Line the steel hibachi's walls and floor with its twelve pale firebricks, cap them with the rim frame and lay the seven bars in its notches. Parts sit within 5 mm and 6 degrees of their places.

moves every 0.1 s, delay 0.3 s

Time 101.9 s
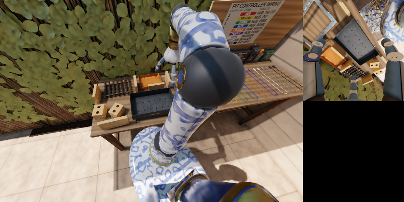C555 R525592362500600500415500447142t500418647i571541647m429541647e522529280

hold
R500497500
R500490500e500491500
R500482500e500482500
R500476500e500477500
R500475500e500478500
R500476500e500478500
R500480500e500479500
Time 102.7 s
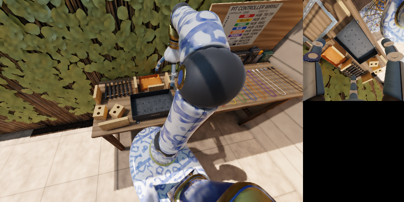C555 R525591362500600500415500447142t500418647i571541647m429541647e522529280

R500487500e500481500
R500495500
hold
hold
hold
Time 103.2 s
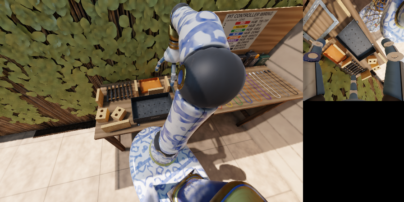C555 R525592362500600500415500447142t500418647i571541647m429541647e522529280

hold
B500499499
B500493494
B500484486
B500474477
B499465469
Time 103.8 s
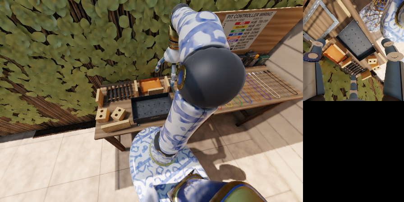C555 R525592362500600500415500447142t500418647i571541647m429541647e522529280

B499459464
B499453459
B498450456
B498448454
B498448455
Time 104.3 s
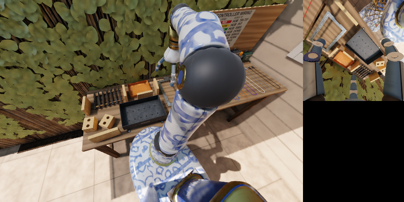C555 R525592362500600500415500447142t500418647i571541647m429541647e520529279

B499450457
B499455461
B499461465
B499469472
B500478481
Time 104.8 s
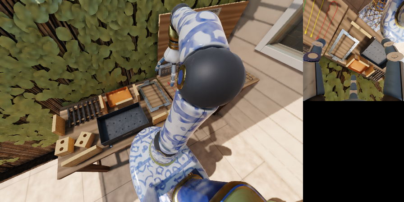C555 R525592362500600500415500447142t500418647i571541647m429541647e522529280

B500488490
hold
hold
hold
hold
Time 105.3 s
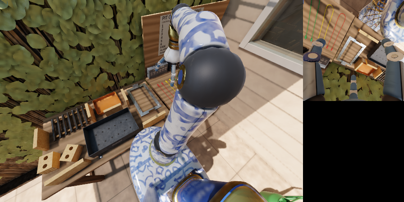C555 R525592362499600500415500447142t500418647i571541647m429541647e522529280

hold
hold
R489502502500502500500t500505500i495497500m505497500
R477505505500503500500t500511500i491495500m509495500
R462508507500505500500t500511500i490494500m510494500
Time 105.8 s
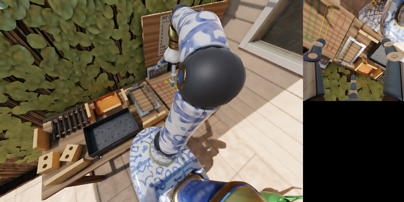C555 R525592362500600500415500447142t500418647i571541647m429541647e522529280

R452511508500507500500t500509499i491495499m509495499
R447512507500508500500t500507500i491495500m509495500
R446512506500508500500t500505500i490495500m510495500
R446512505501509501500t500506500i490494500m510494500
R446513504501509501500t500507500i490494500m510494500
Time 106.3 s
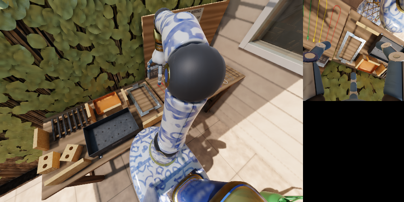C555 R507596365500600500411500455119t500432647i558533647m442533647e517529283

R446513502500509501500t500508500i490494500m510494500
R446513501500509501500t500508500i490494500m510494500
R446514499500509501500t500508500i490494500m510494500
R447515497500509501500t500508500i490494500m510494500e469508505
R447514495501510501500t500509500i490494500m510494500
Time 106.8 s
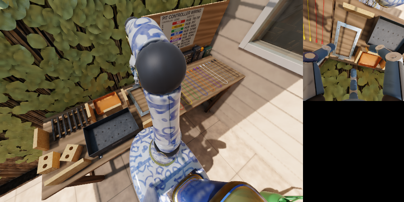C555 R479603367500600500405500470089t500443647i543525647m457525647e503530289

R447514493501510501500t500511500i495497500m505497500
R448515490500510501500t500512500i496498500m504498500
R449516488500510501500t500512500
R450516486500511500500t500505499i491495498m509495498
R451516483500511500500t500502500i499499500m501499500e471514495
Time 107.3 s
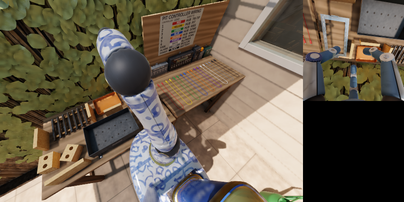C555 R450611364500600500401500488060t500457647i531518647m469518647e487535292

R452516480500511501500t500502500e473514492
R453516477501511501500
R454517473501511501500
R456517471500511501500
R459517468500511501500
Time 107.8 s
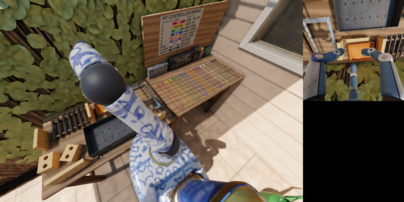C555 R424620355501600500400501508049t500466647i527516647m473516647e472542291

R460517466500511501500
R463517463500511501500e481514482
R466516461500512501500
R468516458500511501500
R470516457500511501500
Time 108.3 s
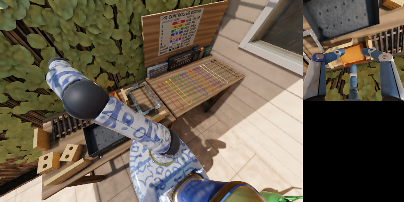C555 R401629338500600500404500529049t500467647i528516647m472516647e460549285

R472516455500511500500
R475515454500510500500
R478515452499510501500e491512476
R480515451499510501500
R482515450500510501500
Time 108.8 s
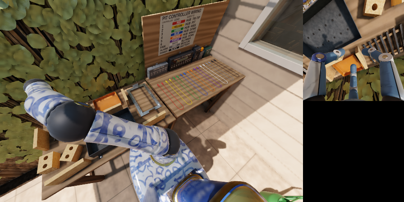C555 R383638313501600500413501550049t500467647i528516647m472516647e452558272

R483514450500509500500
R486514449500509500500
R487514448500509501500
R489513447500509501500
R490513447500509500500
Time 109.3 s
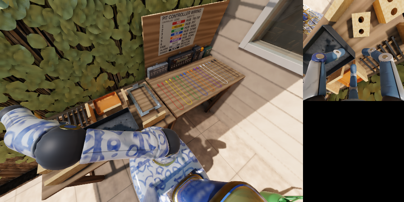C555 R375646289501600500422500563049t500467647i528516647m472516647e448563262

R492512447499509500500e499516475
R493512447499508501500
R495512447500508501500
R496511450500507500500
R497509459499506500500
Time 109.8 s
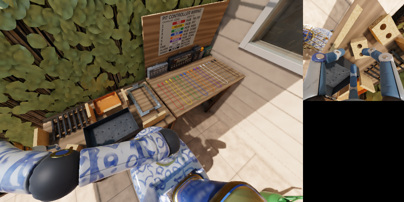C555 R369653260501600500434500575049t500467647i528516647m472516647e447571249

R498506470499504501500
R499503484
R500501494500501500500
hold
R500500500
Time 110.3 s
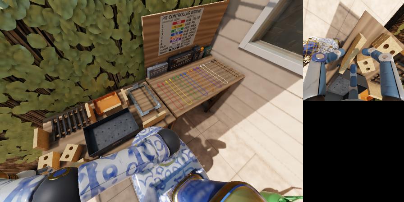C555 R368658239500600500442500582049t500467647i528516647m472516647e447578240

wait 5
R501499501
hold
hold
hold
R505504509
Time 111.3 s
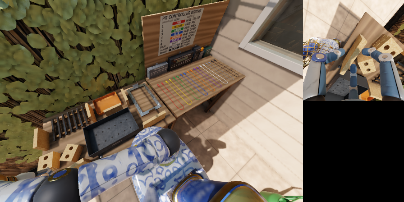C555 R368658238500600500443500582049t500467647i528516647m472516647e447579239

R511510519
R516517528500499500500
R518522531500499500500
R514526523e501498500
R507527512e497507498
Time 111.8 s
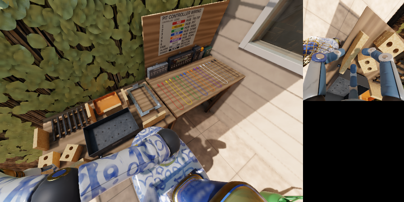C555 R372662245500600500443500582049t500467647i528516647m472516647e449575240

R502524504e495510498
R501519502e496509499
R501510501e498505499
hold
hold
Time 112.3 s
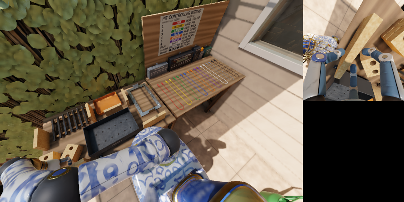C555 R375674252500600500442500582049t500467647i528516647m472516647e448576240

hold
Rt500505500i495497500m505497500
Rt500511500i490494500m510494500
Rt500512500i489494500m511494500
Rt500512500i489494500m511494500
Rt500502499i497498498m503498498
Rt500510494i488492492m512492492
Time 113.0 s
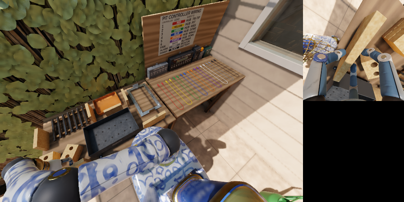C555 R375676252500600500442500582040t500472647i524514647m476514647e448577240

Rt500520489i479486485m521486485
Rt500525486i477484483m523484483
Ri485485488m515485488
Rt500528485i490484491m510484491
Rt500526486i491483491m509483491
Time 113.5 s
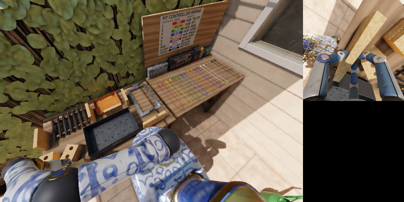C555 R376676252500600500442500582019t500477646i511510643m489510643e448578240

Rt500525487i491482491m509482491
R500499500
R500496500t500526486i492482491m508482491
R500491500500499500500
R500482500500495500500i494481491m507481491
R501473500499489500500
R501464500498484500500t500527485i495481492m505481492
R500462501499482500500
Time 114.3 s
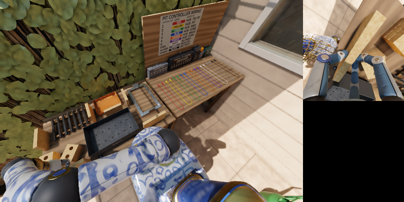C555 R376675252500600500442500581014t500477646i506509642m493509642e448577240

R500462502499481499500i496481492m504481492
R502463503499480499500
R503464508498480499500t500529484i497481493m502481493e506485510
R506467514498481499500
R508471519498481499500i498480493m501480493
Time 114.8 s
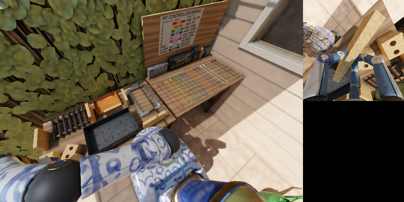C555 R376659252501600499422501562014t500476646i507508642m493508642e451568244

R510474524498480500500
R511477527498480500500
R511481528499481500500
R512484529499481500500
R513486531498480499500
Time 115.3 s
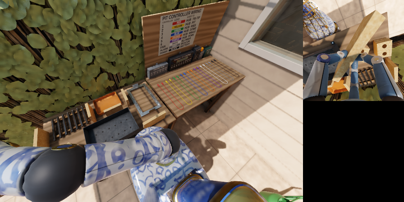C555 R379643260502600496405503530014t500476647i507507642m493507642e455559251

R513488531498480499500
R512490532498481500500
R513493532498481500500
R513496532499480500500
R512503530499480500500t500530483i499481494m501481494e501498513
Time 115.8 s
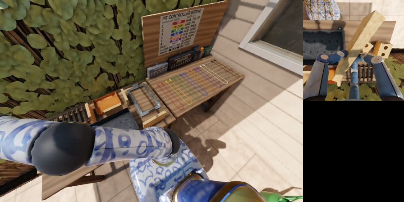C555 R385636275503600494400503493014t500476647i507507643m493507642e459552261

R510511526498481500500
R508516518498484500500
R505516510499488500500
R502511503500492500500
R501504500
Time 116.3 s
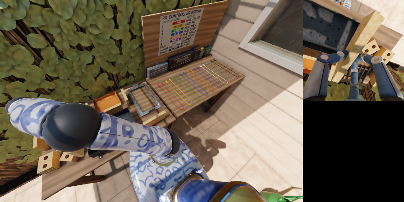C555 R391639292505600492410501456014t500476647i507507643m493507643e460550270

R501500500
hold
hold
hold
hold
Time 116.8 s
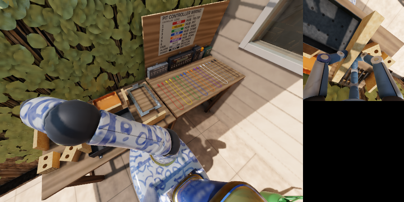C555 R392644294505600492415500447014t500476647i507507643m493507643e459550271

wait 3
R501505500497500500500
R500512499494500500500
R499512500
R499506502
R499502503501500501500
R498501503503500502500
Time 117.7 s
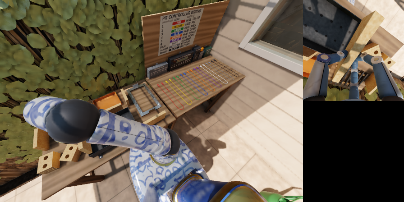C555 R392648293505599487415498448014t500476647i507507643m493507643e457552273

R500502499505500503500
R502503495507500504500
R503505496
R501508497
R500513498
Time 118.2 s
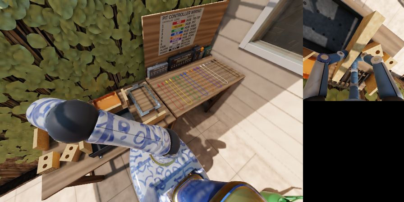C555 R391651294502600492415497447014t500476647i507507643m492507643e458551271

R500516497e492508496
R500518497
R500517498
R500514499
R500509500
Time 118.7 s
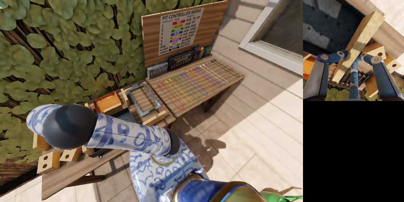C555 R391659293501600494415498447014t500476647i507507643m493507643e455554269

R500505499
R500502499
hold
hold
R501497501
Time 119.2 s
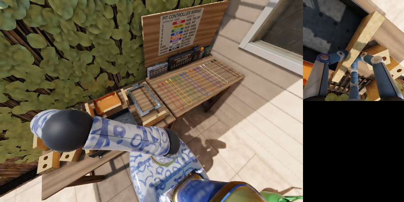C555 R391666292501600495415498447014t500476647i507507643m492507643e453557269

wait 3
R500499500t500516493i498491497m502492497
R500498500t500499500i499500500m501500500
R501496500i501500500m499500500
R501496500t500499500i502500500m498500500
R501497500t500499500i503500500m497500500
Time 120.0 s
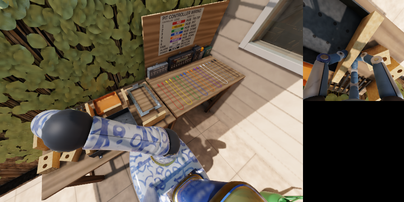C555 R391667292500600495415497447014t500476647i507508643m493507643e452557270

Rt500498500i503501500m497501500
Rt500492499i515506501m485506501
Rt500491499i521509502m479509502
Rt500495500i521508502m479508503
Rt500501500i509504502m491504502
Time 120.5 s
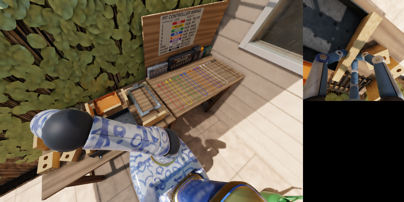C555 R391665292500600495415497447021t500472647i510509644m490509643e453557270

R500499500i501500501m499500501
R500491500
R501482501
R505479508
R510482518
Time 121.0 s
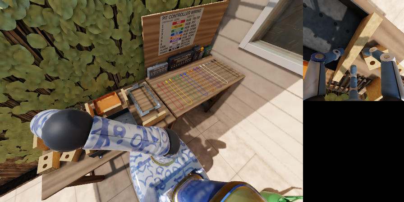C555 R391665292501600494415498447052t500466647i530517647m471517646e453556270

R517487532501500500500
R522491543501501500500e509491515
R525495548e507493517
R526498549
R527500549501501500500
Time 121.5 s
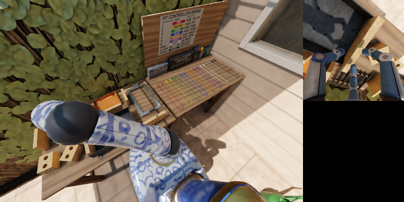C555 R395657299500600495415497447050t500467646i528516646m472516646e458551273

R527501549
R526502548
R526503549501501499500
R526503549e500505521
R526503548501501500500
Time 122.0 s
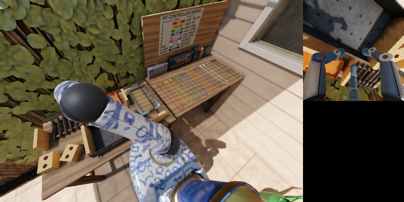C555 R410656328499600496414497449050t500467646i528516646m472516646e461549287

R525504548
R526504549502501500500
R526504549
R526504548
R525504547501501500500e502513527
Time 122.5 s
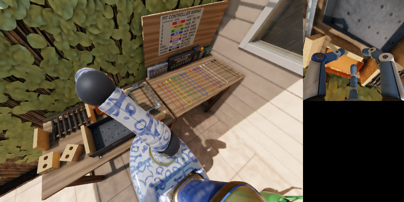C555 R422658351500600497414498450050t500467646i528516646m472516646e462551298

R524505546e502514526
R520504538e503512523
R515502528
R508501515
R503500505
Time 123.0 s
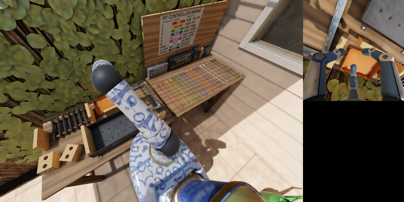C555 R435660377500600498413499451050t500467646i528516646m472516646e463558313

R501500501
R501500501501501500500
hold
hold
hold
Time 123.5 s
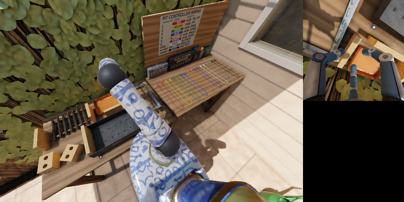C555 R440661385500600499413499451050t500467646i528516646m472516646e465560318

hold
hold
R499500499
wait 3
R497504506
R494509511
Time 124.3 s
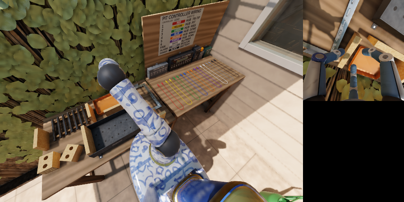C555 R439661385500600499412500452050t500467646i528516646m472516646e464560318

R492515514500501501500
R492519513501501501500
R495522508
R498523503
R500519500
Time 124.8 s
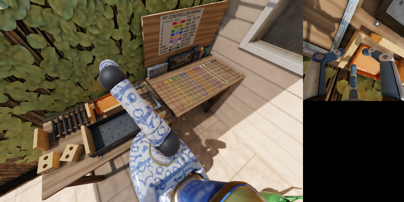C555 R437665388500600499412499452050t500467646i528516646m472516646e463565321

R500513499
R500507499
hold
hold
hold
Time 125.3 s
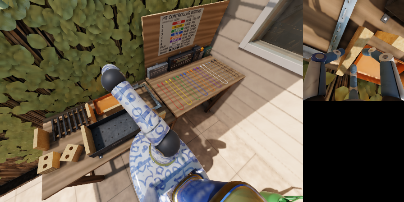C555 R436675390499600500412499452050t500467646i528516646m472516646e461571325

Rt500505500i495497500m504497500
Rt500511500i491495500m509495500
Rt500512500i490494500m510494500
Rt500512500i490494500m510494500
Rt500498500i490494500m510494500
Rt500509496i490493495m509494495
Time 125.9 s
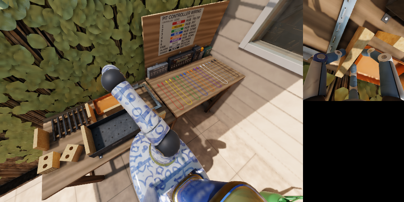C555 R436676390499600500412499452041t500472647i525514647m475514646e461571325

R500500500t500519490i482488487m518488487
Rt500529485i479485482m521486483
Ri485485486m516486487
Rt500530485i490484491m511484491
Rt500527486i490483491m509483491
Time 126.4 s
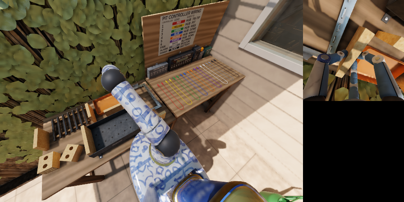C555 R436676390499600500412499452019t500476647i511509644m489509644e461571325

Ri491482491m509482491
hold
Ri492481490m508482490
Rt500528485i493481491m507481491
R500498500
Ri494481491m506481491
hold
Rt500529484i495480492m505480492
hold
R500497500i497480492m503480492
R500493500
R500485500i498480492m502480492
R501469500e503487491
R501453500500501500500
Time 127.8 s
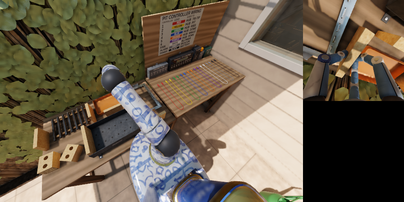C555 R436676390499600500412499452014t500477647i507508643m493508642e461571325

R500447499500502500500
R500447497500503500500t500530483i498480493m501480493
R499455487500509500500
R497463476500514500500
R495471464500518500500e501477467
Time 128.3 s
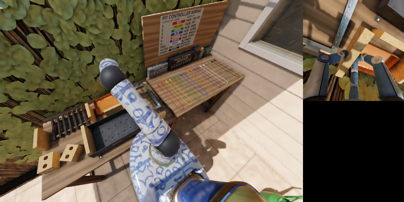C555 R436659390499600500411499454014t500476647i507508642m493508642e464564321

R494476457499519499500
R493480453499520499500
R494483452499520499500
R494486451499520500500
R493487451500520500500t500531482i499480493m501481494
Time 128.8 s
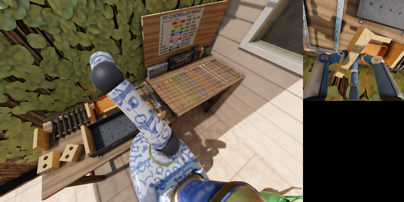C555 R434641376499600500403499478014t500476647i507508643m493508642e467551306

R493488450500519499500
R493489450499520499500e513487468
R493490450499520500500
R493491450499520500500
R494492449499520499500
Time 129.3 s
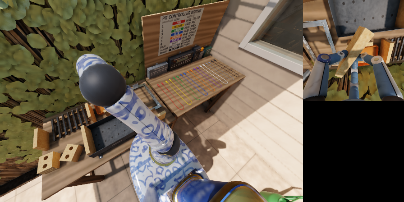C555 R430634351499600501401498514014t500476647i507508643m493508643e473541288

R493492450499519499500
R493493451499519500500
R493495451499520500500
R493498450499520499500e512497484
R493501450499519499500e508499483
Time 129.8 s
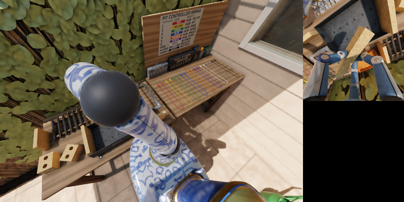C555 R427630324499600501413499549014t500476647i507508643m493508643e483535274

R493506454500519500500
R495510460500518500500
R496515472499514500500
R498517486499509500500
R500511496499505500500
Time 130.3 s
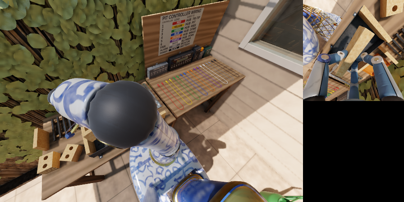C555 R423631298499600501435499576014t500476647i507508643m492508643e490533266

hold
R501499500
hold
hold
hold
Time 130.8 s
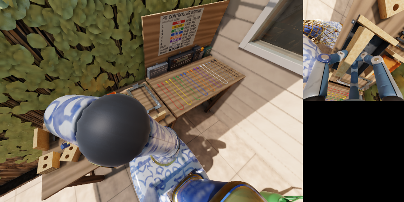C555 R422638290499600500448500586014t500476647i507508643m492508643e487534262

R500505498500499500500
R500513496500498501500
R499523496
R499529497
R499533497
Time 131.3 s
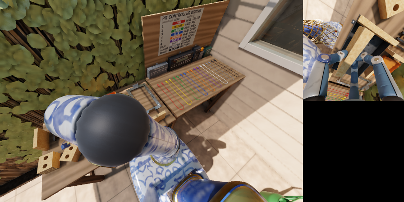C555 R422639290499600500448500585014t500476647i507508643m492508643e486535262

R498532496
R499530495
R500527495e481513493
R500521496e485510494
R500513497e491507498
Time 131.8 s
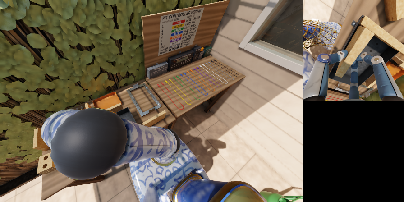C555 R421657288499600500447499585014t500476647i507508643m493508643e474541258

R501508498e495504500
R500504499e497502501
R500501499e498501501
Re500500501
hold
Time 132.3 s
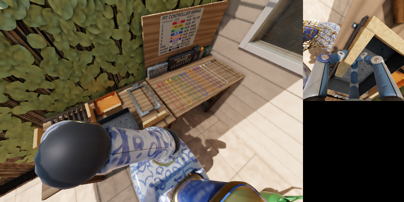C555 R421666286499600500447499585014t500476647i507508643m492508643e469545256

hold
Rt500517492i499491497m502491497
Rt500499500i499500500m501500500
R500497500i501500500m499500500
R500496500t500499500i502500500m498500500
Rt500499500i503500500m498500500
Rt500498500i503501500m497501500
Rt500492499i515506502m486506502
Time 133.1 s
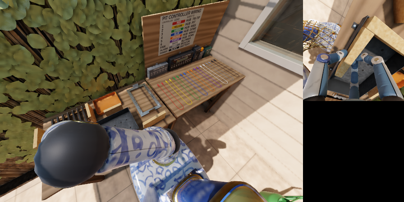C555 R421667286499600500447499585017t500474647i507509643m492509643e469545256

Rt500491499i521508502m480508502
Rt500495499i516506502m485506502
Rt500501500i508503502
Rt500502500m497501501
R501501500i501500501
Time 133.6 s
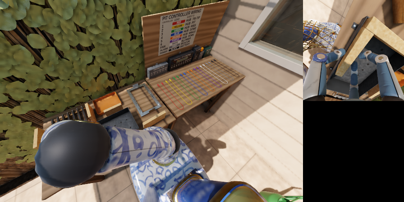C555 R421666286498600500447499585039t500466647i520514645m480514645e470544257

hold
hold
hold
R500489500
R500480501500499500500
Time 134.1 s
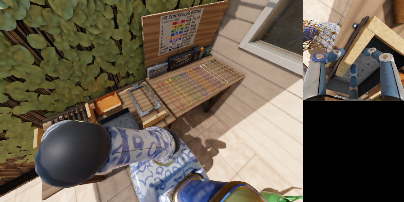C555 R421667286499600500447499585050t500467647i528517647m472517646e469544257

R499476507500493500500
R498478513500486499500
R497483521500482499500
R496488526500481500500
R496493529500481500500
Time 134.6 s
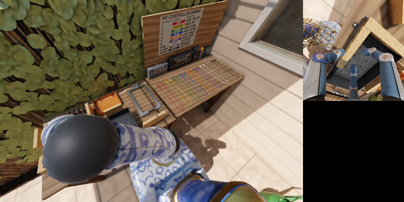C555 R421659288498600500441499580050t500467647i528517647m472517646e474541258

R495497530501482500500
R495499531501482500500
R495500530500481500500
R495501530500481500500
R496502530500481500500
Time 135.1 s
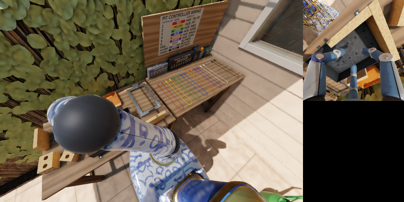C555 R418654304499600500415499553050t500467647i528517647m472517646e472541268

R496503530500482500500e489508515
R496503530500482500500
R495503530501481501500
R495503530501481501500
R496504530500482500500
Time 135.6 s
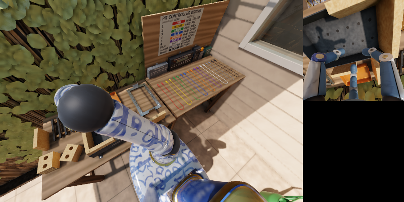C555 R416655319500600499402500521050t500467647i528517647m472517646e466544277

R496505529500482500500
R496505529500482500500
R496505530500481501500
R495505530500481501500
R495505530501482501500
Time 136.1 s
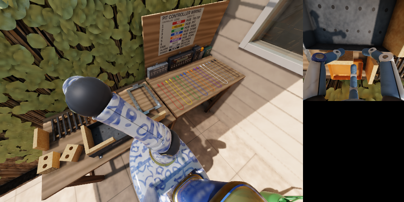C555 R414657334500600499401500490050t500467647i528517647m472517646e463548286

R496505528501483500500
R497504526500484500500
R497503520500487501500e495510513
R498502513500491501500e496506507
R499501506e498503504
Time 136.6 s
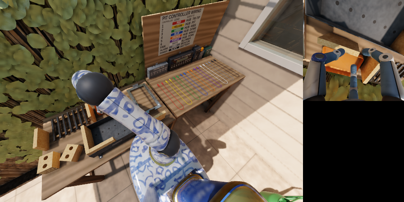C555 R411660349500600499410500457050t500467647i528517647m472517646e459554298

Re500501501
hold
hold
hold
R500500500 B500502500
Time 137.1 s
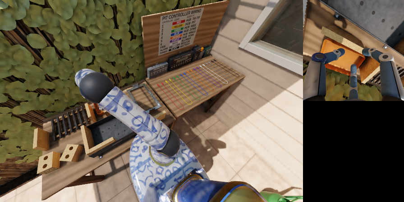C555 R410661354499600499415499448050t500467647i528517647m472517646e458557302

B500507500
B500512500
B500518500
B500523500
B499528500
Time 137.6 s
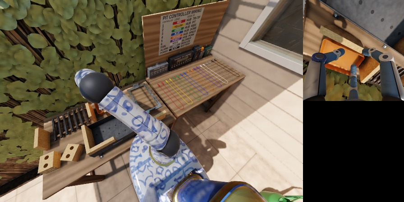C555 R410661354499600499415499448050t500467647i528517647m472517646e458557302

B499531500
B499536499
B500540499
B500544500
B499546500
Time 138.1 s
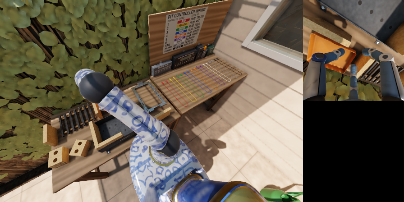C555 R410661354499600499415499448050t500467647i528517647m472517646e459557303

B499548500
B499550500
B499552500
B499553500
B500553500
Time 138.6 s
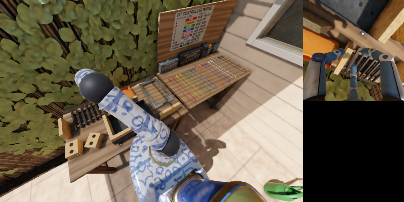C555 R410661354499600499415499448050t500467647i528517647m472517646e460557304

B500552500
B499551500
B499550500
B499549499
B499547500
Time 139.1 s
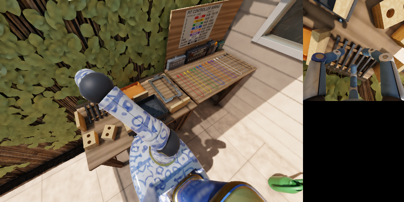C555 R410661354499600499415499448050t500467647i528517647m472517646e460557304

B499544500
B500541500
B500537500
B499533500
B499528500
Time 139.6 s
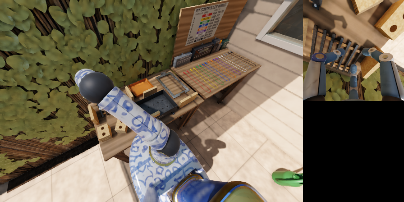C555 R410661354499600499415499448050t500467647i528517647m472517646e460557304

B500524500
B500519500
B500514499
B500508500
hold
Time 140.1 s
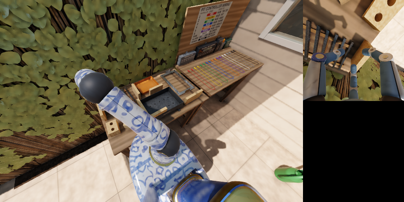C555 R410661354499600499415499448050t500467647i528517647m472517646e459557303

hold
hold
hold
R489503501
R478506502
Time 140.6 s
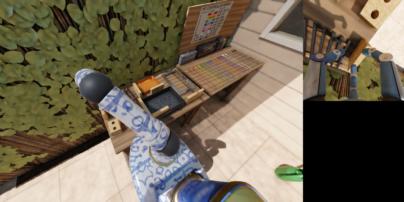C555 R410661354499600499415499448050t500467647i528517647m472517646e458557302

R468512503
R466516502501499500500
R476522502
R488526501
R496523501
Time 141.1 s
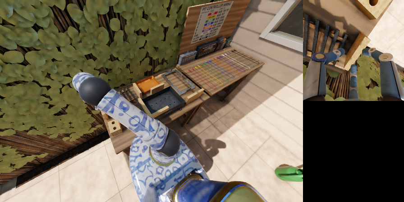C555 R400664355500600499415499448050t500467647i528517647m472517646e453563304

R499517500
R500509499
hold
hold
hold
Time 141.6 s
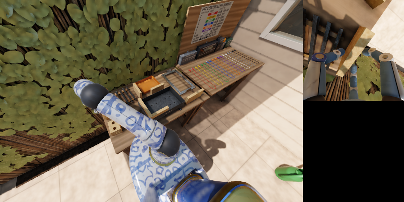C555 R395675355500600500415499447050t500467647i528517647m472517646e448573307

hold
hold
hold
R499499500
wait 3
Rt500505500i495497500m504497500
Rt500511500i491494500m509494500
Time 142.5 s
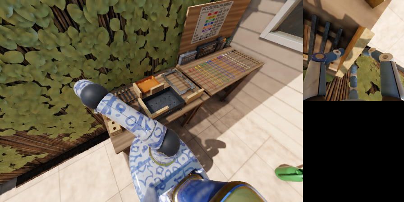C555 R395675355499600500415499447050t500467647i528517647m472517646e448573307

Rt500512500i490494500m510494500
Rt500512500i489494500m510494500
Rt500499500i490494500m510494500
Rt500509496i491493495m509494495
Rt500519490i483487487m518488488
Rt500528485i478484481m522485482
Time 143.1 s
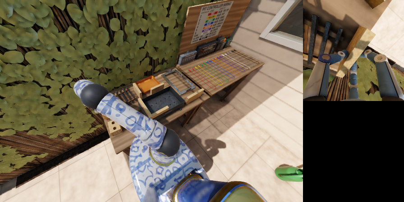C555 R395675355499600500415499447028t500477648i518512648m481512647e448573307

Ri483485485m516485486
Rt500529484i488484490m511484490
Rt500527486i490483491m509483491
Ri491482491
hold
Ri492481491m508482491
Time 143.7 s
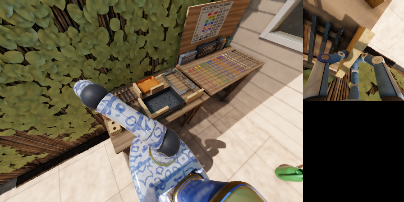C555 R395676355500600500415500447014t500477646i506509642m493509642e447574307

hold
R501494500t500528485i493481491m507481491
R501487500500502500500
R504473501500507500500i494481491m506481491
R508461502500513500500i495480491m505481491
R517455505500517500500e513475489
R527457508500519500500t500529484i497480492m504480492
R537465510500519500500
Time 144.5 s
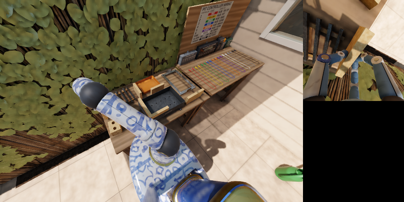C555 R396669355499600500412499453014t500476647i506508642m493508642e449571306

R543474512500519500500t500530484i498480493m502480493
R546481513500519499500
R547483513499519499500
R548484513499519499500
R549484514500520499500e517485498
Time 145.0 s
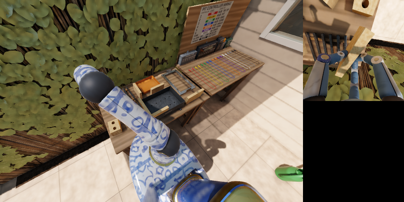C555 R413651360498600500401498486014t500476647i507508643m493508643e459556302

R548484513500520499500e516487497
R547484513500519499500e516488499
R547485514500519499500
R547485514500519499500t500531483i499480493
R549486513499519499500
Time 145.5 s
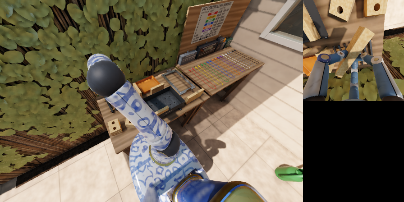C555 R438644368498600500402498522014t500476647i507508643m493507643e469547301

R548486513499519499500
R548488514500519499500
R548489514500519499500
R549490513500519500500e509498507
R548493513500519500500t500531482m501481493
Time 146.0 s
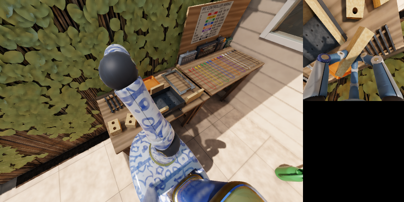C555 R464637375499600500416499554014t500476647i507508643m493507643e479542302

R545498512500518499500
R540503511500516499500
R528509508500513499500
R515512504500509499500
R505508501
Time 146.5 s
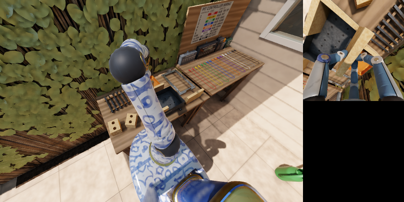C555 R488635382499600500439499579014t500476647i507508643m493507643e484541306

R501502500500501500500
R500499500
R500499500
hold
hold
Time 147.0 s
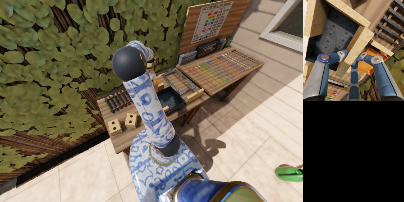C555 R494640384499600500448500585014t500476647i507508643m493507643e484543311

hold
R499503500500499499500
R498509501
R497519501
R497528500
R497532500
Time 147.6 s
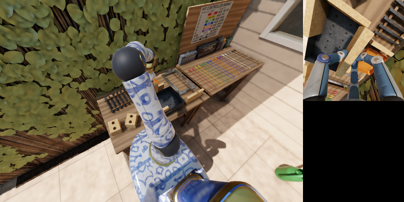C555 R494642384500600500447500585014t500476647i507508643m493507643e483543311

R496532500e489515513
R495530501
R495527501
R496521501
R497514501
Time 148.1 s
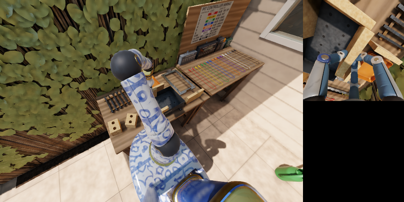C555 R492658384500600500447500585014t500476647i507508643m493507643e479549317

R498507500
R498504500
hold
hold
R498502500t500517492i499492497m502492497
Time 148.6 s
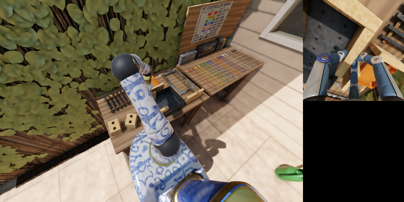C555 R491667385500600500447500585014t500475647i507507643m492507643e477554322

R498501500t500501500i500500501m501500500
R498499500t500499500i501500500m499500500
Rt500499500i502501500m498501500
R499499500t500499499i503501500m498501500
Rt500499499i503501500m497501500
Rt500493499i513506502m488506502
R500499500t500490499i517507503m484507503
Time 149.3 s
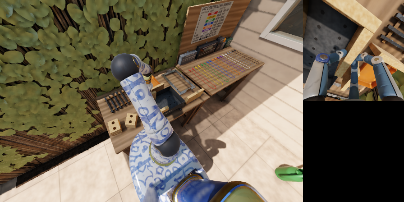C555 R491667385500600500447500585018t500472647i507508643m491508643e477554322

Rt500493500i515506503m485506503
Rt500499500i510504502
R500498500t500504500i505502501m495502501
R500490500t500504500
R502481500
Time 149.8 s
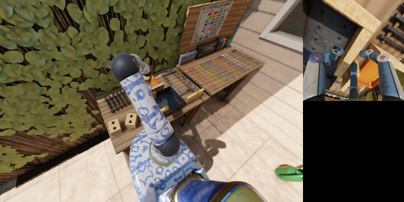C555 R491667385500600500447500585045t500463646i523515645m477514645e477554322

R510478499500499500500
R519480500
R534486500
R547490500i501500500e518494506
R554495500e520497510
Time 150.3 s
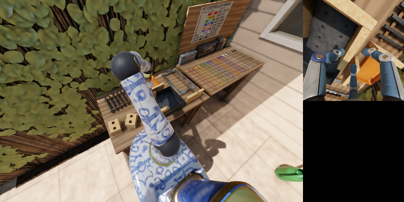C555 R493659385500600500446500584049t500467646i528516646m472516646e480550319

R554499500e521499512
R553501500e522501514
R555502500e524503515
R554503500e524505515
R554504499e525506516
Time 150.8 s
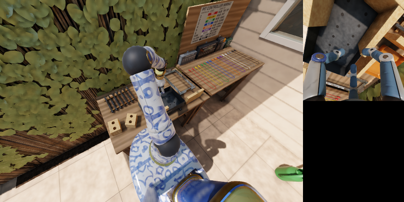C555 R516656385499600500446500584050t500467646i528516646m472516646e489548323

R554505500e526507517
R555505500501500500500e528509517
R554505500
R553504500
R553504500
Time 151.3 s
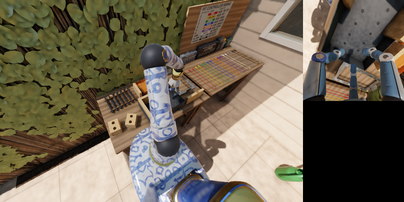C555 R545658385499600500446500584050t500467646i529516646m472516646e503551332

R551504500
R540503500
R529502499
R515501500
R505501500
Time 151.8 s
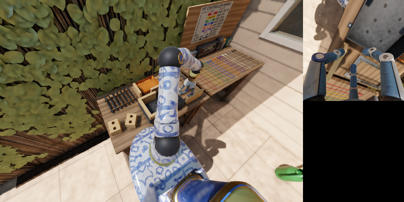C555 R573660385499600500446499584050t500467646i529516646m472516646e519557339

R501500500
hold
hold
R507501505
R516504511e510515510
R527508518e519525514
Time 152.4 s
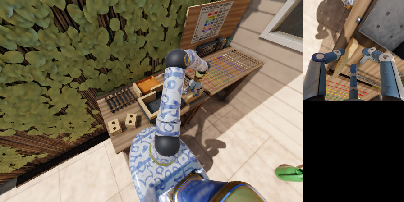C555 R581661385499600501446499584050t500467646i529516646m472516646e525560341

R533510522e526530514
R531512520
R524514515
R514519509
R505522504
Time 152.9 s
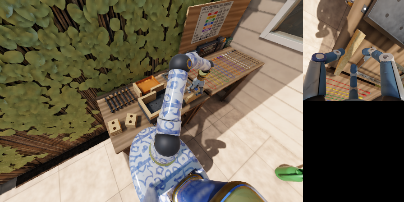C555 R593664393499600500446500584050t500467646i529516646m472516646e535572347

R500520501
R500515500
R500508500
hold
hold
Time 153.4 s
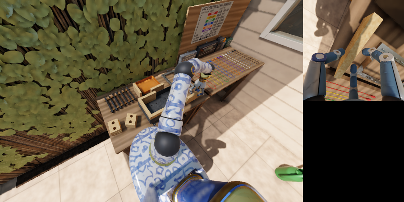C555 R598673396499600500446499584050t500467646i529516646m472516646e540579349

hold
Rt500505500i496498500m504497500
Rt500511500i491495500m509495500
Rt500512500i490494500m510494500
Rt500512500i490494500m510494500
Rt500499500i490494500m510494500
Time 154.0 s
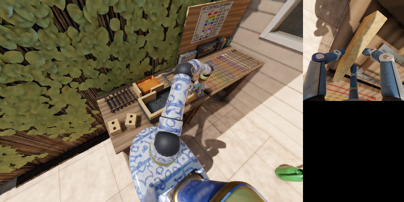C555 R598676396499600501446499584045t500470646i527516646m474515646e540580350

Rt500505497i495496497m505496497
Rt500516492i486490490m514490490
Rt500526486i479486483m521486483
Rt500527486i480485485m520484484
Rt500528485i487484489m514483488
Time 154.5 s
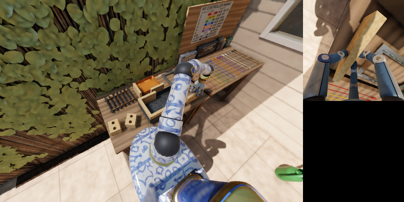C555 R598675396499600501446499584025t500475647i516510647m485510647e540580350

Rt500526486i491483492m509483491
Rt500526487i492483492m509482491
Ri492482492
Rt500526486i493482491m508481490
R500498500
R500494500t500527486i494482492m507481491
R500488500500502500500
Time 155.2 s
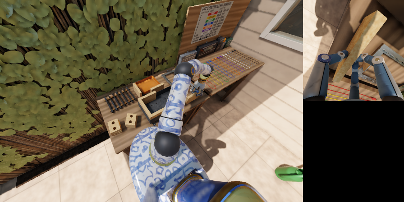C555 R598676396500600501446499584014t500477646i507509642m493509642e540580350

R500480499500507499500t500528485i495482492m505481491
R500474499500513499500i496481492
R500467499499517499500m504481492
R500466500499519499500t500529484i497481493m503480492
R498467500499519499500e492493500
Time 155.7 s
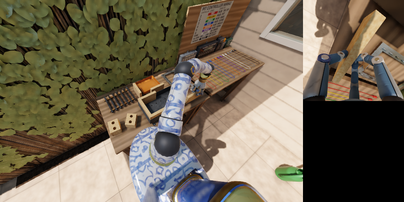C555 R598672396500600501450499587014t500476647i507508642m493508642e539578349

R496468499499519500500i499481494m502480493
R492469499499519499500
R488471499499519499500
R483475499499518499500
R479478499499519499500
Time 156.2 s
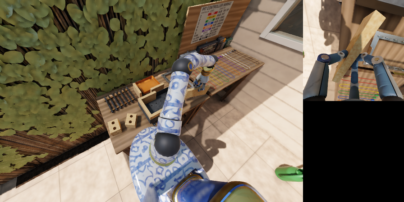C555 R597656396501600499481501598014t500476647i507508642m493508642e535573347

R476481499499519499500
R474484499499519499500
R472486499499519499500
R472487499499518499500
R472488499499518499500t500530483m501480493e475497498
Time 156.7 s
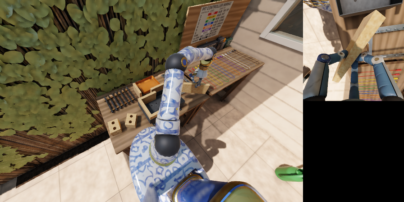C555 R588645396502600498516502599014t500476647i508508643m493508643e525567345

R472489499499519499500e475498498
R471491499499519499500
R471492499499519499500
R471494499499518498500
R471498499499518498500
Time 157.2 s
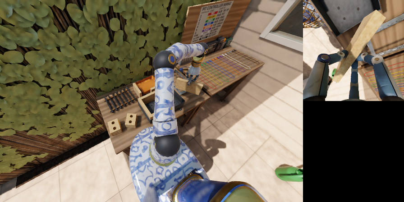C555 R573639395503600496549502587014t500476647i508508643m493508643e512563344

R474505499500519499500
R479510499500518499500t500530482i500481494
R486513500499514499500
R493512500499509499500
R498507500500505499500
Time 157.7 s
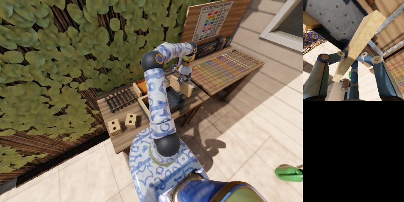C555 R557640395505600494578500562014t500476647i508508643m493508643e498563341

R500501499500502500500
hold
R501498499
hold
hold
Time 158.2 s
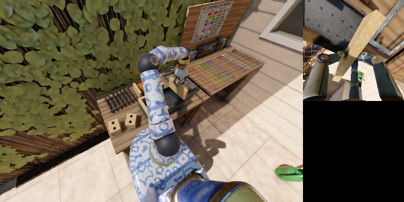C555 R554645395505600493585499552014t500476647i508508643m493508643e496565342

hold
R500505500499500500500
R501511501498500500500
R501511501
R499506502
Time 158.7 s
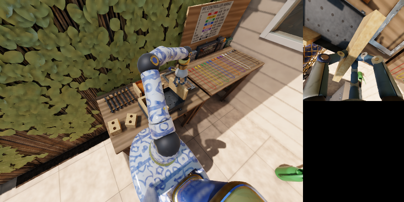C555 R554646395505600493585500552014t500476647i508508643m493508643e496566343

R498503503501500500500
R498502504503500501500e498502501
R500502500505500503500
R502503496506500504500
R503505495505500503500
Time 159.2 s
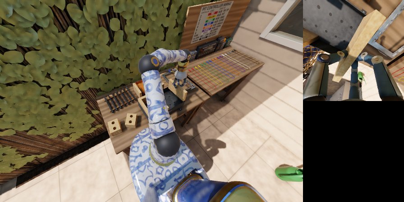C555 R554651396505600492585500552014t500476647i508508643m493508643e496569345

R502509497
R502513499
R503516500
R503518499
R501517499
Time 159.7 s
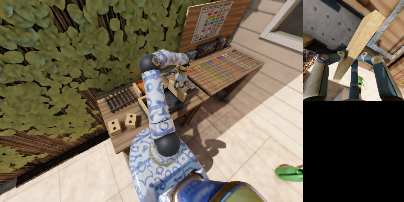C555 R555655395501600499585500552015t500476647i508508643m493508643e497567344

R501514499
R501510500
R501504500
R500501500
R500500500
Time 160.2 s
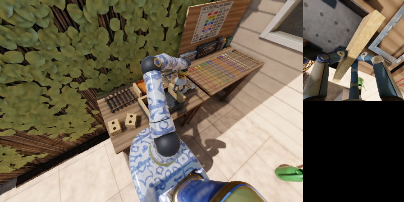C555 R556666395501600499585500552015t500476647i508508643m493508643e499571347

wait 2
R500501500t500517492i499492497m502492497
R500500500t500500501i499500500m501500500
R500499500t500499500i501500500m499500500
R500498500t500499500i502500500m498500500
Rt500499499i503500500m497500500
R500499500t500498499i503501500m497501500
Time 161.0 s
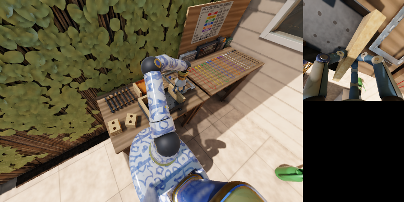C555 R556667396501600499585500552016t500474647i508508643m493508643e499572348

Rt500492499i515506502m485506502
Rt500491500i519508503m480508503
Rt500495500i515506503m485506503
R500499500t500501500
R500490500i503501501m497501501
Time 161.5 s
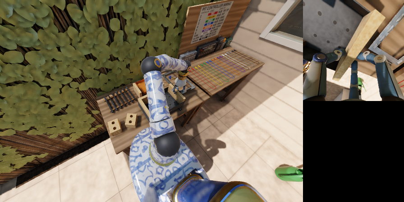C555 R556667396501600499585500552039t500466646i520513644m480513645e499572348

R499481500
R491477502e492492493
R479479505e485493492
R464485509e478494490
R452491511e474497489
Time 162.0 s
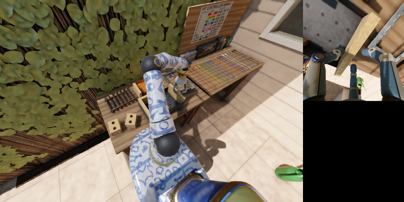C555 R556662396501600499585500552049t500466646i528516646m472516646e499570346

R446495513e472500488
R445498514e473502489
R445500514501499501500e475504491
R445502513e476506491
R445503513
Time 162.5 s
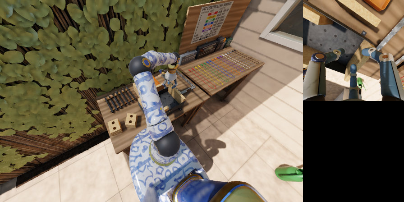C555 R533655401501600499585499552050t500467646i528516646m472516647e487567341

R444503514
R444504514
R445504513
R445504514
R444504514501499501500e485517499
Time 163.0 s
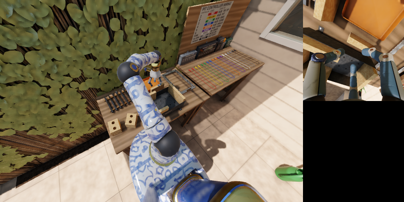C555 R504657408501600500585500553050t500467646i528516646m472516647e475571336

R446504513e486518500
R447503513
R457503511
R468503508
R483501505
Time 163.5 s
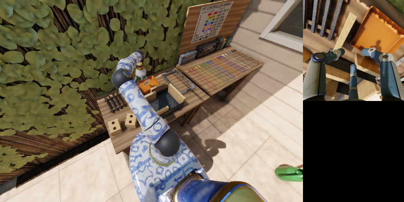C555 R474659415500600500585500553050t500467646i528516646m472516647e467580336

R493500502
hold
hold
hold
R504507493
R508516486
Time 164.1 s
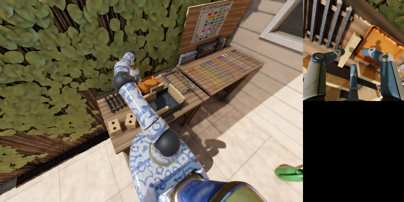C555 R462660418500600500585500553050t500467646i528516646m472516647e465585338

R508525485500501500500
R506530489
R503528494500501500500
R501520498e495512500
R501510500e497508500
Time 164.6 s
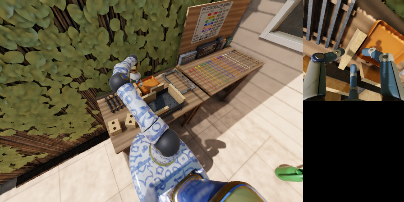C555 R465668413499600500585500553050t500467646i528516646m472516647e463584335

R500503500
hold
hold
R500500500t500505500i496498500m505497500
Rt500511500i491495500m510495500
Rt500512500i490494500m510494500
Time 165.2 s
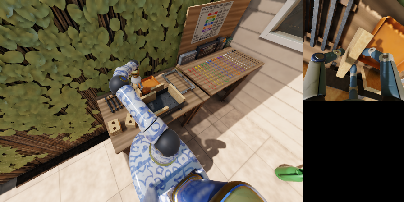C555 R466675412499600500585500552050t500467646i528516646m472516647e461588335

Rt500512500i490494500m511494500
Rt500509500i493496500m510494500
Rt500508496i491494495m510493494
Rt500517490i481487487m518486486
Rt500525485i475482480m524481479
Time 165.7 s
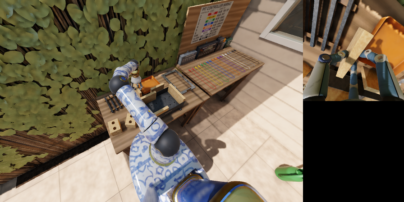C555 R466675412499600500585500552028t500478648i519512647m482512648e461588335

Ri482484485m518483485
Rt500528485i489484491m512483490
Rt500526486i491483491m510482490
Ri491482491m510481490
hold
R500496500t500527485i492481491m509481490
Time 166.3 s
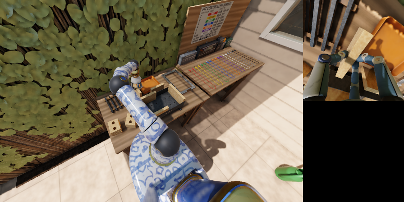C555 R466675412499600500585501552014t500478647i507509642m494509642e461588335

R500491500i493481491m508480490
R501480499500504500500
R502465498500510501500i494481492m507480491
R505452497500515501500
R509448495499518501500t500529484i496481492m505480491
R514449492499519501500e504478490
R519452489499519501500i497480492m504479491e504478489
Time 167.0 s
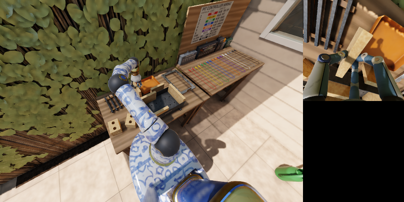C555 R466668412499600500589501546014t500477647i507509642m494509642e461584333

R526456485498519500500
R533462481498519500500i498480493m503479492
R538471478498519501500
R542478475498520501500
R544484474498519500500
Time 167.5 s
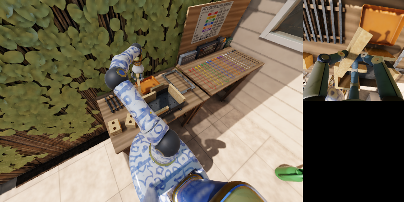C555 R475643407497600500599503514014t500476647i507508642m493508643e464571327

R545488473498519500500e506487491
R545491473498519500500t500530482i499480493m502479492
R546492473498519500500
R546493473498519500500
R546494473498519500500
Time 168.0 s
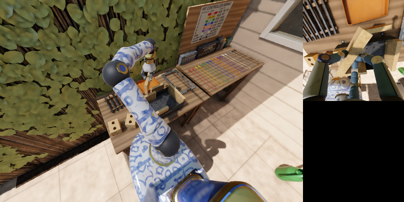C555 R496633395495600499598504479014t500476647i507508642m493508643e468560321

R546494474497519500500e510496505
R546495474497519500500
R546497474498519500500
R546499473498519500500
R543502474498518500500
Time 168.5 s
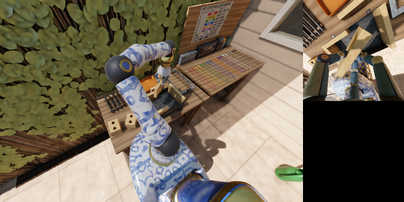C555 R520630381494600498584504447014t500476647i507508642m493508643e473554320

R540508476497518500500
R532512481498515499500t500531482i499481494m501480493e512508517
R519515489499510499500
R508513495499506500500
hold
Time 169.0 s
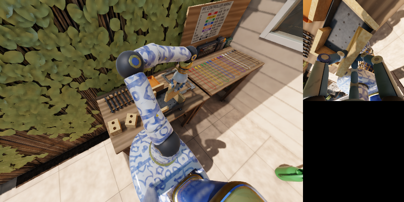C555 R543632367492600497561502421014t500476647i507508642m493508643e482553325

R501500500
R499499500500500499500
hold
hold
hold
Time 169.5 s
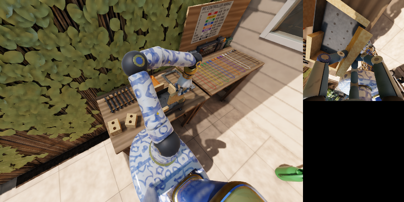C555 R549637364492600496552501415014t500476647i507508643m493508643e484556330

R501504499500501502500
R502509498500502503500
R502509498
R502505500
R503503502
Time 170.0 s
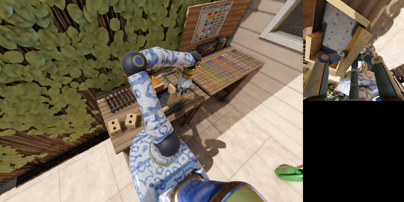C555 R549638364492600496552501414014t500476647i507508643m493508643e484557330

R506503503501500499500
R502504501502500497500
R497505498504500495500
R494509496504500495500
R496514496502500497500
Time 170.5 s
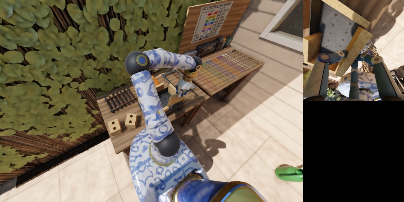C555 R551643365491600496551501414014t500476647i507508643m493508643e485558332

R498518498
R499521499
R500523498
R501525497e501512511
R502524497e501512511
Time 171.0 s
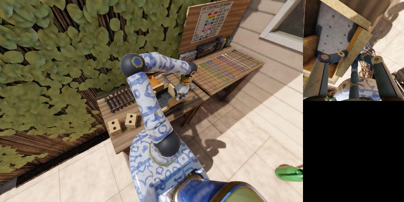C555 R549650363497600500551502414014t500476647i507508643m493508643e482559331

R502521497e503509509
R502515497e503505506
R501509498e502503504
R500505499e501502502
R500502499e501501501
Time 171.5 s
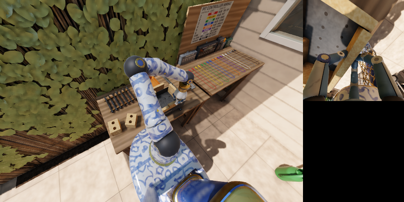C555 R550664362497600500551502414014t500476647i507508643m493508643e483565337

R501501499e500500501
Re500501501
hold
R500501500
R500503500t500525487i497489496m504488495
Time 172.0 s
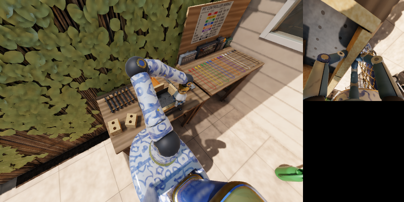C555 R550667362497600500551502414014t500476647i507507642m493507643e484566339

R500502500t500509497i499496499m501496499
R501500500t500499500i501500500m499500500
R501499499t500498500i502500500m498500500
Rt500499500i502501500m498500500
R500499500t500499499i503501500m497501500
Rt500496499i508504501m492504501
Rt500490499i516507503m483508503
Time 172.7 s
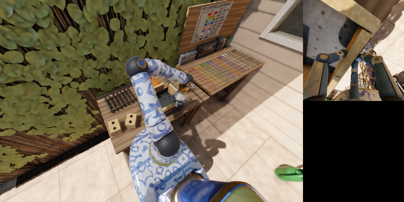C555 R550667362497600500551502414017t500473647i508508642m492508643e484566339

Rt500492500i516507503m484507503
Rt500497500i512505503m488505502
R500497500t500503500m494502501
R500489500i503501501m497501501
R499482501i502500500
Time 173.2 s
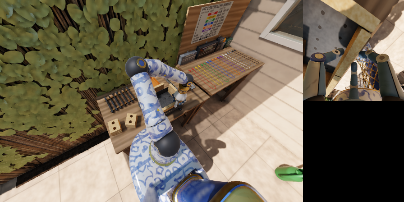C555 R550666362497600500551502414043t500464646i521514645m478514645e484566339

R495479508m499500500
R491481518500500499500
R485485531
R480489541500499499500
R477493546
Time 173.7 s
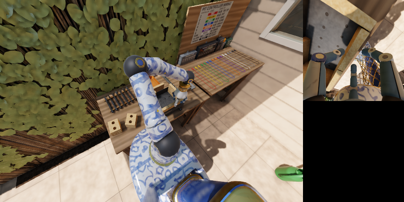C555 R549660364497600501551502414050t500467646i528516646m472517647e482563336

R476495547e494516508
R476497547e496518510
R476498548501499500500e499517511
R477500548e503517513
R477502547501500500500e505519514
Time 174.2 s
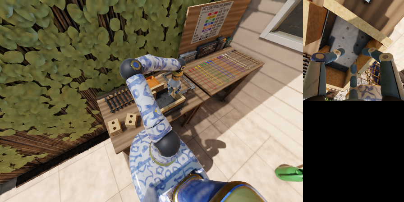C555 R539654384499600500552501414050t500467646i528516646m472516646e478568337

R477505546501500500500
R480509542
R486513530502499500500
R491514519
R496509509
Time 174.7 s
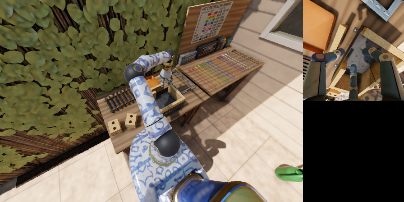C555 R526655409500600499552500415050t500467646i528516646m472516646e480579344

hold
hold
R500500500
hold
hold
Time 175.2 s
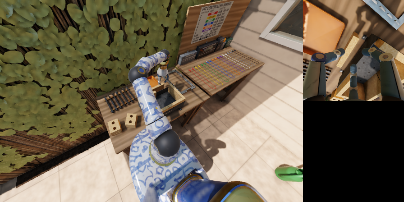C555 R522660418500600500553500415050t500467646i528516646m472516646e482585348

hold
R494504497
R488510495
R483517493
R484523494e485511496
R489525496
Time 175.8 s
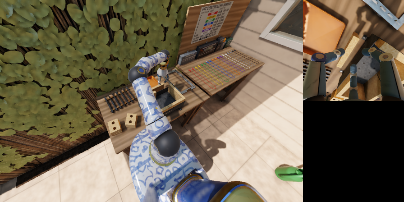C555 R521661418499600501553501415050t500467646i528516646m472516646e481584347

R495523498
R499518499
R500514500
R500507500
R500502500
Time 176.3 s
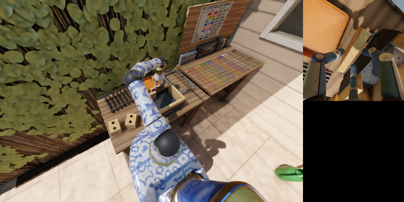C555 R514672415500600501553501415050t500467646i528516646m472516646e476589346

hold
hold
Rt500505500i496498500m504497500
Rt500511500i491495500m509495500
Rt500512500i490495500m510494500
Rt500512500i490494500m510494500
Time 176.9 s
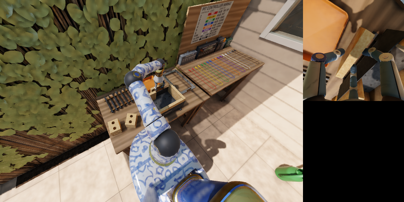C555 R514676415500600501553501415050t500467646i528516646m472516646e476591347

Rt500504500i490494500m510494500
Rt500505497i495496497m505496497
Rt500515492i486490490m514490490
Rt500525486i478485482m522485482
Rt500526486i480484484m521483484
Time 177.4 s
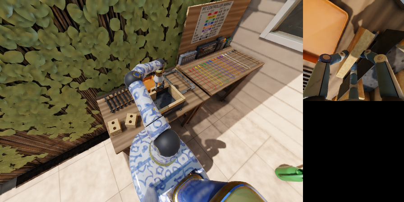C555 R514676416500600501553501415027t500477648i518511647m483511648e476591347

Rt500527485i486483489m514483488
Rt500526487i491483492m510483491
Rm509482491
Rt500526486i492482491
R500497500m508481491
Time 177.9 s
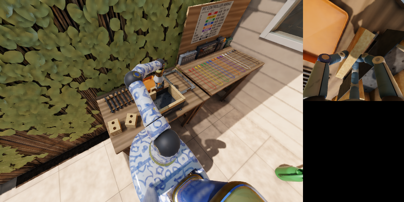C555 R514676415499600501553501415014t500478646i506510641m494510641e476591347

R500492500i493482491
R500480499t500527485i494481491m507481491
R501465499499500501500
R502453498499501502500t500526487i484486487m516486486e505480496
R504447496499501502500
R506446493499500502500
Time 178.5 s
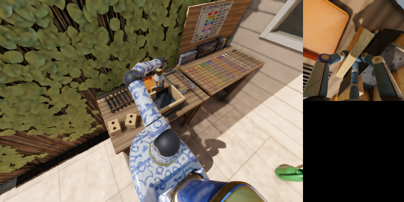C555 R514671415499600501553501415014t500477647i507509642m494509642e476589346

R509446490498500502500
R513450485498500503500
R517457480e508478491
R520468476498501502500e505482491
R520482475
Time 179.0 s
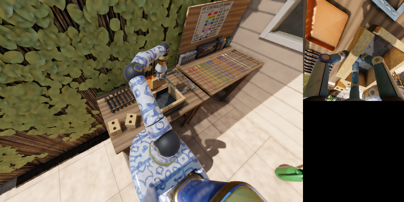C555 R517644412496600498553501415014t500478647i506510642m494510642e479576342

R517495480499500501500
R510507487499500501500
R505510494499500501500
R502506498
hold
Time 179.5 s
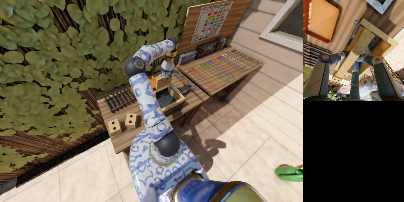C555 R526634401493600497552501415014t500478647i506510642m494510642e482567338

R500499500
hold
hold
hold
R500504499501500502500
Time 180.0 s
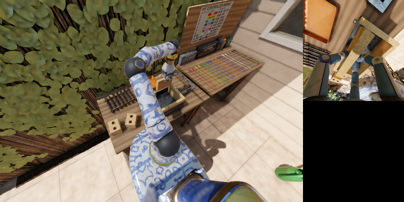C555 R527638400492600496552501415014t500478647i506510642m494510642e482567338

R501511499501500504500
R502510499
R502506500
R503503502
R505503503501501499500
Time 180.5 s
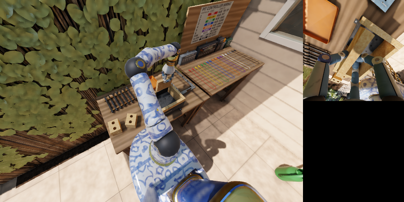C555 R527642400489599497552503415014t500478647i506510642m494510642e483568339

R502504501503500496500
R497505498504500494500
R495509497503500495500
R496514498502500497500
R497519499e491510501
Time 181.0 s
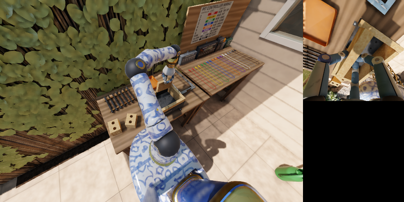C555 R528645401492600499552503415014t500478647i506510642m495510642e482569340

R498520499
R499523500
R499525502
R498525502
R498521503
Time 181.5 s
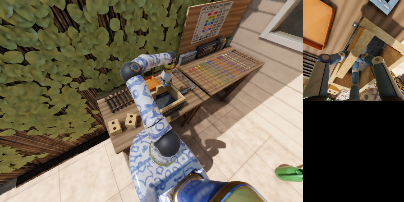C555 R527654400496600502552503415014t500478647i506510642m495510642e477573339

R499515502
R499509502
R500505500
R500503500
hold
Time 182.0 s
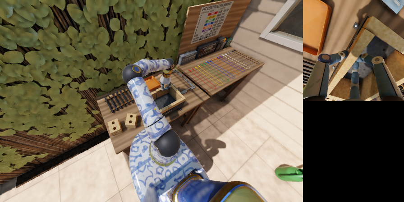C555 R526666401496600501552503415014t500478647i506510642m495510642e477578342

hold
R500501500t500513494i492492494m508492494
R500500500t500501500i499500500m501500500
R500498500t500499500i501500500m499500500
Rt500499500i501501500m499501500
R500498500t500499500i502500500m498500500
Rt500498500i502501500m498501500
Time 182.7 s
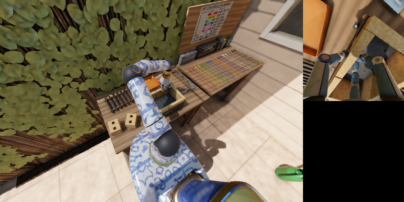C555 R526667402496600502552504415017t500477647i506511642m494511642e477579343

Rt500491499i513504502m486504502
Rt500490499i520506503m479506503
Rt500494499i517504503m483504503
Rt500499500i510502502
R500498500
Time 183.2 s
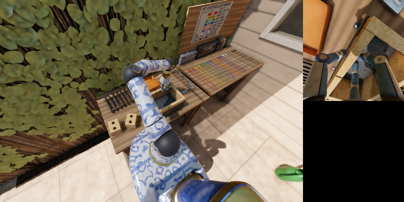C555 R526667402496600502552504415030t500470647i514514643m486514644e477579343

R500488500i502500501m498500501
R499476499500498500500e498491494
R493467494500492500500e494485488
R485466488500487499500
R474471479500483499500
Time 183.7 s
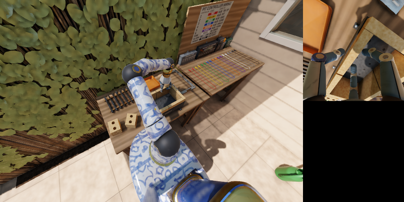C555 R526664401496600502552504415050t500467646i528517646m472517646e477578342

R465479471500482499500
R458488466500481499500
R455496464499480500500e475483457
R455502464499480500500
R455505464499480499500
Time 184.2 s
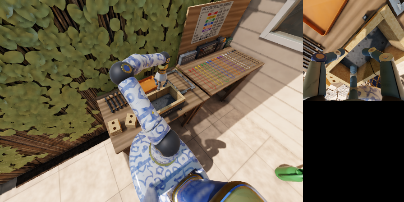C555 R513649391497600503573504432050t500467646i528517646m471517647e470566329

R456507464499480499500
R455509464499480499500e486492458
R456511465499480500500e487494459
R456512465500480500500e490495461
R456513465500480500500e493496462
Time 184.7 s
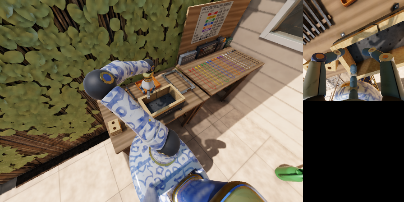C555 R490651372498600502593502462050t500467646i528517646m471517647e459558306

R456513465499480500500
R457514465499481500500
R457514465500481500500
R457514466500480500500
R457514466500480499500e496505472
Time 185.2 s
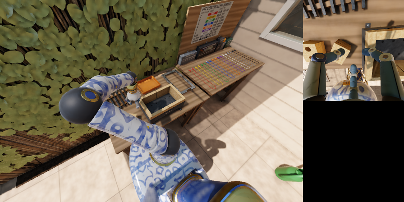C555 R466658354499600501600501498050t500467646i528517646m471517647e454555285

R459514468499481500500e494508474
R462513470499483500500e496507479
R471510477499487500500e499504486
R481506485500491501500e499502491
R492502493500496501500e500501496
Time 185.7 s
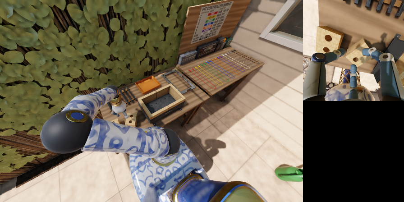C555 R444665336500600501594500533050t500467646i528517646m471517647e452557269

hold
R500500500
hold
Rt500512500i492495500m509495500
Rt500510502
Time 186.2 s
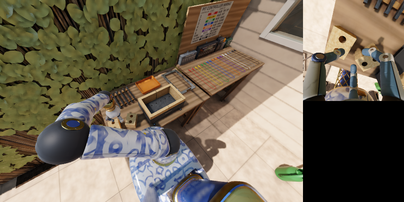C555 R437668330500600501590500543050t500467646i528517646m471517647e452559264

Rt500520494i493496500
Rt500525486
Rt500525485i498499500
Rt500520485
Rt500516487
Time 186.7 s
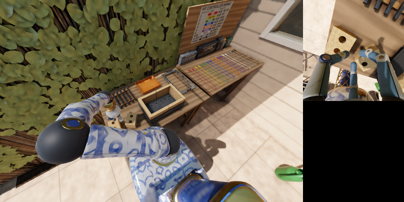C555 R437668330499600501590500543027t500484644i521512647m479512647e452559264

Rt500514487
Rt500513489
Rt500512484
Rt500510487
Rt500505491
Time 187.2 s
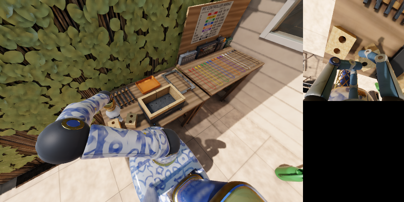C555 R437668330499600501590500543027t500518619i520511647m480512647e452559264

Rt500502494
R498500499
R491501493t500500496
R484503487t500500496
R478508482t500500496
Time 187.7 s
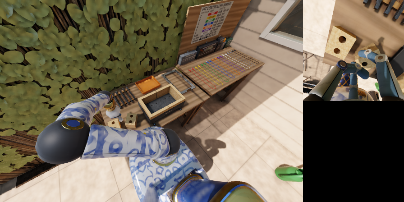C555 R437668330499600501590500543033t500527605i520511647m480512647e452559264

R475514481
R481521486
R490524492
R496519497499499501500t500500501
R499512499
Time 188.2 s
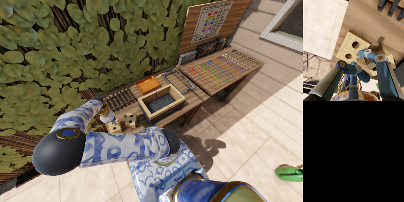C555 R426674322500600501590500543033t500527599i520511647m480512647e449564259

R500508500t500501502e495507500
R501507500e496506499
R500504500t500501502
hold
hold
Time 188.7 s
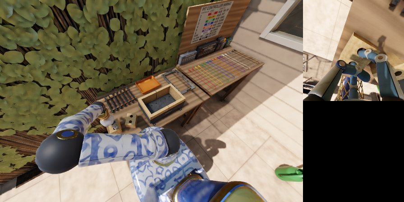C555 R425681321499600500590501544033t500528601i520511647m480512647e446567260

Ri498499500m502499500
Ri492496500m508496500
Rm508495500
Ri493496500
Ri491495499m509495499
Ri490496498m510496498
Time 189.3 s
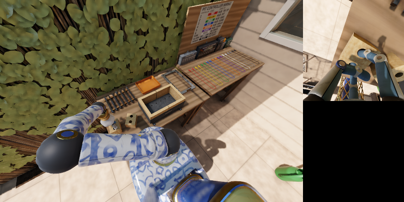C555 R425681321499600500590501544031t500529602i518510648m482510648e445568260

hold
hold
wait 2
R500495500500501500500
R501488500500503500500
R508476504500507500500
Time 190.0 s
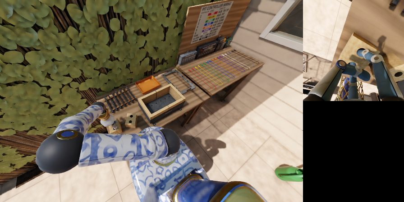C555 R425681321499600500590501544029t500529602i518508650m482508650e445568260

R516466508500511500500
R528463514500514499500
R536466518500515499500e514483502
R542473521500516499500
R546477523500517498500
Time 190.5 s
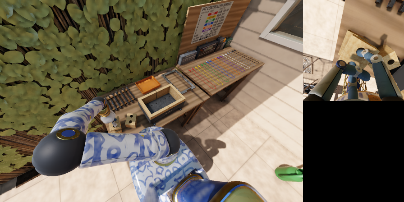C555 R430670323499600500594501533029t500529602i518507650m482507650e450562259

R548481524501517498500
R549484524501517499500
R548486524500516499500e502494520
R548487525500516498500
R548489525501516498500
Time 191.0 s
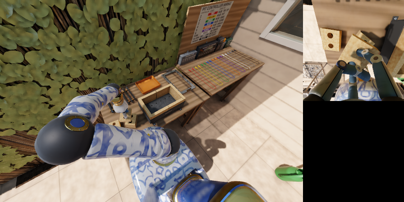C555 R453657335500600501600500503029t500529602i518507650m482507650e456554264

R550490525501516499500
R549491524501516499500
R549491525501517499500
R549492525501517499500e502504537
R549493525501516499500e504505539
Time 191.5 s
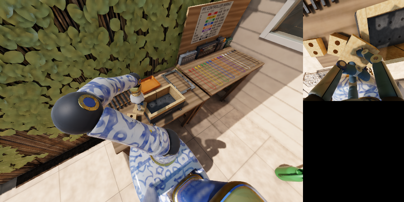C555 R479652348500600501597500474029t500529602i518507650m482507650e458550277

R549494525501516498500
R549494524501516499500
R550495525501516499500
R550496526501516499500
R549499525501516499500
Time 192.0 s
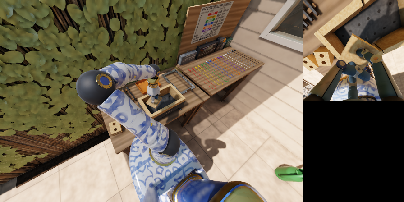C555 R505648361502600502584499446029t500529602i518507650m482507650e462551297

R549501525501516499500e519515543
R545506523502516499500e520518540
R540511520502514499500e520518535
R527515513501510499500
R514517507501507500500
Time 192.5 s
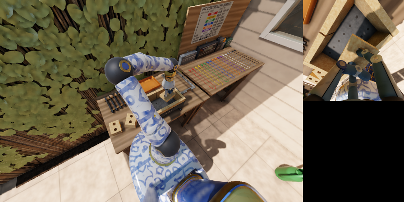C555 R531648375503600502565499424029t500529602i518507650m482507650e472556320

R504511503501504500500
hold
R500500500501500499500
hold
hold
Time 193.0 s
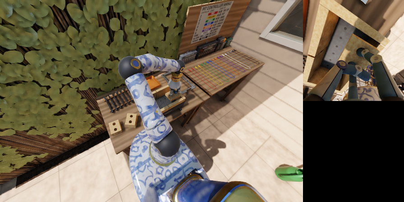C555 R541655380503600502553500415029t500529602i518507650m482507650e479563333

R499499500
hold
hold
R502501499
R504504499500501499500
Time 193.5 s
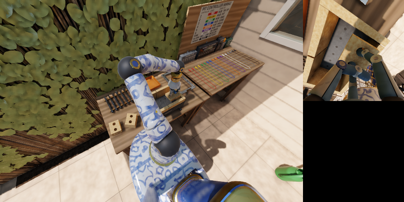C555 R541655380504600503553500415029t500529602i518507650m482507650e478563333

R504506499
R502508500
R502517500
R503526500
R504531499
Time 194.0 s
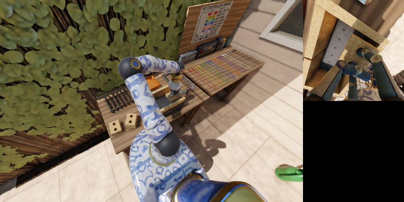C555 R542658380505600503552500415029t500529602i518507650m482507650e478564334

R504529499
R505524498e504514512
R507517499
R506512499
R504509499
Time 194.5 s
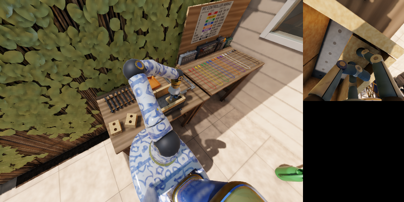C555 R544673379505600503552500415029t500529602i518507650m482507650e481571340

R502508499
R501510500
R501511500
R501511500
R500508500
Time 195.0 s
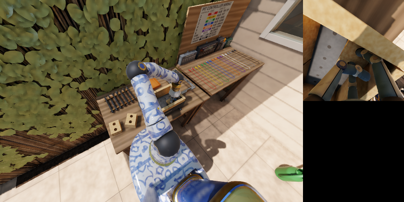C555 R546679379505600503552500415028t500529602i517506649m481506650e483574343

R500505501
hold
hold
Ri502501500m500499500
Ri504502500
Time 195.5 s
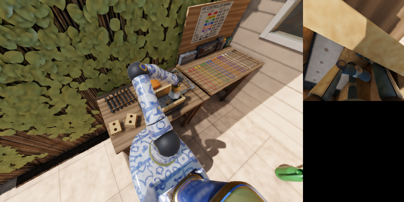C555 R546683379505600503552500415028t500529602i517506650m482506650e483577345

Ri504503500
Rm502500499
R501500500m503501499
Ri501501501m504501499
Ri500500501
Ri499498501m504500499
Ri498497500m505500499
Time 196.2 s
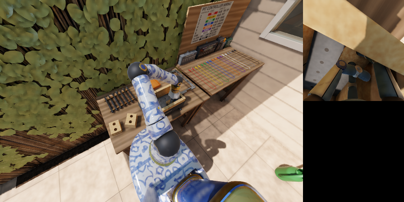C555 R546683379505600503552500415031t500529602i520508650m481506650e483577345

hold
Ri499500499m506500499
hold
Ri499501499
R500500502502500498500i499502499m506500499
R499499503503500496500
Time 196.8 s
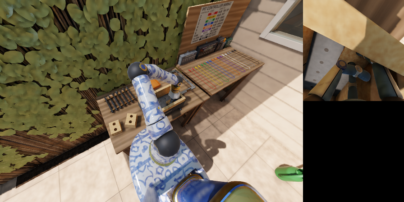C555 R546683379505600503552500415030t500529602i519507650m481506650e483577345

R499496502m507500498
R500493502i499500500m507499497
R500489502i499498500m507497496
R498487502m507496496
R498491501m506495496
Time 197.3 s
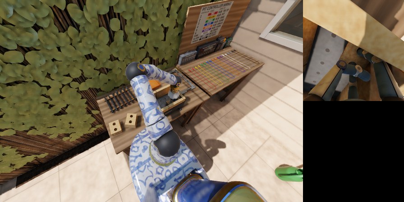C555 R546682380508600505552500415031t500529602i519509649m481508651e481576343

Ri501501500m499499499
Ri501503498m495504500
Ri502504498m494507501
R500497500i501503498m495506500
R499488499500498500500m497504500
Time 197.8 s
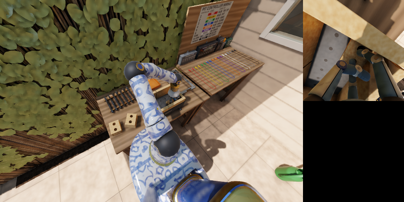C555 R545678381508600505552500415026t500529602i518508649m486504646e480574342

R494478497499496500500
R484472492499492500500
R473471486498488501500
R462474480498485501500e478476464
R456479478498485501500
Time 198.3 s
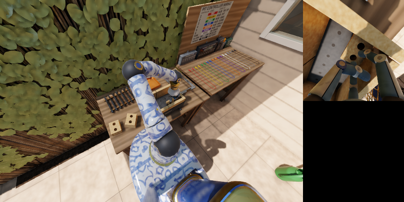C555 R543672380508600505556500417033t500529602i519511647m481511647e479570339

R452484476497484501500
R451487475497484501500
R451490475497484501500
R450491475497484501500e484489455
R451492475498485501500e486491455
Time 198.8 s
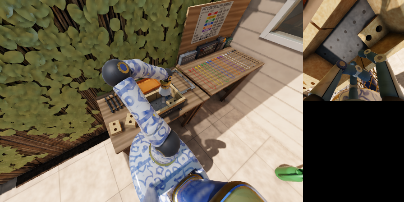C555 R522660369506600504576499435033t500529602i519511647m480511647e469558320

R451492475498485501500e490491455
R451493475498484501500e494492457
R450496476498484502500e496494460
R451500476498484502500
R454507477498484502500
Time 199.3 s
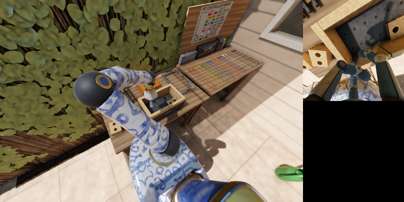C555 R495656355504600503592498460033t500529602i519511647m480511647e461551295

R462517481498486501500
R472524487499489501500
R483527493499490502500
R493523496499493502500
R498513499500496501500
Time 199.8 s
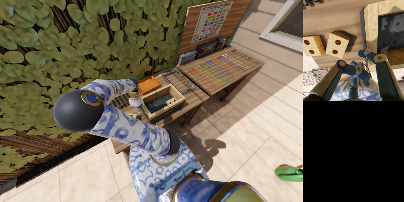C555 R472660344502600501599499486033t500529602i519511647m480511647e459550278

hold
R500500500
R501500500500500501500
hold
R500500500
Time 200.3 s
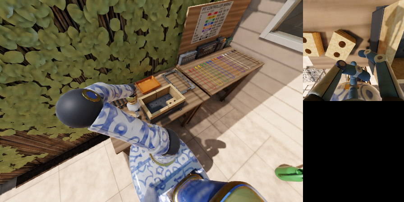C555 R469668342500600501600500495033t500529602i519511647m480511647e457552281

hold
hold
R491501496
R481503491
R473508488e490510484
R472514487500501500500
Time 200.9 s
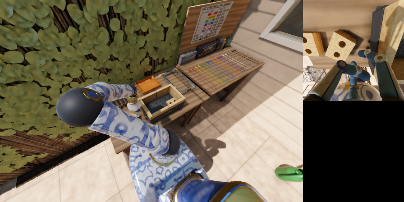C555 R468668342499600500600501495033t500529602i519511647m480511647e457552281

R478520490
R487524494
R496519498
R499512499
R500508500
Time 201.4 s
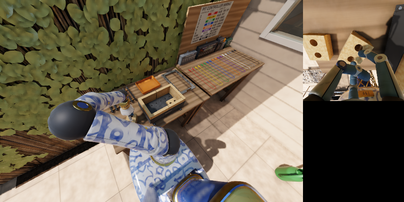C555 R456676336500600501600500494033t500529602i519511647m480511647e451559276

R500507500
R500504500
Rm501501499
hold
hold
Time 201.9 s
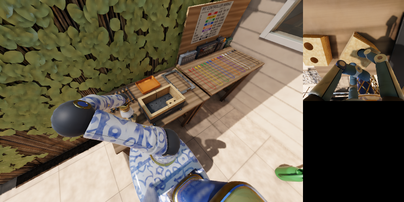C555 R456681336500600500600500494033t500529602i519511647m480511647e449561278

Ri491495499m499501500
Rm507496500
Ri491495499
Ri490495497m507496500
Ri489495496
Ri489496496m507498499
Ri490497497
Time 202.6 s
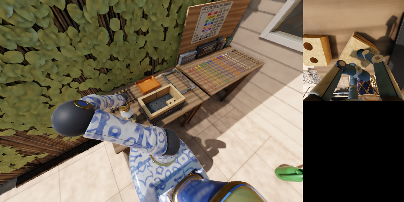C555 R456681336500600500600500494030t500529602i516508648m480511648e449561279

Ri490498497
Rm508499498
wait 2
R500496500499501500500
R500488500499503500500
R502474501500509500500e509489487
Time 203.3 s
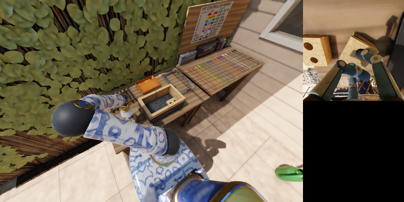C555 R456681336500600500600500494029t500529602i515507648m480509649e449561279

R505462501500514501500e513484482
R509454503499517501500
R515453507499519500500
R524458511499520500500
R532466514498520500500
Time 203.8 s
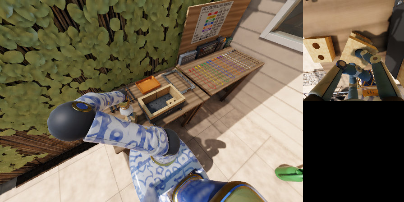C555 R456671336499600500598501482029t500529602i514506648m479510650e453556274

R539475517498520500500
R543483520499520499500
R546488521499520499500
R547490521499520500500e501502532
R547493521498520500500
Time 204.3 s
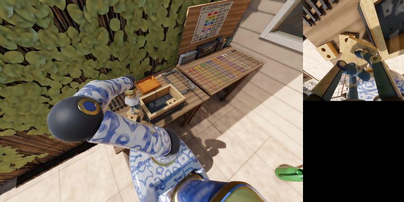C555 R470651342497600499586502449029t500529602i514506648m479510650e461548273

R546497521498519500500
R542504519499518499500
R536511516499516499500
R523516510500513499500
R512518505500509500500
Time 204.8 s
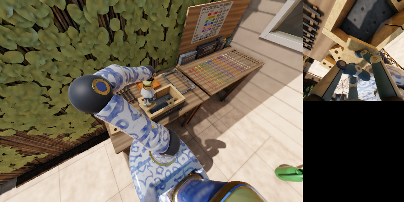C555 R497647354495600497559501420029t500529602i514506648m479510650e464549295

R504512501500505500500
hold
R500500500
hold
hold
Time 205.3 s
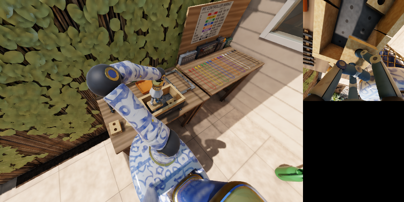C555 R505655358494600497544499410029t500529602i514506648m479510650e464553305

hold
R500506497500501499500
R500514496500502498500
R499523496
R499528497
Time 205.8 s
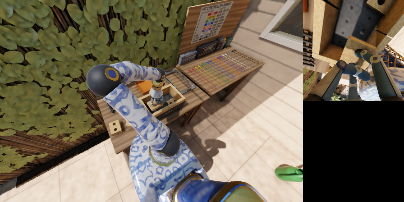C555 R505655358495600497544500410029t500529602i514506648m479510650e464553306

R499531497
R499529495e495514514
R499523494
R498517494
R498512494
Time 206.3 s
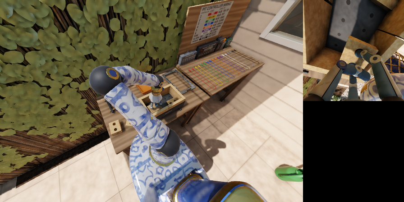C555 R505670356496600497543498410029t500529602i514506648m479510650e461559312

R498508496
R499508498
R499510499
R499511499
R499511499
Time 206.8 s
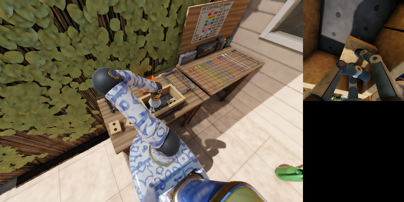C555 R504678354497600497543499410029t500529602i515505648m479509650e460562314

R499508500
R499505500
hold
hold
Ri506504500m497505498
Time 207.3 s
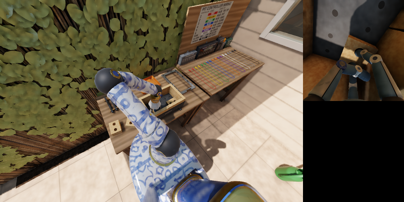C555 R504683354496600497543499410029t500529602i515505648m480509649e460565318

Ri507504500m496508499
Ri507504499m497509498
Ri508505500m497509498
Ri508505501m496507498
Ri506505503m495503498
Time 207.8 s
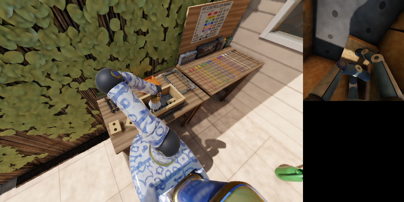C555 R504684354496600497543499409031t500529602i518506648m480511648e460566318

hold
hold
Ri495500502m496494503
Ri492500501m496490502
Ri491501501m496488502
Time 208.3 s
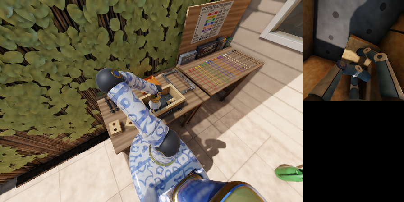C555 R504684354496600497543499410034t500529602i523507648m483515645e460566319

R498501498i490503500m495490501
Ri492506499m495497501
R498500499500499500500i496508498m497505500
R499499500499495503500i502511499m498512499
R499497500499490506500i503510499m500514499
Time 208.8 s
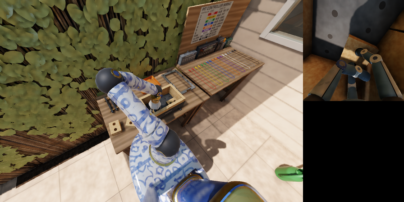C555 R504684354496600497543499410029t500529602i516505649m478504648e460566319

R500495499i505507499m500514498
R501493499500497502500i507504500m502508498
R501489500i508498501m503503499
R502487501i505493501m503498500
R501491501i499495500m501493501
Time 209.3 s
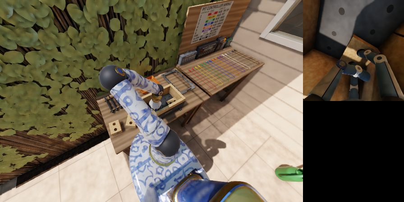C555 R504682354491599496552501415037t500529602i520514647m480517645e464563320

R500497501i495499499m500493501
Ri495502499m499496501
Ri497502499
Ri499502499
R500492500500498500500
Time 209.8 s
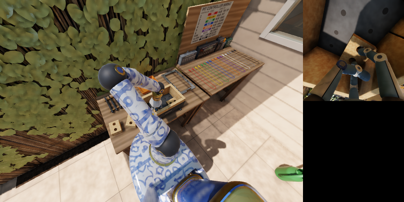C555 R504679355491599495552501415034t500529602i522509648m481512646e465561319

R500481500501496500500
R498467499501491500500
R495455497502485499500
R490451495502482499500e505472455
R483452493502481499500e504476452
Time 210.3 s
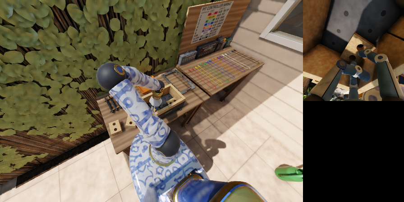C555 R504671355491600496558502419034t500529602i520511647m480512647e466556313

R474462490501481499500
R466475487501482498500
R459491485501482498500
R454504483501481499500
R452516482501481499500
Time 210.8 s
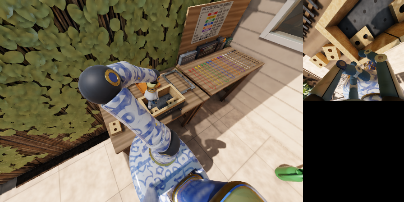C555 R493650350494600498581503442034t500529602i520511647m480512647e468544289

R455524482502481499500
R461531485502480499500
R466537487501480499500e483514500
R476538492501483500500e482516507
R487534495501486500500
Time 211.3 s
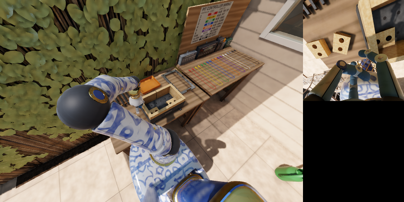C555 R472657342498600499596502470034t500529602i520511647m480512647e464546278

R496522498501491500500
R499511500
R500503500500499501500
R500501500
hold
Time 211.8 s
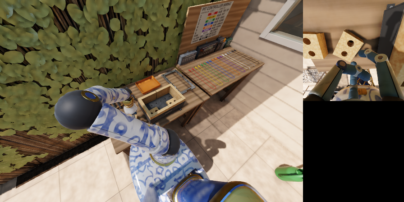C555 R463673339500600500600500495034t500529602i520511647m480512647e456553280

hold
hold
hold
R492506497500501500500
R484514495
R482522494500501500500
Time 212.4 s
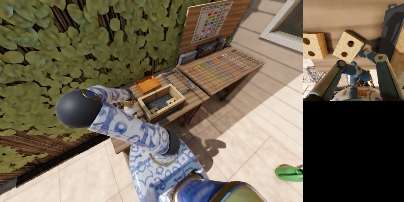C555 R463673339499600500600501496034t500529602i520511647m480512647e456553281

R486525495500502500500
R493520497
R498513499
R500508500
R500506501
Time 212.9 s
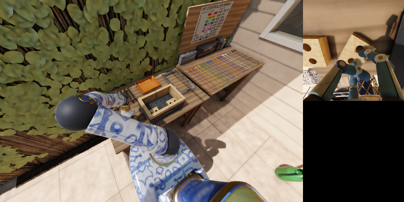C555 R456683336500600500600500493034t500529602i520511647m480512647e451559282

R500504500
R500502500
Rm501500499
Rm502500499
Ri492496500m500501499
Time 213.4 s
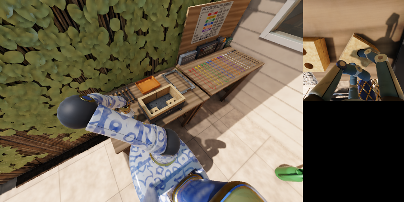C555 R456687336500600500600500493034t500529602i520511647m480511647e449562284

Rm507496500
Ri491495499m507496501
Ri490494497
Ri489494496
Ri489496496
Rm507499498
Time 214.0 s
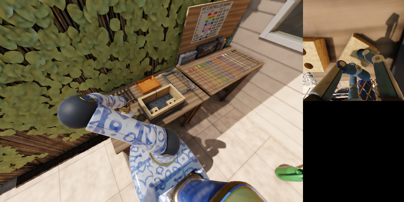C555 R456687336500600500600500493030t500529602i516509648m480510648e449562284

Ri491498497m508500498
hold
hold
hold
R500494500500501500500
R500486500500503500500
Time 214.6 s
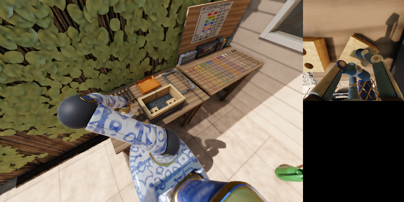C555 R456687336500600500600500493029t500529602i516507648m480509649e449562284

R502471501500507500500e509487483
R504456502501512499500
R508448503501515498500
R514446506500516498500
R522450511500517498500
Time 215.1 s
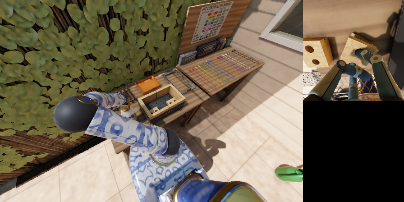C555 R456678337500600500599501486029t500529602i515506648m480510650e451559281

R530457515501517498500
R539470519501517498500e506494505
R547482522501517498500e501498518
R551491525501517498500e500500527
R552496525501516499500e501502533
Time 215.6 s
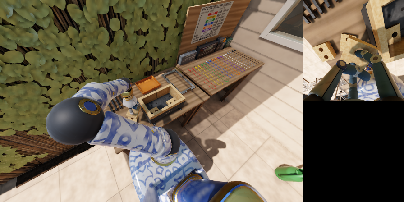C555 R469652343502600502589499454029t500529602i515506648m479510650e462548272

R552499525501516499500e502503537
R553499526502517498500
R552500526502517498500
R551501525502516498500
R551503525502516498500
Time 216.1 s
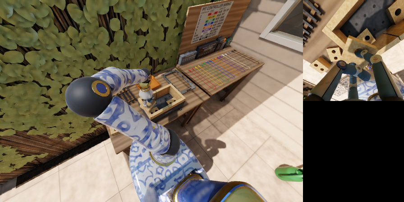C555 R494650355504600503573499432029t500529602i515506648m479510650e463547286

R548505523502515499500
R536509517502512499500
R522510511502508499500
R509507505
hold
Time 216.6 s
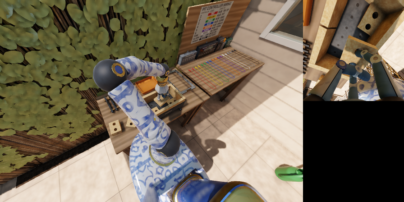C555 R520652367506600504551500414029t500529602i515506648m480510650e468551309

R500500500
hold
R500500500500501500500
hold
hold
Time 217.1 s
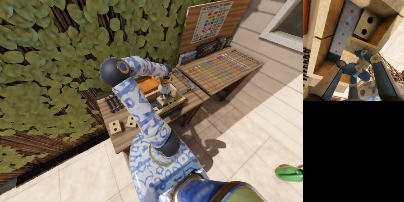C555 R524655370507600505547501412029t500529602i515506648m479510650e470553315

hold
R502501499499502501500
R504505498498505502500
R504508498498505502500
R502510499499503502500
R501518499
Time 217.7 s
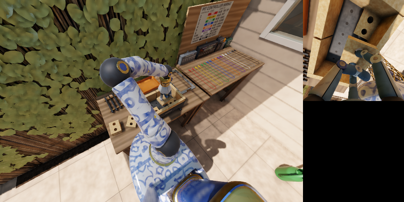C555 R524655370507600504545501411029t500529602i515506648m479510650e470554316

R501526499
R501530498e499514516
R502529496
R503524495
R503517496
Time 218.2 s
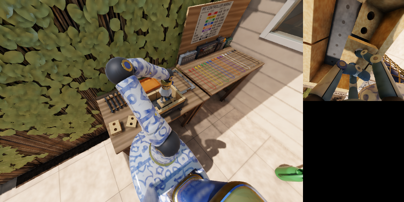C555 R525664369504600502540500408029t500529602i515506648m479510650e472557322

R501511497
R499506498
R498504498
R498504498
R498504498500500501500
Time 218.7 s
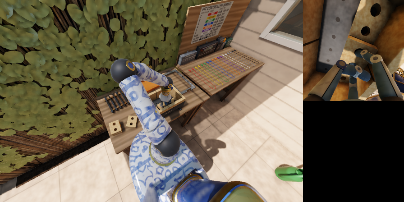C555 R526677367504600502540500408029t500529602i515505648m479510650e473563328

R499505499499500502500
R501508500497500505500
R502511502496500506500
R503510502497500505500
R502506501
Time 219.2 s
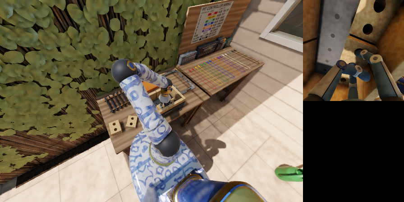C555 R525680366502600501540500408029t500529602i515505648m479510650e474564331

R501502500
R500500500
hold
hold
Ri508504500m496506498
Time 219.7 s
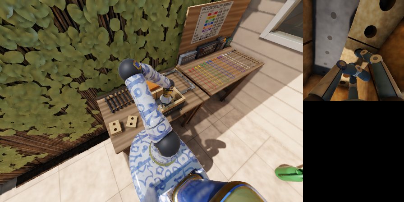C555 R526684367496600497540499408029t500529602i515505648m479510650e477567335

Ri506504499m496508498
Ri506504499m497509498
R500501499i508506500m501501498
R500500499i508506502m504497497
Ri507506504m507494498
R501501499i501504503m505495499
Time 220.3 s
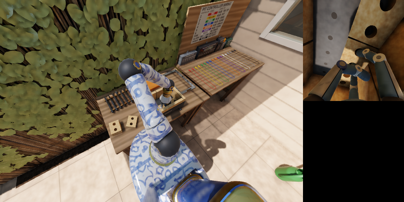C555 R526683367496600498540499408035t500529602i519507646m477515647e477567335

R502501499i496503502m502497501
Ri493503502m501497502
R501501500i492504501
Ri494506501m504498501
Ri498507501m506500499
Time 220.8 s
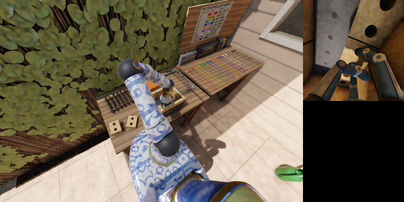C555 R526683367497600498541499409033t500529602i520507648m479511647e477566335

R500500499500499500500i502507501m507501497
R498500500502493498500
R497499500503488497500
R499496500502490498500
R500493500501496499500i503494498m499500499
R500489501i505490497m498499499
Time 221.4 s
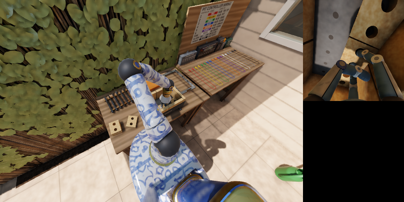C555 R525683367498600498544500410032t500529602i517509649m480511648e477566334

R499488501i503492497m497499499
R499492501i500502499m499500500
Ri498506500
Ri498506500
hold
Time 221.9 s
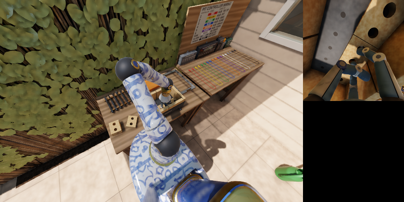C555 R525679368500600501552501414033t500529602i522504647m480511646e476562331

R500497500i500502500
R500488500500498500500
R498476499500494500500
R494463497500489500500
R488457494500484500500
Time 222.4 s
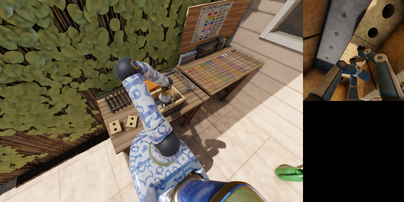C555 R525678368500600500552500415034t500529602i520511647m480511646e476561329

R479459489500482500500
R471465485499482500500
R462475482499482500500e491483455
R456485480499482500500
R453493478499481499500
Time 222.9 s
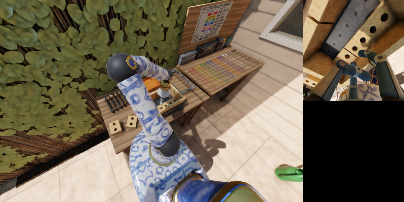C555 R518658364500600502572501430034t500529602i520511647m480511646e475547310

R452499478499481500500
R452504478499481500500
R453508478499481500500
R454510478499481501500
R454512478500482501500
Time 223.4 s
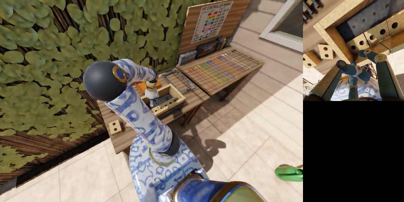C555 R497652355500600501589500455034t500529602i520511647m480511646e472542292

R454514479500482501500
R454515479500481501500
R454517479499481501500
R455517479500481501500e485510489
R454517479500481501500
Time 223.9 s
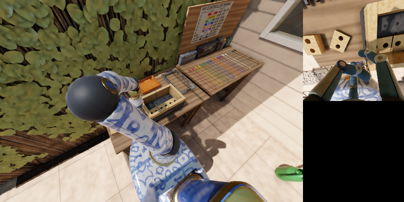C555 R472658343501600501599500488034t500529602i520511647m480511646e469542280

R454518479500481501500
R456518481500482501500
R459516482500484501500
R467512485499487501500
R478509490499491501500
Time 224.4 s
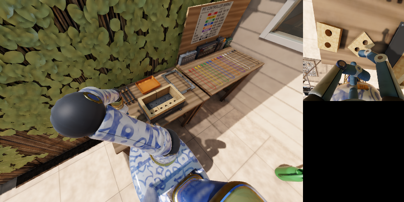C555 R447667331501600501597499523034t500529602i520511647m480511646e461548274

R489504496500495501500
hold
R499500500
hold
hold
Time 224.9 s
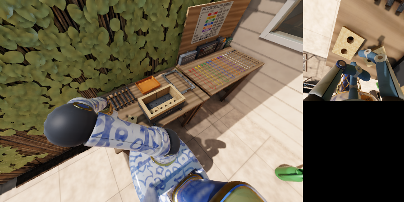C555 R433673324501600501590499543034t500529602i520511647m480511646e456553271

hold
R492506496
R484513492
R482522491499501500500
R486526493
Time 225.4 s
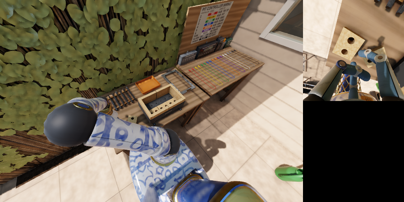C555 R432674324500600501590500543034t500529602i520511647m480511646e455553271

R492521497500501501500e488515501
R497514499
R500509499
R501507500
R501504501m501500501
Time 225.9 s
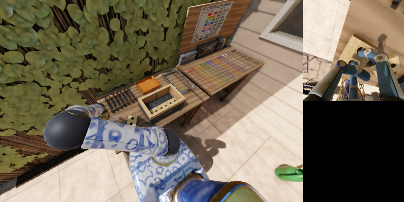C555 R425684321500600500591500542034t500529602i520511647m480511646e449561271

R500502500
Rm503501501
R500500500
Ri492496500m501501500
Ri492496499m509495499
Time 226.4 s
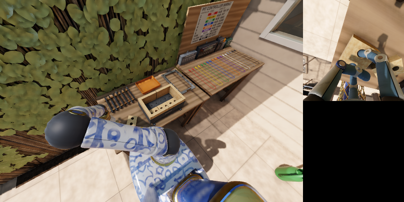C555 R425687321500600500591500542034t500529602i520511647m479512647e447563272

Ri491495499m509494499
Ri490495497
Ri489496497
Rm508498497
hold
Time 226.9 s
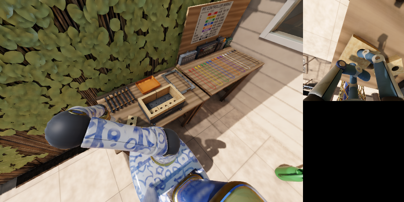C555 R425687321500600500591500542030t500529602i517508648m481510649e447563272

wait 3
R500495499500499500500
R501489500500497500500
R504478503500492501500
R508468506500486501500
R515463509499482500500
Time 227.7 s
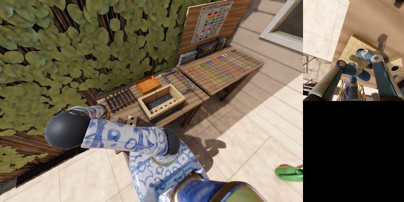C555 R425686321500600500591500542029t500529602i516507648m481509649e448563272

R521465513499481500500
R526470516500481500500
R531474519500481500500
R532477520500481500500
R534480522500480501500e524484515
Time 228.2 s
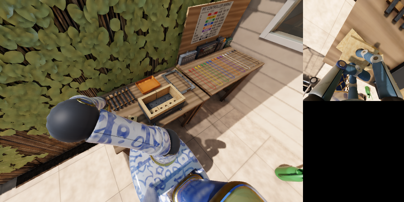C555 R431671324498600499577502564029t500529602i516506648m480509649e458551274

R535483521500481501500
R535484521500481500500
R535485522500481500500
R535486522500481500500
R536486522500480500500
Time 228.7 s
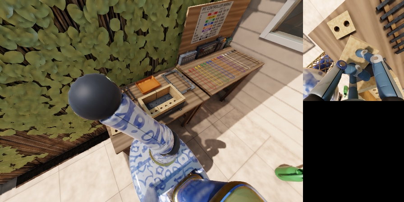C555 R450659336496600499547503588029t500529602i516506648m480509649e475539283

R536486522500480500500
R536488522500481501500
R535489522501481501500
R536490522501481501500
R537490523501481500500
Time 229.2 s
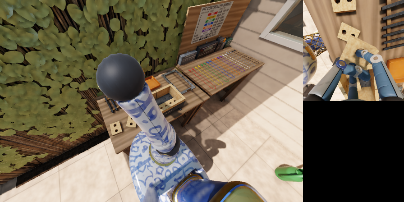C555 R467652347496600497515503599029t500529602i516506648m480509649e485535290

R537494523501481500500
R536498523501480501500
R534504521501482501500e499507521
R529510518501483501500e497509523
R518516511501486500500
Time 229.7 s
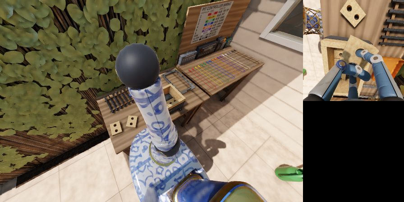C555 R489648360494600497477502597029t500529602i515506648m480509649e493535299

R509517506501491500500
R503511501501495500500
R501503500
R500500500
hold
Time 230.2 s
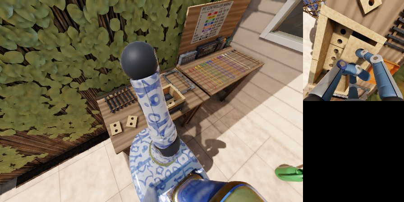C555 R499654366494600496455501589029t500529602i515506648m480509649e491539308

hold
hold
hold
R499502501501501500500
R497505501502501501500
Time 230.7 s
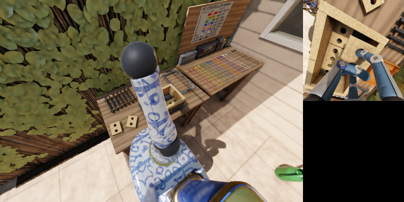C555 R499655367494600496453500588029t500529602i515506648m480509649e491539309

R497507501502501501500
R498509500
R498517500
R497526500
R496531501
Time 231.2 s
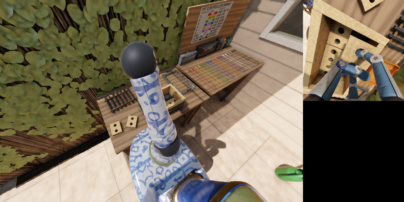C555 R498658367493600499454498589029t500529602i515506648m480509649e491539310

R495530501
R494523501
R494517501
R495512500
R496508500
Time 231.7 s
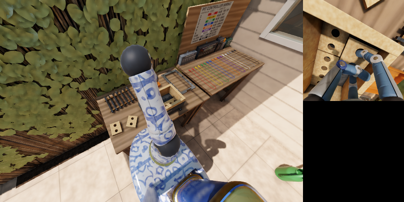C555 R496673367493600498454498589029t500529602i515506648m480509649e488546318

R498508500
R499510501
R499511500
R500511500
R500508500
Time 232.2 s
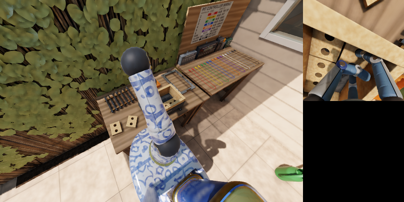C555 R494679368493600499454498589028t500529602i515505648m479508649e486549323

R500505500
hold
hold
hold
Ri506504500m499507498
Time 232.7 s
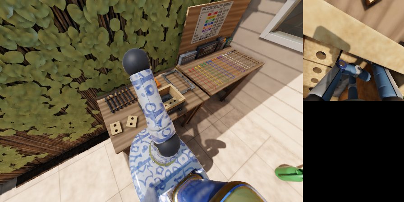C555 R494684368493600499454498589028t500529602i515505648m479508649e486552327

Ri507504499m498511498
Rm499513498
Ri508504500m499512498
Ri509503501m499510499
Ri509502502m499509501
R497500501i507500503m499506503
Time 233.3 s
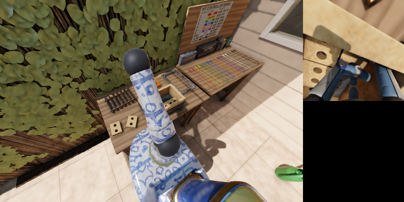C555 R494684368493600499455498589032t500529602i519508647m480512646e486552327

Ri503497502m502501502
Ri500495502m503498502
Ri497494500m504497501
Ri494495499m503497502
Ri493499497m502499501
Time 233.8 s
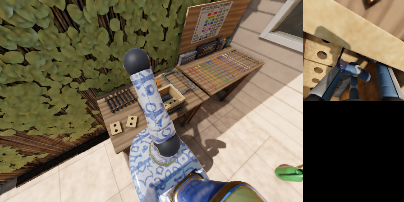C555 R494683368493600499455498589035t500529602i523509649m481513646e486552327

Ri497503498m501501500
R502500498498496501500i501504499m501504498
R505498496496492502500i504506500m500506498
R504496497497494502500i505506501m499507498
R502493499i502502501m500504498e500498497
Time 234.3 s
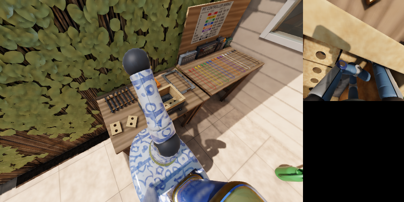C555 R494684368493600499455498589030t500529602i518504648m480509648e486552327

R501489499i500499500m500499499
R502487499i498497500m500496501
R502491500i498500499m500496501
R501497500
Ri500502498
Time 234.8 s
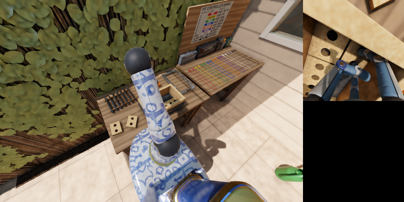C555 R496681367491599495448500586036t500529602i522510649m480516645e488551326

Ri500502499m500499500
R500499500
R500491500500498500500
R500480500501496500500
R500468500501490500500
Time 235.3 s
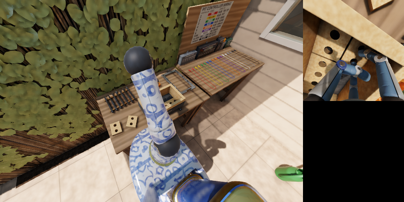C555 R496678366491599495448500586034t500529602i520510647m480512646e488549325

R500461499502485499500
R497462496502485499500
R491468492501486499500
R481476485501485499500
R473485477502483499500
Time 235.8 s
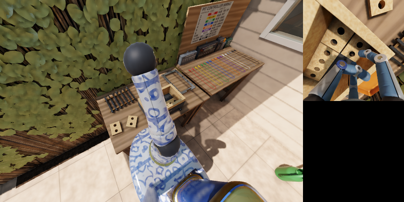C555 R496662366492600497433497574034t500529602i519511647m480511646e492540313

R468494472502482499500
R466500471501482498500
R465505471501483498500e493497484
R467510471501482499500e489500488
R472519475501482499500
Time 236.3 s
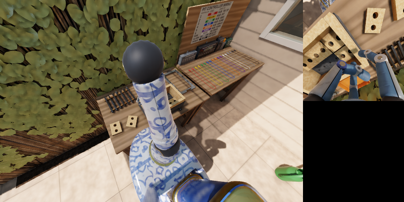C555 R484655356495600498415497553033t500529602i519511647m480511646e494535301

R477529481501483499500
R484536487501483499500
R490538492501484500500
R496534496501486500500
R499524499500490500500
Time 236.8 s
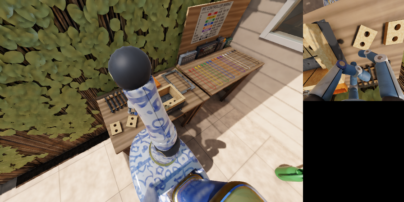C555 R468667342499600500402499520034t500529602i519511647m480511646e485538299

R500512500500495500500
R500504500
R500501500
hold
hold
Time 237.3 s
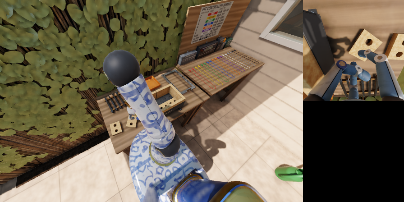C555 R467678341500600500400500505034t500529602i519511647m480511646e479543306

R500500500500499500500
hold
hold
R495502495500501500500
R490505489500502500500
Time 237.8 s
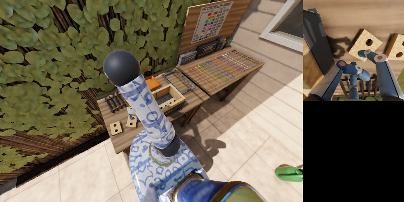C555 R467679341500600500400500504034t500529602i519511647m480511646e479543307

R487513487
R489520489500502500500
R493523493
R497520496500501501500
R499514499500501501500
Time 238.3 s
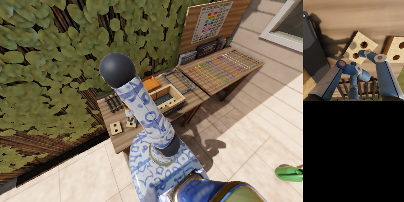C555 R463683337500600500400500506033t500529602i519511647m480511646e476545307

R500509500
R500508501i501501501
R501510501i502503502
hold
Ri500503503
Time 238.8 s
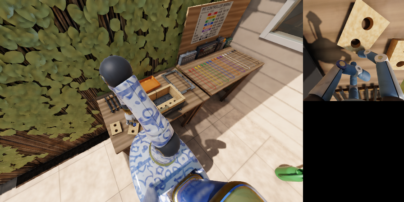C555 R461690336499600500400499508033t500529602i518510645m480511646e472550313

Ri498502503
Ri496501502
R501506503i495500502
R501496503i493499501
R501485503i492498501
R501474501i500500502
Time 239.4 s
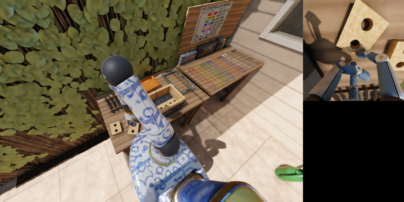C555 R461691335499600499400499508032t500529602i517510643m480511646e473550314

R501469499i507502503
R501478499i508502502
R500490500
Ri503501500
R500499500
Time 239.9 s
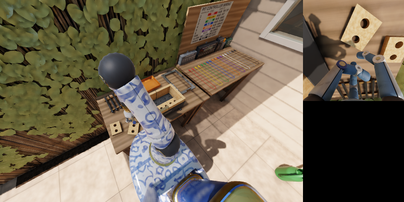C555 R461680336499600500400499508031t500529602i515510646m480511646e476544306

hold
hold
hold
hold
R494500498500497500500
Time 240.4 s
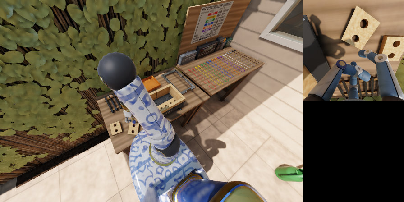C555 R461679335499600500400499508034t500529602i519511646m480511646e477543303

R488500496500492500500
R481500493501488500500e490503491
R476500491501484500500
R472500490500482500500
R472500490500482500500
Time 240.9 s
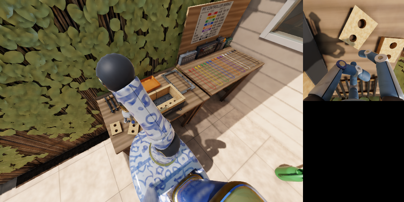C555 R457679334499600501400499499034t500529602i520511646m480511646e475543301

R473500490500483500500
R475499490500484500500
R479499492500487500500
R484500494500490501500
R492500497500495501500
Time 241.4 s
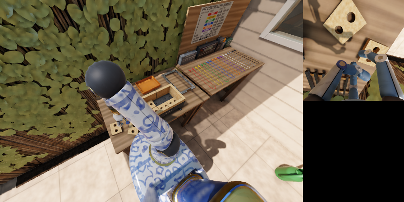C555 R444679329500600501405500470034t500529602i520511646m480511646e470545298

hold
R499500500
hold
R500500500500499500500
hold
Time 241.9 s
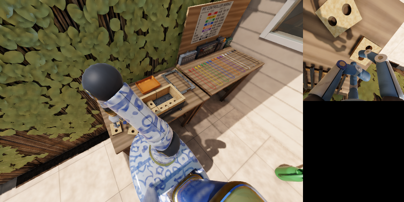C555 R438679327499600501409500459034t500529602i520511646m480511646e468546297

hold
hold
R493502496
R486505492500501500500
R483513490
R485520491
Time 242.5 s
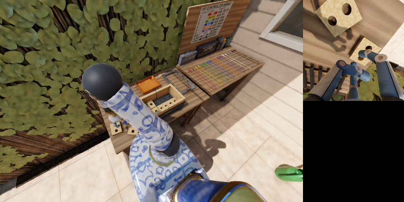C555 R438679327499600501409500458034t500529602i520511646m480511646e468546297

R490522494499500500500
R495520497
R499514499
R500510500
R500507500
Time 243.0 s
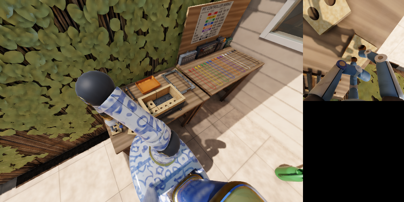C555 R431686323500600500409500459034t500529602i520511646m480511646e461552297

R500506500
R500504500
hold
hold
hold
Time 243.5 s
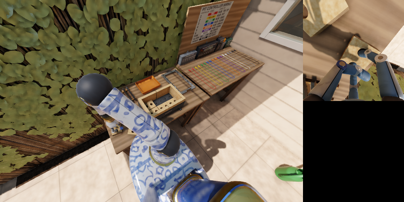C555 R431692322500600500409500458034t500529602i520511646m480511646e458556299

Ri494496501m507496501
Ri492495500m507496500
Ri492495499m508496500
R501500500500501500500i490495497m510496498
Ri489495497m511496498
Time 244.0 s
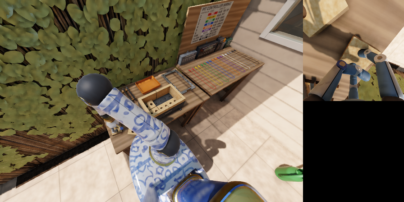C555 R430692322499600500409499459031t500529602i518510648m481510648e458556300

hold
Ri489497496m510497497
Ri489497496
hold
hold
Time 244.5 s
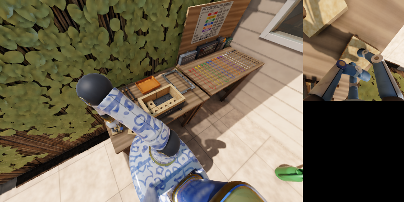C555 R430692322499600500409499459029t500529602i517508649m482509650e458556300

R501495500500501500500
R501487500500503500500
R501473501500508499500e510484482
R502459501501514499500
R504451502501518499500
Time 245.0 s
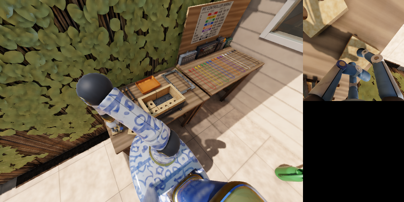C555 R431691322499600500408499460029t500529602i517507649m482508650e458555299

R507448504500519499500
R511448507500520499500
R515450509501520499500
R520453512501520499500
R526457516501520498500
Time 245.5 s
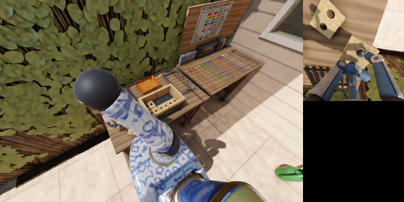C555 R434666324500600501400500491029t500529602i517507649m481508650e472541287

R532464520501520498500
R537472523501520499500
R541481526501520499500
R543489527501520499500e515495502
R544497528501520498500e508498504
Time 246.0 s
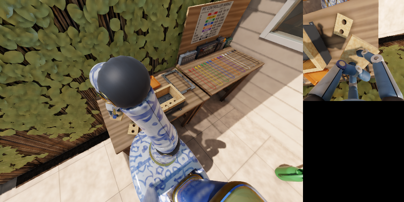C555 R446646332502600502403501524029t500529602i517507649m481508650e487534284

R544502528502520498500e504500507
R545507528502520499500e499502510
R544510527502520499500
R543513527502520499500
R542514527502520499500
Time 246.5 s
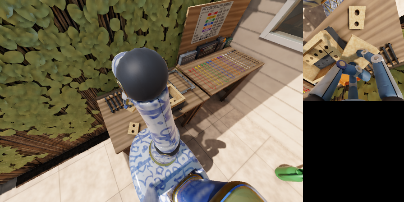C555 R469644346504600502418502557029t500529602i517507649m481508650e495531286

R541515526502519499500
R539514524502518499500
R530510518502513500500
R520506511502509500500
R510502505
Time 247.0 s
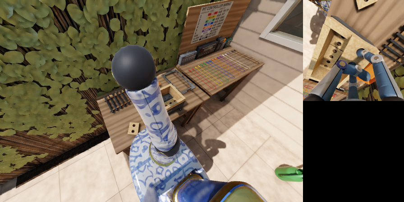C555 R491652360505600503443501582029t500529602i517507649m481508650e490535295

hold
hold
R499499500
hold
R500499500 B500494500
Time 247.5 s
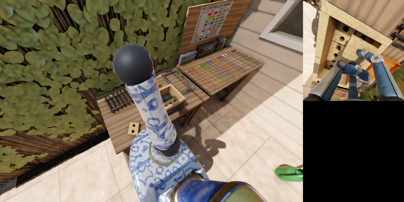C555 R499654364506600504453499588029t500529602i517507649m481508650e489537302

B500483500
B501471500
B501462500
B501454500
B501450500
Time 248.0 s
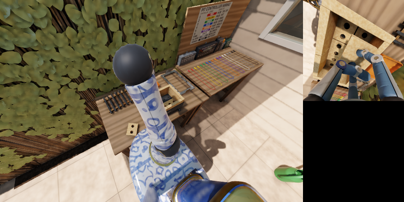C555 R499654365506600504453499588029t500529602i517507649m481508650e489537302

B501449500
B501451500
B501455500
B501462500
B501473500
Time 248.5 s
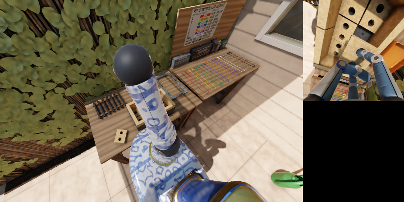C555 R499654365506600504453499588029t500529602i517507649m481508650e488537302

B501484501
hold
hold
hold
R501502503499500499500
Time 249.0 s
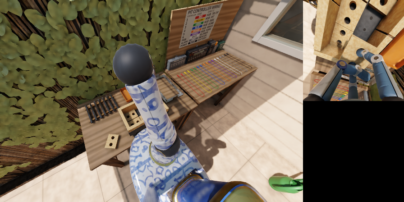C555 R499654364506600504453499588029t500529602i517507649m481508650e488537301

R502506506498499498500
R502509506
R502512505499499499500
R502519503
R501527503
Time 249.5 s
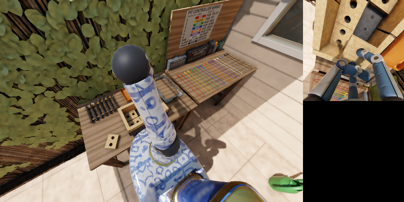C555 R500657366508600502452502588029t500529602i517507649m481508650e486539305

R501531503
R501529504
R502524505
R502518506
R503512506
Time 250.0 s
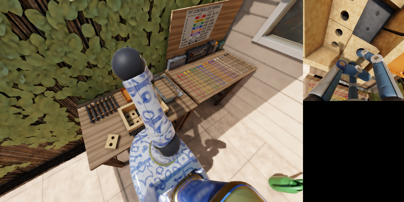C555 R500671368508600501452503587029t500529602i517507649m481508650e482546316

R503508505
R503508503m506500498
R502510502i485501495m504500499
R502511502
R502511501
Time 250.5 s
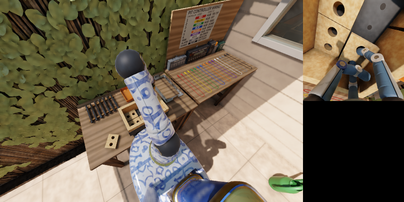C555 R501678370508600501451503587028t500529602i521504649m485506648e482551322

R502508501m505499499
R502504502
R502501502
hold
hold
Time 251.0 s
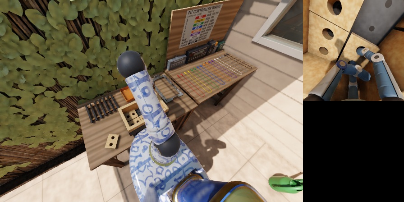C555 R501683370508600501451503587028t500529602i521505649m485506649e482553326

Ri500500501m494503500
Ri500500501m492504500
Ri499500500
Ri498500499m492505500
Ri497500498m491506501
Ri497500497m490506502
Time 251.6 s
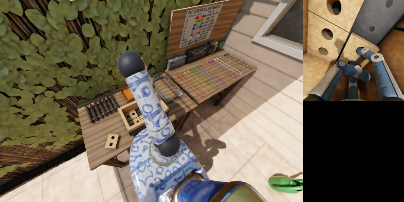C555 R501684370508600502451502587030t500529602i522505650m483507649e482554326

hold
hold
R503499503i500500502m500499501
Ri498498502m500498501
Ri496497501m500497501
Ri495498501m498498501
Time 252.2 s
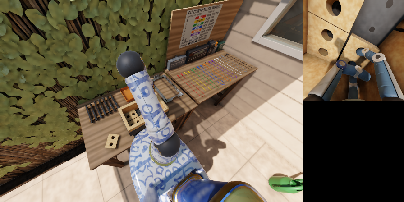C555 R501684370509600502451502587031t500529602i520505647m482509649e482554325

Ri494499499m496499500
R502500498501498500500i493501498m494500499
R502499496503496500500i494504498m492502499
R503496497503497500500i496506498m493503499
R502492499i499504498m495504500
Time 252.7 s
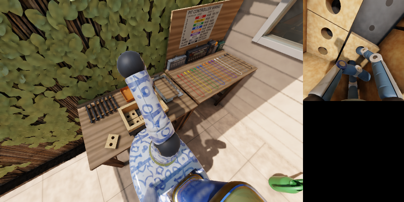C555 R501683370509600503450502587030t500529602i521504650m482507649e482553325

R502488499i500501498m497503501
R501486498i500496497m498502502e498493489
R501490499i500494499m503498502
Ri500496501m506495501
R500499500i500500501m505496499
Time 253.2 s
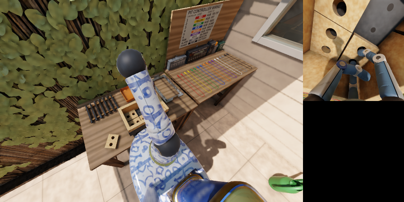C555 R501680369509599506448499585033t500529602i520509648m480511649e483550322

Ri500504500m500501498
R500497499i500505499m495504499
R499489499i500505499m496504499
R497480496m498502498
R489473488i500502499m500501498
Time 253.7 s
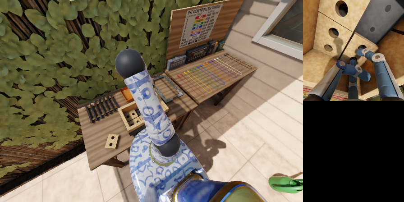C555 R501678369509599506448499585030t500529602i520507648m483508649e482549320

R479470479
R470472470
R465477464i500501500
R462482462499495500500
R461485462498489500500e506488463
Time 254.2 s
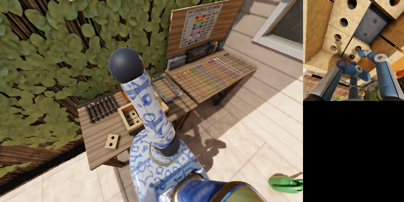C555 R493665360508599506448499585033t500529602i520511646m480511647e482540304

R462487461497485500500
R461488460497483500500
R461490461497483501500
R461491461497482501500
R460494460497481501500
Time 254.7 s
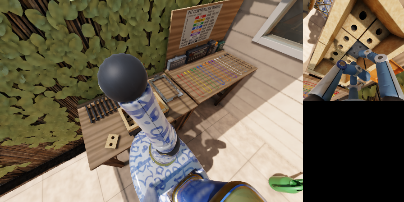C555 R474657342507600506434500576034t500529602i519511646m480511647e485535288

R460497461497482501500
R460502461497482502500
R460508460497482502500e484505487
R463517463498482502500
R466526467498482502500
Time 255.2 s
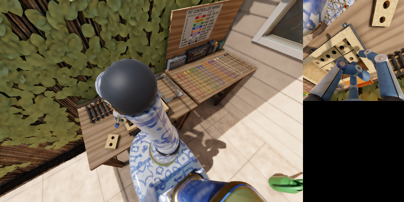C555 R453654321505600504414502550033t500529602i519511646m480511647e490532279

R473537474498482502500
R481544482498483502500
R489540490498486503500
R495530496498490503500
R499517499499494502500
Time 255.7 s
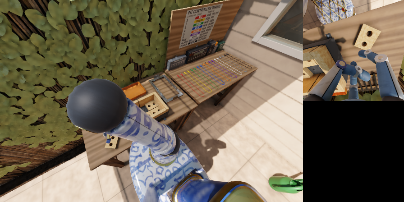C555 R436668304502600502402502520034t500529602i519511646m480511647e476538274

hold
hold
R500500501
hold
R500501500
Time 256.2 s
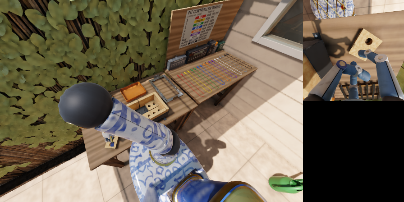C555 R434678302500600501400500507034t500529602i519511646m480511647e466544278

hold
hold
R495502494
R489505489
R487513487
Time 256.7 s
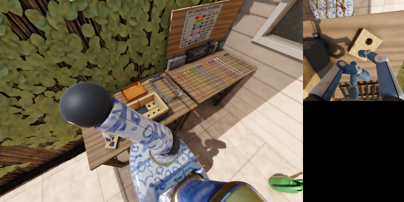C555 R434679302499600501400499507034t500529602i519511646m480511647e466544278

R489521488499500500500
R493522493
R497520497
R499514499
R500509500
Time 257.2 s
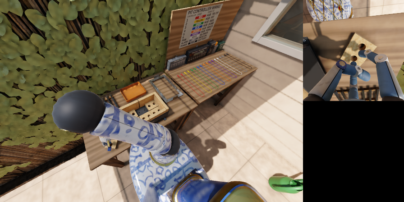C555 R429687296500600500400500507034t500529602i519511646m480511647e459550277

R501507500
R500506500
R500503500
R500501500m501500499
Rm502500499
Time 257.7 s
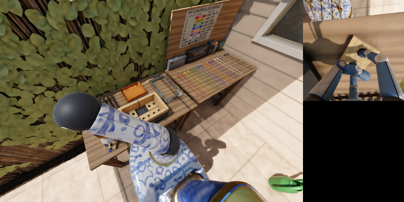C555 R429692296500600500400500507034t500529602i519511646m480512647e455554279

Rm503500498
Ri494496501m500501499
Rm507496500
Ri492496500m507496501
Ri490495498
Ri489495496
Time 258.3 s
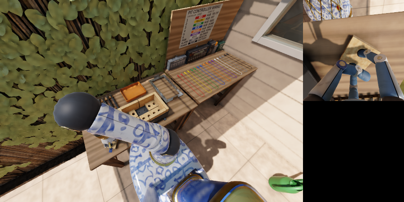C555 R429693296499600500400499507032t500529602i517509648m480511646e455554280

hold
Ri490496496m507499498
Ri491497497
hold
hold
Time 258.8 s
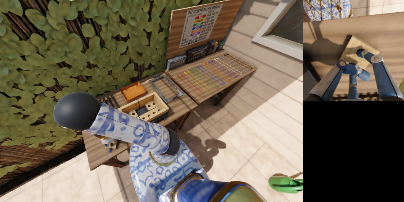C555 R429692296499600500400499507030t500529602i516508649m480509649e455554280

R501495500
R501488501500502500500
R501473502500506501500e517483486
R501460502500510501500e527476482
R503450504499513501500e535472484
R505446508499514500500
R508447513499515500500
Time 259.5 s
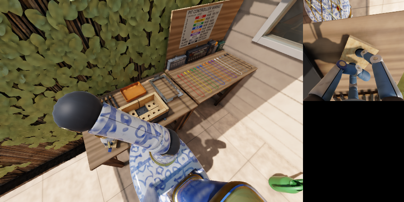C555 R429687296499600500401499511029t500529602i515506649m480510649e459550277

R512450518499515500500
R517457527499515501500
R522466533499514500500
R527477539499515500500
R531488542499515500500
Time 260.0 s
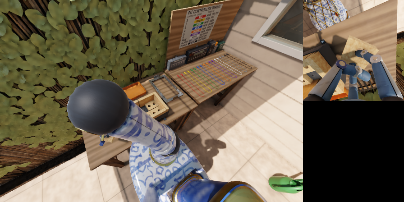C555 R433658303496600498407497538029t500529602i515506649m480510649e483535274

R534495543499515500500
R535497543499515500500
R536498542499515500500
R538499541499515500500e497502512
R539500538499515500500
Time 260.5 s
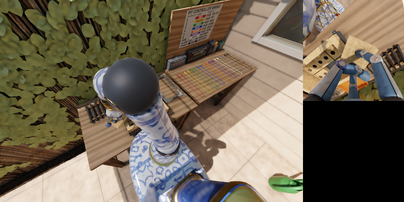C555 R447650321494600497419498559029t500529602i515506649m480510649e491532280

R540501537500514500500
R539502535499514500500
R538504532499513500500
R528508523500510500500
R518510513500507499500
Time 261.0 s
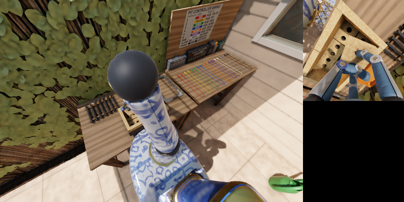C555 R469650344492600496440499580029t500529602i515506649m480510649e490534290

R508507506
hold
R500500500
R500500499
hold
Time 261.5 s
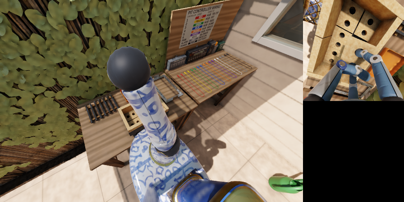C555 R480654353492600495452500588029t500529602i515506649m480510649e487536297

hold
hold
hold
R499502501502504499500
R498505502504507498500
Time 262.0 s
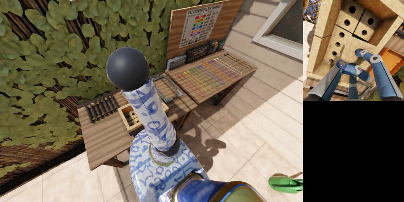C555 R480654353492600495452500587029t500529602i515506649m480510649e486536297

R498508502504506498500
R499511502502504499500
R499519502501502500500e486509510
R499527501
R498531502
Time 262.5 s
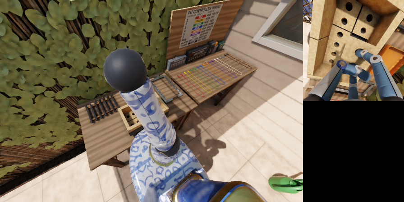C555 R479657354494600500458498591029t500529602i515506649m480510649e484538297

R498529503
R498523504
R498517504
R499511503
R500507502
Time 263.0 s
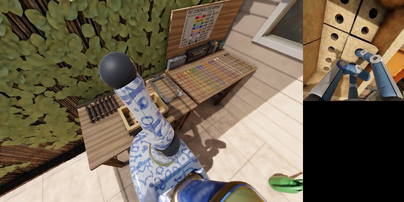C555 R478671355494600500459498591029t500529602i515506649m480510649e477544305

R501504502
R502503502
R502504502501500499500
R502505502502500498500
R500508500503500496500
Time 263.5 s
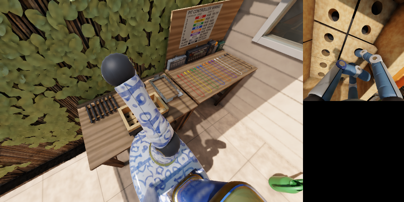C555 R478677356494600500459497591029t500529602i515504648m479509649e475547311

R498511499504500494500
R497511499503500495500
R498507499
R499503499
hold
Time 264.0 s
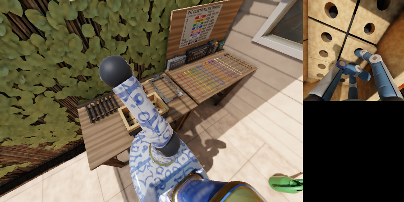C555 R478682357501600505459496591028t500529602i515504648m480508649e470551311

hold
hold
Ri508504500m497508498
Ri507504499m497510498
Rm498511498
Ri508505500m500508497
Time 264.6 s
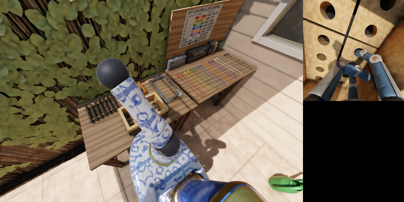C555 R478684356502600505459496591029t500529602i515504648m479509649e470551311

Ri507505502m502505498
Ri505505503m504501499
hold
Ri497500502m502495502
Ri494500501m503491501
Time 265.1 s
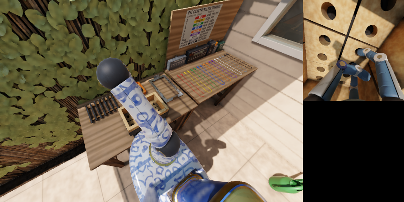C555 R478683356502600505459496591036t500529602i522507647m479515645e470551311

Ri491500501m502489501
Ri492502501m503490501
Ri495504501m504495500
R501500500500499500500i500506500m506501499
R502500500497493501500
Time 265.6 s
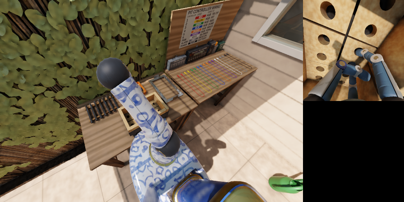C555 R478683356501600505459496591029t500529602i516505649m479506648e470551311

R503499499495488502500e505501507
R502496499496491501500
R501493499i504496498m498509498
R501489499i507493498m498512499
R501487499i506493497m498511498
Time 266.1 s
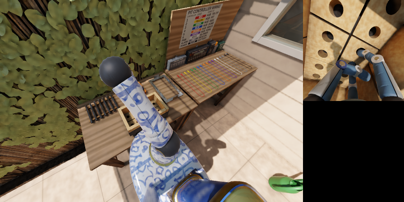C555 R479683356500600501448499586031t500529602i518511650m481507648e471551313

R501492499i500501499m499500500
Ri497506499m500495500
Ri497507500m500494501
R500500500
Rm501498500
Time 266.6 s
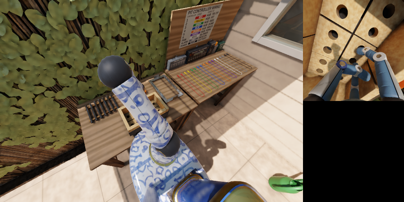C555 R479678355500600500448500585036t500529602i522505647m479516646e473548310

R500492500500498500500i500501500
R501482500500496500500
R502468501500491500500
R504458504500485500500
R509453508500481500500
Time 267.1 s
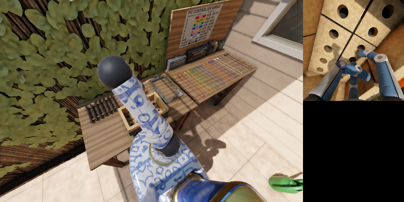C555 R479676355500600500446500584034t500529602i520511647m480512647e473548309

R514454513500480499500
R521461520499480499500
R528469527499480499500e515496505
R534480532500480500500e509502515
R536490534500480500500
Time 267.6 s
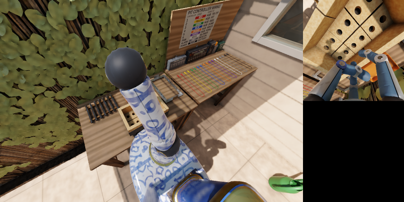C555 R484654360499600501424499565034t500529602i520511647m480512647e485538299

R537499534500480499500
R537506535500480499500
R536511534500480500500
R535514534501481500500
R536517533501480500500
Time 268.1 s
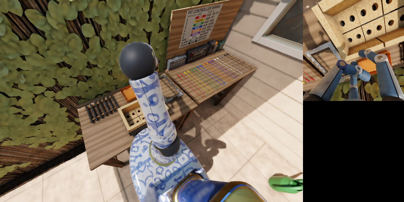C555 R504648378500600499405500530034t500529602i520511647m480512647e491540312

R535518533501480500500
R534519533501480500500e516523533
R534520533502480500500e518525533
R533522531502481500500
R532525530501481500500
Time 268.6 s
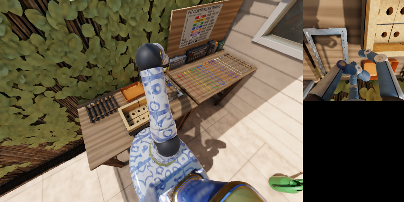C555 R523657396499600499400499493034t500529602i520511647m480512647e499552332

R529528528501481500500
R525531525502481500500
R517528517502485500500
R509523509501490500500
R502513504501494499500
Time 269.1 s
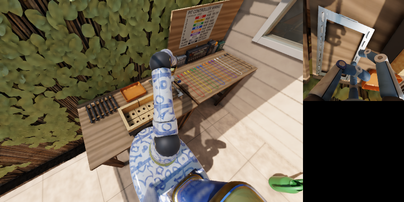C555 R537669410499600499407499462034t500529602i520511647m480512647e509564344

R500505501
R499500500501500500500
hold
R500500500
hold
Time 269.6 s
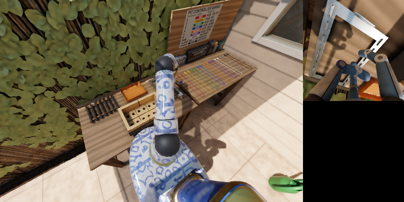C555 R541677414500600500414500450034t500529602i520511647m480512647e515572350

Rt500494514i508505500m492505500
Rt500487524i513508503m486508503
Rt500486523i515509503m485509503
Rt500486514i515509502m485509502
Rt500482515i516509501m484509501
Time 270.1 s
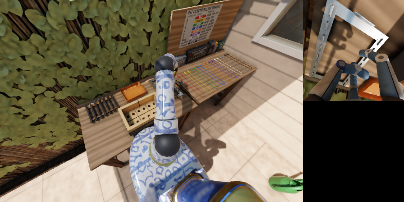C555 R541677414499600500413500450037t500526610i524513647m477514647e515572350

Rt500480515i516509500m484509500
Rt500478514i516509499m484509499
Rt500474513i516509497m484509497
Rt500473511i516509497m485509497
Rt500471508i512507497m488507497
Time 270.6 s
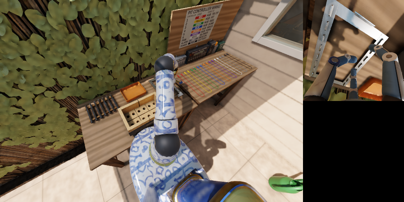C555 R541677414500600500413500450059t500498640i547527650m452528650e515572350

Rt500477502i509505498m492505498
Rt500476500i507504498m494504499
Rt500476498i506504498m495503499
R498499503t500477497i505503499m495503499
R493498511t500477495i505503499m495503499
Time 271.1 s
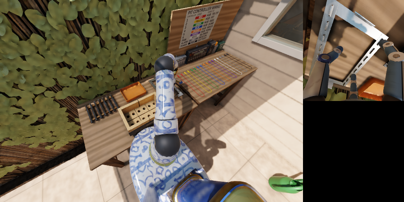C555 R541677414500600500413500450115t500457654i567538647m434539646e515572350

R488498520t500479494i504503499m495503499
R483499527t500484495i503502499m496502499
R481504530t500489495e493528511
R484517526t500495497
R488529519
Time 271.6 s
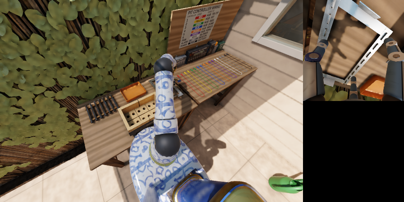C555 R536677421500600500413500450142t500418647i575544644m425544645e513578352

R494536510501501500500
R497535505
R499525502
R500515500
R500509499
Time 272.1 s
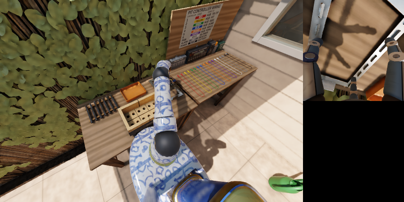C555 R531689430500600499413500451142t500413644i576544644m424544644e513592357

R500507500
R500504500
hold
hold
Rt500496499i502501499m498501499
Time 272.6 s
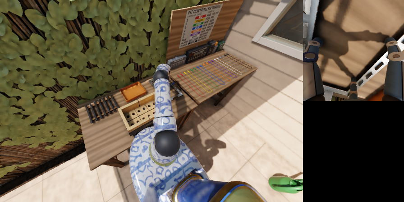C555 R531696430500600500413500451142t500413644i576544644m424544644e513598359

Rt500484490i512507492m488507492
Rt500480486i514508490m487507490
Rt500483487m489506491
R501499501t500482486i508509492m494506494
Rt500482486i505512492m494509493
Rt500480486i503514492m496512494
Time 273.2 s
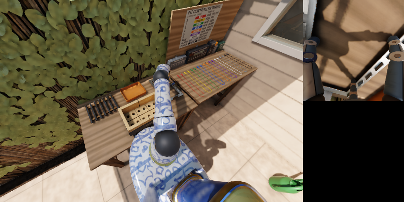C555 R530696430499600500413500451142t500408641i583545641m416547640e514598359

Ri504514492m498513495
Ri506516490
Ri505515492m498513493
hold
hold
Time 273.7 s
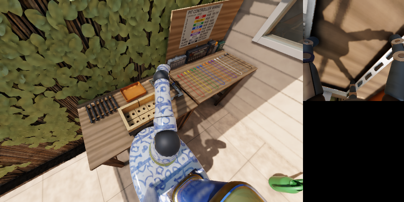C555 R531697430499600500413500451142t500407639i585545639m414546639e514598359

hold
hold
R500497499
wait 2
R500491500
R500483500
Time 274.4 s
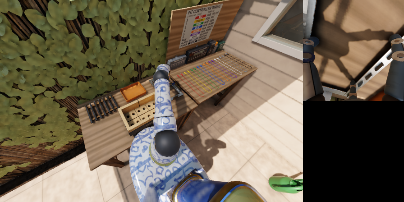C555 R531697430500600500413500451142t500408639i585545639m414547638e514598359

R500468500
R500453498
R501443498501502500500
R501444497500506500500e494470490
R501453497500512500500
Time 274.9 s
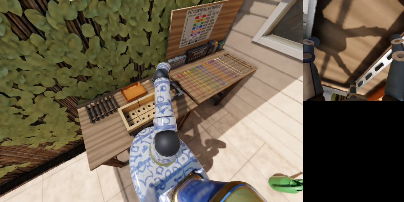C555 R531691430499600500413499451142t500408640i585546639m414548638e513594358

R499461497500517500500
R498467494500519500500
R496469492500519501500
R494470490500519501500
R495470489501519500500
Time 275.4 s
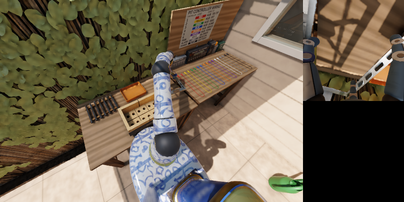C555 R531666428499600500406499466142t500408640i585546639m414548638e511579353

R495471487501519500500
R497472485500518500500
R500477482500518501500
R504483479500519501500
R508493477499519500500
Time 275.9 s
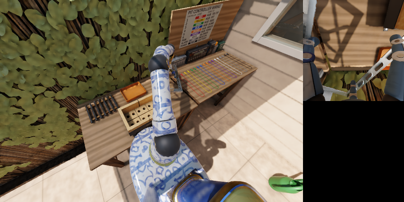C555 R528652423498600502400497502142t500408640i585546639m414548638e507568347

R511502477499519500500e493490490
R512507478499518500500
R511506479499518500500
R512506478499519500500
R511507477499519501500
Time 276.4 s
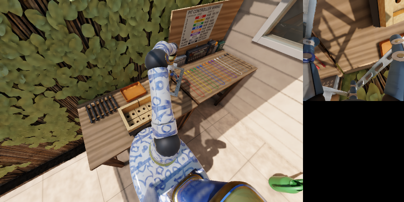C555 R532647412496600503409495541142t500409640i585546639m415548638e504558339

R508506476499518501500
R506506475499518500500
R505506475499518500500
R505506477498517500500
R504504482498513500500
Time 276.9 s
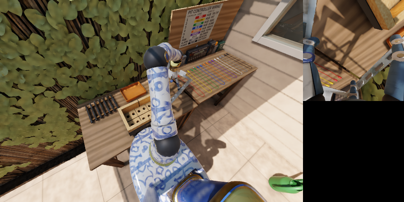C555 R536652401494600503426494567142t500409640i585546639m415548638e503554335

R502502487499509500500
R501499493
hold
hold
hold
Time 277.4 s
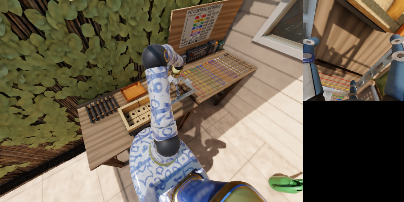C555 R539656391494600504448494585142t500409640i585546639m415548638e502551331

R500497500499500499500
Re496502503
B500505500
R500498499 B500513500
B500522500
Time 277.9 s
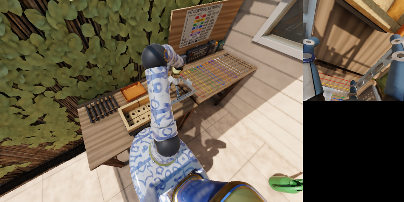C555 R539656390494600503449494586142t500409640i585546639m415548638e502551332

B500529500
B500537499
B499544499
B499550500
B500553500
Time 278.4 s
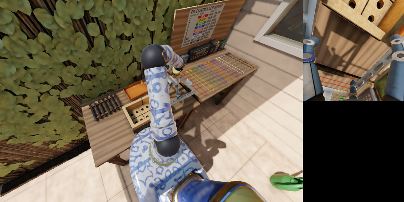C555 R539656390494600503448494585142t500409640i585546639m415548638e503551333

R500497500 B500555499
B499554499
B499554499
B500550500
B500547500
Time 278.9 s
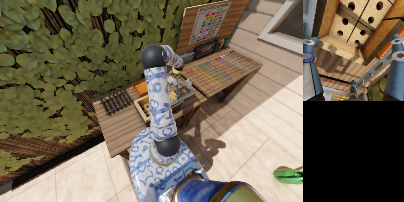C555 R539656390494600503448494585142t500409640i585546639m415548638e504551333

B500541500
B500533499
B500525499
B500517500
hold
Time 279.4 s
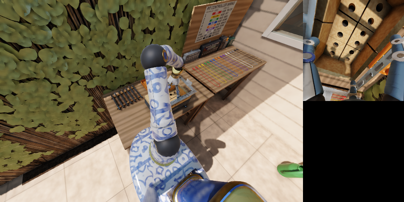C555 R539656390495600503448494585142t500409640i585546639m415548638e503551333

hold
hold
hold
hold
R500502500499500499500
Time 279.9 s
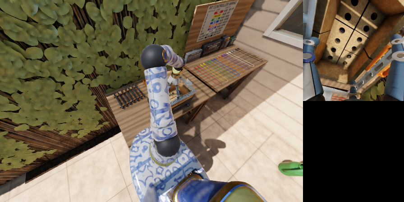C555 R539656390495600503448494585142t500409640i585546639m415548638e501551331

R500506500498499499500
R500507499
R500506499
R499504499
R498502500
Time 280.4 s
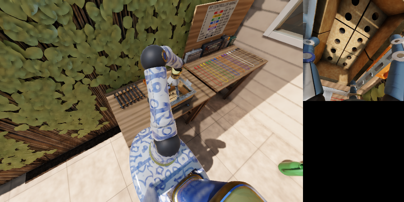C555 R539659390495600502448496585142t500409640i585546639m415548638e501552333

R496500500
R496500500
R497501500500500499500
R498502500501500498500
R499502500500500497500
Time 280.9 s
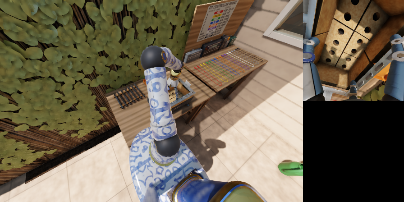C555 R538662390495600502448496585142t500409640i585546639m415548638e501554334

R499503501498500497500
R500503501497500497500
R500503500
R501503500499500498500
R501505500
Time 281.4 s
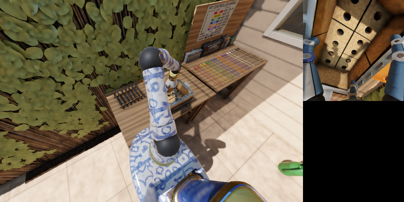C555 R537664390498600500448499585142t500408640i585546639m415547639e499555335

hold
R501504499
hold
hold
R501502499t500515506i480491508m519491508
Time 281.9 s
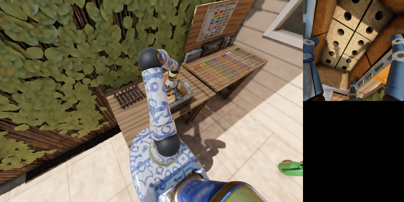C555 R537665391501600500448501585142t500409640i586547638m415548638e498557336

R501501499t500521507i475488509m524488509
R501500500i477488507m523487507
R500500500500500501500t500512502i485491502m515491502
R500500500t500505500i489494500m511493500
R500499500t500503500i489494500m511493500
R500498500t500503500i489494500m511493500
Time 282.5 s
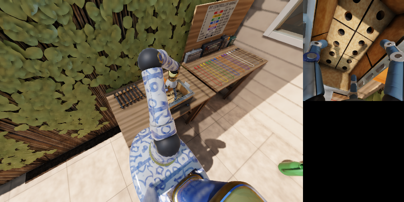C555 R538665391501600499448501585128t500428647i563536646m438536646e498557336

Rt500504500i489493500m511494500
Rt500507500i489494500m511494500
Rt500509500i489494500m511494500
Rt500511500i489494500m511494500
Rt500511500i490494500m510494500
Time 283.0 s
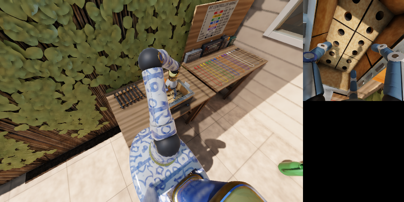C555 R538665390500600499448501585098t500435647i546526646m454526646e498557336

Rt500511500i490494500m510494500
R500501500t500510500i490494500m510494500
Rt500512500i496498500m504498500
Rt500512500i496498500m504498500
Rt500512500i497498500m503498500
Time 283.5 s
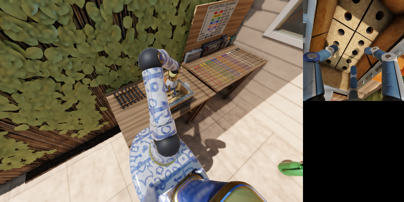C555 R538665390500600499448501585063t500452647i530518646m470517646e498557336

Rt500506500i499499500m501499500
Rt500510497i486492495m514492495
Rt500503500i499499500m501500500
R501499500500500501500t500495500i509505501m491505501
R502499502500499503500t500486501i518510502m482510502
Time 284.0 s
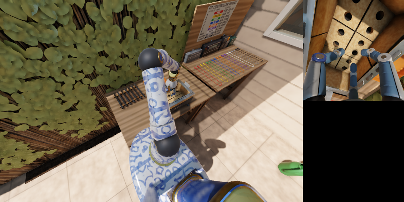C555 R538665391500600499448501585045t500467647i525515646m475514646e498557336

R502499502499499503500t500483501i519511501m481511501
R501499501t500482500i517510500m482510500
Rt500483500i517510500m483510500
Rt500483500i516509500m484509500
Rt500483500i516509500m484509500
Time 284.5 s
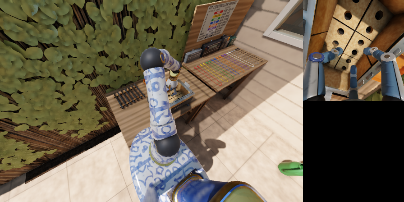C555 R538665391497600498447500585071t500456647i537521647m463521647e500557337

Rt500487500i508505500m492505500
Rt500499502i504502501m496502501
Rt500497501i506504500m494504500
Rt500496500m494504499
Rt500493500i507504499m493504499
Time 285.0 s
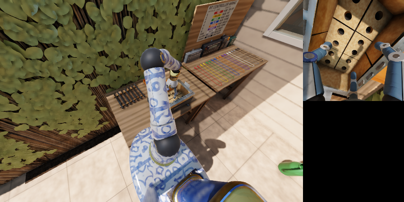C555 R538665391497600498447500585119t500432647i558533647m442533647e500557337

Rt500494499i507504499m494503499
Rt500494499i506503499m495503499
Rt500494499i506503499m495503499
Rt500495499i506503498m495503499
Rt500494498i506503498m495503499
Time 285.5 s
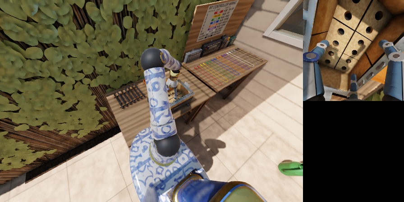C555 R538665391497600498447500585136t500425648i566538647m434538647e500557337

Rt500494497m495503498
Rt500495498
Rm498501499
Rt500501501i502502498m497502498
Rt500489494i510506494m490506494
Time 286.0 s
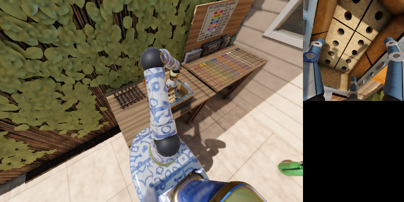C555 R538665391497600498447500585142t500416645i575543644m426543645e500557337

Rt500480488i510506494
Rt500482488i507504495m493504495
Rt500482486i505505495m494505495
Rt500484487i504507495m493508492
Rt500483486i504510493m493511491
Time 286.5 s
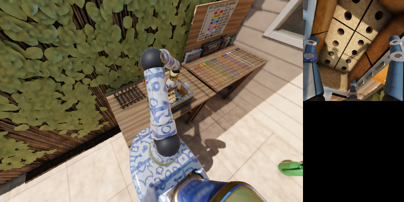C555 R538665391497600498447500585142t500407641i583546641m417546640e500557337

Rt500482487i504513492m493514490
Rt500481487i506515491m492516490
Ri507516490m494516491
hold
hold
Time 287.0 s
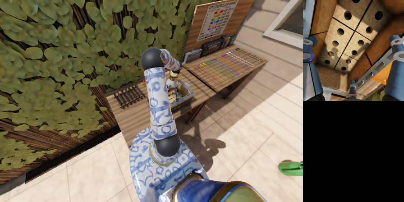C555 R538665391497600498447500585142t500406639i583546639m416545639e501557337

hold
hold
R500497501
R499497501
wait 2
R499496500
R498494499
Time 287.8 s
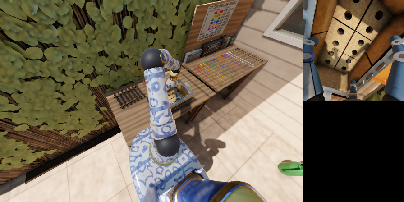C555 R538665391497600498447500585142t500408640i583547639m416546639e500557337

R497494499
R496495498
R496497498
hold
R498496499500500499500
R499498500
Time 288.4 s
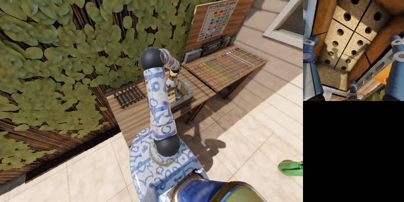C555 R537664391497600499448499585142t500408640i583547639m416547639e500556336

R499500500500500498500
R500502500500500498500
R500502500500500498500
R500503501t500481487i503503498m497504497
R500502501t500477484m495506495
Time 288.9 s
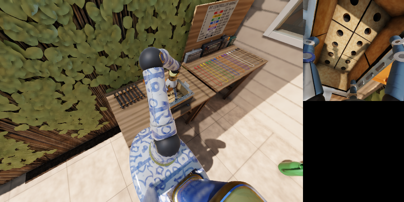C555 R536665390498600499448499585142t500408640i583547639m416547639e499556336

R500502500i501505499m495508495
Ri502510496m495513493
Rt500480485i503514494m494515492
R501499499499500499500i507516490m492517489
hold
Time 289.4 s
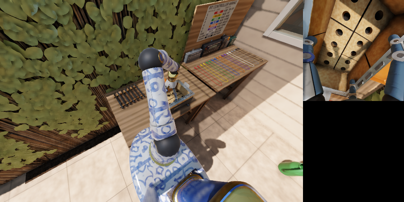C555 R537667391499600500448499585142t500404639i583544640m416544640e499557336

R500499500
Rt500506503i485494506m516494506
R500498500t500521507i480491507m521491507
R500497500t500524507i478490506m523490506
R500500500t500518504i485492502m514492502
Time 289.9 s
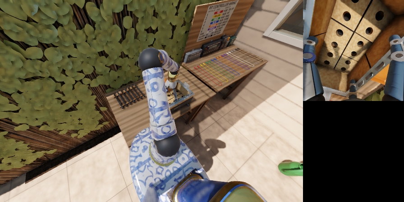C555 R537667391500600500448500585142t500406640i584546640m416546640e499557336

R500500500t500508500i489494500m511494500
R500498500t500504500i490494500m510494500
Ri490494500m510494500e496501500
Rt500503500i489494500m511494500
Rt500506500i489494500m511494500
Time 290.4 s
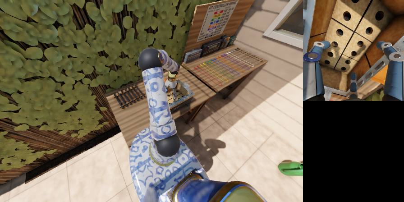C555 R537666391500600500448500585118t500431647i557533646m443533647e498556336

R500499500t500509500i489494500m511494500
Rt500511500i490494500m510494500
Rt500511500i490494500m510494500
Rt500510500i490494500m510494500
Rt500509500i490494500m510494500
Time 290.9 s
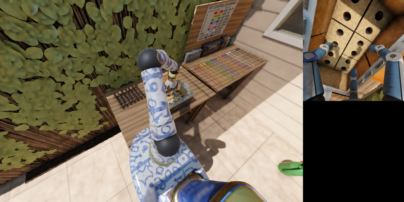C555 R537666391500600500448500585091t500438647i543525647m457525647e497557336

Rt500510500i490494500m510494500
Rt500512500i496497500m504497500
Rt500512500i496498500m504498500
Rt500513500i498499500
Rt500505499i493496498m507496498
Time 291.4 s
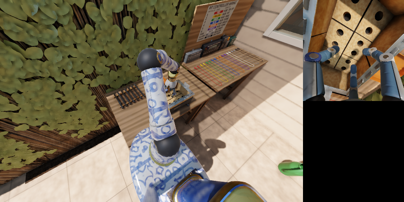C555 R537666391500600500448500585058t500454647i528516647m472516647e497557336

Rt500514495i481489492m519489492
R500498500t500504500i501500500m499500500
R500490500500501500500t500507498i496498498m504497498
R499479500500503500500t500497502i510506504m490506504
R495466499500508500500
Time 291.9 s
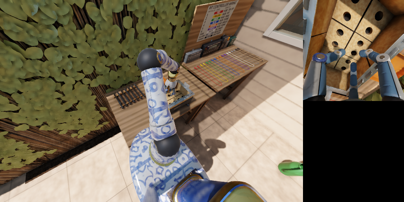C555 R537666391500600500448500585024t500474644i514508643m486509643e497557336

R489458499500514500500
R479460500500516500500
R470468500500516500500
R459480500499516500500e477496483
R452490500499517500500e473501486
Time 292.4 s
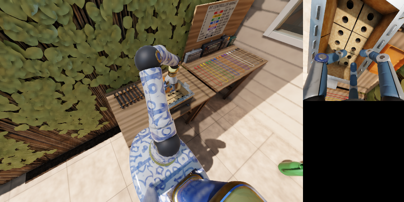C555 R534652390500600500458500591038t500473646i523513646m477514646e496551330

R447499500500518500500e472504488
R447506500500518500500e472507490
R449511500500517500500e473510493
R448514501500518501500e473513494
R448517500500518501500
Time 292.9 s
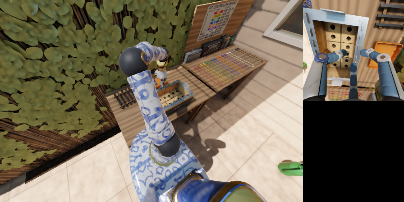C555 R510643390501600500491500600039t500472646i524514647m476514647e481550320

R449519500500518501500
R450521500500518500500
R451522500501518500500
R452523500501518501500
R453523500501518501500e475524496
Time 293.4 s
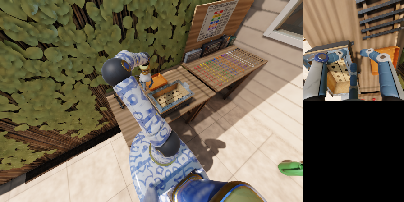C555 R485651390500600500521500598039t500472646i524514647m476514647e469556318

R453523500501518501500e475527496
R452524500501518501500
R452525500501518501500
R453525501500517501500
R454524501500517501500
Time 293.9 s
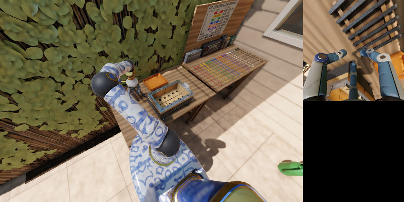C555 R459663390500600500552500586039t500472646i524514647m476514647e455569315

R456523501501517501500
R465519500501514501500
R475513500501510501500
R486507501
hold
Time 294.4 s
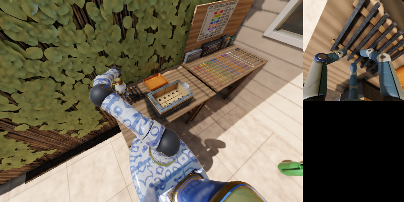C555 R432677390500600500578500563040t500472646i524514647m476514647e446587316

R499500500
R500499500500501500500
hold
R500500501500500500500
hold
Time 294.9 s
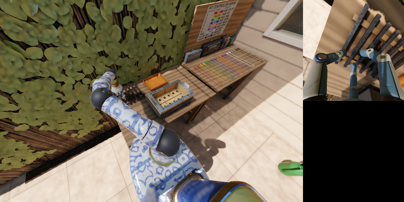C555 R427680390500600500582500558040t500472646i524514647m476514647e445589316

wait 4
R501500499
hold
R500500500
hold
hold
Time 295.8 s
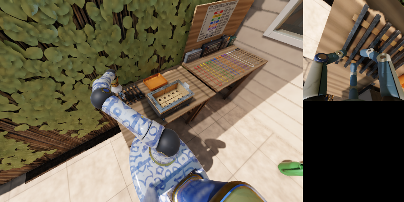C555 R427680390500600500582500557040t500472646i524514647m476514647e445589316

R493501500
R486503499
R483511499
R485519500e496520502
R491523500500499501500
R496523500
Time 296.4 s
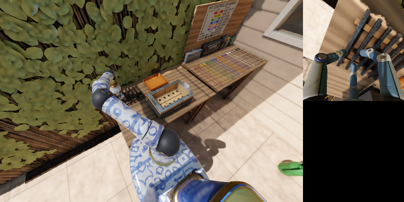C555 R422682390500600500582500557040t500472646i524514647m476514647e445592317

R499518500
R499512500
R500506500
hold
hold
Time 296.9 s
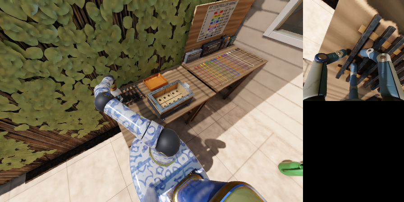C555 R420692390500600500582500558040t500472646i524514647m476514647e444599318

hold
Rt500502500i498498500m502498500
Rt500508500i493496500m507496500
Rt500511500i490494500m510494500
Rt500511500i490495500m510494500
R500500500t500503499i495497498m505497498
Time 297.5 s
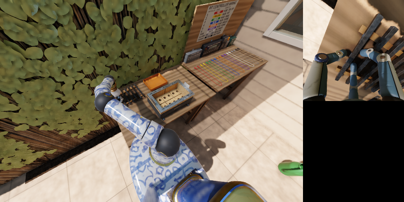C555 R420693390499600500582501558037t500473646i523513647m477513647e444600318

Rt500507497i490494495m510494495
Rt500511494i486491491m514491491
Rt500512494
Rt500513494i492492495m508492495
Ri492493495m508493495
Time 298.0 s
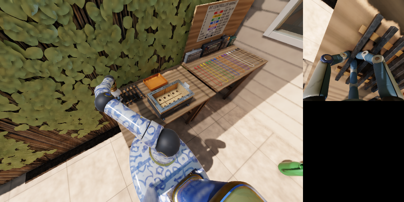C555 R420693390499600500582501558013t500483646i511507645m489507645e444600318

hold
hold
R500494500
R501485500
R504471500
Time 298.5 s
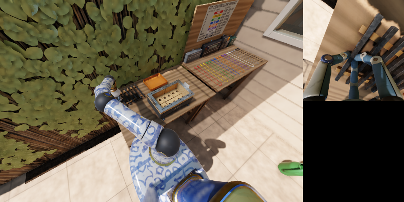C555 R420693390499600500582501558007t500484646i506507643m494507643e444600318

R510458501
R520452502500501500500e505469493
R529454502e506470493
R537458502499501499500
R544463503
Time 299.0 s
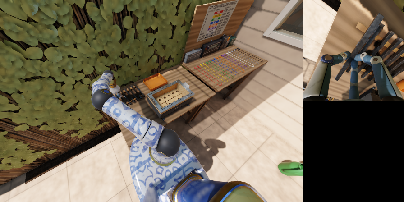C555 R423680390499600500582501558007t500484646i506507643m494507643e445592317

R549469504
R551474504
R554477505500501500500
R555481505e516483506
R555484505499501499500
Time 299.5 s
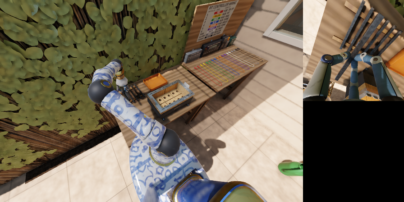C555 R444660392499600500582501557007t500484646i506507643m494507643e450576314

R555485504
R557487505
R556489504
R556490504500501500500e519492514
R556491505
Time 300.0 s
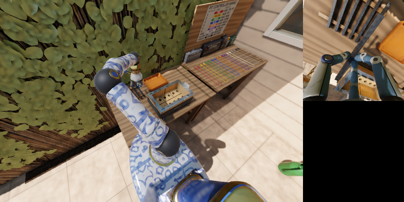C555 R473651394499600500583501556007t500484646i506507643m494507643e460565317

R556493505
R556494505500501499500
R557494504
R556495504e525502520
R557496505e526504521
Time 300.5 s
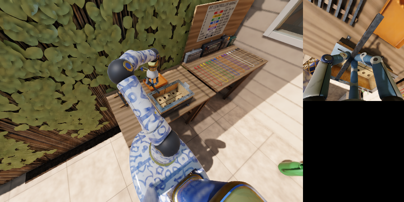C555 R503647397499600500584501555007t500484646i506507643m494507643e471561325

R557497505500501500500e529505521
R557498504
R557500504
R556503504
R555506505500501499500
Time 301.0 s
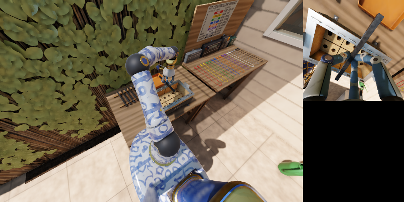C555 R534645400499600500584501554007t500484646i506507643m494507643e486562336

R551512504e532518519
R544517503
R529521502
R515520501
R504513501
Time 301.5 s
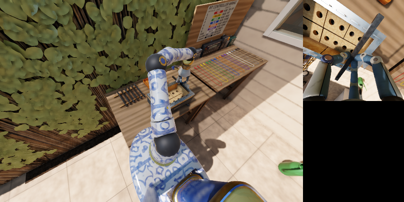C555 R562650402499600499585501553007t500484646i506507643m494507643e504568346

hold
R499500500
hold
R500500500
hold
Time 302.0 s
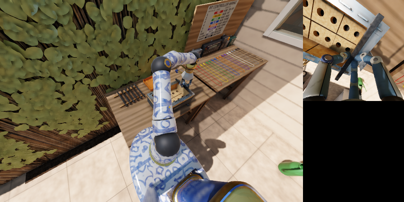C555 R568657403499600500585501553007t500484646i506507643m494507643e511573350

hold
hold
R500501500499500502500
R500504500497500504500
R500507500
R500508500
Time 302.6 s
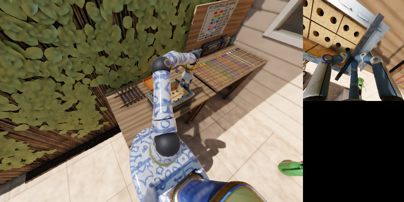C555 R568657403499600500585501553007t500484646i506507643m494507643e511573350

R499507499
R500506499
R500505500
R500504500
hold
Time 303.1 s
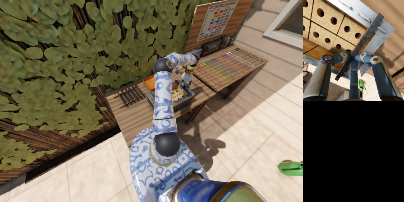C555 R568661403496600497585505553007t500484646i506507643m494507643e513576352

hold
Rt500509496i494494496m506494496
R500499500t500503499i498498499m502498499
R500498500t500499500i501500500m499500500
R500497500t500499500i501501500m499501500
Rt500499500i502501500m498501500
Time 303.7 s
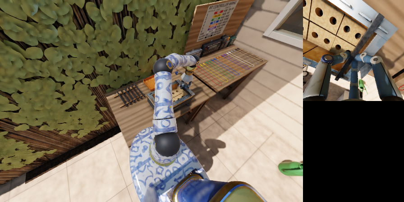C555 R568662403496600497585505553007t500484646i506507643m494507643e513576352

Rt500498500i502501500m498501500
R500499500t500495500i507503501m493503501
Rt500491500i513505502m488505502
Ri513505502m488505502
Rt500496500i509503502m491503502
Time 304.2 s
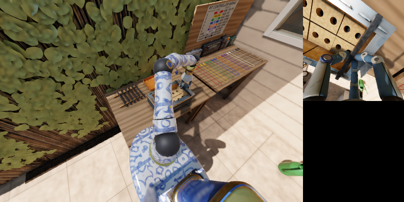C555 R568661403496600497585505553014t500480647i509508643m491508644e513576352

Ri505502501m494502501
R500492500i504501501
R499482500m497501501
R491473500
R482469500500499500500e485485491
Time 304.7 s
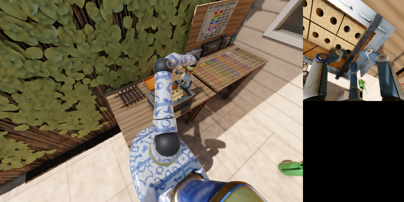C555 R568661403496600497585505553037t500472647i522513646m478513646e513575351

R469472500e476485489
R457480501e470485487
R449488501500500500500e466487485
R446495502e465491485
R444502502500499500500e466495486
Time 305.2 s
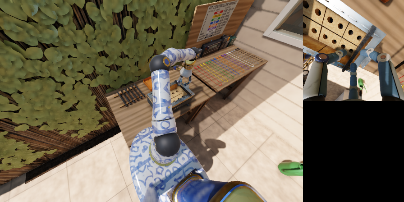C555 R561648403496600498584504554040t500472647i524514646m476514647e507569348

R444506502e468497486
R445508501500500500500e470500487
R445509501500500500500e470502487
R445511502
R447512502500499500500
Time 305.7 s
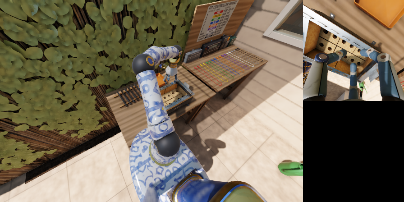C555 R532647404497600498584503554040t500472647i524514646m476514647e489565340

R447514502
R446514501
R447515502501500500500
R447516502e476514491
R447516502501499500500e477517492
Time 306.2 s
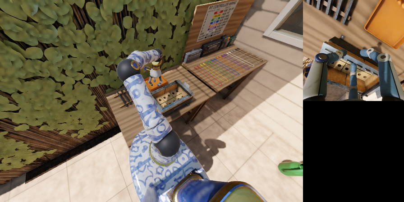C555 R503653404498600498584503555040t500472647i524514646m476514647e475567334

R447517501
R447517501
R448517502501500500500
R447518502
R447518502501499500500
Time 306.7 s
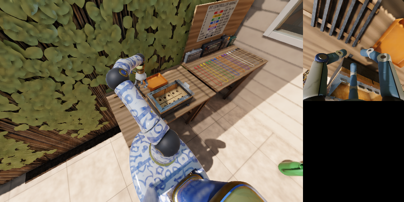C555 R474661405498600499583502556040t500472647i524514646m476514647e463574329

R447518502
R447518502e489529502
R448518502501500500500
R449518502501499500500
R457515502
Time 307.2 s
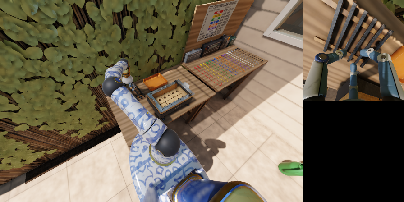C555 R444672406499600500583501556040t500472647i524514646m476514647e455589329

R468511502
R481506502
R492502502
hold
R500500500
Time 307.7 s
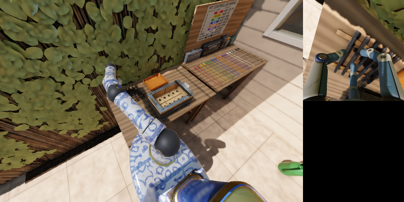C555 R422679406500600500582500557040t500472647i524514646m476514647e455602333

R500500500
hold
hold
hold
R506498492
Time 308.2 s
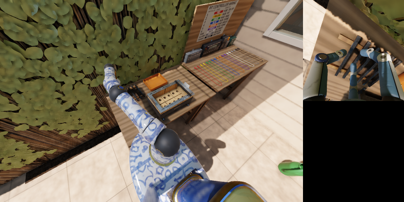C555 R420680407499600500582500557040t500472647i524514646m476514647e455604334

R513497482
R516501475
R516509475e484483474
R512522482499499499500
R507530489
R503528496
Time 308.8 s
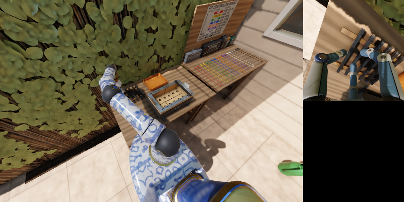C555 R424680401499600501582501557040t500472647i524514646m476514647e450595326

R501519498500500500500
R500509500
hold
R500500500
hold
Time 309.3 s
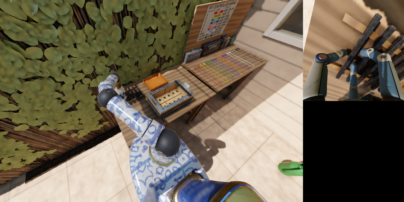C555 R428692395500600500582500558040t500472647i524514646m476514647e447598323

Rt500503500i498499500m503498500
Rt500509500i493496500m508495500
Rt500512500i490494500m511494500
Rt500508500i490494500m510494500
Rt500506500i496498500m506497500
Rt500502499m502499499
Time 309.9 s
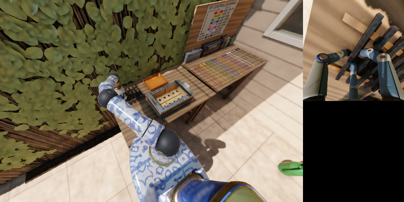C555 R428693395499600500582501558030t500478647i521512647m480511647e447598323

Rt500506497i495497497m506496496
Rt500511494i489493493m511492492
Rt500513493i486491491m513490491
Rt500513493i490491493m510491493
Rt500513494i492492495m510491494
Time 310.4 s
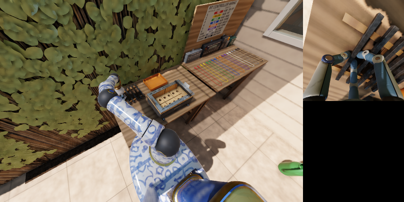C555 R428693395499600500582501558015t500484647i513508646m488508646e447598323

hold
hold
R500494500
R501486500
R503472500
R506459500e502476493
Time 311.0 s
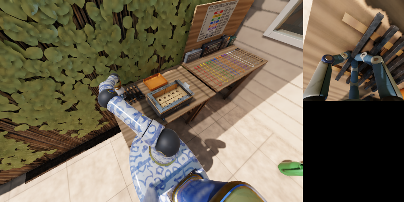C555 R428693395499600500582500558007t500484646i507507643m494507643e447598323

R513452500e503472491
R521450500500501500500m507492494
R530454500
R537458500
R543465500499501499500
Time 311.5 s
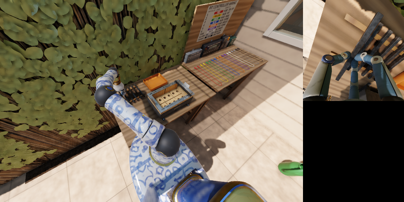C555 R431677395499600500582500558007t500484647i507507643m494507644e448589320

R547471501
R551476501e514480501
R553480500499501500500e514483502
R554485500
R556488501500501499500
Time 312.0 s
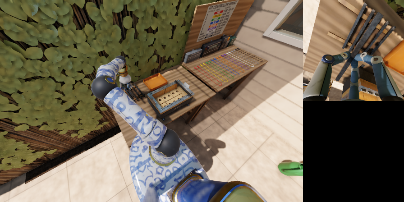C555 R450657396499600501583501556007t500484647i507507643m494507643e454572317

R556491501500501499500m507491494
R555493500
R555495501
R555496501e519496514
R555498500500501499500e519498515
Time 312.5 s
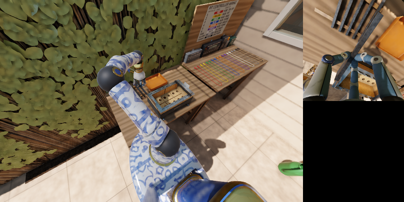C555 R479650396499600500583501555007t500484647i507507643m494507643e463563320

R554499500e521498516
R555499500500501500500e523499518
R556499501
R556499501m506490495
R555500500500501499500
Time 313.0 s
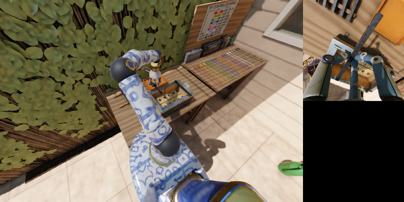C555 R508648396499600500584500554007t500484647i507507643m494507643e475560327

R554502500
R554504501i493493495m508492494
R552507501500501500500e529512519
R547510500
R534513500
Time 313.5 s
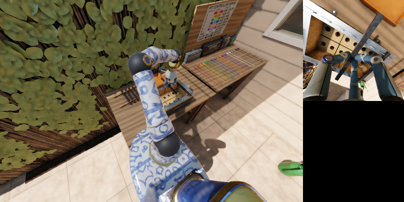C555 R538649397499600500585501553007t500484647i507507643m494507644e490561337

R519514500
R508510500t500512494i494494496m507493495
hold
hold
R499499500
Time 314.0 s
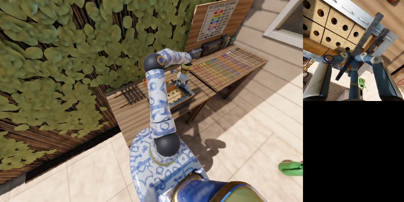C555 R559655397499600500585501553007t500484647i507507643m494507644e502567345

R500500500
hold
hold
hold
R500502500499501502500
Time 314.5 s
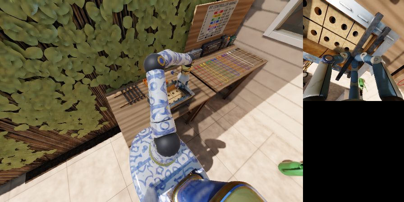C555 R559656397499600500585501553007t500484647i507507643m494507644e503567345

R500504500498501505500
R500507500498501504500
R500508500
R500508500
R500506500
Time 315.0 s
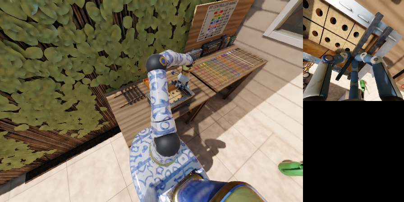C555 R559658397495600498585505552007t500484647i507507643m494507644e505568346

R500505500
R500504500
hold
hold
Rt500509496i495495497m505494496
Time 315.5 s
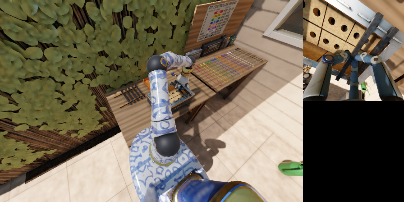C555 R559662397495600498586506551007t500484647i507507643m494507644e506570348

R500499500t500503499i498498499m502498499
R500497500t500499500i501500500m499500500
R500496500t500499500i501501500m499501500
Rt500499500i502501500m498501500
Rt500498500i502501500m498501500
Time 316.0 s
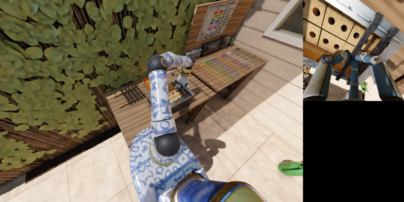C555 R559662397495600498586506551009t500482647i507507644m494507644e506570348

Rt500495499i506503500m493503500
Rt500490499i512505502m487505502
Rt500492499i512505502m487505502
Ri510503502m490503502
Rt500499500
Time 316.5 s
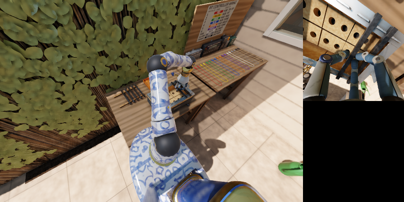C555 R559661397495600498586506551023t500476647i514511644m487511644e506570348

R500494499i503501501
R499483499m498501500
R493474500
R484469501e487487490
R471471503500499499500
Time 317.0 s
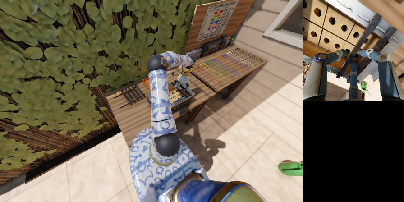C555 R559659397495600498586506551039t500472646i523514646m477514646e506569347

R459478503
R451488504
R446496504500499500500
R443502505e468499486
R444506504500499500500e469503488
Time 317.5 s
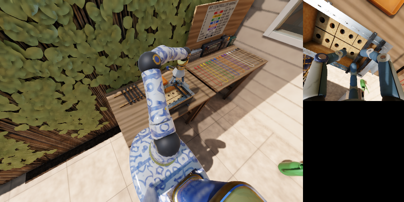C555 R545646398496600498585504552040t500472646i524514646m476514646e497563341

R444510504
R445512504500499500500
R445513505
R446514505501500500500
R445516505501500500500
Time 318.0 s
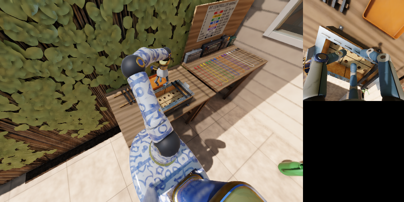C555 R515649401497600498585504553040t500472646i524514646m476514646e481562334

R446516504501499499500e475516493
R447517504
R446518504
R447518505500499500500
R447519505
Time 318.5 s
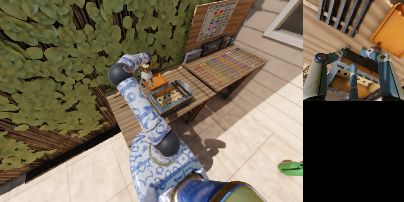C555 R486657403498600499584502554040t500472646i524514646m476514646e468567329

R447520504501499500500
R448519504e484525498
R447519505
R447520505501499500500
R448520505
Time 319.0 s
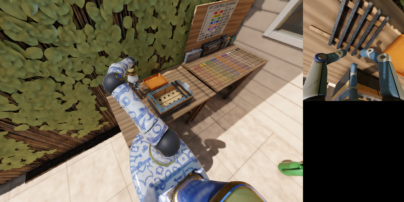C555 R458667405499600499583501555040t500472646i524514646m476514646e459578328

R449519505
R455516505501499501500
R465513504
R479508503501500501500
R491503502
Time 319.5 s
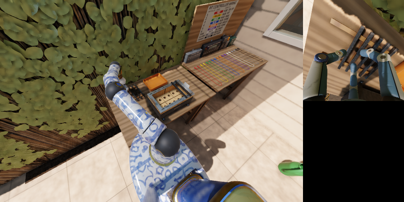C555 R430677407500600500583500556040t500472646i524514646m476514646e455595331

R498500501
R499500500
hold
hold
hold
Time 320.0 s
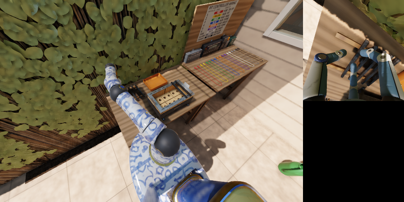C555 R422680408500600500582500557040t500472646i524514646m476514646e456604335

hold
R508498497
R516497493
R523498488
R527502486e489479482
R524511487499499499500e492490487
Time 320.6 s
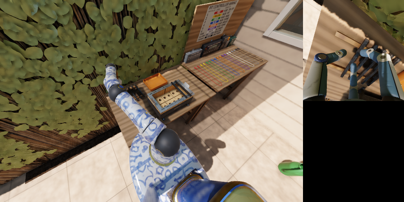C555 R424680407499600500582500557040t500472646i524514646m476514646e455602334

R518520491e495502495
R510526495
R504525498500500500500
R501519499
R501513499
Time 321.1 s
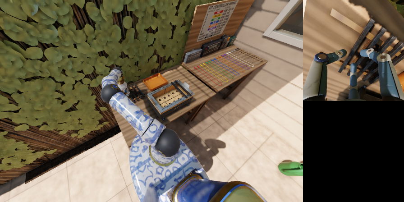C555 R435686402499600500582500557040t500472646i524514646m476514646e451594327

R500506500
R500502500
hold
hold
Rt500502500i498499500m501499500
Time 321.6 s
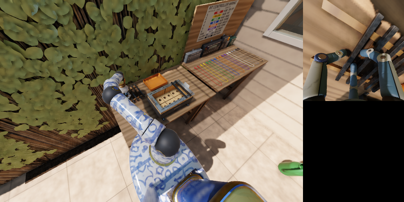C555 R436693401499600500582501557040t500472646i524514646m476514646e451599328

Rt500508500i494496500m506496500
Rt500511500i490494500m509494500
Rt500511500i490494500m510494500
Rt500502499i498499499m502499499
Rt500505498i493496497m507496497
Rt500510495i489493493m511493493
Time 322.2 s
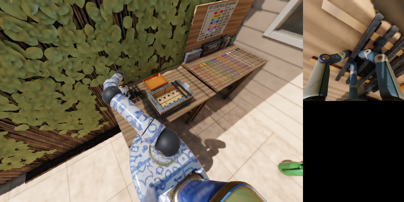C555 R436693401499600500582501557024t500481646i517510647m482510646e451599328

Rt500512494i486491492m514491492
Rt500512495i490492494m510493495
Rt500513494i495493496m505493497
Ri497493497m503493498
Ri497492497
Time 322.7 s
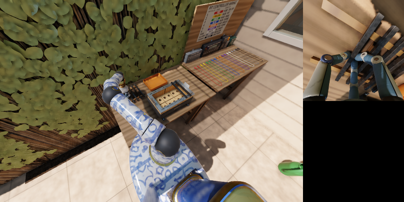C555 R436693401499600500582501557008t500484646i507507642m493507642e451599328

hold
R500499500i497491497m502492497
R500494500
R500487500
R502473500i498491497m501491497
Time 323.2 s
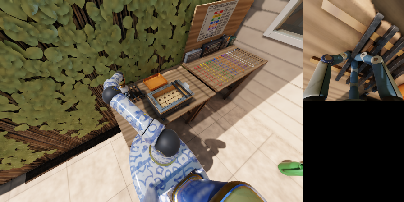C555 R436693401499600500582501557008t500484646i507507643m493507643e451599328

R505460499t500512494i493494495m507494495
R512452498e502472491
R518450499500501500500
R526452498
R533457497
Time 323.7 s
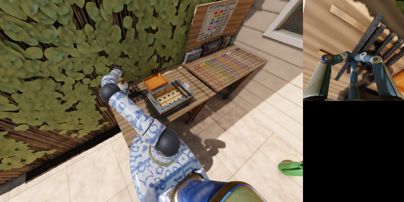C555 R437681401499600500582501557008t500484646i506507643m493506643e451592326

R540463496499501499500
R545469496
R549475496
R551480496499501500500i494492495m506493496e514481499
R554484495
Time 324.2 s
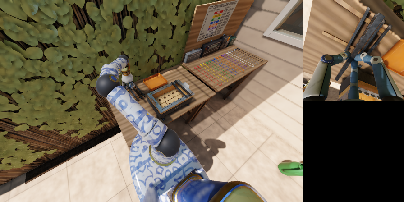C555 R454658400499600501583500556008t500484646i506507643m493507642e455575321

R554488495
R555491495
R554494496500501499500
R553496496
R555497495e517495511
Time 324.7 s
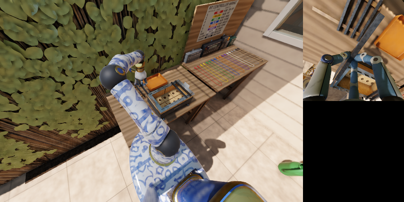C555 R481650397499600500583501555007t500484646i506506643m493507643e464564321

R555498495
R554499495499501500500
R553499495
R555500495500501499500
R554502495
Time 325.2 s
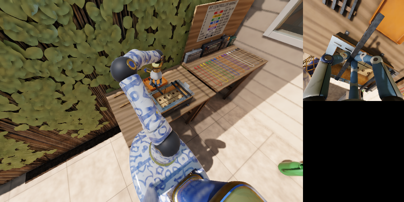C555 R513648395499600500584501554007t500484646i506506643m493507643e477559328

R553503495500501500500e525504517
R550506496500501500500
R546510497
R532514497
R518514498
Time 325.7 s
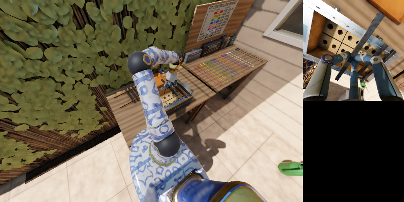C555 R541650392499600500585501553007t500484646i506506643m493507643e491559336

R507509499
R501503500
R500500500
R499500500
hold
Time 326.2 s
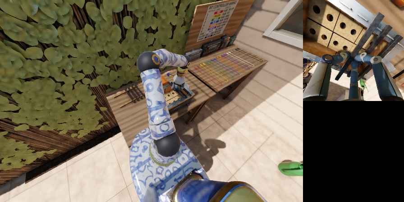C555 R551656392499600500585501553007t500484646i506506643m493507643e496562340

hold
hold
R500502500499500502500
R500505500498500503500
R501507500498500503500
R500508500
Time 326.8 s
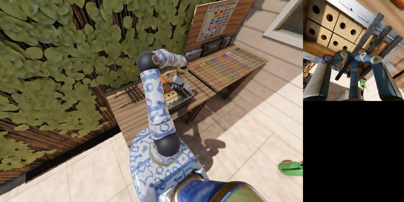C555 R550656392499600500585501553007t500484646i506506643m493507643e496562340

R500508500500500500500
R500507500
R500505499
R500504500
hold
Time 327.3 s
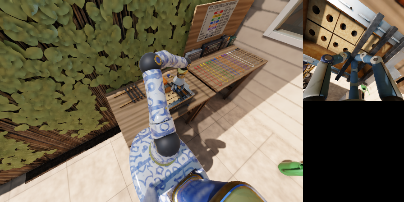C555 R550660392496600498585505553007t500484646i506506643m493507643e498565343

hold
R500500500
hold
Rt500509496i495495497m505496497
R500499500t500503499i498498499m502498499
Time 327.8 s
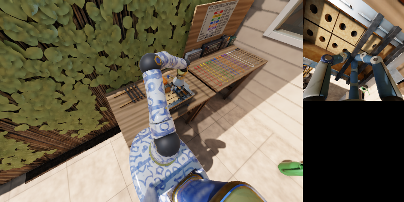C555 R550662392496600498585504553007t500484646i506506643m493506643e498565343

R500498500t500499500i501500500m499500500
R500497500t500499500i501500500m499500500
R500497500t500499500i502501500m498501500
Rt500498500i502501500m498501500
Rt500495500i507503501m493503501
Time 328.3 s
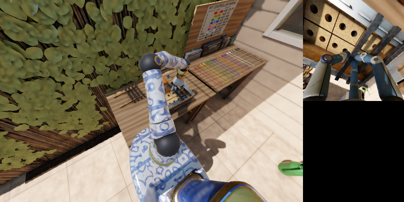C555 R550662392496600498585504553010t500482647i507507643m492507643e498565343

R500499500t500491499i512505502m488505502
Rt500493500i512505503m488505503
Ri510504502m491504502
R500498499
R500489499m497501501
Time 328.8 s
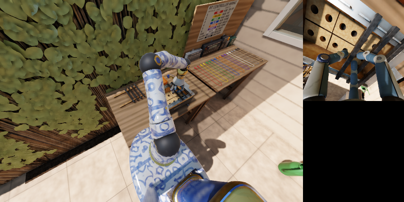C555 R550661392496600498585504553027t500474646i516511645m484511644e498565343

R498479500e496493494
R490471502e491490490
R480468504m499500500e487488486
R467473506500499499500i501500500
R457483508
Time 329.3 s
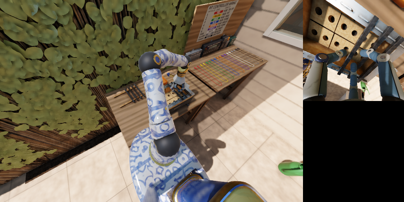C555 R549654392496600498585504553039t500472647i523514646m476514647e496562340

R450494509
R447501510
R445506510500499500500
R446510510e474509492
R446513510501499500500e474512494
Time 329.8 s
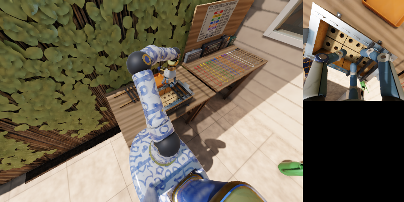C555 R529646396497600498584503554040t500472647i524514646m476514647e487558334

R447515510
R448516509
R448517510
R448519510501499500500
R449520509
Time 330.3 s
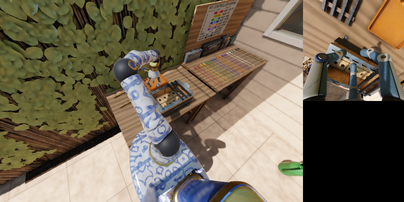C555 R497653401498600499584502555040t500472647i524514646m476514646e472565330

R449520509
R449520510501500500500e482525501
R448521510501499500500e483528502
R450521509501499500500
R450521509
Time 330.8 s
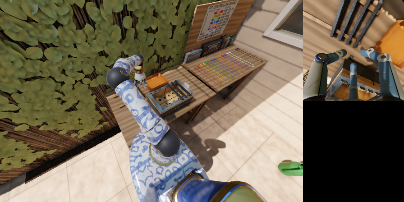C555 R472662406499600499583502555040t500472647i524514646m476514647e464573330

R450522510
R451521510501499500500
R453520510
R462516508
R473512506
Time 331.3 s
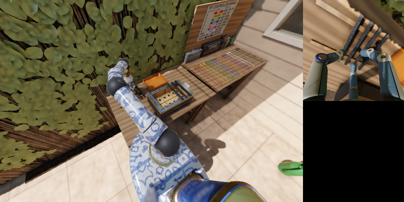C555 R445674411500600499583501556040t500472647i524514646m476514646e458589333

R486506504501500501500
R496502503
R499500501
hold
hold
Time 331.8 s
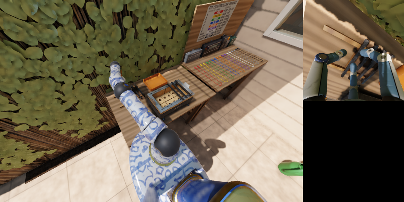C555 R430680413500600500582500557040t500472647i524514646m476514646e461604339

hold
R507498497
R516497493
R523497488
R526502486500499500500e488478481
R523511487e490489487
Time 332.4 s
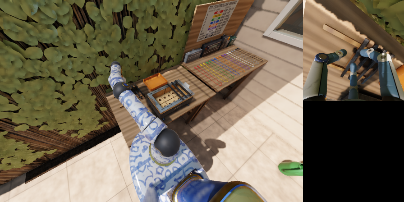C555 R433680412500600500582500557040t500472647i524514646m476514646e459600337

R518520491
R510525495
R505525498
R502520499
R500513500
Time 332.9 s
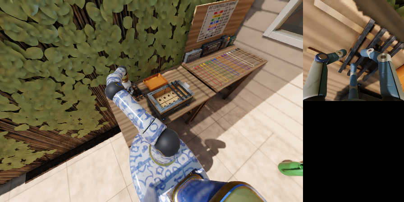C555 R443687407499600500582501557040t500472647i524514646m476514646e454596331

R500506500
R500502500
hold
hold
Rt500506500i496498500m505497500
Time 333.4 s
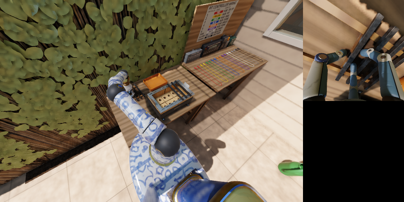C555 R444693407500600500582500557040t500472647i524514646m476514646e455599332

Rt500512500i491495500m509494500
Rt500513500i490494500m510494500
Rt500506500i491495500m505497500
Rt500504500i496497500m505497500
Rt500504498i498499499m503498498
Rt500509496i494495496m509494495
Rt500513493i488492492m513491492
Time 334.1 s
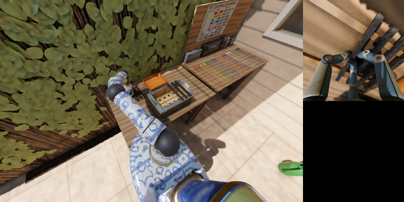C555 R444693407500600500582500557019t500483647i515509647m484509647e455599332

Rt500514493i488491492m512491492
Rt500514493i491491494m509491494
Ri492492495m508492494
hold
hold
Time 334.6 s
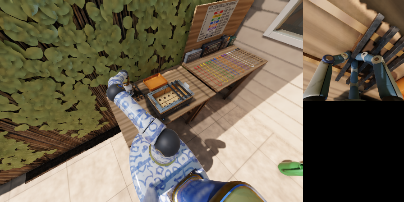C555 R444694407500600500582500557009t500485647i508508643m493508643e455599332

R500494500
R501485500
R503470499
R507457498
R514451496e502469490
R522449495e504467489
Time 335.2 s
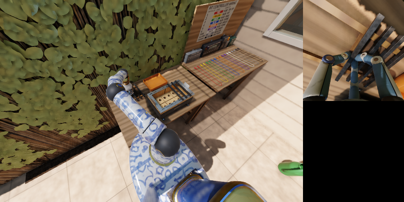C555 R444690407500600500582500557008t500485647i507508643m493508643e455598332

R531453493e508465489
R539459492e511467491
R545466490e512470492
R549472489499501500500e513472493
R552478489
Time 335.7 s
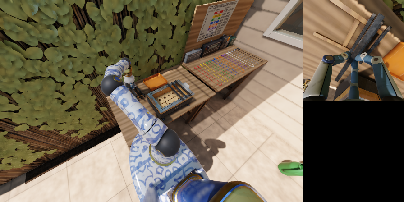C555 R455665404499600501582500557008t500485647i507508643m493508643e457580327

R554483489499501499500
R554487488499501499500
R556490487
R556493488500501500500
R557494488e519490506
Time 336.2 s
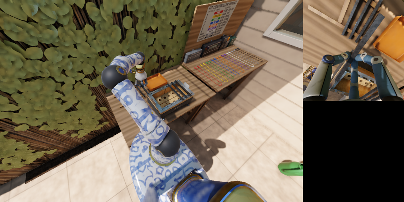C555 R482653399499600501583501556008t500485647i507508643m493508643e464566323

R556495488499502499500
R555497488
R555498488
R555500488500501500500
R553504489
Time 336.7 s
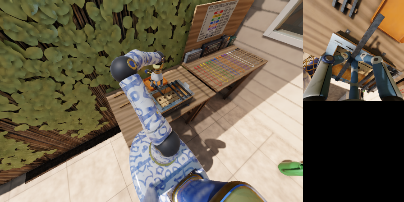C555 R514650392499600500584501554007t500485647i507508643m493508643e477557326

R548508490500501499500
R533512493
R518514496e506508511
R507510498
R502504499
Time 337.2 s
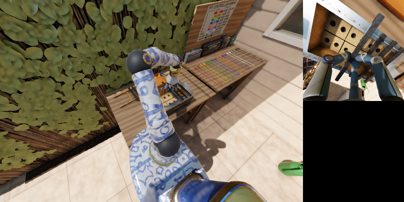C555 R538652387499600500585501553007t500485647i507508643m493508643e488556331

hold
hold
R499500500
hold
R500499500
hold
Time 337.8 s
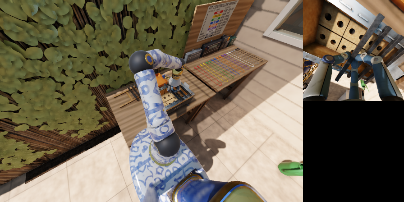C555 R541656386500600500585500553007t500485647i507508643m493508643e489558335

R500499500
R500503500500500501500
R499506500500500502500
R500507501
R500508500
R500507500
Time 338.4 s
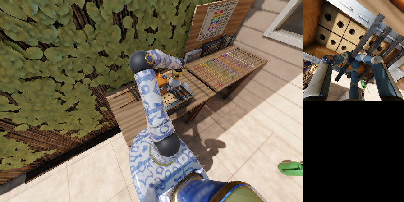C555 R541658386498600500585501553007t500485647i507508643m493508643e490559335

R500506499
R500505500
R500504500
R500502500
hold
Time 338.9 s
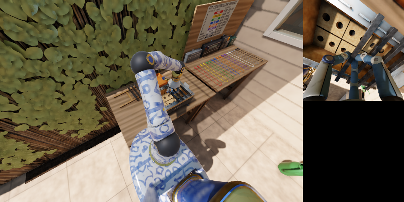C555 R541662386498600500585502553007t500485647i506507643m494507643e491560337

hold
Rt500511494i496494496m505493496
R500498500t500502497i504499500m496498500
R500497500t500491499i514504503m486504503
R500496500t500488500i517506504m483506504
Rt500488501i517507504m483507504
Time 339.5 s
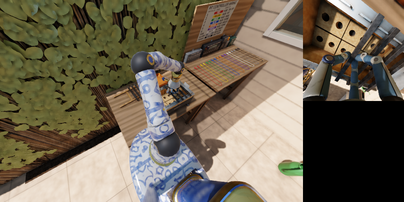C555 R541662386498600500585502553008t500484647i507508643m493507643e491560337

Rt500494501i508504502m492504502
Rt500499500m497502500
hold
R500498500i499500500m501500500
R499491501
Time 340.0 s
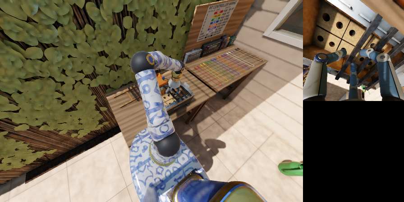C555 R541661386498600500585501553041t500471647i525514647m475514647e491560337

R495483502
R482481504500499500500
R468483509
R456488513e477501488
R449493515e474505490
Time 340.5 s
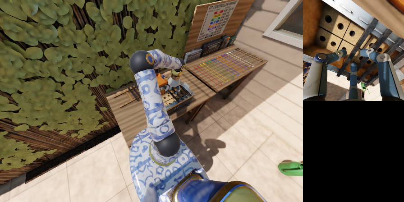C555 R539657387498600501585501553040t500472646i524514647m476514647e490558335

R446498515500499500500
R446500516
R446502516500499500500
R446503516
R446505516
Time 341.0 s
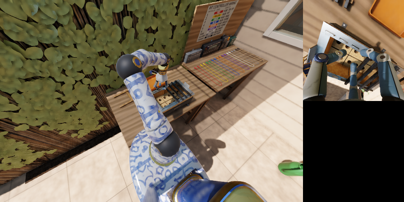C555 R511652395499600501584501554040t500472646i524514647m476514647e476559328

R448507515501499500500e480518499
R447511515
R448515516
R451521515500499500500
R455528514
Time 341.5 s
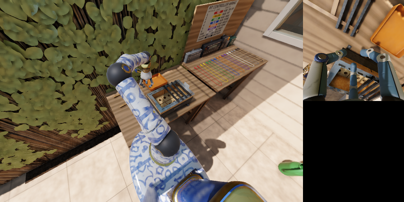C555 R483656403500600500583500555040t500472646i524514647m476514647e466568327

R463537511
R473542509501499501500
R485537506
R493529503e495519504
R498517501
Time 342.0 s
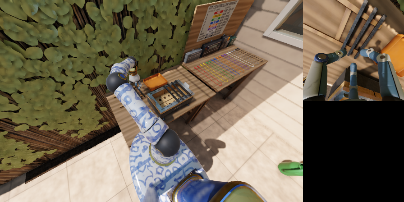C555 R462670409500600499583500556040t500472646i524514647m476514647e461580331

hold
R501501500
hold
R500500500
hold
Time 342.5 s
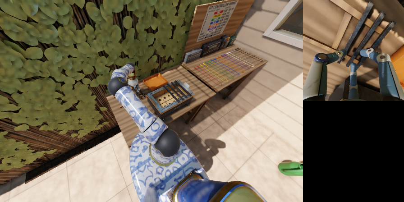C555 R459680410500600500582500557040t500472646i524514647m476514647e459589334

hold
R493501502
R486503505
R484511506
R487519504500499500500
R491523503
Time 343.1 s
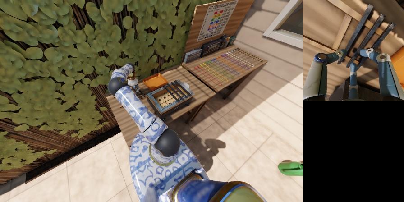C555 R457681411499600500582500557040t500472646i524514647m476514647e459590334

R496523502
R499518500
R500512500
R500506500
hold
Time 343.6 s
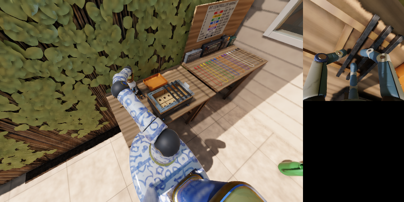C555 R452691412500600500582500558040t500472646i524514647m476514647e459598337

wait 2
Rt500505500i494497499m506497499
Rt500511500i489494499m510494499
Rt500511500i489493500m511494500
Rt500501499i498498499m502499499
Rt500505498i493495497m508495497
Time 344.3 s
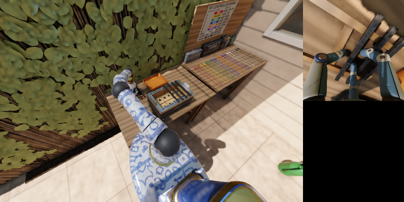C555 R452693413499600500582500558034t500475646i521513647m479513647e459600337

Rt500511496i487493493m513492493
Rt500514495i484491492m516491492
Ri489492493m511492493
Rt500513494i494492496m506492496
Ri495492496
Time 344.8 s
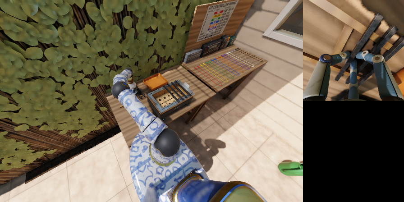C555 R452693413499600500582500558010t500483646i508507644m492507644e459600337

Rt500514493i495491496m505492496
Rm505491495
hold
R500497500t500513494i496490496m504491496
R500491500
R501478499
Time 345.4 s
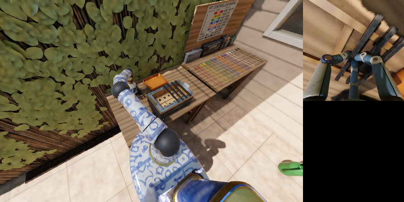C555 R452693413499600500582500558007t500484646i507506643m493506643e459600337

R503463499
R506451498t500514493i497490496m503490496e500472491
R511445496e501469489
R518447492
R527450489t500513494i491493494m509493494
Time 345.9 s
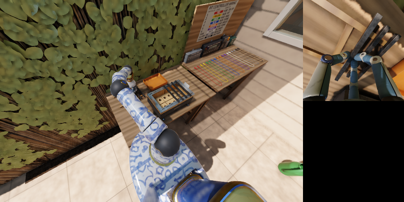C555 R452685412499600501582500558007t500483646i507506644m493506643e459594336

R536458486499501500500
R543468483499502500500
R549477481
R552486479499501499500e510477490
R554491479499501499500
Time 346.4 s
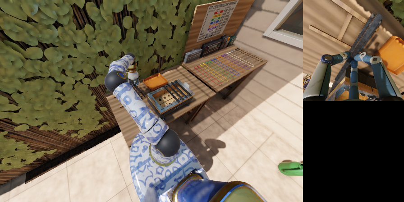C555 R464659408499600501582500557007t500483646i506506644m493506643e462575329

R553494479
R554495479499502500500
R554495478
R554496479e516487500
R554498478500501499500
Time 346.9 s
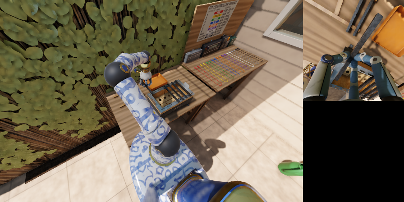C555 R493651396499600501583501556007t500483646i506506644m494506643e471560323

R554501479500502499500
R551504480
R542508483499501499500
R529513488
R515512494
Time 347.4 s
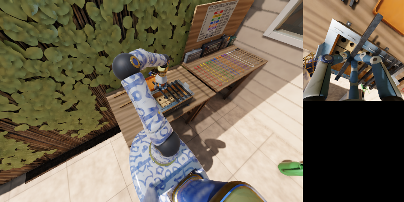C555 R519651386499600501585500553007t500483646i506506644m494506643e479554324

R506507498
hold
R500500500
hold
hold
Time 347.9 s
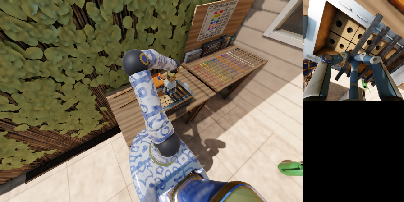C555 R533656381499600500585500553007t500483646i506506644m494506643e485554328

hold
R500503500499500503500
R499506500498500504500
R500508501498500503500
R500508500
R500508500
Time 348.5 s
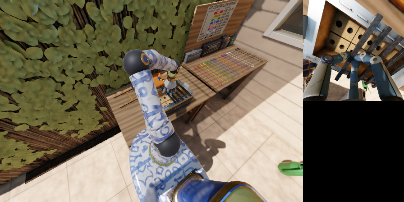C555 R533657381497600499585503553007t500483646i506506644m494506643e486554329

R500506500
R500505500
R500504499
hold
hold
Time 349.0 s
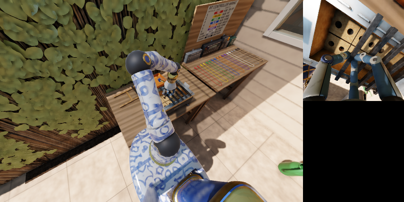C555 R532661381496600498585505553007t500483646i506506644m494506643e487557332

Rt500509496i494494496m506495496
R500499500t500503499i498498499m502498499e497502501
R500498500t500499500i501500500m499500500
R500497500t500499500i501501500m499501500
Rt500499500i502501500m498501500
Rt500498500i502501500m498501500
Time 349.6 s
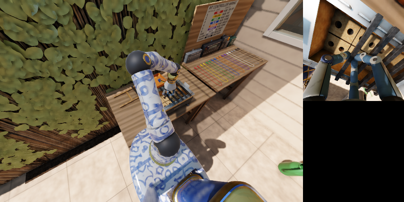C555 R532662381495600498585505553008t500483647i506506644m494506644e487557332

Rt500495499i507503500m493503500
Rt500490500i513506502m487506502
Rt500493500i513505502m487505502
Ri510504502
R500499500m495502501
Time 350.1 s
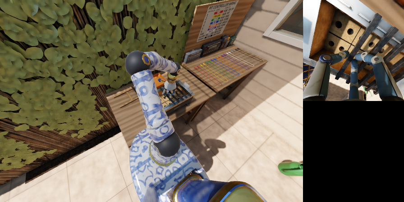C555 R532661381496600498585505553015t500479647i510508644m490508644e486557332

R499491500
R496483502m498501501
R485480508
R472482515i501500500
R459488521500499499500
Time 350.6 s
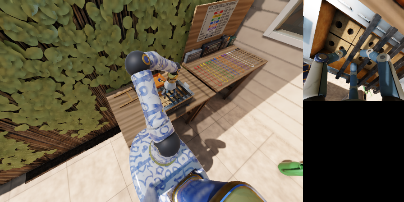C555 R532659381496600498585505553039t500472647i523514646m477514646e486556330

R453494524e478510495
R449498526501499499500e477514498
R448501527e479516500
R448504526501499500500e482517503
R450506526501499500500e484519505
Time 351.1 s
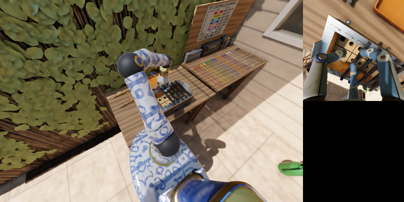C555 R516652389497600498585504553040t500472647i524514646m476514647e479557327

R451509526501499500500e485522507
R452514525501499500500
R454522524501499500500
R457529522501499500500
R465537519502499500500
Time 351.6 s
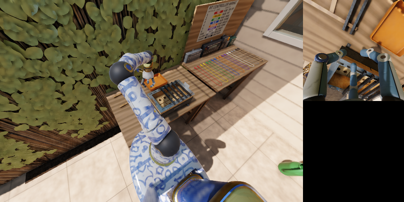C555 R489655403498600499584502555040t500472647i524514646m476514647e469567329

R474544515502499500500
R485541509
R494532505
R499518502
R501507500501499500500
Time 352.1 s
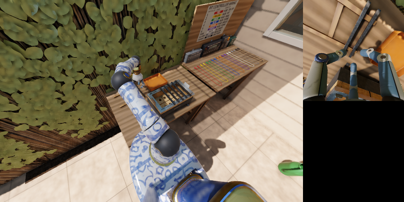C555 R467674414500600499583500556040t500472647i524514646m476514647e464587337

R500501500
R500500500
hold
hold
R500500500
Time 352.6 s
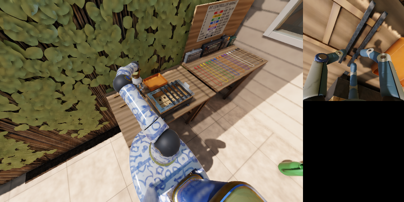C555 R466680415500600500582500557040t500472647i524514646m476514647e464589338

hold
R499501501
R494507503e498510502
R487514506e498518504
R484521507e500522507
R487525507500499501500e502523507
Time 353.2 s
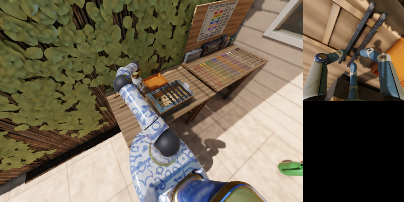C555 R466681415500600500582500557040t500472647i524514646m476514647e464590338

R492522504
R497516502
R500508500
hold
R500500500
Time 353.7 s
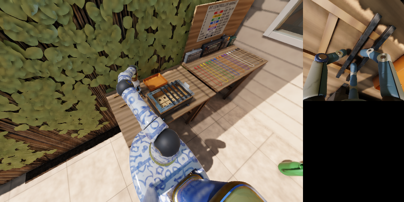C555 R460692418499600500582501558040t500472647i524514646m476514647e465601342

hold
Rt500503500i499499500m502498500
Rt500508500i494496500m507496500
Rt500512500i490494500m511494500
Rt500511500i490494500m510494500
Rt500506500i496498500m505497500
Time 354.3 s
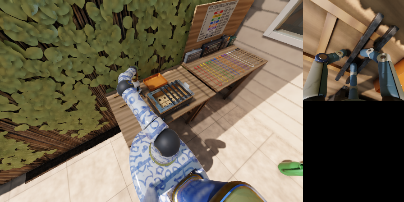C555 R460693418499600500582501558038t500473647i524514646m477513647e464602342

Rt500502499i498499500m501499499
Rt500506497i495497497m506496496
Rt500510495i489493494m512493493
Rt500514493i486491491m515490491
Rt500514493i489491493m511491493
Ri491492494m509491494
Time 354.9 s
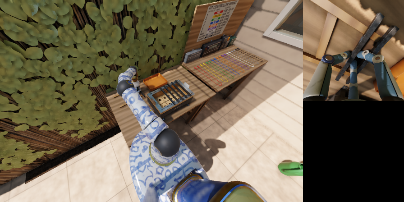C555 R460693418499600500582501558017t500483647i514509646m487508646e464601342

hold
hold
R500494500
R500486500
R501472499
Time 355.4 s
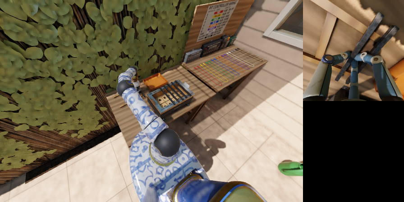C555 R460693418499600500582501558007t500484647i507507643m494507643e464602342

R503458498
R506449496
R510448493
R515449489e500467486
R522451485499501499500
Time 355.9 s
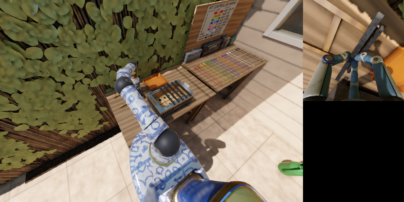C555 R461680417499600501582501558007t500484647i507507643m494507643e464594340

R529458480
R536467476499502500500
R541478472
R544485470
R545490469499501499500e507476484
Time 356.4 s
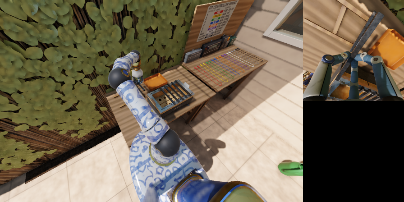C555 R472656410499600501582500557007t500484647i507507643m494507643e465575332

R546492469e508479486
R546493469499501499500e512479487
R546495469499502500500e514480489
R546497469
R546500469
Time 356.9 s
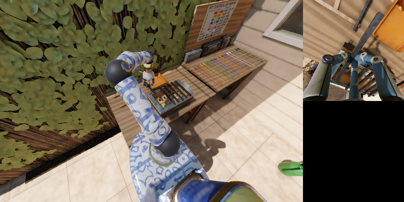C555 R495649394499600501583501555007t500484647i507507643m494507643e470560323

R542506472499501499500
R537511475
R524516483
R513517491
R505512497500501499500
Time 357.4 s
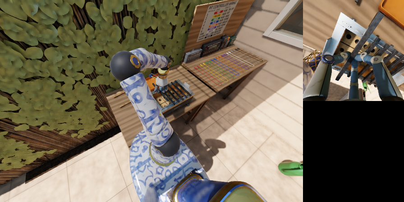C555 R518650379499600501585501553007t500484647i507507643m494507643e478550319

hold
R500500499500500500500
hold
R500500500
hold
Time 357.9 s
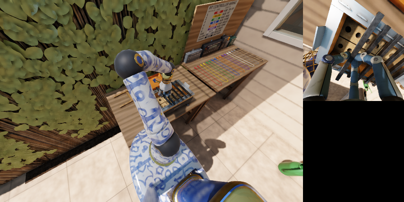C555 R524656375499600500585500552007t500484647i507507643m494507643e481550321

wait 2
R499503500498501502500e500505506
R499506500497501504500e502507511
R500508501
R500508500499500502500
R500507500
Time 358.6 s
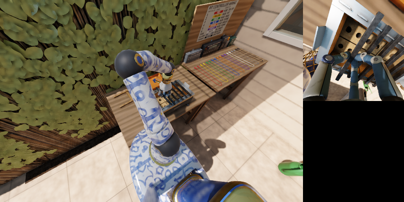C555 R524657375498600499586503552007t500484647i507507643m494507643e481552324

R500507500500500500500
R500506500
R500504500
R500501500
hold
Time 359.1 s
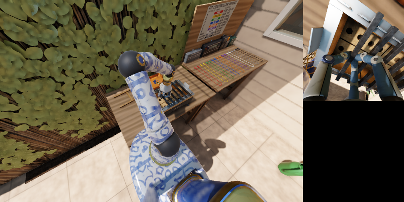C555 R523661375495600497586506551007t500484647i507507643m494507643e482554326

hold
Rt500510496i495495497m506493496
R500499500t500504499i498498499m502498499
R500497500t500499500i501500500m499500500
R500497500i501501500m499501500
Rt500499499i502501500m498501500
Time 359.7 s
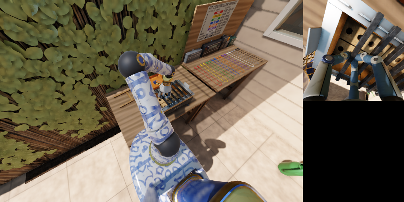C555 R523662375495600497586506551007t500484647i507507643m494507643e482554326

Rt500498499i502501500m498501500
Rt500495499i506503500m493503500
Rt500490500i512505502m487505502
Rt500492500i512505502m487505502
Rt500496500i509503502m490504502
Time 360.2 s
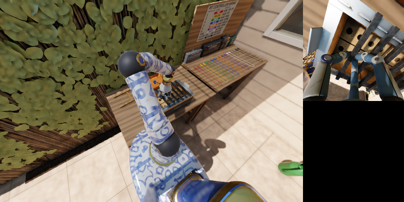C555 R523662375495600497586505551013t500481647i509508643m492508644e482554326

R500498500i505502502
R499491500i503501501m497501501
R497483502
R489480510
R479482519500499499500m499500500
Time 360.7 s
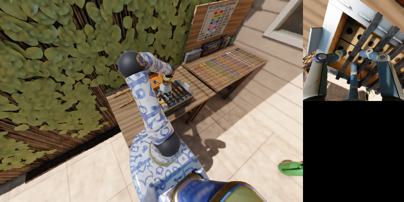C555 R523661375495600497586505551037t500472647i522513646m478514646e482554326

R469488527
R462494532501499499500e483515504
R460499535e483519508
R460501535501498500500e486520511
R459504536501498500500
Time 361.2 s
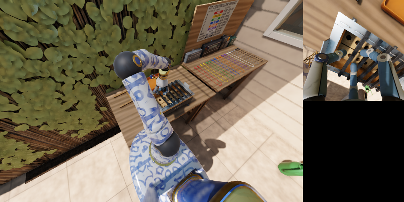C555 R515653383496600497585505552040t500472647i524514646m476514646e479553323

R459507536
R461512535502499500500
R462516534502499500500
R464524531502499500500
R468532528502499500500
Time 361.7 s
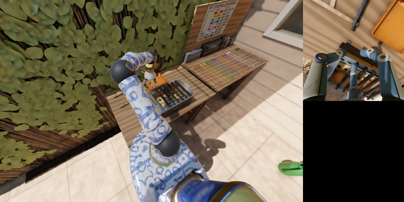C555 R493654401498600498584503554040t500472647i524514646m476514646e471565329

R476539523502498500500e495537516
R484542516
R490538509501499500500
R496528504
R500516501
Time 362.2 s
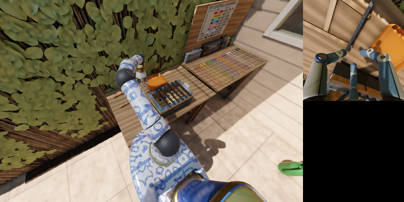C555 R475670417500600499583501556040t500472647i524514646m476514646e468586340

R500506501
R500502500501500500500
hold
hold
hold
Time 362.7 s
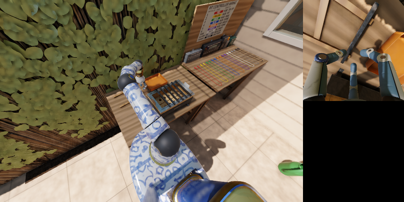C555 R473680419500600500582500557040t500472647i524514646m476514646e468591342

R495501505
R489503510
R488511512
R489519510500499501500
R493523507
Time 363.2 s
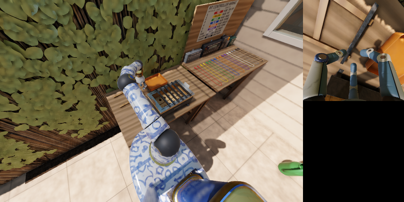C555 R472681420500600500582500557040t500472647i524514646m476514646e468592343

R497522504
R499518501
R500513500
R500505500
hold
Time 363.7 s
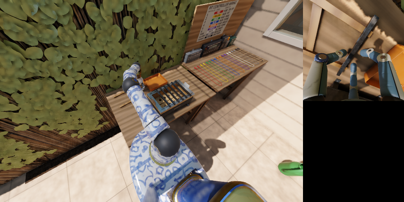C555 R468691424499600500582501558040t500472647i524514646m476514646e471603347

R500500500
hold
Rt500503500i498499500m502499500
Rt500508500i493496500m507496500
Rt500512500i490494500m510494500
Rt500511500i490494500m510494500
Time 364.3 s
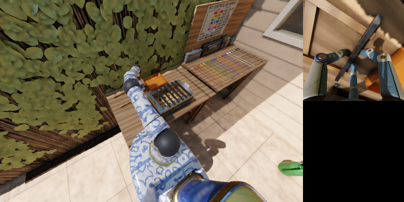C555 R468693424499600500582501558040t500472647i524514646m476514646e472604347

Rt500503498i496497498m504497498
Rt500506496i492495495m508495495
Rt500511494i488492492m512492492
Rt500512494i488492493
Rt500512495i493493496m507493496
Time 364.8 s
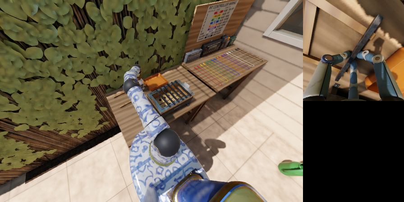C555 R468693424499600500582501558018t500483646i514509646m486509646e472604347

Rt500513494i497493498m503493498
Ri498493498
hold
Ri498492497m502492497
R500499500
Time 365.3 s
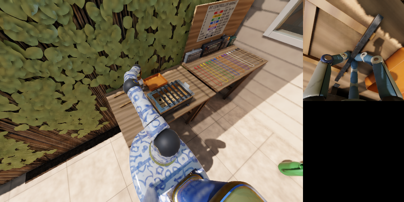C555 R468693424499600500582501558008t500484646i507507643m492507643e472604347

R500494500i499491497m502491497
R500487499
R501474499t500512495i493494495m507494495
R502461498e496478493
R504452495
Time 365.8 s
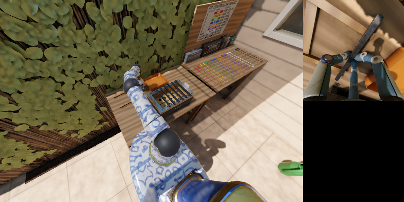C555 R468692424499600500582501558008t500484646i507506643m492506643e472603347

R506448492
R510448488
R516452483
R521458476499501500500
R526465470e496464475
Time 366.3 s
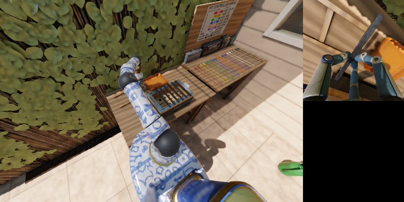C555 R470670421499600501582501558008t500484646i507507642m493507643e470590343

R531474465499502499500
R533483462
R534489460499501499500
R535491459499501500500
R535493459e506475478
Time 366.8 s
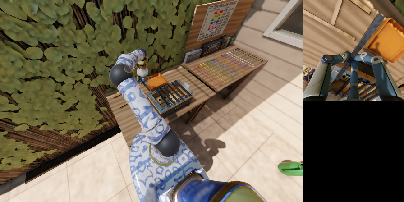C555 R484651405499600501583500556008t500484646i507507642m493507643e469566328

R536494459499501499500
R536497458
R535500459498502499500
R531506463
R526512469
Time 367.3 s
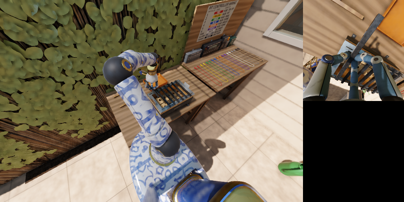C555 R501648386499600501584500554008t500484646i506507642m493507642e472554318

R518516479
R510517489e499504506
R503512496500501500500
hold
R501500500
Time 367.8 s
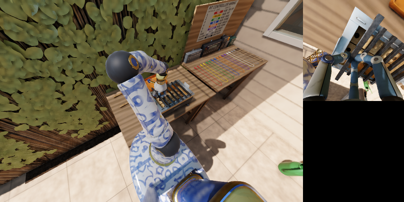C555 R514654371499600500585501553008t500484646i506507642m493507642e478547313

hold
R500500500
hold
hold
hold
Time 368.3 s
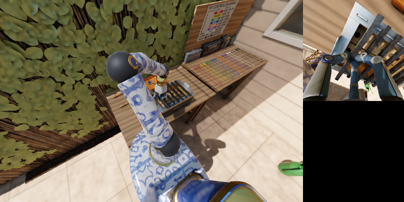C555 R515656370499600500585501552008t500484646i506507642m493507642e477548314

R500503500497499502500
R499506501495499504500
R499508501
R500508500
R500507500500500501500
R500506500
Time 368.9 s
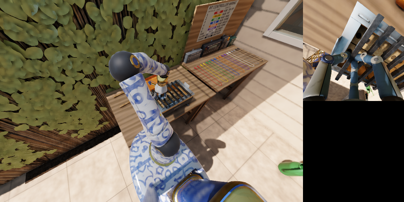C555 R514659370496600496585506553008t500484646i506507642m493507642e478550318

R500505500
R500504500
R500502500
hold
hold
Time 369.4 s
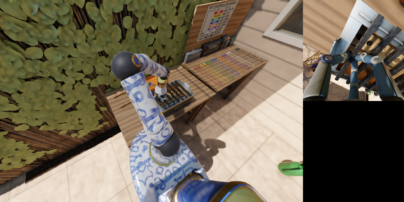C555 R514662370495600496585507553007t500484646i506507642m493507642e479551320

Rt500509496i496495497m504495497
R500499500t500503499i498498499m502498499
R500497500t500499500i501500500m499500500
R500497500t500499500i501501500m499501500
Rt500499499i502501500m498501500
Rt500498499i502501500m498501500
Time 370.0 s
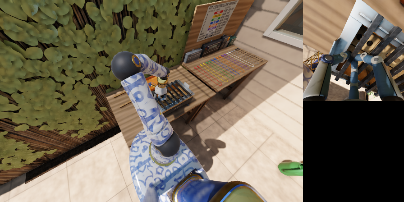C555 R514662370495600496585507553009t500483647i507507643m493507643e479551320

R500499500t500494500i506503501m494503501
Rt500491500i512505502m488505502
Ri512504503m488504503
Ri510503503m490503503
R500499500
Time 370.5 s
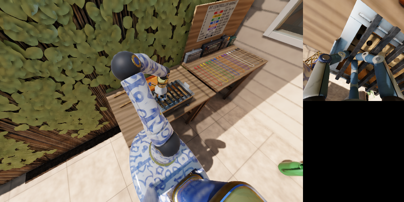C555 R514661370495600496585507553019t500478646i511510643m489510643e479551320

R500492500i503501501m497501501
R498483501i502501500
R492473507
R485467514
R479466519e492499490
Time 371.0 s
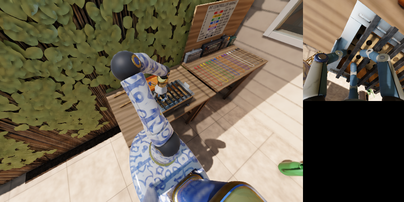C555 R514659370495600496585507553038t500472646i523514646m477514646e479550319

R477468521m499500500
R479475518
R484482513
R492490508
R497496504500500500500
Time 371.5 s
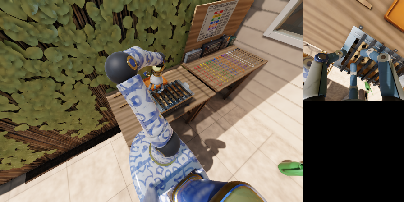C555 R505642378495600496585506553040t500472646i524514646m476514647e477548313

R499499501
hold
R500499500
hold
hold
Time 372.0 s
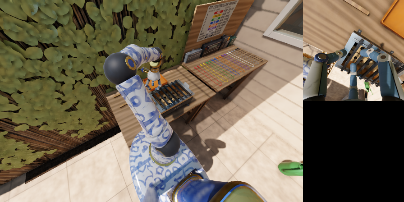C555 R502639381495600496585507553040t500472646i524514646m476514647e476548313

hold
hold
hold
hold
hold
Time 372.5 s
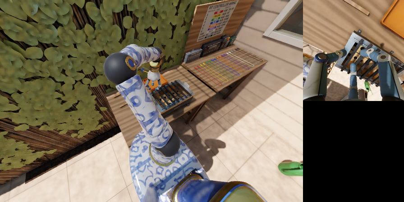C555 R502639381495600496585507553040t500472646i524514646m476514647e476548313

hold
hold
hold
hold
hold
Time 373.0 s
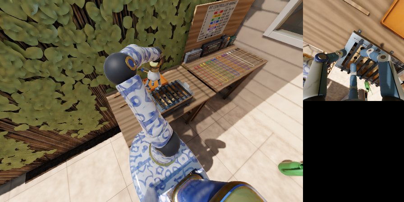C555 R502639381495600496585507553040t500472646i524514646m476514647e476548313

done
